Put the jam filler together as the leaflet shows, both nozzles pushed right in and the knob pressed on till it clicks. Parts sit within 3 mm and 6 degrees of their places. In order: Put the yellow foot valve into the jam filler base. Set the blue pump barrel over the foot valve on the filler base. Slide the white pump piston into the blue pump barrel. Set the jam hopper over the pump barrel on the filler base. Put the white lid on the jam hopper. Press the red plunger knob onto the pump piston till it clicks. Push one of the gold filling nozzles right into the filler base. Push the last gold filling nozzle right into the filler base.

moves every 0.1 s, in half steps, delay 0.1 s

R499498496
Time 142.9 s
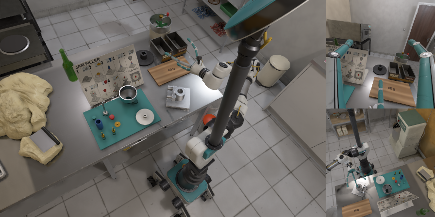C559 R544716477438512578575539554175t500404700i583548700m417548700e659730469

R499494496
R501486494e510504497
R501474494e507500496
R502464493501500502500e509492492
R502452493e508484491
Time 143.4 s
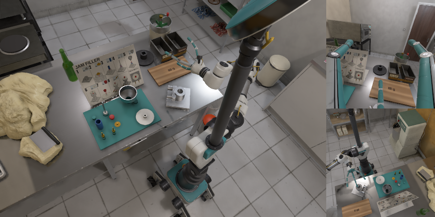C559 R544714477438512577575539554175t500404700i583548700m417548700e659729469

R501442494e508474488
R501432494e508466488
R501426494e508460488
R499438496e510462487
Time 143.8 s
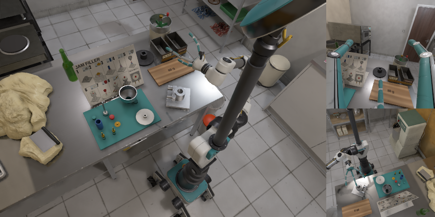C559 R545705477438511578574539554175t500404700i583548700m417548700e658725468

R497444497e513462487
R497448497e515464487
R499442496e515460487
R499442496e515458487
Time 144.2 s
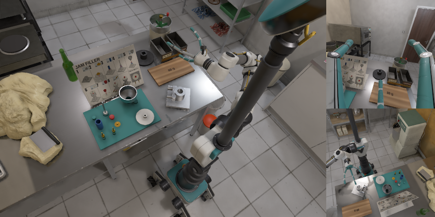C559 R545695476438511577574539554175t500404700i583548700m417548700e658716467

R497442497e513456487
R497440497e514454489
R497444497e514458489
R499442496e514456489
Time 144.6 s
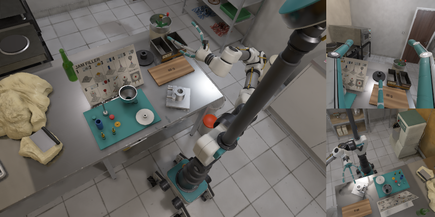C559 R544687477438511578574539554175t500404700i583548700m417548700e658711466

R497440497e514454489
R497438497e514450489
R497438497e512450490
R497440497e511454491
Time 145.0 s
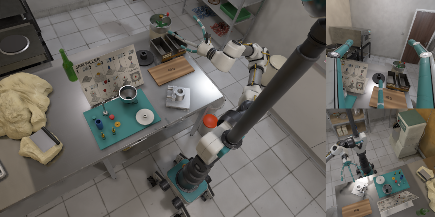C559 R544677477438511578574539554175t500404700i583548700m417548700e658701465

R499440498e512454493
R499456498e513468494
R500466497e513478494
R499478496e512488495
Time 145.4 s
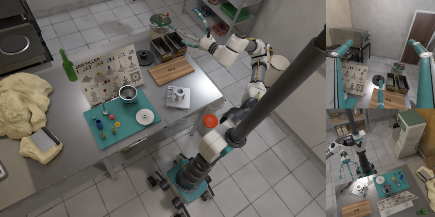C559 R544670477438512578575539554175t500404700i583548700m417548700e658694464

R499478496e512490495
R499476496e510482497
R499476496e512482495
R499476496e512482495
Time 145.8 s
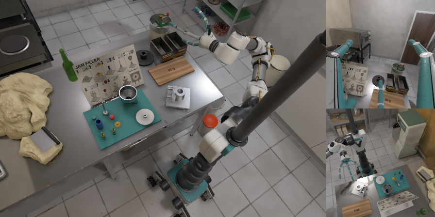C559 R544667477438512578575539554175t500404700i583548700m417548700e658693464

R499478496e510484497
R499474496e510484497
R499470496e510480497
R499466496e510476497
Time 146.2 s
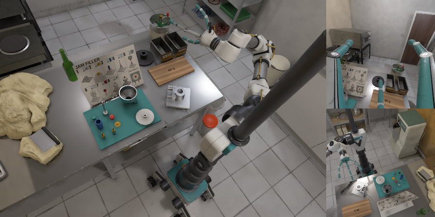C559 R544664477438511578575539554175t500404700i583548700m417548700e658689464

R499466496e510474497
R497462497e510474497
R497458497e510470497
R497454497499500498500e510464497
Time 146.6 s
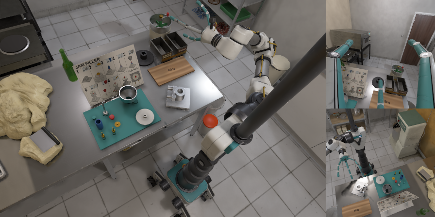C559 R544658477438511578575539554175t500404700i583548700m417548700e658685464

R499448496e510458497
R499444496e510458497
R499450496e512458495
R499458496e513468497
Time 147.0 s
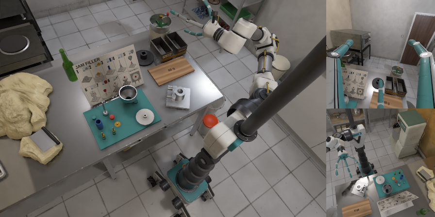C559 R544650477438512577575539554175t500404700i583548700m417548700e657677464

R499468496
hold
hold
hold
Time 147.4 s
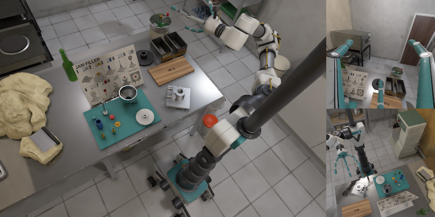C559 R544646477438512577575539554175t500404700i583548700m417548700e656674464

hold
hold
B501506500
R499496496 B502517500
B504531500
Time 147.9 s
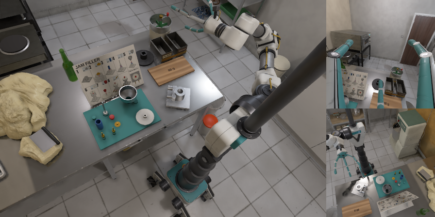C559 R544646477438512578575540553175t500404700i583548700m417548700e653674463

B506544500
B507555500
B508561500
B508562501
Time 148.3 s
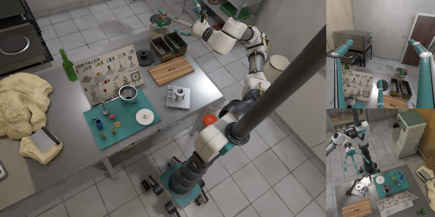C559 R523646465438512577575539554175t500404700i583548700m417548700e630673453

B508559501
B507553500
B506544500
B504532500
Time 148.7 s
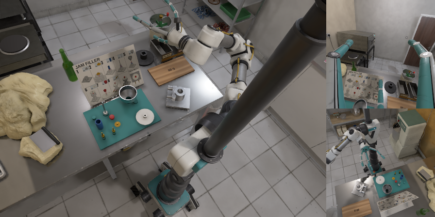C559 R502646453438512578575539554175t500404700i583548700m417548700e617674443

B502519500
hold
hold
hold
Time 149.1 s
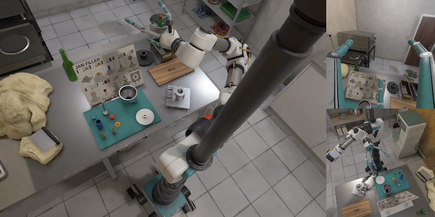C559 R498646450438512578575539554175t500404700i583548700m417548700e613674437

hold
hold
hold
hold
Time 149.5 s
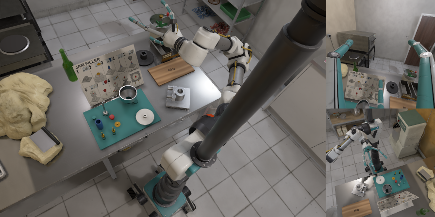C559 R500646451438512577575540554175t500404700i583548700m417548700e612674437

hold
hold
hold
B500500500
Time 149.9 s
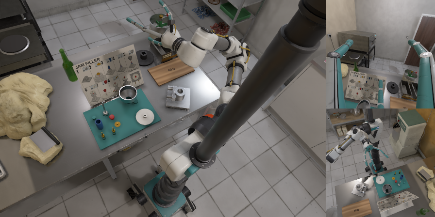C559 R498646450438512577575539554175t500404700i583548700m417548700e610674438

R494502489500498500500
R478512474494490499500e509498495
R453532446486476499500e509500498
R429556411475462498500
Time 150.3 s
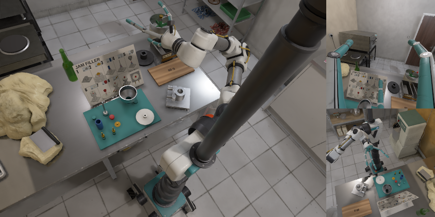C559 R495648447435514574572540556175t500404700i583548700m417548700e610674438

R411580369460448499500
R404600326445436499500
R409610288426428498500e507474496
R429608256408426495500
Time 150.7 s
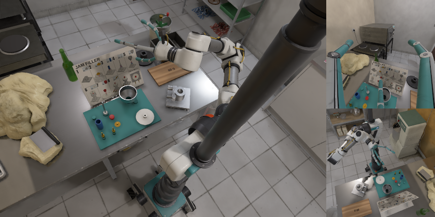C559 R479664423416530545554555563175t500404700i583548700m417548700e603677439

R458594237390430492500
R487572232375438489500
R502540247365450484500
R514504274363462481500e508484501
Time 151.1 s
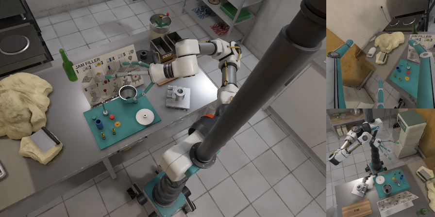C559 R474678379411545491539585534175t500404700i583548700m417548700e598679440

R517474310366474478500
R514450354373486478500
R506442397384494476500
R496444436404500478500
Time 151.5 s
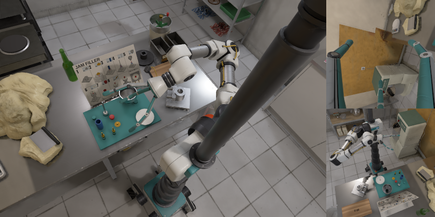C559 R477673351418534454548585478175t500404700i583548700m417548700e596677441

R491456461428502482500
R493468475453502490500
hold
R498492491487500497500
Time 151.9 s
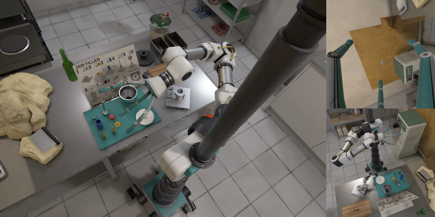C559 R475666346420524445554570452175t500404700i583548700m417548700e594680441

hold
hold
hold
hold
hold
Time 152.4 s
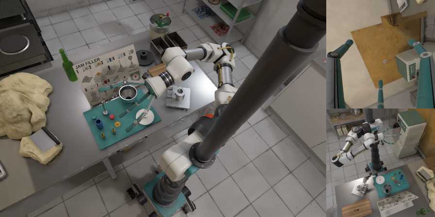C559 R476666346420523444554568451175t500404700i583548700m417548700e594680441

hold
R498498491
R497498490
hold
R498498491
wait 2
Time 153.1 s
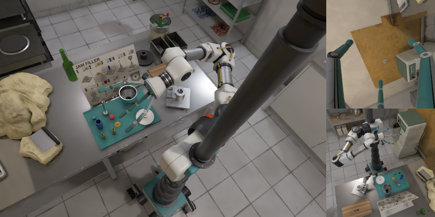C559 R475666345420523444554568451175t500404700i583548700m417548700e593680441

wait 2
R500494490494500499500
R502488483483498496500
R504476471468496490500e506510501
R504462461449494485500e503510500
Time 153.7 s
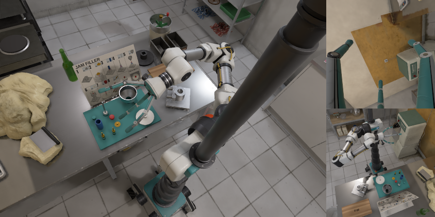C559 R476665344421522443555565448175t500404700i583548700m417548700e593680441

R504446455431492479500e497514500
R500432456411492470500e493520501
R492418468391492462500e486528499
R478408489377494454500e483530498
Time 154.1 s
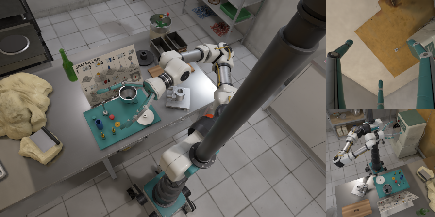C559 R476654337426504433565527429175t500404700i583548700m417548700e591681441

R457408517362496445500e480534498
R434418549350500437500
R408444583341506429500
R385484618334514421500
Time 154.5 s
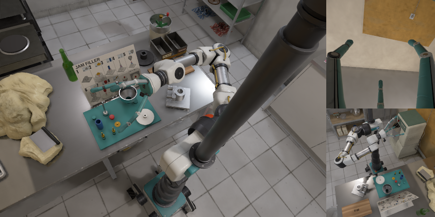C559 R468639343423478440562452438175t500404700i583548700m417548700e587684441

R367536643331522417500e473546496
R359596660332532412500e472542494
R366658664337542409500e475538495
R385716659346550407500e476536493
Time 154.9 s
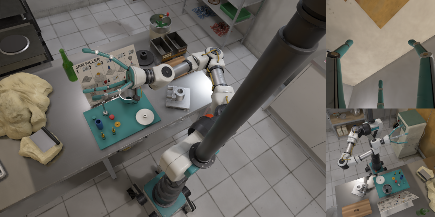C559 R449645365408475469528404495175t500404700i583548700m417548700e583688441

R416764644360560405500e476532493
R454794621374566407500e476528493
R495804598391570408500e475524492
R533798571409570411500e479520494
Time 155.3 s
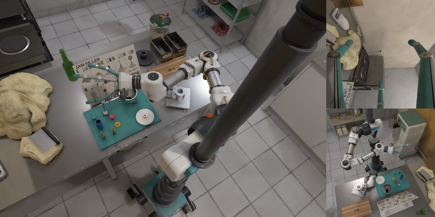C559 R435687391401514504492423564175t500404700i583548700m417548700e578694440

R565776550426568416500e479518494
R585742534442564423500e481514495
R592702520458556433500e481510495
R589660510470548444500e485508497
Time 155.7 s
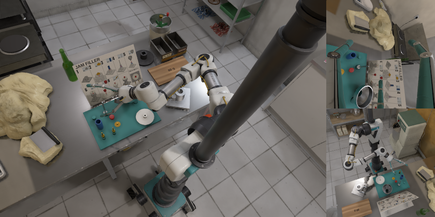C559 R448736401425563522496463593175t500404700i583548700m417548700e574698439

R576620505479536455500e490504498
R558580501487526469500e494502499
R536544499492514481500e499500498
R517520496497508490500
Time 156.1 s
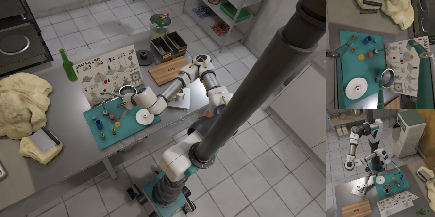C559 R459753403443578526506472596175t500404700i583548700m417548700e572699438

hold
hold
hold
hold
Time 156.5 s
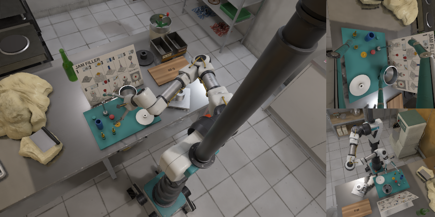C559 R460755403445579527507472596175t500404700i583548700m417548700e572699438

hold
hold
R499496498
R500496500
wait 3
R499500496
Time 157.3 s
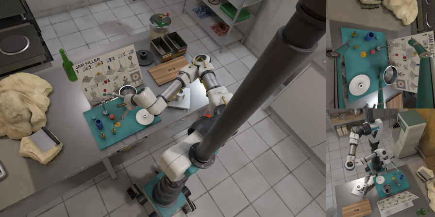C559 R460754403445579527507472596175t500404700i583548700m417548700e572699438

R497508497499496496500t500501500i499499500m501499500
R495518497498494491500t500509503i488493504m512493504
R493526498497492487500t500502500i498499500m502499500
R492532499496492485500t500505499i496498499m504498499
R492534499496492483500t500507498i496498497m504498497
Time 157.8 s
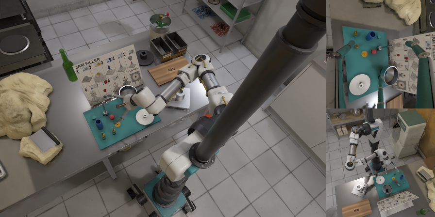C559 R460757403448582524502473596167t500409701i577545701m423545701e571699438

R492534499496492483500t500510499i492495499m508495499
R490534498496492483500t500509500i494497500m506497500e480486501
R490534498496492483500t500512502i486492503m514492503
R492536499496492483500t500502500i498499500m502499500
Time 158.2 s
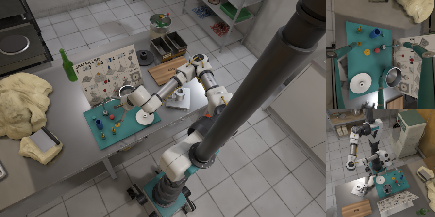C559 R459763403454586521497475597150t500419699i570541699m430541699e568698438

R492536499494492484500t500504499i496498499m504498499
R493536498494490484500t500507499i496497498m504497498
R492536499494490484500t500507501i492495501m508495501
R492536499495492481500t500521501i474485501m526485501
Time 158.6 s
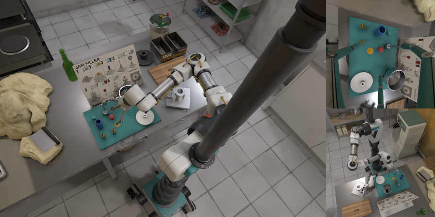C559 R458769403461591516490478597133t500427699i563536700m437536700e564697438

R490536498495492481500t500503500i498499500m502499500
R490536498496492483500t500504499i499500499m501500499
R490536498496492483500t500502499i502501499m498501499
R493536498496490483500t500511499i495497499m505497499
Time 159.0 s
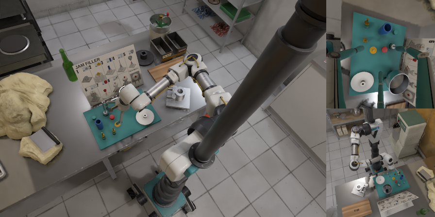C559 R457776403470595512483483597110t500438700i553531700m447531700e558697436

R493536498496490483500t500512500i490494500m509494500e471496493
R490536498494490484500t500504500i496498500m504498500e470496491
R490536498494492484500t500513499i482490498m518490498
R490536498494492484500t500504500i497499500m503499500
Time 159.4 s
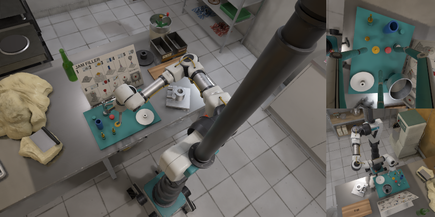C559 R457782403479597508476487596089t500449699i544526700m455526700e553697435

R492536499496492483500t500506500i496498500m504498500
R492536499496492483500t500504501i497498501m503498501
R490536498496492483500t500508500i492495500m508495500
R490536498496492483500t500511500i491494500m510494500
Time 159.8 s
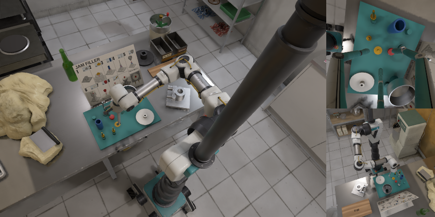C559 R456788403488599504471492595069t500459700i535521700m464521700e547698433

R490538498496492483500t500509499i490494498m511494498
R493540498496492485500t500501500i499499500m501499500
R493544498497492487500t500503500i497498500m503498500
R495544497498494491500t500504501i497499501m503498501
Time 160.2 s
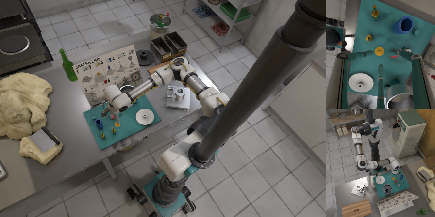C559 R455795403497600501467498594051t500467699i527516699m473516699e542700429

R496542498t500509500i496498500m504498500e481516487
R497530497t500505500i496498500m504498500
Rt500501500i499499500m501499500
R502504499500500500500t500510497i486492496m514492496
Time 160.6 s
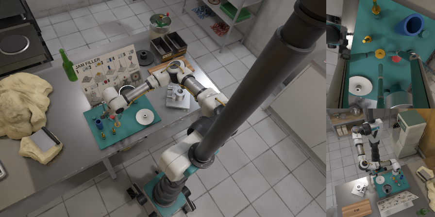C559 R455801402500600501465499594040t500475699i524514699m477513699e539702428

R500500497t500502500i499499500m501499500
Rt500507498i492495498m508496498
Rt500496501i505503502m495503502
R500500497t500497501
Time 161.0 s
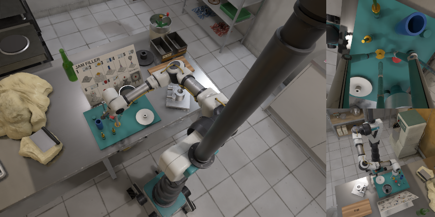C559 R455802403500600500465500594024t500481698i516509698m484509698e539702428

R502510496
R502520496499500498500
R502530496
R502532496
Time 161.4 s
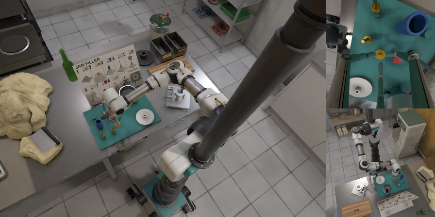C559 R455803402500600500465500594033t500477699i520512699m480511699e539703428

R500524497
hold
hold
Rt500502500i498499500m502499500
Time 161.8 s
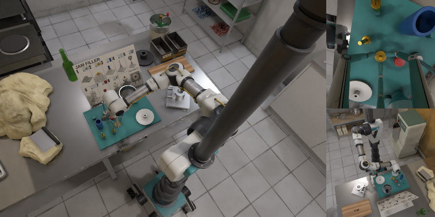C559 R455807402500600500465501594033t500477699i520512699m480511699e539706426

Rt500508500i493496500m507496500
Rt500512500i490494500m510494500
Rt500506500i495497500m505497500
Rt500504498i495497498m505497498
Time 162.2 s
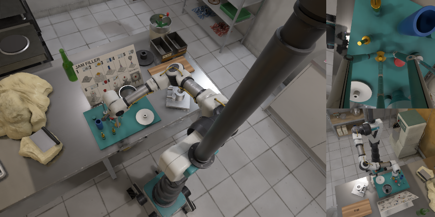C559 R455808402500600500465500594019t500485699i514508699m486508699e539706426

Rt500502500i499499500m501499500
Rt500502500i498499500m502499500
Rt500505499i493496498m507496498
Rt500509496i488493495m513493495
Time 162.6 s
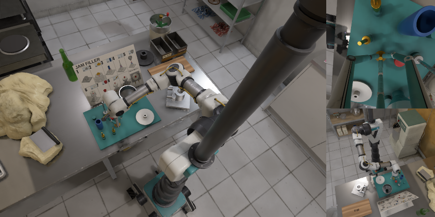C559 R455808402500600500465500594011t500489699i510506699m490506699e539706426

Rt500510496i487492494m513492494
hold
hold
R502480499i488493495
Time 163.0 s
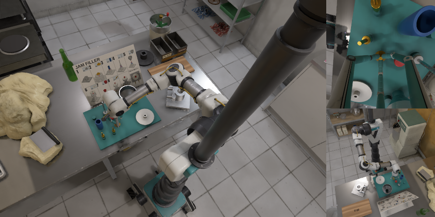C559 R455808402500600500465500594007t500490698i509505698m492505698e539706426

R506460501500502500500
R520436509500510500500
R541426521500520500500e548460536
R566430536500532500500e572460544
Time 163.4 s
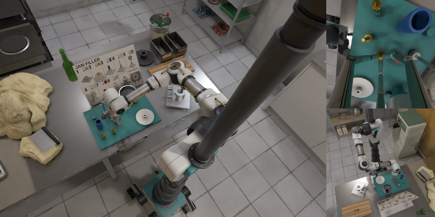C559 R457802403500600500467500594007t500490698i509505698m492505698e540704428

R587442550500542500500e592466546
R599452558500548500500e609472545
R605458561500552500500e613474540
R606462560499552498500
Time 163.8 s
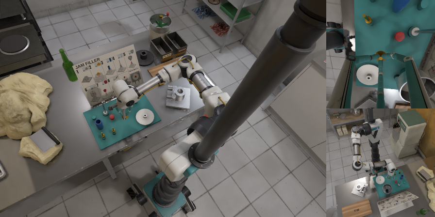C559 R470793411500600500488500599007t500490698i509505698m492505698e554698435

R606464560500552497500
R606466560500552497500
R606468560500552497500
R606470560500552500500
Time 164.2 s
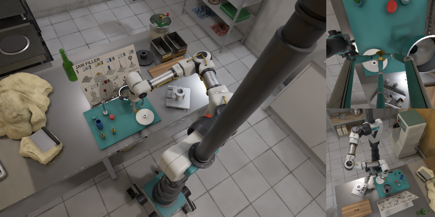C559 R487788421500600500517500599007t500490698i509505698m492505698e572695439

R608472559500552500500e618478502
R608474559500552500500e618476496
R606476560500552497500e615474491
R606478560500552497500e612478485
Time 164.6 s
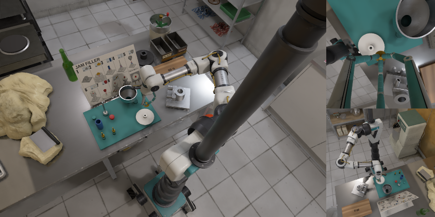C559 R504784431499600500544501590007t500490698i509505698m492505698e591692440

R606480560500552497500e608478481
R606484560502552499500e609480475
R606486560500552500500e605482471
R606488560500552500500e600482467
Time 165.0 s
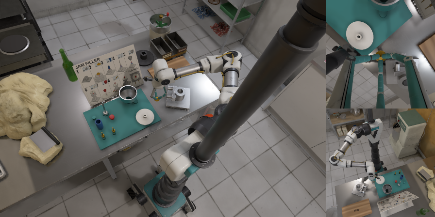C559 R522781442500600500570500572007t500490698i509505698m492505698e612687436

R606488560499552498500e597482464
R606490560500552497500e589480463
R606492560502552499500e586480460
R606494560502552499500
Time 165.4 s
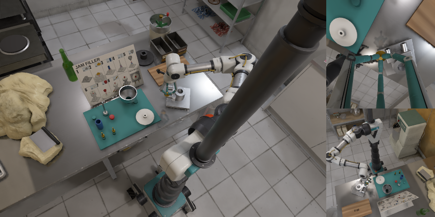C559 R539780451500600499587500550007t500490698i509505698m492505698e626685431

R605498559502550499500
R597506555502546499500
R584516545500540500500
R557528531500528500500
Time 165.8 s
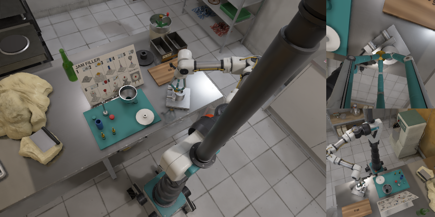C559 R555780460500600500597500526007t500490698i509505698m492505698e636683425

R535536518500518500500
R515530506
hold
hold
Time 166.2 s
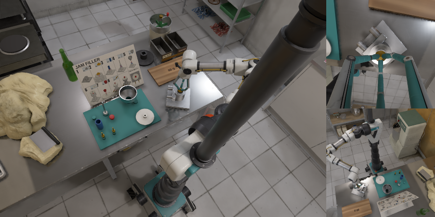C559 R559785463500600499598500518007t500490698i509505698m492505698e637683424

hold
hold
R500502497
R500508497500500497500
R500516497
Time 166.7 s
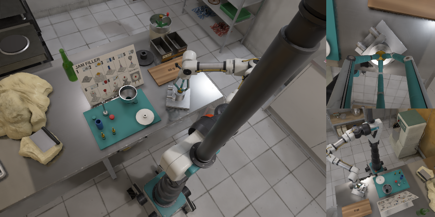C559 R559786463500600499598500518007t500490698i509505698m492505698e637684424

R500522497
R500526497
R500526497
R500518497
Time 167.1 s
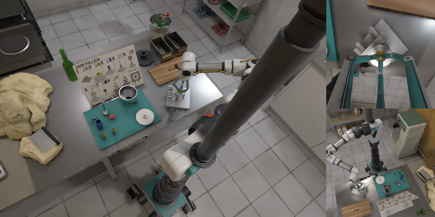C559 R559790463501600499598499518007t500490698i509505698m492505698e636685425

hold
hold
hold
hold
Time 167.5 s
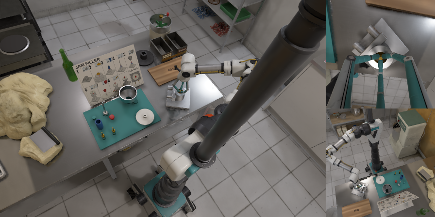C559 R560792463501600499598499518007t500490698i509505698m491505698e635686425

Rt500506498i491495496m509494496
R500492497t500502500i497498499m503498499
R500486497t500499500i501500500m499500500
Rt500499500i501501500m499501500
Rt500498500i502501500m499501500
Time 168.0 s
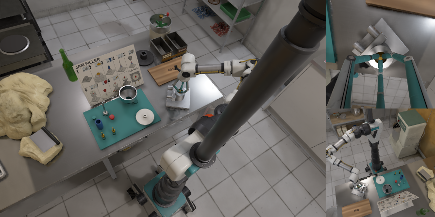C559 R560791463501600499598499518009t500489699i510505698m490505698e636685425

Rt500498500i502501500m498501500
Rt500497500i503502500m497502500
Rt500496500i503502500m496502500
Rt500496501i503502501m496502501
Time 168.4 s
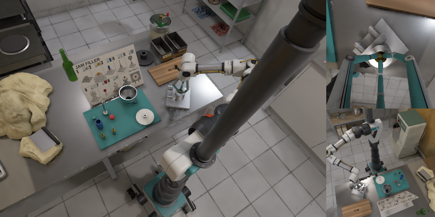C559 R560790463501600499598499518016t500486698i513507698m487507699e636685424

Rt500497501i503502501m497502501
R499494496
R499478496
R497456497500498500500t500499500
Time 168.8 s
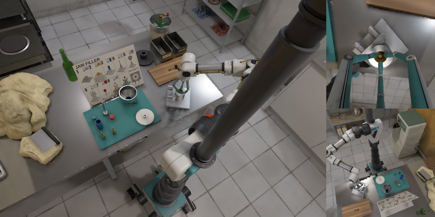C559 R560790463501600499598499518023t500482699i516509699m484509699e636685424

R492422496506494501500
R482398494510488500500
R468398490518480500500
R456416487526472500500t500497500i502501500m498501500e504482499
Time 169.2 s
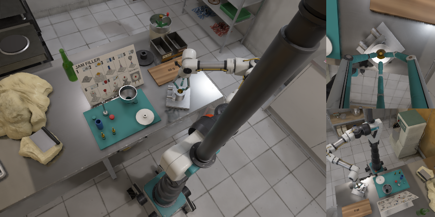C559 R558779463501600503598499522024t500482699i516509699m484509699e638683423

R449444488528466500500
R446468488531462500500t500498500
R445484486534462501500
R445492486534462501500
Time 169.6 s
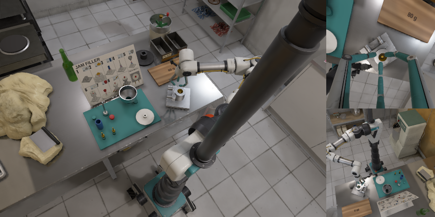C559 R550770463499598518592494538029t500479699i518510699m482510700e638681424

R443496487534462501500
R443498487533462502500t500498500i503501500m498502500
R443498487533460502500
R445498486535460502500m498501500
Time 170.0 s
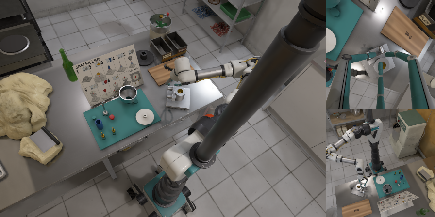C559 R540769463493593536581484556033t500477699i520511699m481512700e634684426

R442498483535460502500
R441498481533460502500t500497500i502502500m498501500
R437498477531460503500m498501500
R433498472530460502500t500498500e481520508
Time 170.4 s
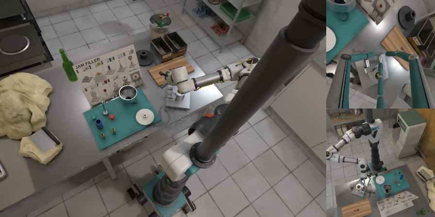C559 R532769462484586548569475568036t500475699i522512699m479512700e632687427

R429496467530458502500e476520509
R423494463530456502500t500497500i502501500m497502500e473518512
R416492455527456501500
R410492444524456501500t500498500i502501500
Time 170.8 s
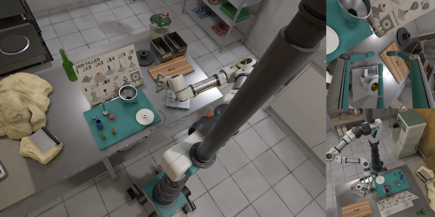C559 R518768457470577557551462577043t500472699i524514699m476514700e626691429

R403490435521454501500
R394488424518454500500t500497500i503502500m498501500
R389486415514454499500t500496500i504502500m497502500e431522523
R387484406510456497500e421516526
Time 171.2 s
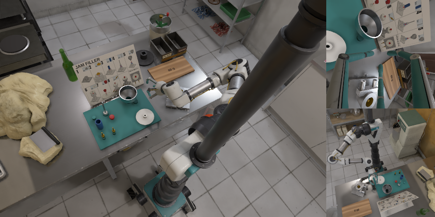C559 R501766446456571556531454583049t500469699i527516699m474515700e616697433

R386484402507458496500m498501500e412512525
R386486399506458495500t500498500i502501500m497501500e408512524
R388490398506458495500t500496500i503502500m496502500e402512519
R389494397506456492500e396510515
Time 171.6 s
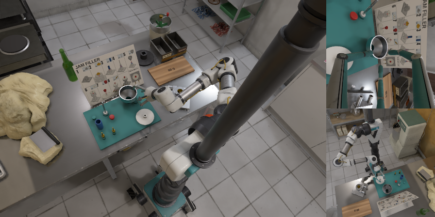C559 R483764431446570547510450586056t500466699i530517699m470517700e600699437

R391500395508456491500e390508510
R390504394508456491500t500498500i502501500m498501500e387504507
R391510393510454490500t500496500i504502500m497502500e385502501
R392514394510454490500m497502500e382498496
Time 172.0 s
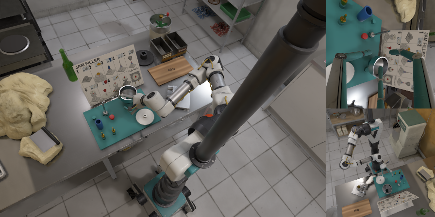C559 R467765417441571538490447584061t500463699i532518699m468518700e586700438

R397520393511454488500e380496490
R399522396511454488500e384494484
R409528404511458488500e394496481
R417530418510464490500t500497500i502502500m497502500e408498480
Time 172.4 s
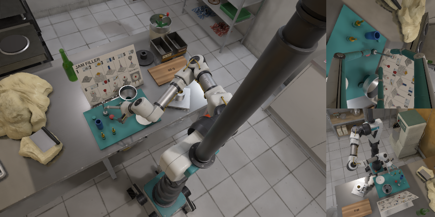C559 R448769398437573526464443574067t500460699i535520699m466520700e562700437

R437534443508474494500t500496500i504502500m496502500e435506481
R459538466e462514485
R477528485502492499500t500498500i502501500m498501500
hold
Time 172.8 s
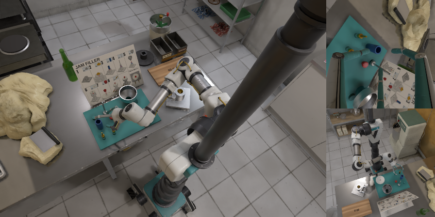C559 R440775391437574522455442568075t500456699i538522699m462522700e553701434

hold
R499500496
hold
hold
R495514497
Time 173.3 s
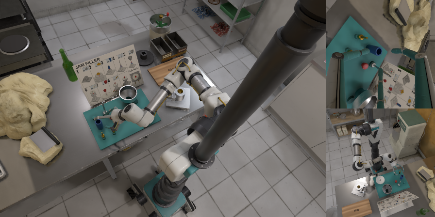C559 R440776391437574521454442567075t500456699i538522699m462522700e552701434

R487534500
R477566503
R468588505498500501500e488552476
R461592506e483552473
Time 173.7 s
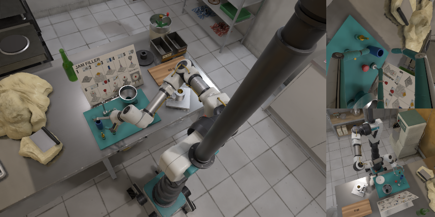C559 R437784392437574521454442568075t500456699i538522699m462522700e551707431

R458582509e480544472
R459564510501500502500e480536475
R465546508e482526481
R475528505
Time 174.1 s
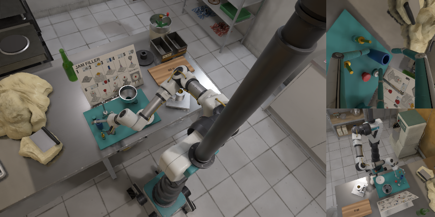C559 R431794393436574521455442568075t500456699i538522699m462522700e548712428

hold
hold
Rt500503500i498499500m503499500
Rt500508500i493496500m507496500
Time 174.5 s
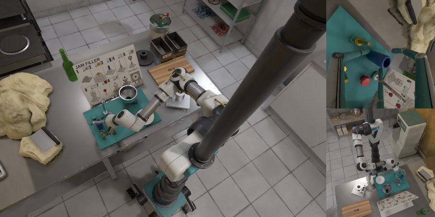C559 R429797394436574521455442568075t500456699i538522699m462522700e546714426

Rt500512500i490494500m510494500
Rt500512500i490494500m510494500
Rt500512500i490494500m511494500
Rt500512500i490494500m511494500
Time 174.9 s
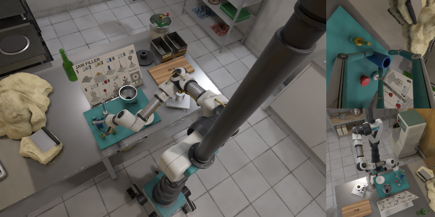C559 R429797394436574521455442568050t500469699i528516699m473516700e546714426

Rt500512500i490494500m511494500
R500498497t500503499i496498499m505496498
Rt500509496i486493495m516489494
Rt500517493i477488491m526483489
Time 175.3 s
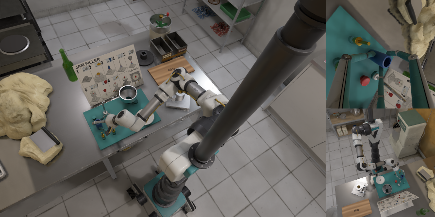C559 R429797394436574521455442568040t500475699i522512700m476515700e547714427

Rt500521493i474487490m528482488
Rt500519494i475489491
Ri477491492m527482489
hold
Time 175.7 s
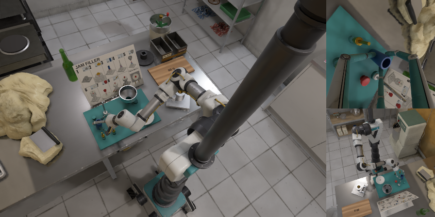C559 R429797394436574521455442568036t500477698i520510698m477515700e547714426

Ri476492492m526481490
hold
hold
R500482497
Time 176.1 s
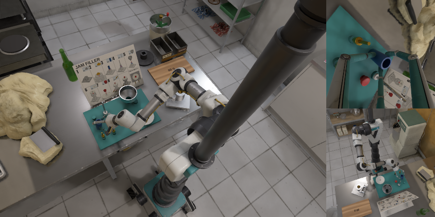C559 R429797394436574521455442568036t500477698i520511698m476514700e547714427

R500464497
R500442497e500464516
R503424497e502452522
R512400498500502500500t500517495i477493492m528483489e507436528
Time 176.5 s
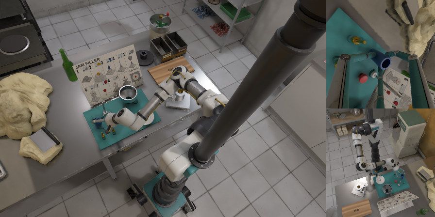C559 R429792394436574521455442568036t500477698i519511698m476513700e547712428

R525382502499504498500e517428533
R552384507499510498500e532428536
R579402511499514496500
R606438516499520496500
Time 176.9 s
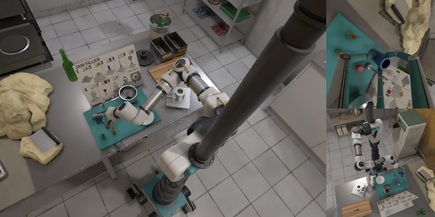C559 R436773396437574523457443570036t500478698i519511698m475513700e551699434

R624470525498522494500e588488529
R633494539498524494500m530484489e601498526
R633502551498526494500e611500522
R627500567499524496500e622494519
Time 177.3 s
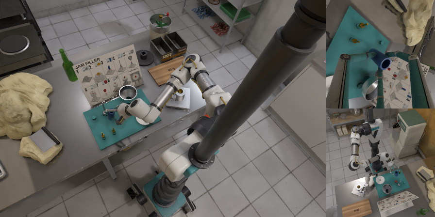C559 R453770400442576528464444575036t500478698i519511698m475514700e561698437

R619496578499524496500e628482517
R609492592499522496500e632472513
R601488601499520496500t499516496i477493493e632466506
R593484610499518496500e629458500
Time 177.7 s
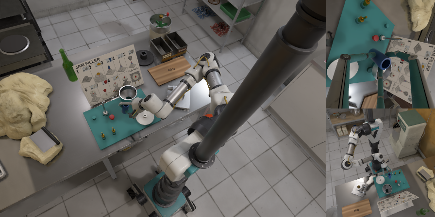C559 R474770416448578535473446580036t500478698i519511698m475514700e585695440

R587478615499518496500e627456494
R579476621499516496500e622456488
R576474624499516496500e613456483
R574474625499516496500e607456479
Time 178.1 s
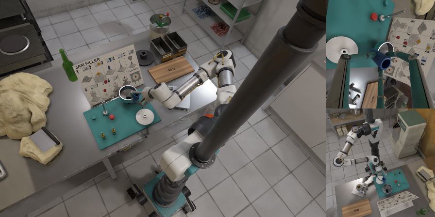C559 R488767435453579539479447582036t500478698i519512698m475514700e604688438

R577474623500516497500t499515496m530484488e601460474
R584478615500516497500e601468469
R595480606500516497500e603474462
R609486595499518496500e604476456
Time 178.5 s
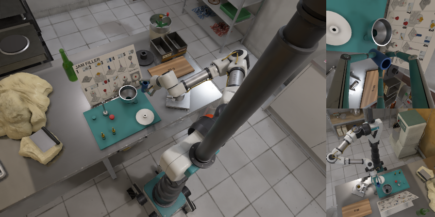C559 R501764454458580542485448584036t500478698i519512698m475514700e619683434

R620490580499520496500e606480449
R629498560499520496500t499514496i478493493m531484488e605488442
R638504542499520496500t499514496e608494432
R643510520499518496500t499514496i478494493e608496424
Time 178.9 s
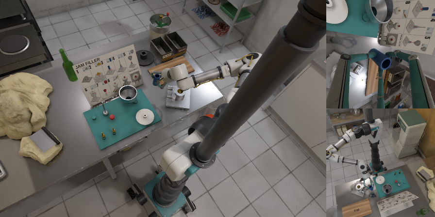C559 R521764465464581545493449586036t500478698i519512698m476515700e635680426

R645514503499518496500t499514496
R645520487499518496500t499514496
R640524475499518496500t499514496
R626530471500516497500t499514496
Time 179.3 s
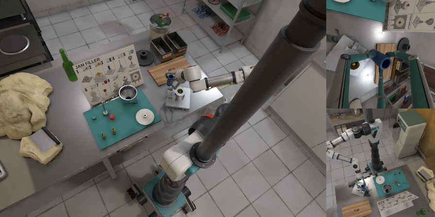C559 R541767466469582548499450586036t500478698i519512698m476515700e647680416

R606536472500512497500t499514496m530482488
R574542480500508497500t499514496
R543544486499504498500t499514496i479495493
R519534492t499514496
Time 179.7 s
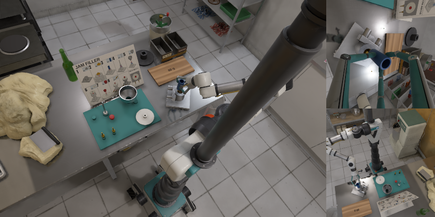C559 R558774462473583549504450586036t500478698i519512698m476515700e658678404

Rt499514496
R502506496t499514496
hold
hold
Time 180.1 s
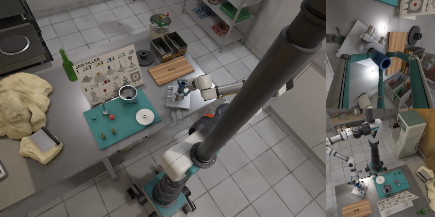C559 R559776462474583549504450587036t500478698i519512698m476515700e658678404

R495498497499500496500
R492500496496500493500
R492506496
R495514497
R499524496
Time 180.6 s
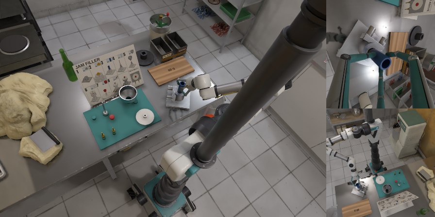C559 R558777462476584548503451587036t500478698i519512698m476515700e656679406

R499530496
R499532496
R499530496
R500520497
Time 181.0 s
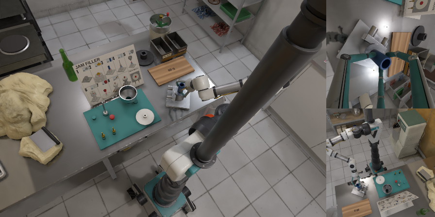C559 R558781462477585548503452587036t500478698i519512698m476515700e655680408

R500510497t499514496i479496494m530481487
hold
hold
hold
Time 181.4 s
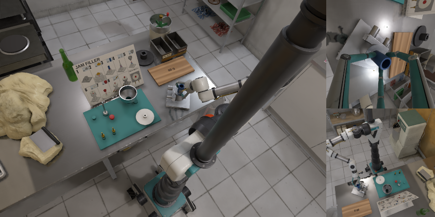C559 R559784462476585548503451587036t500478698i518513698m476515699e654680409

Rt499507498i489497497m516490495
Rt500499500i500499500m500500501
Ri501500500m499500500
Rt500498500i501501500m499500500
Rt500498500i501501500m499500499
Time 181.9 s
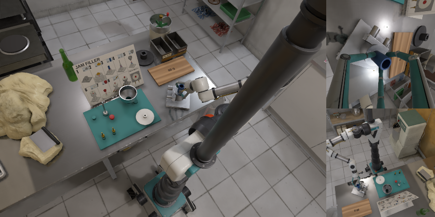C559 R559784462476585548503452587040t500476698i520513699m473516700e654680409

Rt500497500i502502500m499501500
Rt500491501i509505501m493504500
Rt500489501i510505501
Ri509503501m496502500
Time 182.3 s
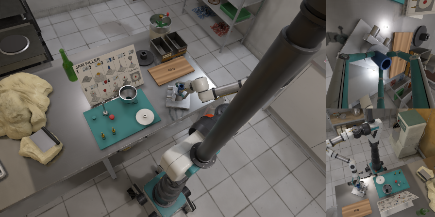C559 R559784462476585548503452587047t500472698i523515699m471518700e654680409

Rm500499500
hold
Rt500499500
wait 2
R504480489
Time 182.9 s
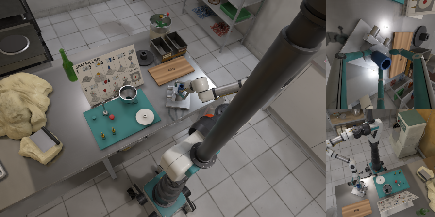C559 R559784462476585548503452587061t500463699i532518700m468519700e654680409

R508462478
R515434467
R515416465
R504412483503502500500
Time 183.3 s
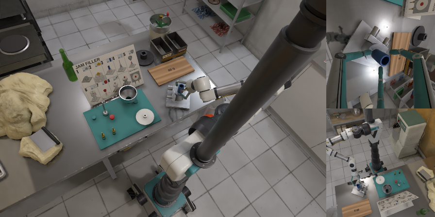C559 R560777458476585548503452587061t500463699i532518700m468519700e658678404

R487420513508506501500t500502501i499499500m502499500
R463440553517510504500t500505500i493496499m507496499
R440460585522516508500t500502500i499499500m501499500
R418472601526518512500
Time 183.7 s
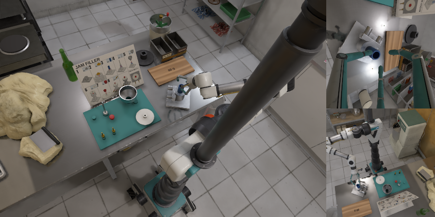C559 R557766464477581554508446584052t500467699i528516699m472516699e657678406

R401476600525520518500t500502500i499500500m501499500
R381476579521518522500t500506499i492496498m508496498e406520587
R367476555516518526500t500502500i498499500m502499500
R357476521508514529500t500505499i494497499m506497499
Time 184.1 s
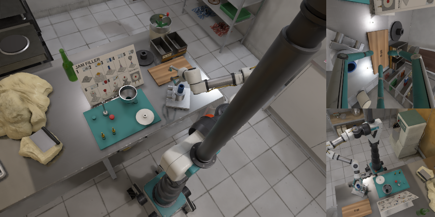C559 R540762479475572565522439576045t500470699i524514698m475514699e643682420

R354478493501510530500t500501501i500500501m500500501
R357480462494506531500t500503500i496498500m504498500
R361482444490504529500t500508498i489494497m511494497e414514547
R363484431485502525500t500501500i501500500m499500500e409510544
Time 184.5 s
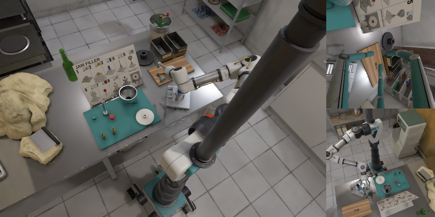C559 R520760478469568566534443575040t500472699i522513699m477513699e631684428

R364486425481502521500t500500501i502501501m498501501e401506543
R364488420477504513500
R366490419475504507500
R366494416472504500500e366498535
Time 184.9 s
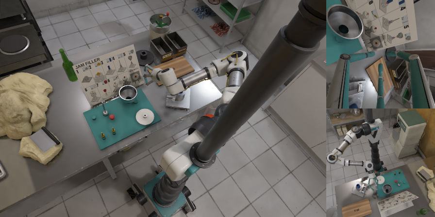C559 R498758467462571560541455579039t500474700i522513699m478513699e615686435

R366496416468506495500e354488530
R366498416464506488500e342482521
R366500416462508482500t500503500i498499500m502499500e334476512
R368504414460506476500t500505499i494497499m506497499e329474500
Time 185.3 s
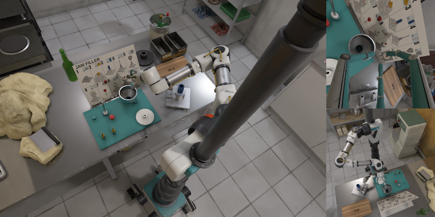C559 R477759454466581548543468585039t500474700i522513699m478513699e592685441

R369506413457506473500t500502500i499499500m501499500
R371506412457506473500m500500501
R372504414457508473500i502501501m498501501
R374508412457508473500e332496447
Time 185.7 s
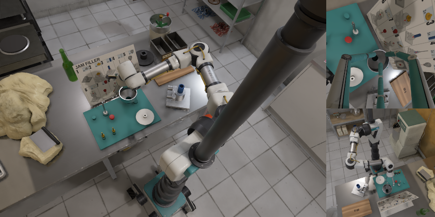C559 R455761439482595527543483589034t500477700i520512699m480512700e557682439

R376508415457508473500
R387512422461506475500
R406518432468506480500t500502500i497498500m503498500
R434528451477504485500t500505499i493496498m507496498
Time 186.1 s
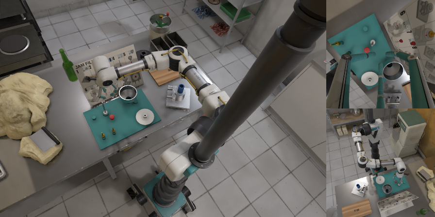C559 R438764426497600506545496589033t500477700i520511700m480511700e532682428

R462534469t500502500i498499500m502499500
R483526486
R495516494
hold
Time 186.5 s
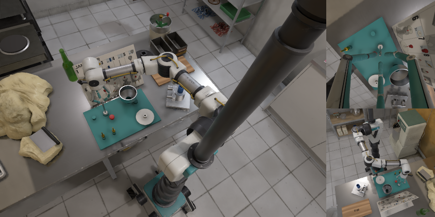C559 R433768422500600500545500589028t500480699i517510700m483510700e525685423

hold
hold
R502512496
R503526495498502501500
R503548495e499524496
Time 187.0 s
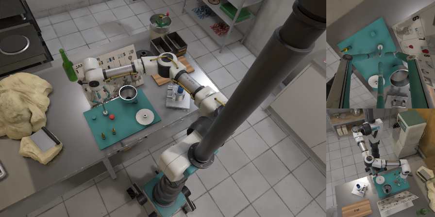C559 R433770422500600500545500589028t500480699i518510700m482510700e525687423

R502564496e496528493
R500574497e493536488
R499576496
R499566496
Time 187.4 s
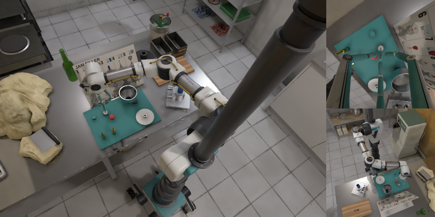C559 R433778422500600499546501589028t500480699i518510700m482510700e525690422

R500554497
R500534497
hold
hold
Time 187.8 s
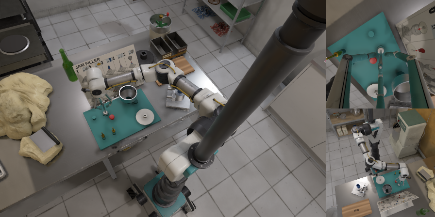C559 R433788422500600499546501589028t500480699i518510700m482510700e524695420

Rt500503500i497498500m503498500
Rt500505500i495497500m505497500
Rt500505500
Rt500505500i495497500m505497500
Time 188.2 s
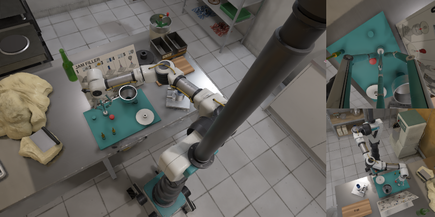C559 R433789422499600500546501589022t500483699i515509700m485509700e524696420

Rt500505500i495497500m505497500
Rt500505500i495497500m505497500
Rt500501499i498499499m502499499
Rt500505498i493496497m507496497
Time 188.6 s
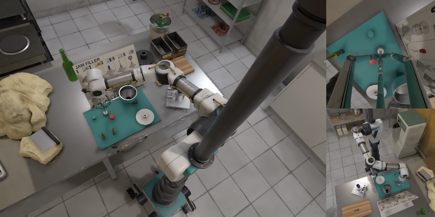C559 R433789422499600500546501589008t500489700i509505700m491505700e524696420

Rt500507497i491495496m509495496
hold
hold
R499480496t500505499
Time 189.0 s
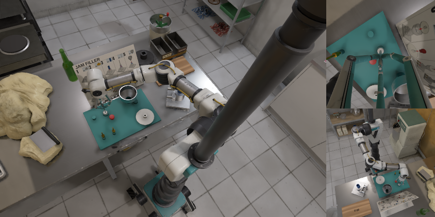C559 R433789422499600500546501589006t500490698i508505699m492505699e524696420

R500460497
R506428501
R517402504500502500500e519448526
R541388513500508500500e543438543
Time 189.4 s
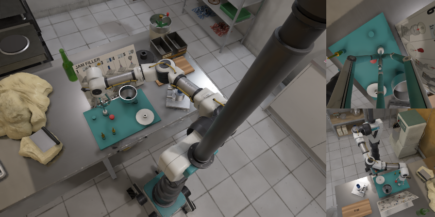C559 R433784422499600500546501589006t500490699i508505699m492505699e525694421

R566386524500514500500
R595404533500520500500
R615422543500524500500
R627438548500526500500
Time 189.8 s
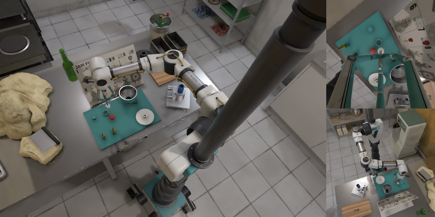C559 R442768425499600500551501586006t500490699i508505699m492505699e535684429

R633448549499526498500e626470552
R634452550499526498500
R636454549499528498500
R637460548499528498500
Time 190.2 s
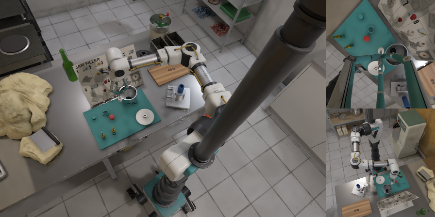C559 R462759433498600500563501578006t500490699i508505699m492505699e555680438

R639462549499528498500
R639466549499528498500e634482512
R639468549499528498500e637484504
R639470549499528498500e637482496
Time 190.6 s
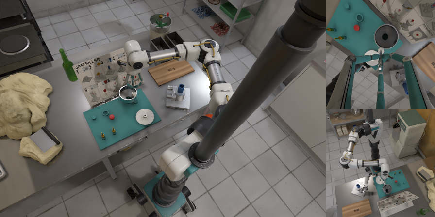C559 R486753442498600500575501566006t500490699i508505699m492505699e582676442

R640472548499528498500e635486488
R642474547500528497500
R642476544502528499500
R642480541500530500500
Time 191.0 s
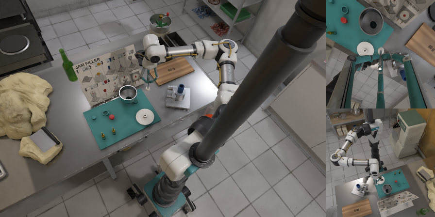C559 R506749449498600500583502555006t500490699i508505699m492505699e598674441

R644482540500530500500
R646484536499530498500
R646486533499530498500
R646488530499532498500
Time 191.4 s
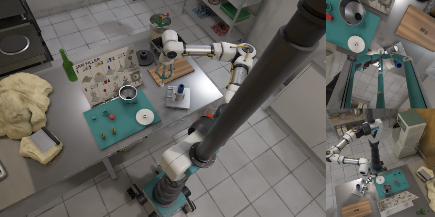C559 R528747456498600500591502541006t500490699i508505699m492505699e619674434

R642492528500532500500
R627502522500528500500
R604512516502522499500
R570526510500514497500
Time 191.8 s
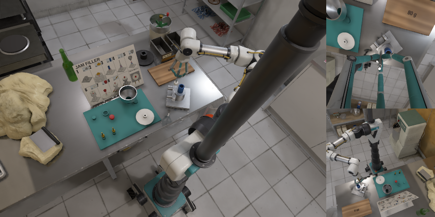C559 R553746461497600500597503524006t500490699i508505699m492505699e640675422

R539534504500508497500
R517528502
R504516499
hold
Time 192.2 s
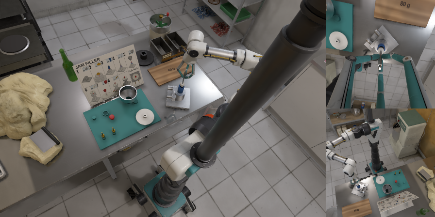C559 R560751463498600500598502519006t500490699i508505699m492505699e642675420

hold
hold
hold
R499500498
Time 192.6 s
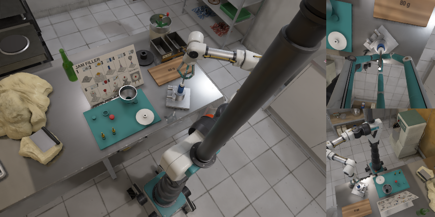C559 R560752463499600500598501519006t500490699i508505699m492505699e643676420

R497504497t500506498m508495497
R497510497
R497512497
R499514498
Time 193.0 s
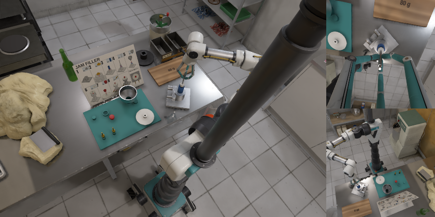C559 R560753463499600500598501519006t500490699i508505699m492505699e642676420

R499514498
hold
R499504496
hold
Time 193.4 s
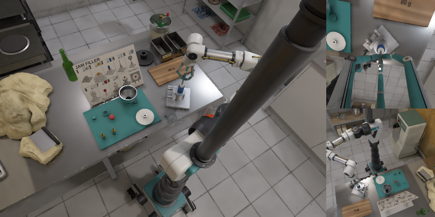C559 R560755463499600500598501519006t500490699i508505699m492505699e642676421

hold
hold
R500508497498500501500
R502520499
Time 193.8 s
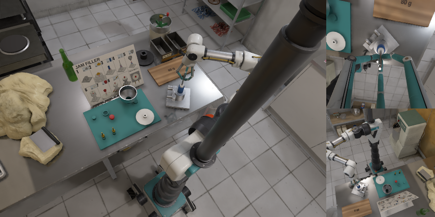C559 R559756463498600500598502519006t500490699i508505699m492505699e642676421

R502536499
R500548500
R499558498
R500562497e494508505
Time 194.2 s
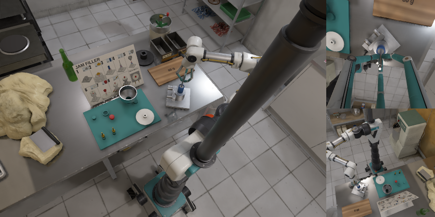C559 R560762463498600499598502519006t500490699i508505699m492505699e642677421

R500554497e495504504
R500540497
R499522496
hold
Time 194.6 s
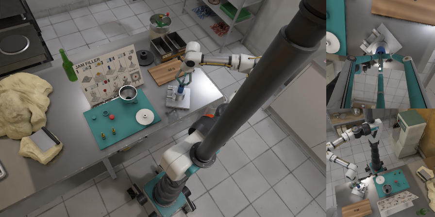C559 R560771463498600499598502519006t500490699i508505699m492505699e641678422

hold
Ri493496497
hold
R500498497
Rt500505498i494497498m506496498
Rt500502499i498499499m502499499
Rt500499500i501500500m499500500
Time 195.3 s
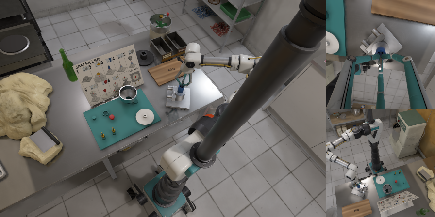C559 R560771463498600500598502519008t500489699i509505699m491505699e641679422

Rt500498500i501501500m499501500
Rt500498500i502501500m498501500
Rt500498500i502501500m498501500
Rt500494500i505503500m495503500
Ri505503500m495503500
hold
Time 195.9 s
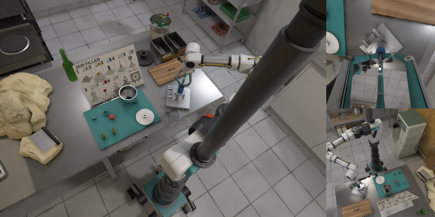C559 R560771463498600500598502519020t500483699i513508699m486508699e641679422

Rt500499501i502501500
Rt500499501
hold
hold
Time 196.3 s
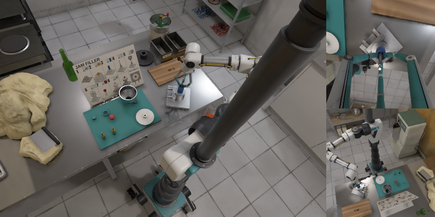C559 R560771463498600500598502519023t500482700i515509699m485509699e641679422

R499478496
R499456496
R499424496
R499398496
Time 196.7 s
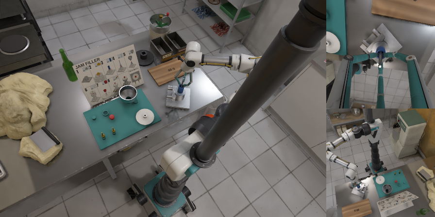C559 R560766463498600500598502519023t500482700i515509699m485509699e642678421

R499376498
R497362500503500500500
R495352504507498499500
R492348506514496501500t500497500i503502500m497501500
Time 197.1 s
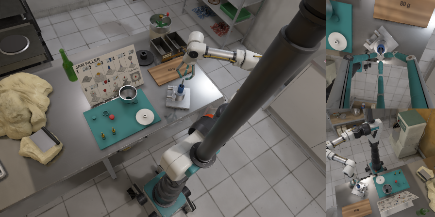C559 R559747464498600501598502519023t500482700i515509699m485509699e643675420

R487350513524492501500t500496500i504502500m496502500
R485356520533490502500t500498500i502501500m498501500
R482372525540486501500t500496500i504502500m496502500
R480390529544486503500t500497500i502501500m498501500
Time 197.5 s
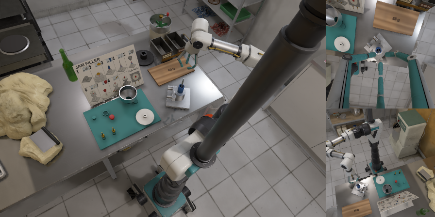C559 R558727467496599514597500523030t500478700i518511699m481511699e643672420

R479412531547484503500t500494500i505503500m495503500
R477430532549486503500t500498500i502501500m498501500
R475444533549484503500t500495500i505503500m495503500
R475454533549484503500t500498500i502501500m498501500
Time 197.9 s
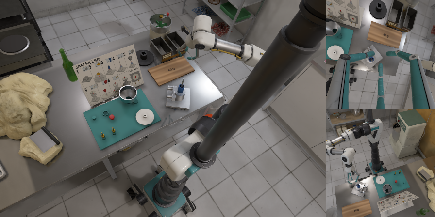C559 R554712475492591540595494531041t500473700i523513699m477513700e643671420

R470464535549484503500t500493500i507504500m494504500
R461472537548482505500t500498500i502501500m498501500
R445484537546480506500t500494500i506503500m494504500
R431496539542480507500t500498500i502501500m498501500
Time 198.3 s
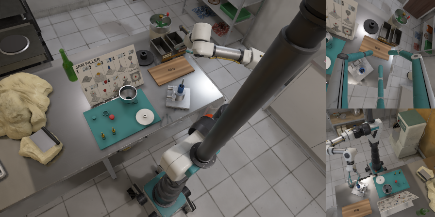C559 R548706483486578561592487538053t500467700i528516699m472516700e644672419

R418512539535480505500t500493500i506504500m494504500
R410526535528480506500t500498500i502501500m498501500
R401540534519482505500t500494500i506503500m494503500
R398550530514482504500t500498500i502501500m498501500
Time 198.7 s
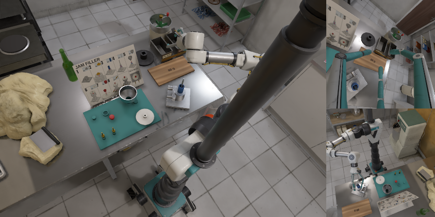C559 R536708489478568570588483544063t500462700i533519699m468519700e641674422

R391556525508484504500t500493500i506504500m494504500e444504538
R389562519504484502500t500498500i502501500m498501500
R387566507497484500500t500493500i506504500m494504500
R386574493489484496500t500498500i502501500m498501500
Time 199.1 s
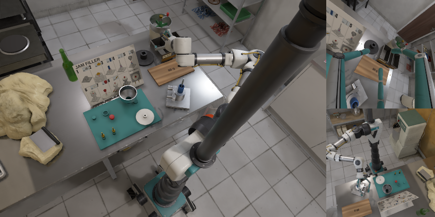C559 R517718494471565570584482551075t500456700i538522699m462522700e628677430

R388580473480486491500t500493500i506504500m493504500
R392584454473488486500t500498500i502501500m498501500e402508539
R403582435466490481500t500493500i506504500m494504500e397504535
R412578422461492478500t500498500i502501500m498501500e398500530
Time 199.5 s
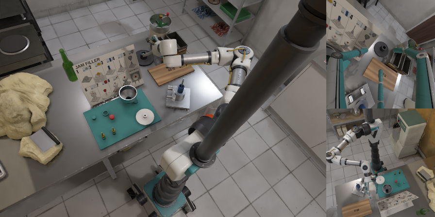C559 R500732489471575559579484559087t500450700i543525699m457525700e612678437

R420574415458492477500t500493500i507504500m493504500e392498526
R423576413457492476500t500498500i503501500m497501500e393500521
R425576414457492476500t500493500i507504500m494504500e389504516
R425574414456492474500t500497500i502501500m498501500e382506511
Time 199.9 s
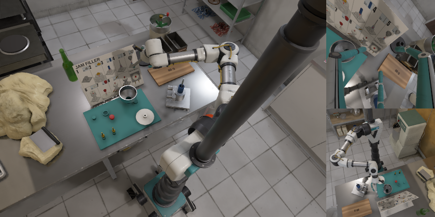C559 R489744477478588542575488565098t500445700i548528699m452528700e599678440

R425576414456492474500t500492500i506504500m494504500e380510505
R426578413456492474500t500497500i502502500m497501500
R427582415460492476500t500493500i507504500m493504500
R432588421461492478500t500490500i510505500m490505500
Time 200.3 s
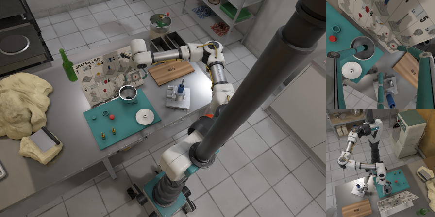C559 R478757463489598519571494570111t500438700i553531699m447531700e580679442

R444596435469494481500t500489500i510505500m490506500
R461600452477496488500t500498500i502501500m498501500
R477592469486498493500t500497500i503502500m497502500
R490572482t500495500i505503500m495503500e471532490
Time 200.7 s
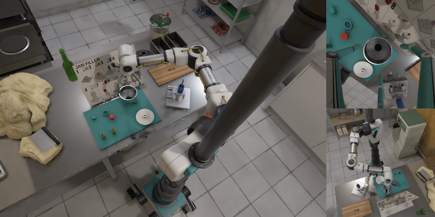C559 R470775452499600501569500573130t500429700i562535700m438536700e561688439

R495544491e485518494
R499522496500500500500e495508497
hold
hold
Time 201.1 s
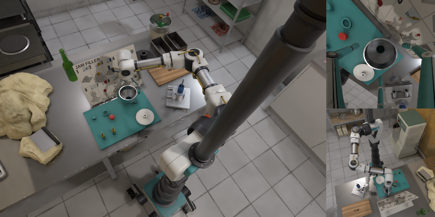C559 R469780451500600500569500573142t500423700i567538700m433539700e559690438

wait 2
R499508496
R501522494500498500500
R502538496
R502548496
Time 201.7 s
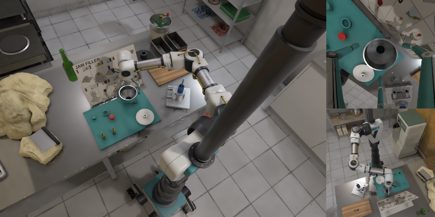C559 R469782451500600500569500573142t500423700i567538700m433539700e559691438

R500548497
R499542498
R499528498
R500514497
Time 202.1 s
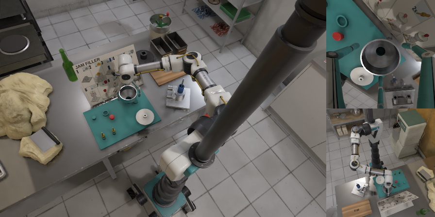C559 R469789451500600500568500573142t500423700i567538700m433539700e558695437

hold
Rt500501500i498499500m501499500
Rt500507500i493496500m506497500
R500498497t500510500i490494500m509495500
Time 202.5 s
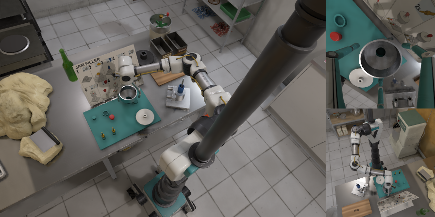C559 R469791451500600500568500573137t500425700i565537700m435538700e558696437

Rt500510500i490494500m509495500
Rt500510500i490494500m509495500
Rt500510500i490494500m509495500
Rt500503500i500501500m499501500
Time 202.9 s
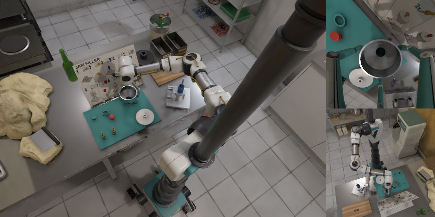C559 R469792451500600500568500573116t500436700i555531699m443533700e558696437

Rt500506500i490494500m510494500
Rt500514500i479488500m521488500
Rt500522499i470482498m530482498
hold
Ri471484497
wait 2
R500480497
R503460497
R513428500500504500500e519464513
R530406502500506500500e536448519
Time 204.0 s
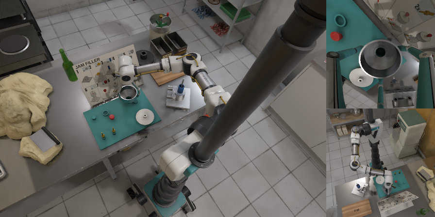C559 R470789451500600500568500573112t500438700i553531700m444533700e560694437

R558394504500512500500e566444524
R587392509500518500500
R610396511500522500500
R622400513499524498500
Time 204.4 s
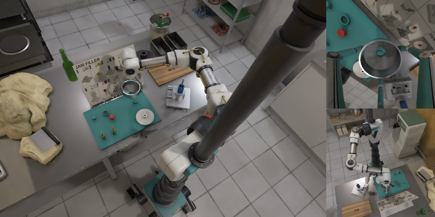C559 R476776452499600501572500570112t500438700i553531700m444533700e568687440

R625404514499526498500
R628408514499526498500
R628408514499526498500e623456492
R631412514499526498500
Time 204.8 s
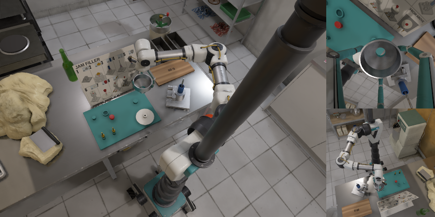C559 R498759455499600500582501558112t500438700i553531700m444533700e593679441

R629412516499528498500
R632416516499528498500
R634418515499528498500
R636422515500528497500
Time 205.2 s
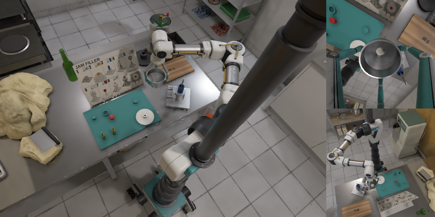C559 R516748457499600500588501547112t500438700i553531700m444533700e607675439

R636424515500528497500
R636426515499528498500
R634430515499526498500
R628440514499526498500
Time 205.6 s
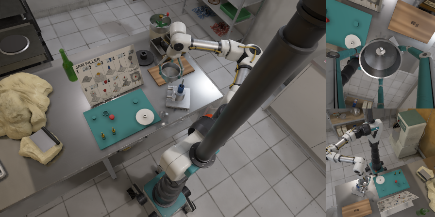C559 R541735460499600500595500531112t500438700i553531700m444533700e629672429

R607468511500522497500
R582500508500518497500
R551542505
R527578501e526514478
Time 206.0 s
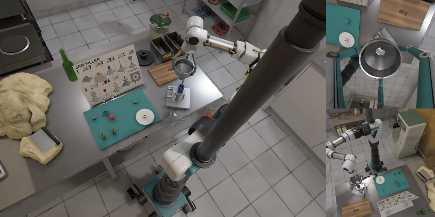C559 R557731463500600500598500520112t500438700i553531700m444533700e640672423

R512602498e518516488
R503608497e511516491
R501594494e507514496
R499572496
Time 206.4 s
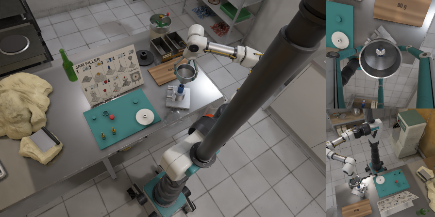C559 R560745463501600500598499519112t500438700i553531700m444533700e641674421

R499544496
R499520496
hold
hold
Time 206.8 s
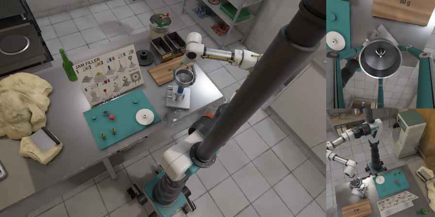C559 R559754463501600500598499519112t500438700i553531700m444533700e641675422

hold
hold
R499500498501500502500
R499506498
R499512498
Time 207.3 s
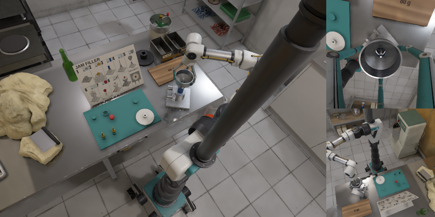C559 R559755463500600500598500519112t500438700i553531700m444533700e641676421

R499520498
R499532498
R499546498
R500558497
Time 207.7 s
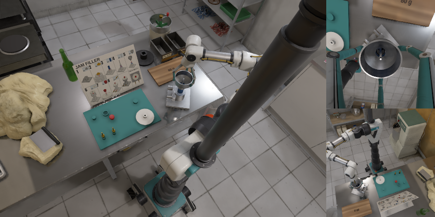C559 R559760463500600500598500519112t500438700i553531700m444533700e641677422

R501562494
R499556496
R499544496
R500528497
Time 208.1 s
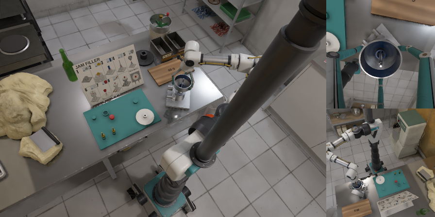C559 R559770463500600500598500519112t500438700i553531700m444533700e640679422

hold
hold
hold
R499500496t500516500i479487499m522487500
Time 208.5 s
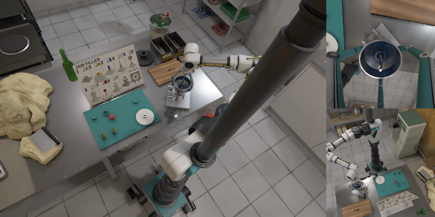C559 R559772463500600500598500519115t500437699i554531699m443533699e640679422

Rt500505500i493496500m507496500
Rt500499500i501500500m499500500
Rt500499500i501501500m499501500
Rt500498500i501501500m499501500
Rt500498500i501501500m498501500
Rt500494500i506503500m495502500
Rt500490500i509505500m492504500
Rm495503500
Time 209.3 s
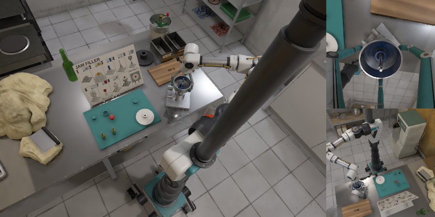C559 R559772463500600500598500519129t500430700i560535700m437536700e640679422

Rm498501500
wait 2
R500478497
R500456497
R499422498
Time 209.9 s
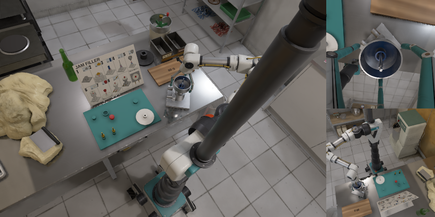C559 R559771463500600500598500519136t500426700i564537699m435537700e640679422

R494396499
R482376510504498502500
R467372519507494502500t500503500i497498500m502499500
R441390538514488504500t500505500i496498500m504498500e466478525
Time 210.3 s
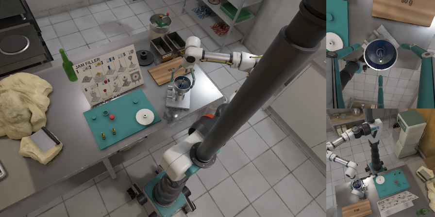C559 R559758464499600501598500519136t500426700i564537699m435537700e641677422

R418418557519484505500t500505500i495497500m504498500e446482539
R398452571525480505500t500505500i496497500m504498500e433490545
R387480577529478507500t500505500i495497500m504497500e426498545
R381500572530476509500t500505500i495497500m504497500
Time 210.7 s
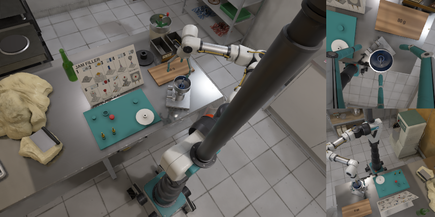C559 R545744474496599511596501528124t500432699i558534699m440535700e630674429

R379514561530474509500t500505500i495497500m506496500
R384530526526472507500t500505500i495497500
R393544487522468505500t500507500i495497500m506497500
R411554441514468501500i495497500m505498500
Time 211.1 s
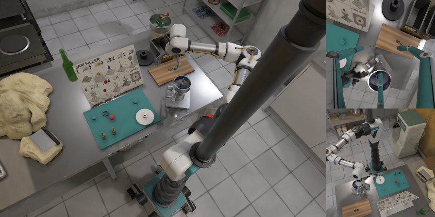C559 R529745484491597523592499539111t500438699i553531699m446531699e621675433

R427562408508466501500t500507500i495497500m506497500e478526508
R439566387503468500500t500505500i495497500e479522507
R447570378500468497500t500507500i495497500m506496500
R450570373497470497500t500505500i495497500
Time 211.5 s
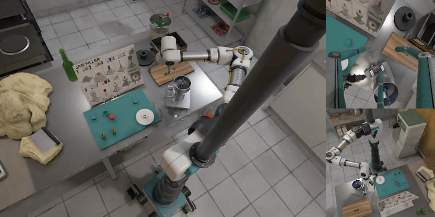C559 R514756472486595527583497556095t500447699i546527699m452528699e614680436

R453572373496470495500t500507500i494496500m506497500
R456574373494468492500m504498500
R460576375491468492500t500505500i494497500m506497500e451534509
R464580377487468487500t500505500e444534510
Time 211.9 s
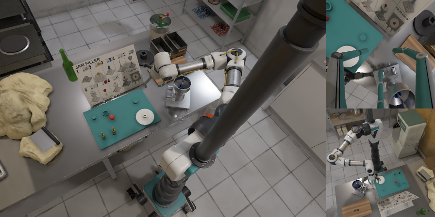C559 R507768452484596523572495569080t500455699i540523699m459524699e607686438

R468584382485468484500t500507500i494497500m506496500e435534509
R472590384481466480500e427536508
R475592388479466478500t500505500i494497500m506496500e420536506
R479592396478468479500t500505500
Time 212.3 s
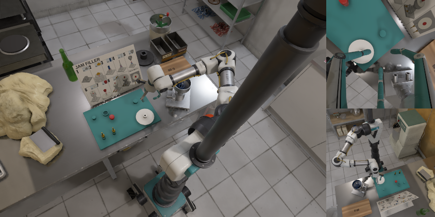C559 R502780436489598514560496580067t500461700i534520699m465520699e599690439

R482586409482472481500t500505500i496498500m504498500
R488574435486480486500t500505500i496497500m504498500
R493560459t500505500i496497500m504498500
R496538480i496498500m504498500
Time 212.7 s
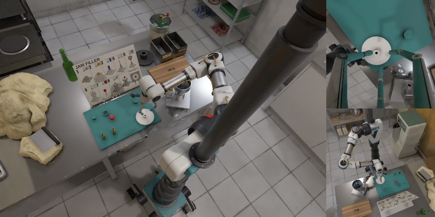C559 R500794421498600502547499588055t500467700i529517699m470517700e587696439

Rt500503499i496498499m504498499
Rt500510498i488493497m512493497
R500502497t500499500i500500501m501499500
Rt500497501i503502501
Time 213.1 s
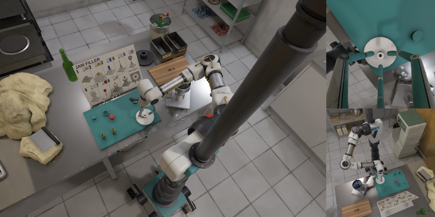C559 R499799418500600500545500589040t500474699i522513698m476514698e584699439

hold
hold
Ri501500500
R500504497
R502518499
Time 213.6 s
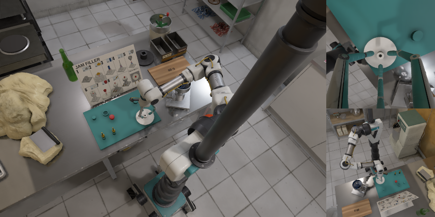C559 R500799418500600500545500589046t500471699i525515699m475514699e585699439

R503532497
R500542497
R500536497
R500524497500498500500
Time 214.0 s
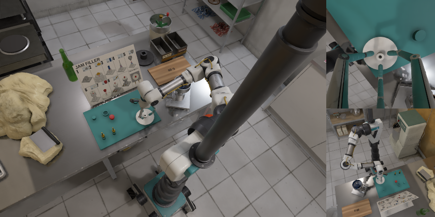C559 R500803418500600500545500589046t500471699i525515699m475514699e584701438

R500510497
hold
R499498496500500500500t500506500i496498500m505498500
Rt500511500i491495500m509495500
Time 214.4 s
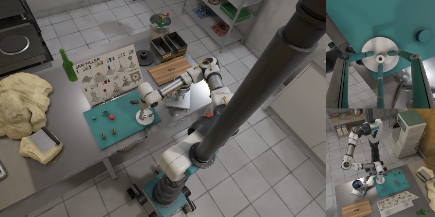C559 R500807418500600500544500590045t500471700i525515699m475514699e584703438

Rt500512500i490494500m510494500
Rt500505500i491495500m509495500
Rt500504500i496498500m504498500
Rt500503499i498499499m503498499
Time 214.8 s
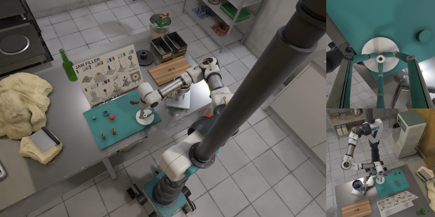C559 R500806418500600500544500590023t500482700i515509700m485509700e584703438

Rt500509497i492495496m509495496
Rt500513496i485491494m515491494
Rt500513495i483490493m517490493
Ri484491494
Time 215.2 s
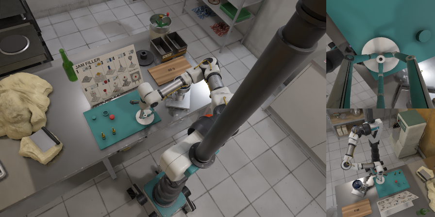C559 R500807418500600500544500590019t500485699i514508699m485509699e584703438

Rt500512496m517489493
hold
Ri484492494
hold
hold
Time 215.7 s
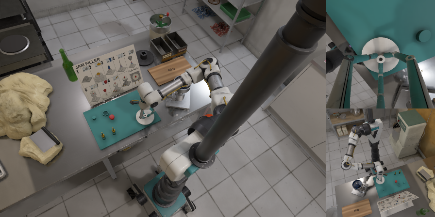C559 R500807418500600500544500590019t500485698i514508699m485509699e584703438

R502480499
R503458500500502500500e514474507
R516428510500508500500e532458510
R533404522500514500500e553444511
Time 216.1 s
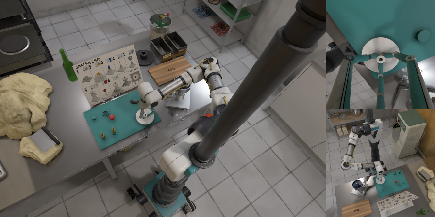C559 R500803418500600500545500589019t500485698i514508699m485509699e585700438

R558394536500522500500e579438508
R576392549499530498500e599438501
R587392555499534498500e609438494
R588392560499536498500e611440487
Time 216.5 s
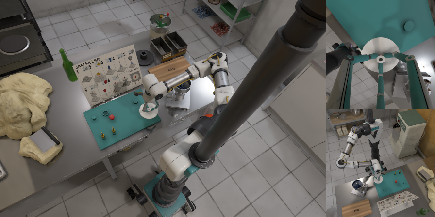C559 R509788424499600500555500583019t500485698i514508699m485509699e599691439

R586392561500536497500e607440482
R585392562500538497500e600442477
R580388563500536497500
R579388565500536497500
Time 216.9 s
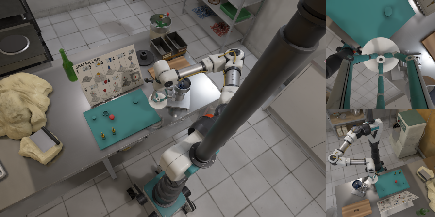C559 R521773433500600500569500573019t500485698i514508699m485509699e611684437

R579388565499536498500
R581390568499538498500
R588400570499542498500
R594412573500546497500
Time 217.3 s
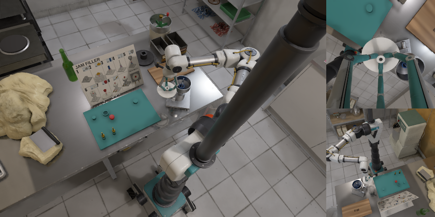C559 R535754445500600499583500555019t500485698i514508699m485509699e627675430

R599432574500548497500
R600452571500548497500
R590480563500542497500
R575504550502536499500
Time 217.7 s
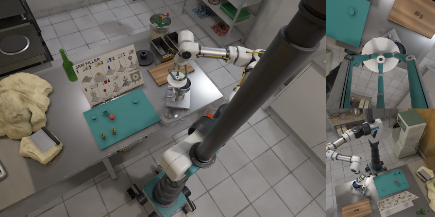C559 R549745456501600499594500535019t500485698i514508699m485509699e635674426

R551526533502524499500
R530536517
R512530505502506499500
hold
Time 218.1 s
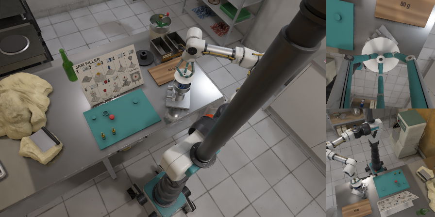C559 R559747462501600499598499520019t500485698i514508699m485509699e640675422

Rt500511497i484493494m518489492
hold
hold
R499502498499500498500
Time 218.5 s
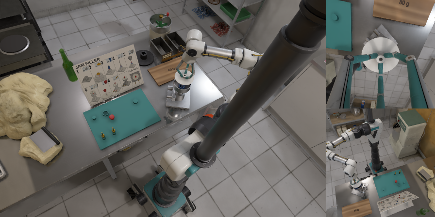C559 R559750463501600499598499519019t500485699i514508698m485509699e641675422

R499508498
R499516498
R499522498
R499532498
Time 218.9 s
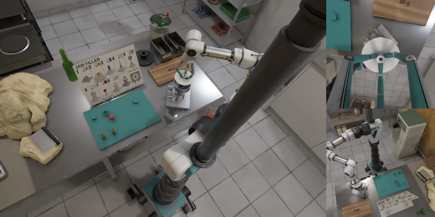C559 R559751463502600499598498519019t500485699i514508698m485509699e640675422

R500542497
R499546496
R499544496e495506504
R497538497e497502503
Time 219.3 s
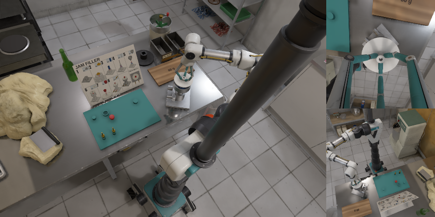C559 R559758463502600499598498519019t500485699i514508698m485509699e639677423

R497530497
R500518497
R500508497
hold
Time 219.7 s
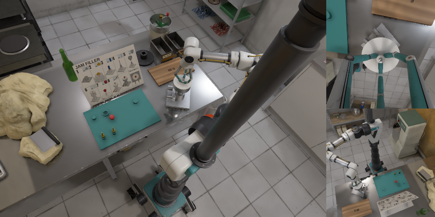C559 R559763463502600499598498519019t500485699i514508698m485509699e639677423

hold
R499500496t500508498i488494496m514492495
Rt500503499i496498499m505497498
Rt500499500i501500500m499500500
Rt500499500i501501500m499501500
Rt500498500i501501500m499501500
Rt500498500i502501500m498501500
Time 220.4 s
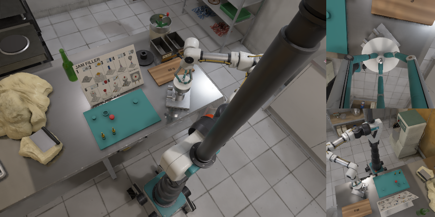C559 R559764463502600499598498519023t500484699i515509699m484510699e639677423

Rt500493500i505503500m495502500
Rt500490500i508505500m495503500
Rt500489500i507504500
Rt500492501i503502501
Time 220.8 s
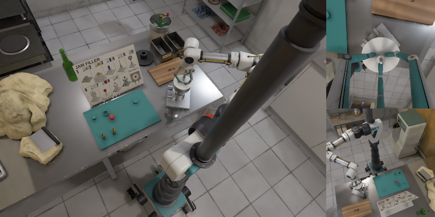C559 R559764463502600499598498519037t500475699i522513699m479512699e639677423

Ri501500501m499501500
Rt500499500i500499500m501499500
Rt500507499i493495498m508495498
Rt500513497i486492496m515491496
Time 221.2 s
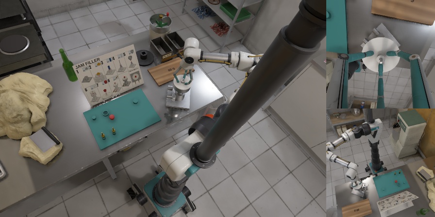C559 R559764463502600499598498519042t500470699i523513699m478513699e639677423

Rt500514497i484491495m516491495
Rt500496501i506504502m492505502
Rt500492503i509507503m489508503
Rt500491503i510507503m488508503
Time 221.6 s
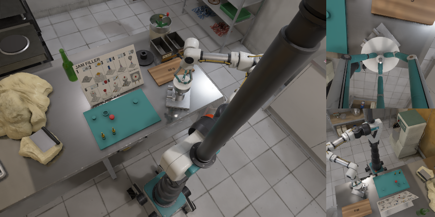C559 R559764463502600499598498519029t500478698i517510698m483510698e639677423

R500494497t500497501i505503501m496502501
R500478497m501499499
R499456496
R495426497i499499500
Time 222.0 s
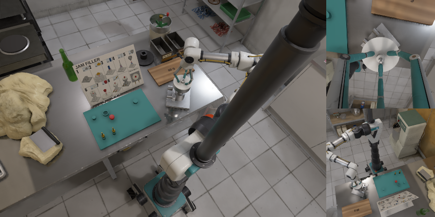C559 R559761463502600499598499519043t500473700i525514700m476514699e639677423

R486410496503496500500t500501500
R462418498508488501500
R435444496514480504500
R404472496521470506500i499500500
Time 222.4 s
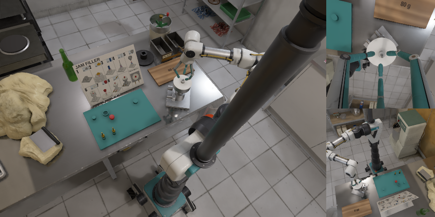C559 R556750463501600501598499522041t500474700i524514700m477513699e639675423

R384492494525464508500
R367506490526460510500e435502540
R358512482526458510500t500498500i502501500m499501500
R353518473523460509500
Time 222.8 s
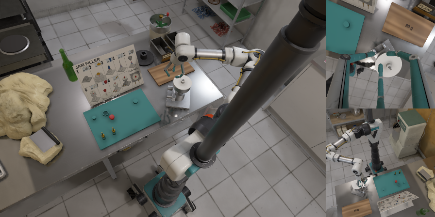C559 R535750464495599515591498542041t500473700i523514700m477514699e627675430

R353522463520460509500
R355526453516464510500
R358526443513466510500
R362528432509468508500e402518529
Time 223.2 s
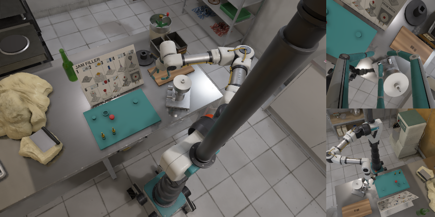C559 R512753459487597523580497560044t500472700i525515700m476514699e612678437

R365530424505470506500
R370534420501472504500
R373540418498474501500
R376546418496476498500e381528510
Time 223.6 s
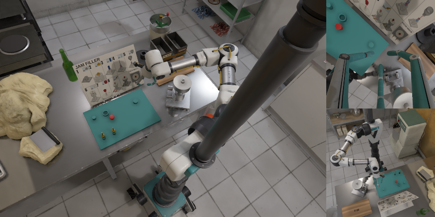C559 R491759447482596522570497571044t500472700i525515700m476514699e594681441

R377552417495478497500e373526503
R382562416492478494500
R385568416490478490500
R389576418489478486500
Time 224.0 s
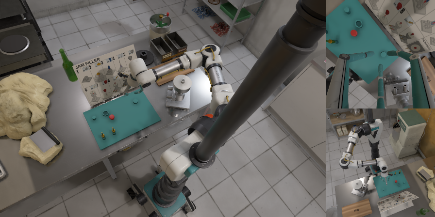C559 R472768435483597516561498579044t500472700i525515700m476514699e573686441

R393582420487480485500e360538468
R395588423488480482500
R401592423486480480500
R406594427486482480500
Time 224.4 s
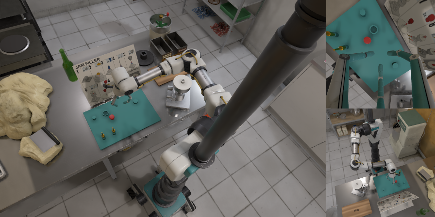C559 R458780424490599508553498585044t500472700i525515700m476514699e556690437

R418590435486484483500t500497500i502501500m498501500
R442580452490488488500t500496500i503502500m496502500
R465564470
R484542484
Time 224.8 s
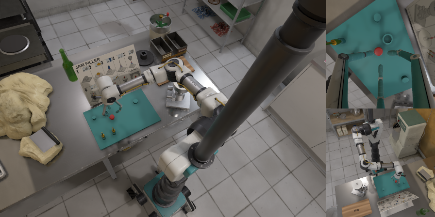C559 R445796414500600500545500589051t500468700i527516700m472516699e534700426

hold
hold
hold
R500498497
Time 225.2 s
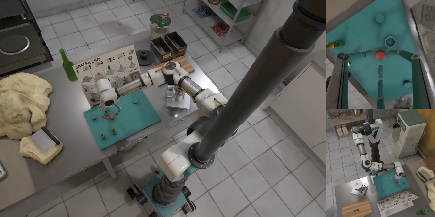C559 R445799414500600500545500589052t500468700i528516700m472516699e533702425

hold
R500500497
R502512496e495500497
R503526495502500499500
R502538493
R501542494
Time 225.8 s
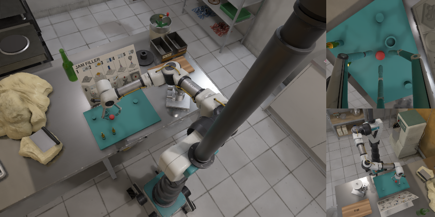C559 R445801414500600500545500589052t500468700i528516700m472516699e533702424

R500532497
hold
hold
R500500497t500503500i497498500m502499500
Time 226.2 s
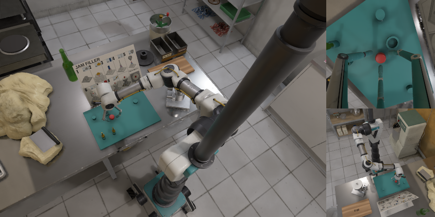C559 R445806413500600500545500589052t500468700i528516700m472516699e532705423

Rt500509500i492495500m507496500
Rt500513500i489493500m510494500
Rt500512500i490494500m510494500
Rt500506500i495497500m504498500
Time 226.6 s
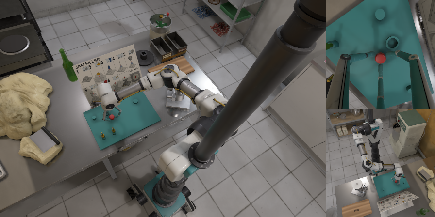C559 R445806413500600500545500589032t500479700i519511700m480512699e532705423

Rt500506498i492495497m507496498
Rt500520492i475486489m524486490
Rt500531487i461478480m538477481
Rt500534485i458475477m543475477
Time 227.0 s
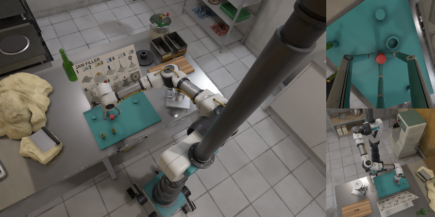C559 R445806413500600500545500589026t500482699i516510699m481511699e532705423

Rt500533485i457474475m544473475
Ri456473475m545473475
hold
Ri456474475
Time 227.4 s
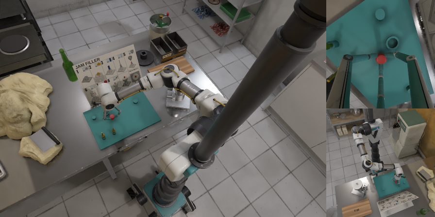C559 R445806413500600500545500589025t500484698i516510699m482512699e532705423

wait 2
R500478497
R504456499
R522426508500504500500
R545406517500508500500e551450546
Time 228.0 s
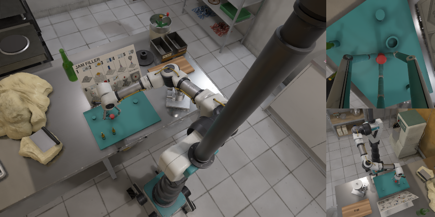C559 R445803413500600500545500589025t500484698i516510699m482512699e534702425

R575400529500514500500e579444559
R600404540499518498500e600446562
R616410544499522498500e614450559
R622414548499524498500e621450553
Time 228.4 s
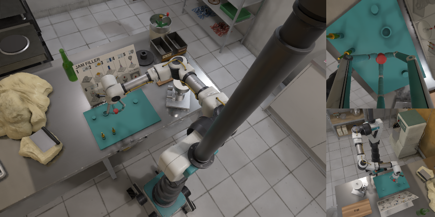C559 R455790417500600501550500587025t500484698i516510699m482512699e544696432

R622418550500524497500t500531487m545472474e622448545
R621418553500524497500
R619420557500524497500
R619420560500526497500i455475474
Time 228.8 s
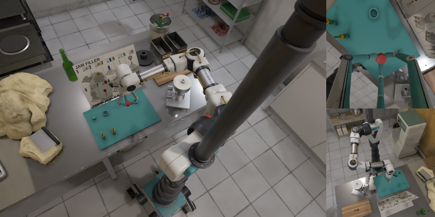C559 R474777426500600501561500580025t500484698i516510699m482512699e563688439

R617422564500528497500
R615424568500528497500
R615426574499528496500e618458499
R616430575499530496500i456475475m545473475e616458493
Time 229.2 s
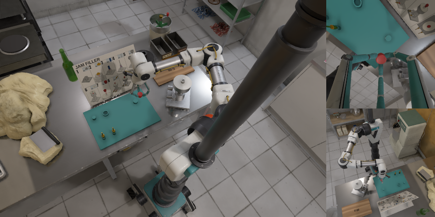C559 R492765436500600501571499570025t500484698i515511699m481512699e583682442

R617432577500532497500
R621438572500534497500
R627442567499534498500
R632448560500534497500
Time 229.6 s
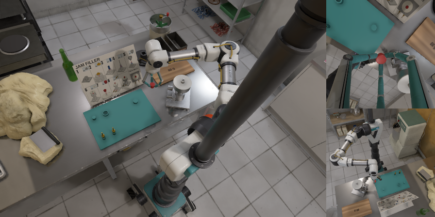C559 R511755448502600500582499557025t500484698i515511699m481512699e601676440

R638456552500536497500
R643460545500536497500e620488451
R645466538500536497500t500531488m546474474e616488446
R645470531500536497500
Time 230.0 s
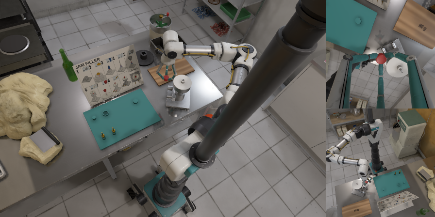C559 R532748457502600500591498540025t500484698i515511699m481512699e620674434

R630486523500532497500
R608498518500526497500
R573518510500518497500
R541530505
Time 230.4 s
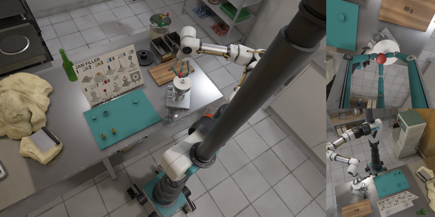C559 R554745462503600499597498524025t500484698i516510699m482512699e636673425

R518526500
R507516499
hold
hold
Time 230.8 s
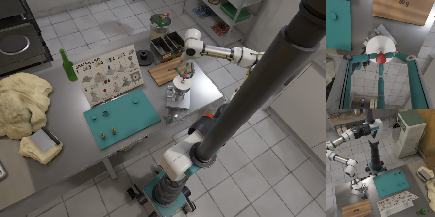C559 R559749463504600499598497519025t500484698i516510699m482512699e639674423

hold
R496500498t500530488i455475474m546473473
R492504499500502497500
R492510499
R494516499
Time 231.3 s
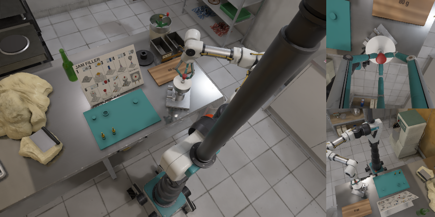C559 R559750463504600499598496519025t500484698i516510699m482512699e638675424

R499522498
R500526497
R501530494
R499536496i455476475m546474474
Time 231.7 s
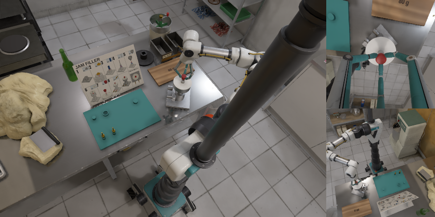C559 R558752464505600500598495518025t500483698i515510698m482511698e637675424

R502542496t500534485i457474477m544474478
R503546497
R505546496
R505544496
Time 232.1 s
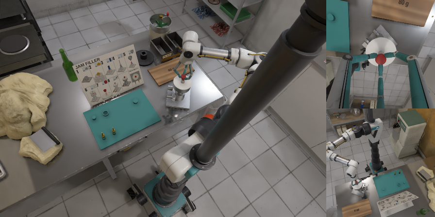C559 R558753464505600501598495518025t500483698i515510697m481511697e637675425

R505530496
R505516496
R503498497
R503482497
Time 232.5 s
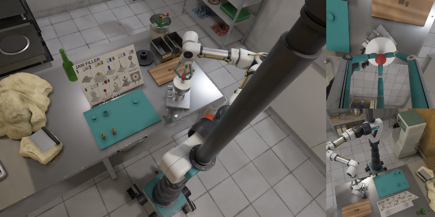C559 R558752463505600500598495518025t500483698i515509697m481511697e637675424

R502470496
R501462494
R498464494
hold
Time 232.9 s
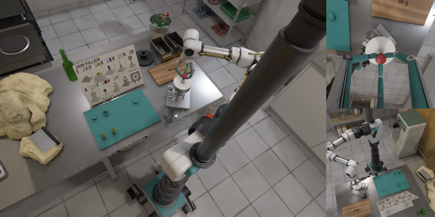C559 R559750464505600499598495518025t500484697i515510698m481511698e638675424

hold
hold
R499496496
Rt500533486i458473476m545474476
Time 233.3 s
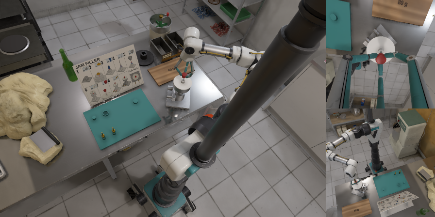C559 R558747463505600499598495518025t500484697i515510698m481511698e637674424

hold
R500500497
R500506497
R503510497
R503510497498500501500
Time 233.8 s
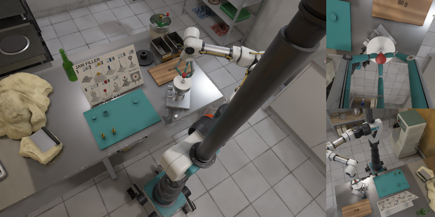C559 R558748463505600499598495518025t500483698i515510698m481511698e638675424

R503510497
R502510499
R500514497
R500516497501500502500
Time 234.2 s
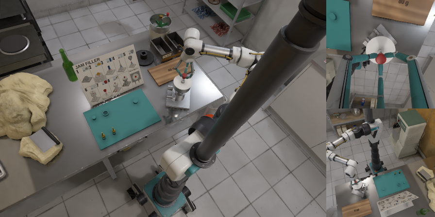C559 R559750464504600498598496518025t500483698i515510698m481511698e638675424

R500522497
R500526497
R500526497
R499524496
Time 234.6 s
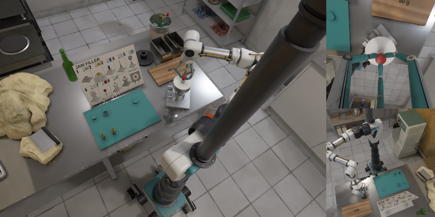C559 R559754464504600499598496518025t500483698i515510698m481511698e638676424

R499522496
R499526496
R500532497e498502501
R500536497t500534486i457474477m544474478
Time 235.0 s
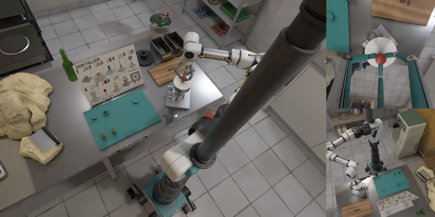C559 R558755464503600499598497518025t500484697i515510698m481511698e638676424

R503536497
R505532496
R505518496
R505502496
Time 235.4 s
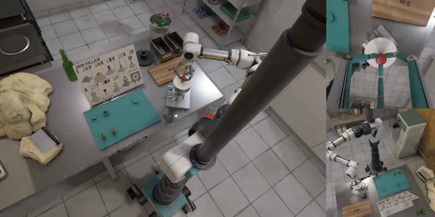C559 R558755464503600500598497519025t500484697i515511698m481512698e638676424

R503484497
R503466497
R500452497
R499444496
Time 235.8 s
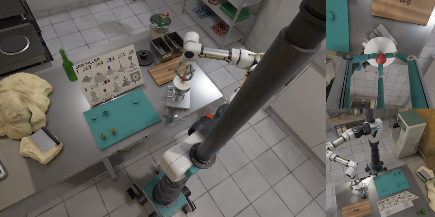C559 R559754464504600498598496519025t500484697i515511698m481511699e638676424

R498456494
hold
R498486494
Ri458473476m545474476
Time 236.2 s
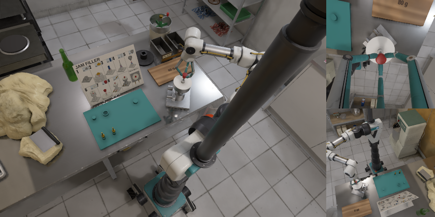C559 R559747464504600499598497518025t500484697i515511698m481511699e638674424

hold
hold
hold
R500508497
R500518497
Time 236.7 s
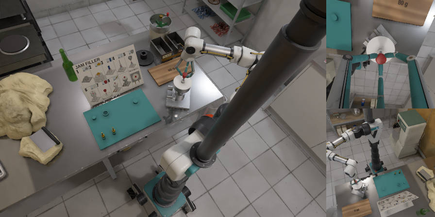C559 R559747464504600499598497518025t500484697i515511698m481511698e638674423

R502532496
R500536497498500501500
R500534497
R500526497
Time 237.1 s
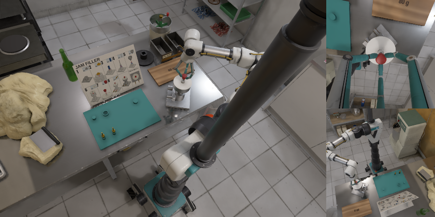C559 R559752464504600498598497518025t500484697i515511698m481511698e638675423

hold
hold
hold
hold
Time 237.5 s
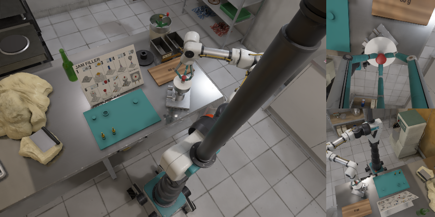C559 R559755464503600498598497519025t500484697i515511698m481511698e638676423

R500500497t500517494i477486491m524486491
Rt500500501i500500501m500500501
Rt500499500i501500500m499500500
Rt500499500i501500500m499501500
Rt500499499i501500499m499501499
Rt500498500i502501500m499501500
Rt500491501i508504500m494503500
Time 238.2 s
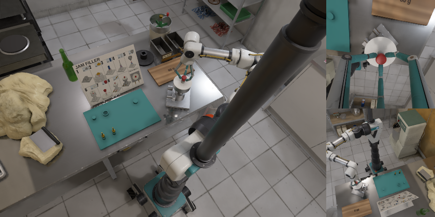C559 R559755464503600498598497519031t500481697i518512699m478513699e638676423

Rt500489501i508503500
Rt500492501i506502500m496502500
Rt500497501i502500501m500500501
Rt500499501
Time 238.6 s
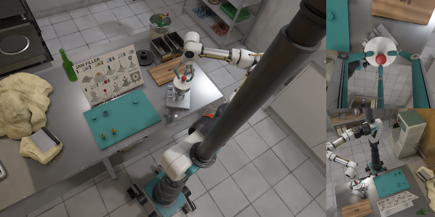C559 R559755464503600498598497519048t500470700i526515700m474515699e638676423

Rm501499500
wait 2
R499478496
R499454496i501500500
R496416495503496500500
R492386494504492502500
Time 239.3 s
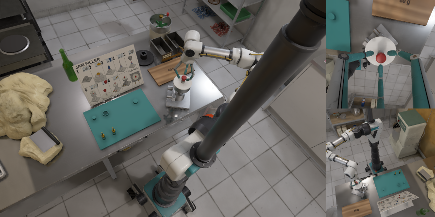C559 R559751464503600498598497519048t500470700i526515700m474515699e638675423

R481366490509484508500
R475364485513474513500e510472490
R466378481517468514500e514474489
R461400480521462516500
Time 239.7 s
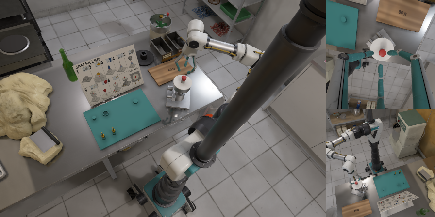C559 R556732463499600503596500528048t500470700i527515700m474515699e639672423

R458424480521460516500
R456442481521458519500
R458454480521458519500
R458462480522458521500
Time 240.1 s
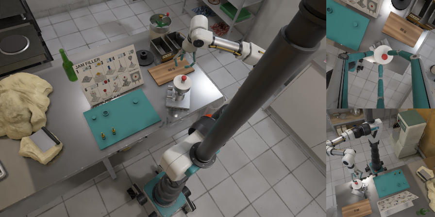C559 R549720461488598513588504548048t500470700i527515700m474515699e641669421

R456466481522458521500
R456468481522458521500
R458470483524458519500
R460474483524456519500
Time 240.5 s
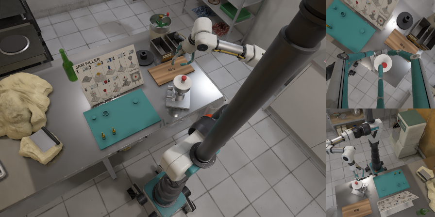C559 R540714459472594521572506569048t500470700i527515700m474515699e645670418

R466480484522456518500
R470484486521456516500
R474492488520454515500
R480498491519454513500
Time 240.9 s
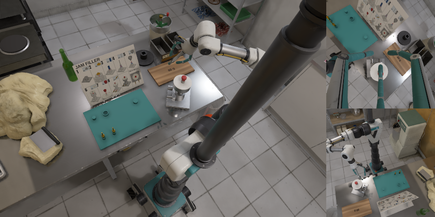C559 R535712458460588524556503583048t500470700i527515700m474515699e648671416

R485506491519454510500
R491512492519454510500
R495520494519452508500
R502526496518452506500
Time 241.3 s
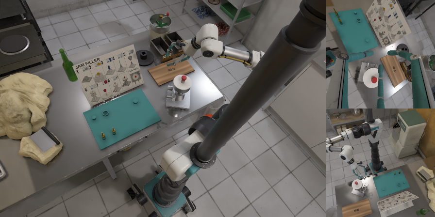C559 R532713457449584521533496594048t500470700i527515700m474515699e652672412

R507532499518452503500
R513540500517452502500
R518548500516452500500
R521552501517452499500
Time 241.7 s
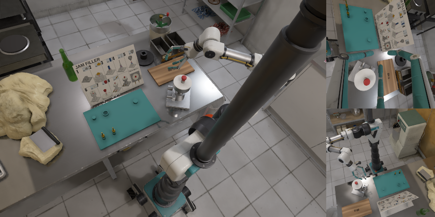C559 R533719457443581514505487599048t500470700i527515700m474515699e656673407

R524558501517452499500
R522560498516452497500
R515562496513450500500
R506564492511450501500
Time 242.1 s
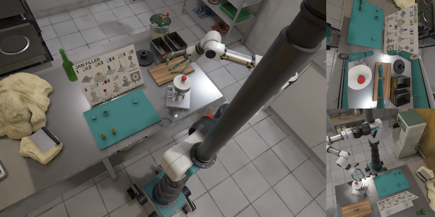C559 R536727457441581507482479596048t500470700i527515700m474515699e657674405

R493570485505450503500
R477572478501452507500
R455572467492454509500
R433570456486460511500
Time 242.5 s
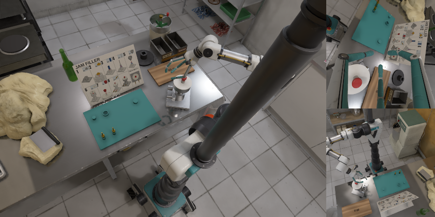C559 R535738454439579492458476587048t500470700i527515700m474515699e655674407

R413564447477466513500
R399560440473472514500e419512574
R393556435469476515500e409512575
R388550436467478514500
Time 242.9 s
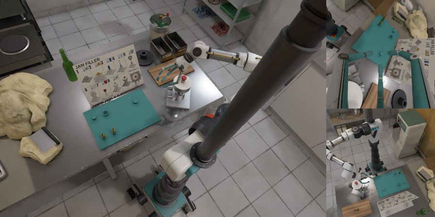C559 R521749445437572472443482581048t500470700i527515700m474515699e646676418

R387550435467478514500
R385550436467478514500
R386552433467478517500
R384552432467478517500
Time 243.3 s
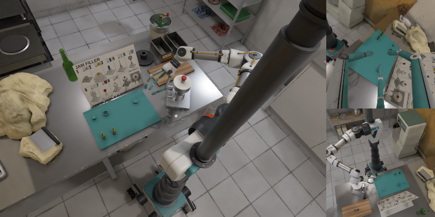C559 R501757433437559449434493574048t500470700i527515700m474515699e624682432

R384556432470478517500e368570541
R386560428471478516500e369588527
R392566428476478515500e375610509
R399572428477482513500e386622493
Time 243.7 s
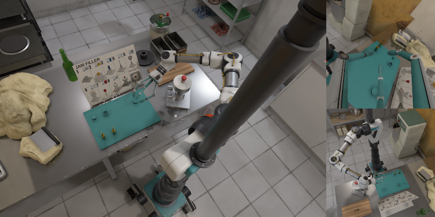C559 R484766422440544433425498566048t500470700i527515700m474515699e604694437

R409578427482484512500e395616483
R419584429485488510500e406614471
R429586432489490506500e414602467
R435588434491494505500e421588464
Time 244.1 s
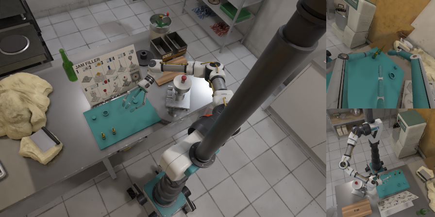C559 R470778411444534425420500560048t500470700i527515700m474515699e588712434

R442586436495496504500
R449584438497498503500i499500500
R460572448t500501500m501500500
R471558459
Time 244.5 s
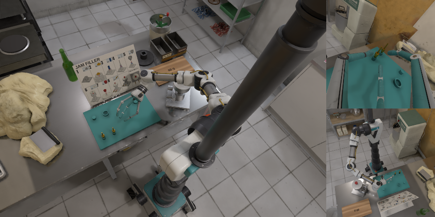C559 R462791402445531422419500558048t500470700i526515700m474515699e577723429

R484536474
R491518486
hold
R499500496500500500500
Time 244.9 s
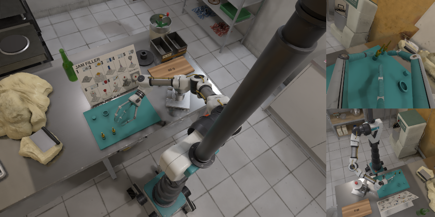C559 R460796399445531423419500558047t500471700i526515700m475515699e574726427

hold
R500498497
hold
R499500496
R493506482
R486514467
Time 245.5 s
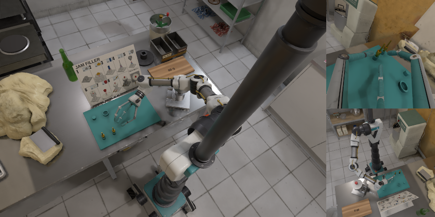C559 R460796399445531423419500558047t500471700i526515700m475515699e574726427

R475522451e477514488
R467524441
R465522441
R469518450
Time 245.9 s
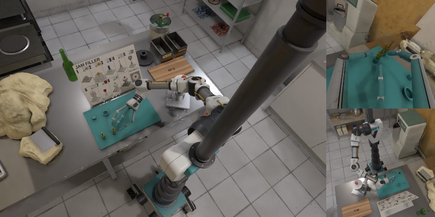C559 R456799392445531422419500558047t500471700i526515700m475515699e571728425

R479510465
hold
hold
R499500496t500503500i497498500m502499500
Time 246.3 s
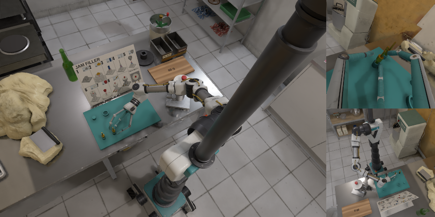C559 R453801387445531423419500558047t500471700i526515700m475515699e568730423

Rt500508500i492495500m507496500
Rt500512500i489494500m510494500
Rt500512500i489494500m510494500
Rt500511500i490494500m510493500
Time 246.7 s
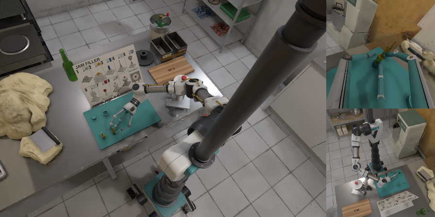C559 R453801387445531423419500558027t500481700i517510700m483511699e568730423

Rt500505500i495497500m504497500
Rt500502499i497498499m502498499
Rt500506497i492495496m507495496
Rt500511496i487492494m513492495
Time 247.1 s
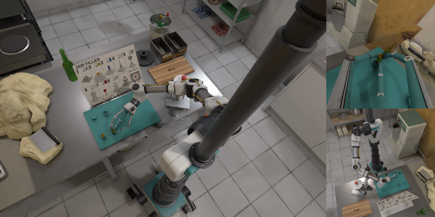C559 R453801387445531423419500558019t500485700i513508700m485509700e568730423

Rt500512496i486492494m514491495
Rt500511496
hold
hold
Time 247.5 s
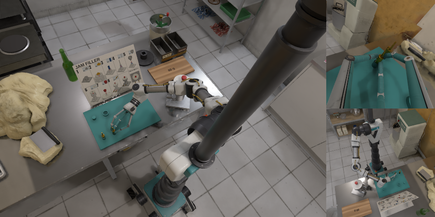C559 R453801387445531423419500558017t500486699i511507699m486509699e568730423

R500482497
R500464497
R501442502502500499500
R507432505503500497500e528458531
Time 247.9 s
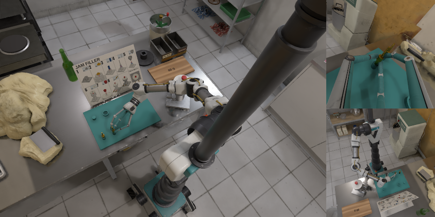C559 R453798387445531423419500558017t500486699i511507699m486509699e570728425

R518430519505504491500e539442541
R532438536509510482500e551428546
R547454554512514474500e559418547
R559470568515518467500
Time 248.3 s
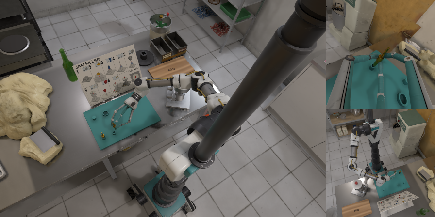C559 R455789391444537425420503561017t500486699i511507699m486509699e575721430

R565482576516520463500
R568488579518520462500
R568490576520522461500e548408530
R568492573521522459500
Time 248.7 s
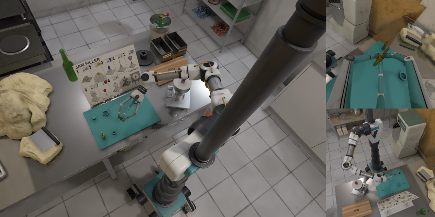C559 R466788404446553435429512569017t500486699i511507699m486509699e584708436

R569494568521522459500
R568496564520522461500
R568498558520522461500
R567502554520522461500e520430509
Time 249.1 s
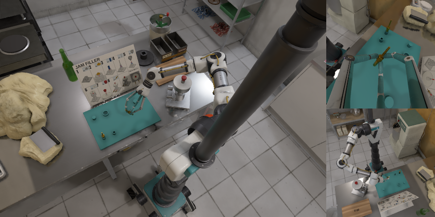C559 R477789415452571448441518579017t500486699i511508699m486509699e591694440

R566504549520522458500
R565506545520522458500
R564506543520522458500
R561506543521522459500
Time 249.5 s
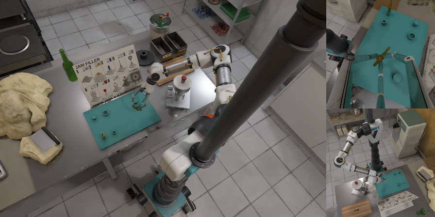C559 R490791425466586462457522588017t500486699i511508699m486509699e593682441

R560506544520522461500
R557504544520520461500e484464503
R554504546520520461500e477464503
R551504549521522459500t500509497i488491494m514491494
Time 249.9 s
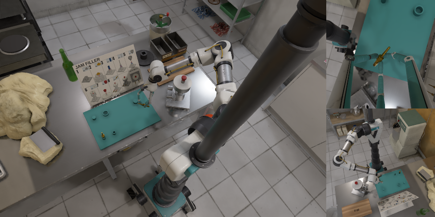C559 R499793432479594473470520593017t500486699i511508699m486509699e593677441

R548504552521522459500
R547502554521522459500e470498504
R544502554521522459500e466504502
R544502557521522459500
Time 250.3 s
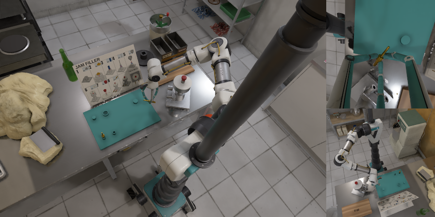C559 R508794442497599484485515598017t500486699i512507699m486508699e587673442

R540502558521522459500
R540502558520522461500
R540510555518520462500
R544518547516518466500e465534498
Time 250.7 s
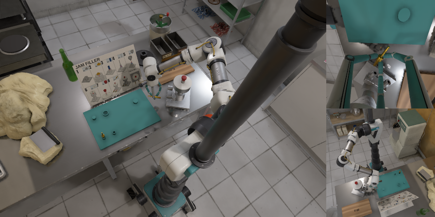C559 R516795452517598493500507600017t500486699i512506699m486508699e580673442

R541526534512512474500
R535530518
R524524507
hold
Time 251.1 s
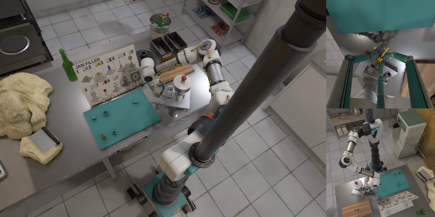C559 R523799458530595497507500600017t500485699i512506699m486508699e576679442

Ri487493495
hold
hold
hold
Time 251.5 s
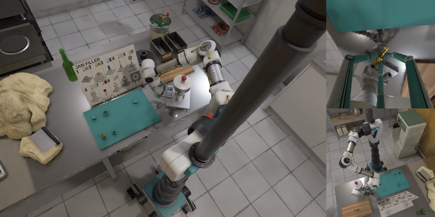C559 R524800458530595498507500600017t500486699i512507699m486508699e576679442

R505498496502502499500
R507498496502504499500
R512498495
R516498494
R523498494
R528498493e534510501
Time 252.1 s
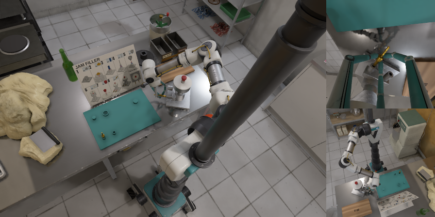C559 R525801457531595498508500600017t500486699i512507699m486508699e577679442

R529498494e534518501
R527498496e536518499
R520498496e523514499
Re513508500
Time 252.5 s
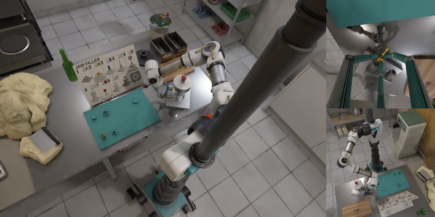C559 R530801457531595498508499600017t500486699i512507699m486508699e582680442

hold
hold
R500496497m513490494
hold
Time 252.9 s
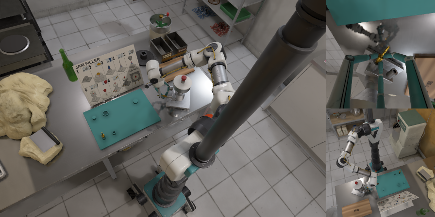C559 R531801457531595498508500600017t500486699i512507699m486508699e584681442

hold
hold
Rt500505499i494496498m506495498
Rt500501500i500500501m501500500
Rt500499500i501501500m499501500
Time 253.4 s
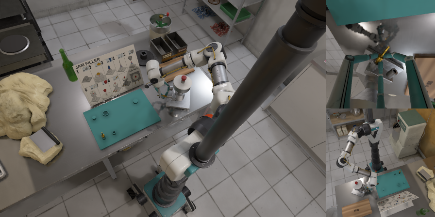C559 R531801457531595498508500600018t500485699i513507700m486509699e584681442

Rt500499500i501501500m498501500
Rt500498500i501501499m498500500
Rt500498500m498500500
Ri501500500m498500500
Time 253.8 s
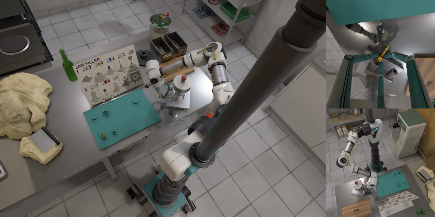C559 R531801457531595498508500600021t500483699i514508699m485510699e584681442

Ri501500500m497500500
Rt500496500i505503500m493502500
R496498498t500495500i506504500m491503501
R490498500i505503500m491503501
R486498501t500495500i505503500m489504501
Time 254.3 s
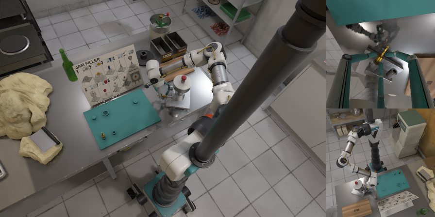C559 R531801457531595498508499600033t500478699i519511699m480512699e584681442

R479498507t500496500m490504501
R476500515m496502500
R481500518m503499500
R494500518t500499500m505498500
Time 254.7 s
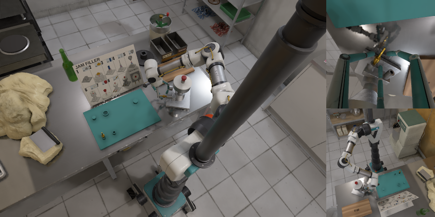C559 R528801459531595498509500600045t500473699i523514699m471516699e581682442

R509498514500500500500m505498500
R519494505
R524494501
R526492497
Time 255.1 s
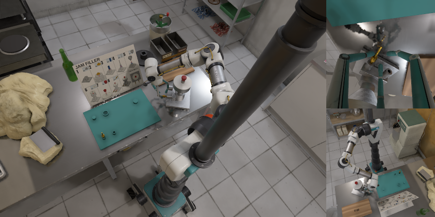C559 R529801461531595498509500600042t500472700i523514699m476514699e582682442

R520494496
R513494497
hold
hold
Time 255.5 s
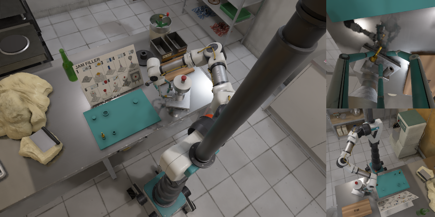C559 R532800461531595498509500600042t500472700i523514699m476514699e585681442

Rt500501500
hold
R502498496
R495496494
R482492491
R471474490t500501500
R464448491
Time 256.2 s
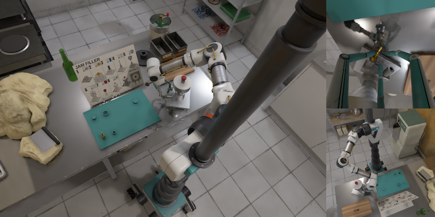C559 R531800461531595498509500600042t500473700i523514699m476514699e584682442

R467424491501500502500e491460502
R477410491503500503500e511454501
R482420481508498509500e531456500
R486444465515494519500t500499500
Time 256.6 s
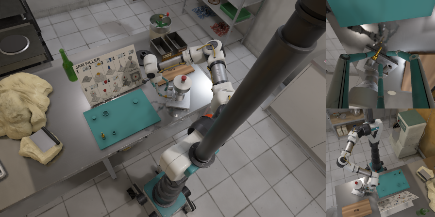C559 R526789460530595499509499600041t500473700i523514699m476514699e584675442

R485474450523492528500
R485494440528490534500
R484506433529490538500
R483512431530490540500
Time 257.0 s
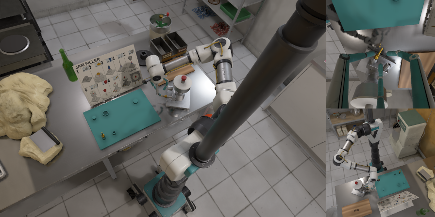C559 R523785455519598509506489599042t500472700i523514699m476514699e592673441

R481514430530490540500
R481516430530488540500e573560482
R480516428529488541500e568570478
R476514429529488541500
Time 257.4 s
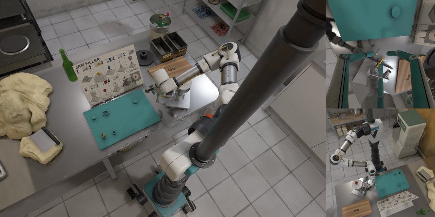C559 R519788445495596528504472596042t500472700i523514699m476514699e605682439

R468512426527488542500
R457512422527488542500e535592474
R440508417524486545500e518592475
R421504413521486545500e498600476
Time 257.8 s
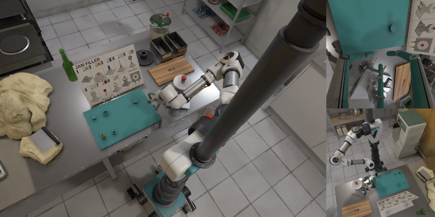C559 R512790435473587541505459591042t500472700i523514699m476514699e610695435

R402496412516484541500e475592479
R386488415508484535500e452580485
R376484421498484530500e438558494
R371480425490482526500e430538500
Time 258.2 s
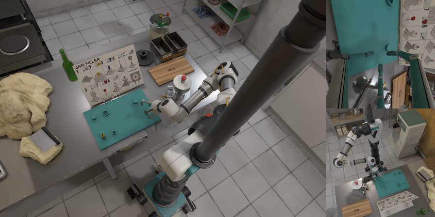C559 R495789422453576544507454588042t500472700i523514699m476514699e602708433

R376482431483478524500e443520503
R385484436478474523500e461508503
R402492443475470523500e484500503
R420496449474466522500
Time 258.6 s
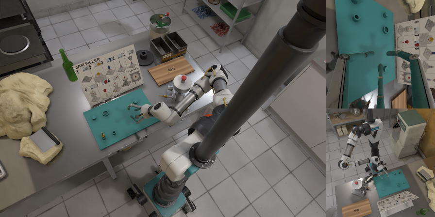C559 R475786411439572531502462593042t500472700i523514699m477514699e593711434

R436502457474464522500
R448506462472464520500
R459508466471464521500
R466510471471464521500
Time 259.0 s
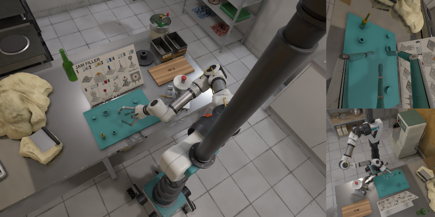C559 R464787403427568509489475596042t500472700i523514699m477514699e595711434

R472512472474464522500
R473514473474464522500
R474514475474464522500
R474516475474464522500
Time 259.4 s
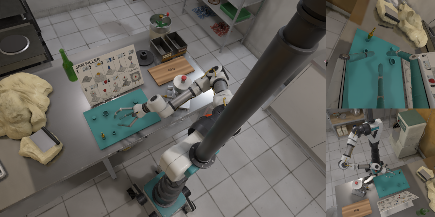C559 R459788398421560488474485596042t500472700i523514699m477514699e597713433

R474514475474464522500
R474516472475464523500
R472518472473464524500
R470522470475466523500
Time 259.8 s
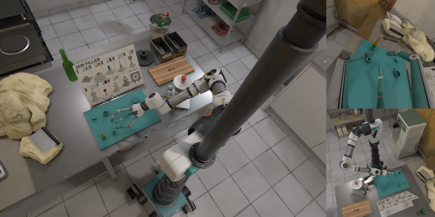C559 R454790392419546462455495589042t500472700i523514699m477514699e593719430

R469526471478472521500t500498500i502501500m498501500e444550476
R470530473486480514500e450548474
R477528478e464538478
hold
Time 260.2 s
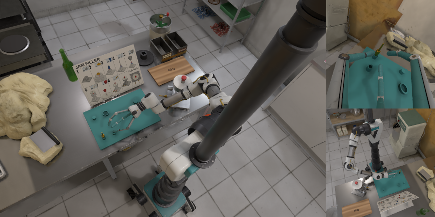C559 R450794388422533447444499583045t500471700i525514699m475514699e586725428

hold
hold
hold
R497498497500500500500
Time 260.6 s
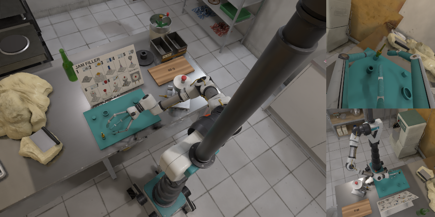C559 R449796386423531445442500581046t500470700i525515699m475515699e583728426

hold
hold
R489506486
R475514476
R460522463
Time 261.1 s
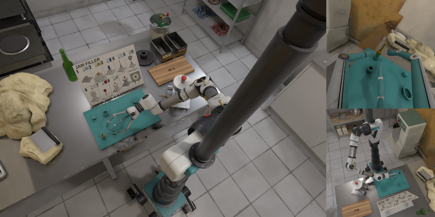C559 R448796386423531445442500581046t500470700i525515699m475515699e582729425

R449526457
R450524458500500500500
R457518463
R470510476
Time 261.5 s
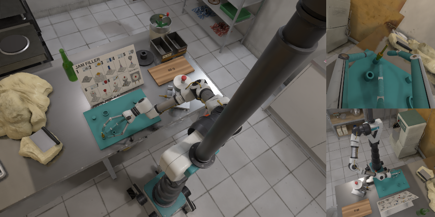C559 R441800380423531444442500581046t500470700i525515699m475515699e575733422

hold
hold
Rt500503500i498499500m502499500
Rt500509500i493496500m507496500
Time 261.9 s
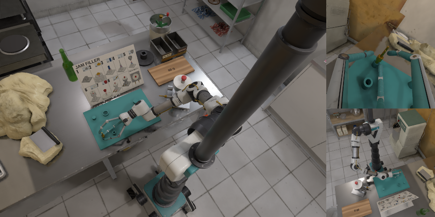C559 R438801378423531445442500581046t500470700i525515699m475515699e573734421

Rt500512500i490494500m510494500
Rt500512500i490494500m510494500
Rt500511500i490494500m510494500
Rt500504499i496497499m505497499
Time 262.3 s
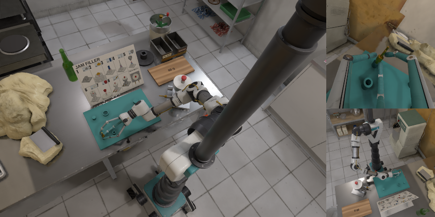C559 R438801378423531445442500581021t500484700i514508699m484509700e573734421

Rt500506497i493496497m509494496
Rm509493495
R500498497
hold
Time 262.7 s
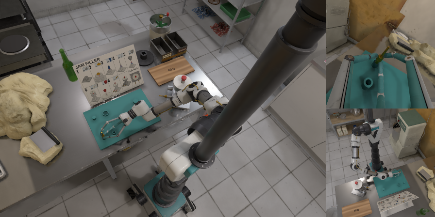C559 R438801378423531445442500581018t500485699i512507699m486509699e573734421

Rt500506498m508494497
hold
hold
R500482497
R500464497
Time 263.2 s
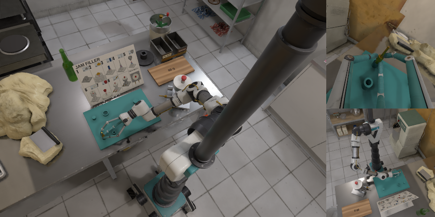C559 R438801378423531445442500581018t500485699i512507699m486509699e573734421

R502442493
R506430485
R518434459502500496500
R530448429501502492500
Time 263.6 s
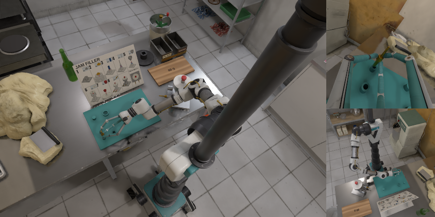C559 R439792376423531445442500581017t500485699i512507699m486509699e576729425

R544468396503502487500i494498498m508493497
R554484373501504486500
R561496360503504485500
R563498356503504482500
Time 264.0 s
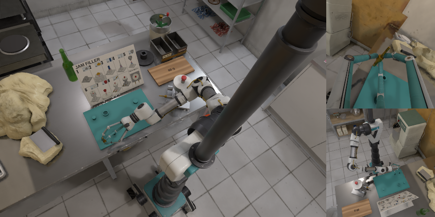C559 R446789359424538447444503582018t500485699i512507699m486508699e581729425

R565496359504506476500
R566492366506508469500e481496502
R562484392506510464500e457472517
R556480423509510457500e434448530
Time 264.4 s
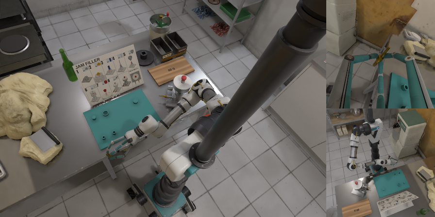C559 R456789338428549451448509585018t500485699i512507699m485508699e579730424

R546478462510512453500t500507498i493496497m510492496e431434536
R538476490511512450500t500508497i492495496m512491495e427422537
R531476516511512450500t500509497i491494496e425402541
R525474534511510450500i492495497m513491495e421384542
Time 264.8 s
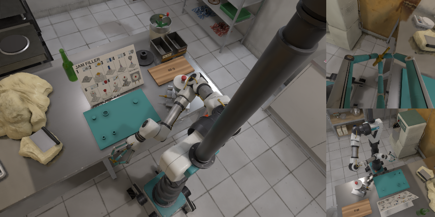C559 R463787335440568458457517589017t500485699i511507698m486508699e568720429

R518472550511512450500e419364540
R513470560511512450500e421354533
R509470568511512447500e424346524
R507470569511512447500e428348513
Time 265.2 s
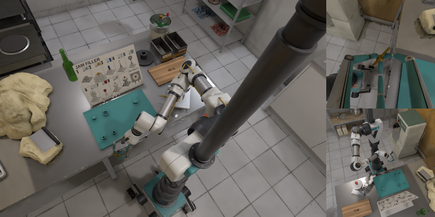C559 R467784344458584465469523592017t500485699i511507698m486508699e556700435

R506470570512512449500e433352503
R506470570511514450500e438362494
R507470572511514450500e443380487
R506470573511514450500
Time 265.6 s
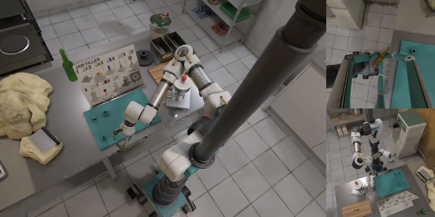C559 R469781357479594472482524595017t500485699i511507698m486508699e546678435

R509472578509512448500
R514476584509512448500
R520480597509512448500
R527484612509512451500
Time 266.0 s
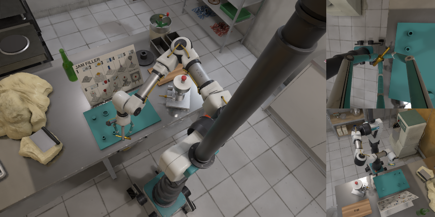C559 R472778369500597477493523597017t500485699i511507698m486508699e541669433

R536490623509512457500t500507498i494496498m511492495
R544498632508510462500t500506499i496497499m510492496e512494505
R552506636506508469500i497498499m509493496e525496511
R557514639505506478500
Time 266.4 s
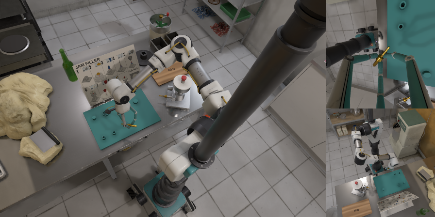C559 R480777391523595480505519598017t500485699i512507698m486508699e541666433

R562520638
R565526636502502493500
R569528635502500496500
R569530635e566520524
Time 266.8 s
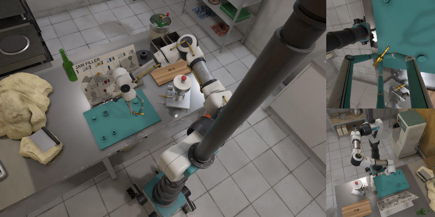C559 R491781413528594480508518598018t500485699i512507698m486508699e550668437

R568530636e559514519
R566530634
R568530633
R568530633
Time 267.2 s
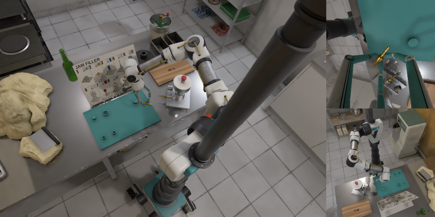C559 R500785432529594480508518598018t500485699i512507698m486508699e558670439

R569530635
R568530636e528530506
R569530635e518532503
R568530633e513534500
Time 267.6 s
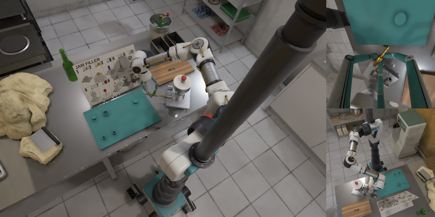C559 R512791456529594480508518598018t500485699i512507698m486508699e565676441

R568534620e504540499
R564538603
R554540569
R543540537
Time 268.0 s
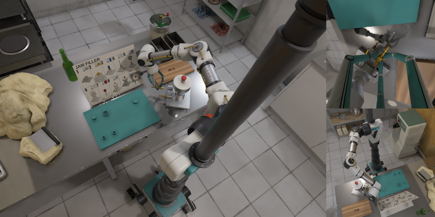C559 R522797474529594480508518598018t500485699i512507698m486508699e566682440

R529528513
hold
hold
hold
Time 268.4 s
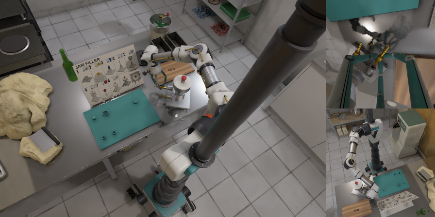C559 R526801476529594481508518598018t500485699i512507698m486508699e567684440

hold
R505496496501500502500t500507498m508492497
R507496496
R512496495
R516496494
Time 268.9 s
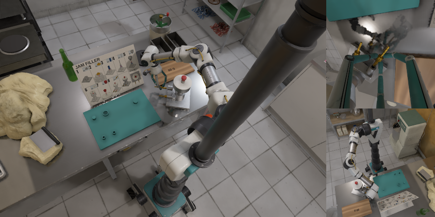C559 R526801476528594481507517598018t500485699i512507698m486508699e569684441

R523496494
R529496494
R532496495
R529496494
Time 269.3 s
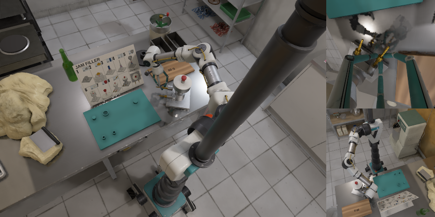C559 R530801475528594481507517598018t500485699i512507698m486508699e573683441

R519496495
hold
hold
hold
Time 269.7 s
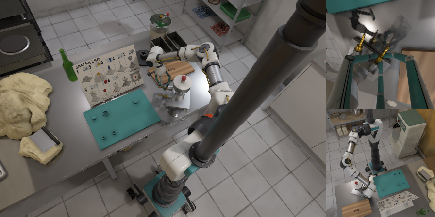C559 R533801475528594481507517598018t500485699i512507698m486508699e575682442

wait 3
R503496497
hold
hold
R502498496t500508497m507491496
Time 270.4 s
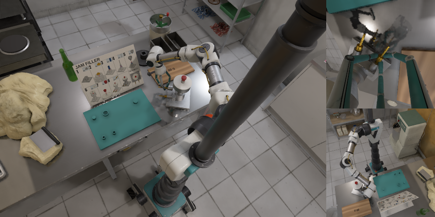C559 R533801475528594481507517598017t500485699i513507698m487508699e575682442

Rt500509497i494497498m508490496
Rt500510496i492496497m509489495
Rt500509497i493497498m508490496
Rt500504499i497499499m504495498
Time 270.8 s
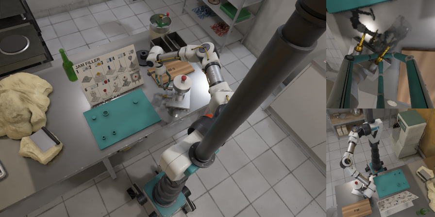C559 R533801475528594481507517598017t500485699i513507698m487508698e575682442

Rt500500501i501500500m500500501
Rt500499500m499500500
Rt500499500i501501500m498501500
Rt500498500i501501500
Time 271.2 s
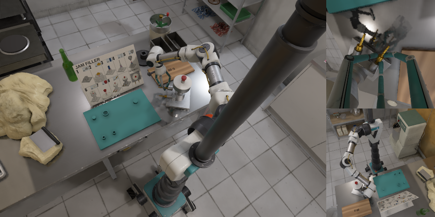C559 R533801475528594481507517598020t500483699i515508699m487509698e575682442

Rt500499500m497500500
R497496497t500495500i504502500m493502501
R495496497t500494500i505503500m490503501
R489496499m490503501
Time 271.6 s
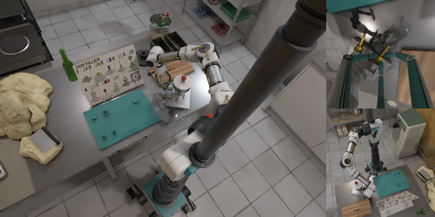C559 R533801475528594481507517598029t500478699i518510699m483512699e575682442

R483496501t500495500i505503501m488504501
R479498507t500496500i504503501m489503501
R476502515m494502501
R482504520m502499500
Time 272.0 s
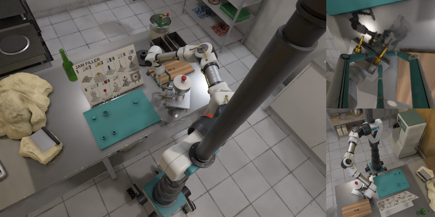C559 R531801476528594481507517598044t500473699i523513700m472515700e573683441

R494504518m505499500
R509500511
R519496505
R526494500
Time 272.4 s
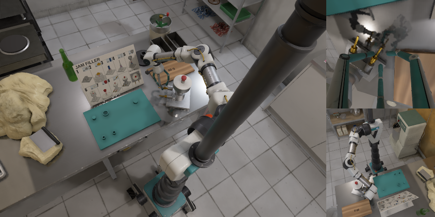C559 R530802479528594481507518598042t500473699i523514700m476514700e570685441

R527494496e518492503
R522494495
R513494494
hold
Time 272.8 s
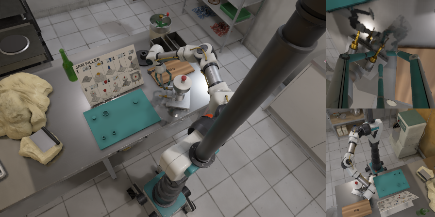C559 R534801479528594481507517598042t500473699i523514700m476514700e573683441

hold
hold
R491492495
R478484492
R471464496
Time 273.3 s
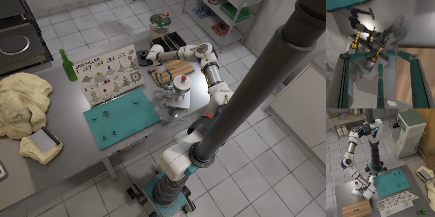C559 R533801479528594481508517598042t500473699i523514700m476514700e573683441

R467442501501500502500
R471426506509498505500
R474422503519496510500
R479426499530494517500
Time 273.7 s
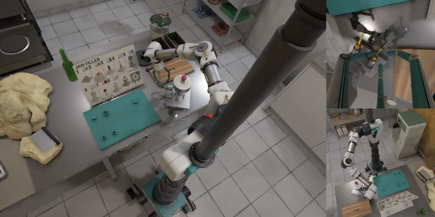C559 R528793479527595483507515599042t500473699i523514700m476514700e575677442

R479434494533494522500
R482446491532494520500
R485458491524496517500e561486499
R489472493516498510500
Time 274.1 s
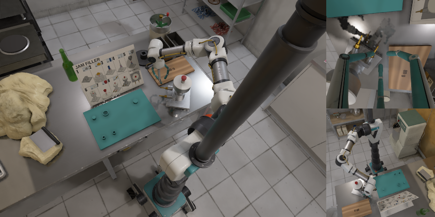C559 R525784481518598501503499600042t500473699i523514700m476514700e586670442

hold
hold
hold
hold
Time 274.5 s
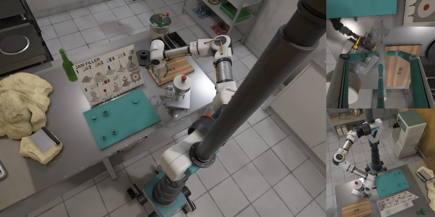C559 R524781481514599506502494600042t500473699i523514700m476514700e589670442

hold
hold
hold
R497498497
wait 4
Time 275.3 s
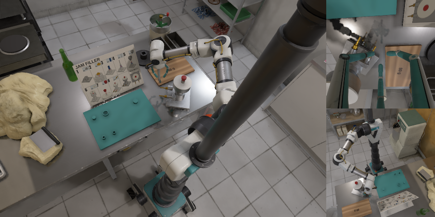C559 R523782481514599506503494600042t500473699i523514700m476514700e589670442

hold
hold
hold
hold
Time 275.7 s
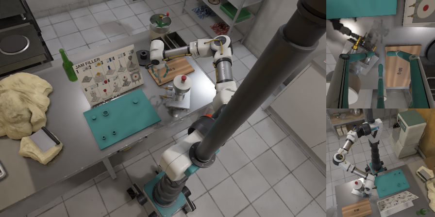C559 R523782481514599506503494600042t500473699i523514700m476514700e589670442

hold
hold
hold
hold
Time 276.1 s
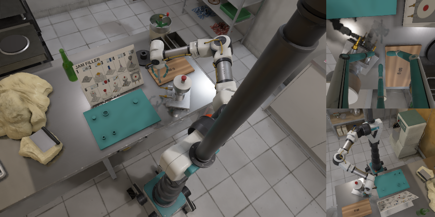C559 R523782481514599506503494600042t500473699i523514700m476514700e589670442

done
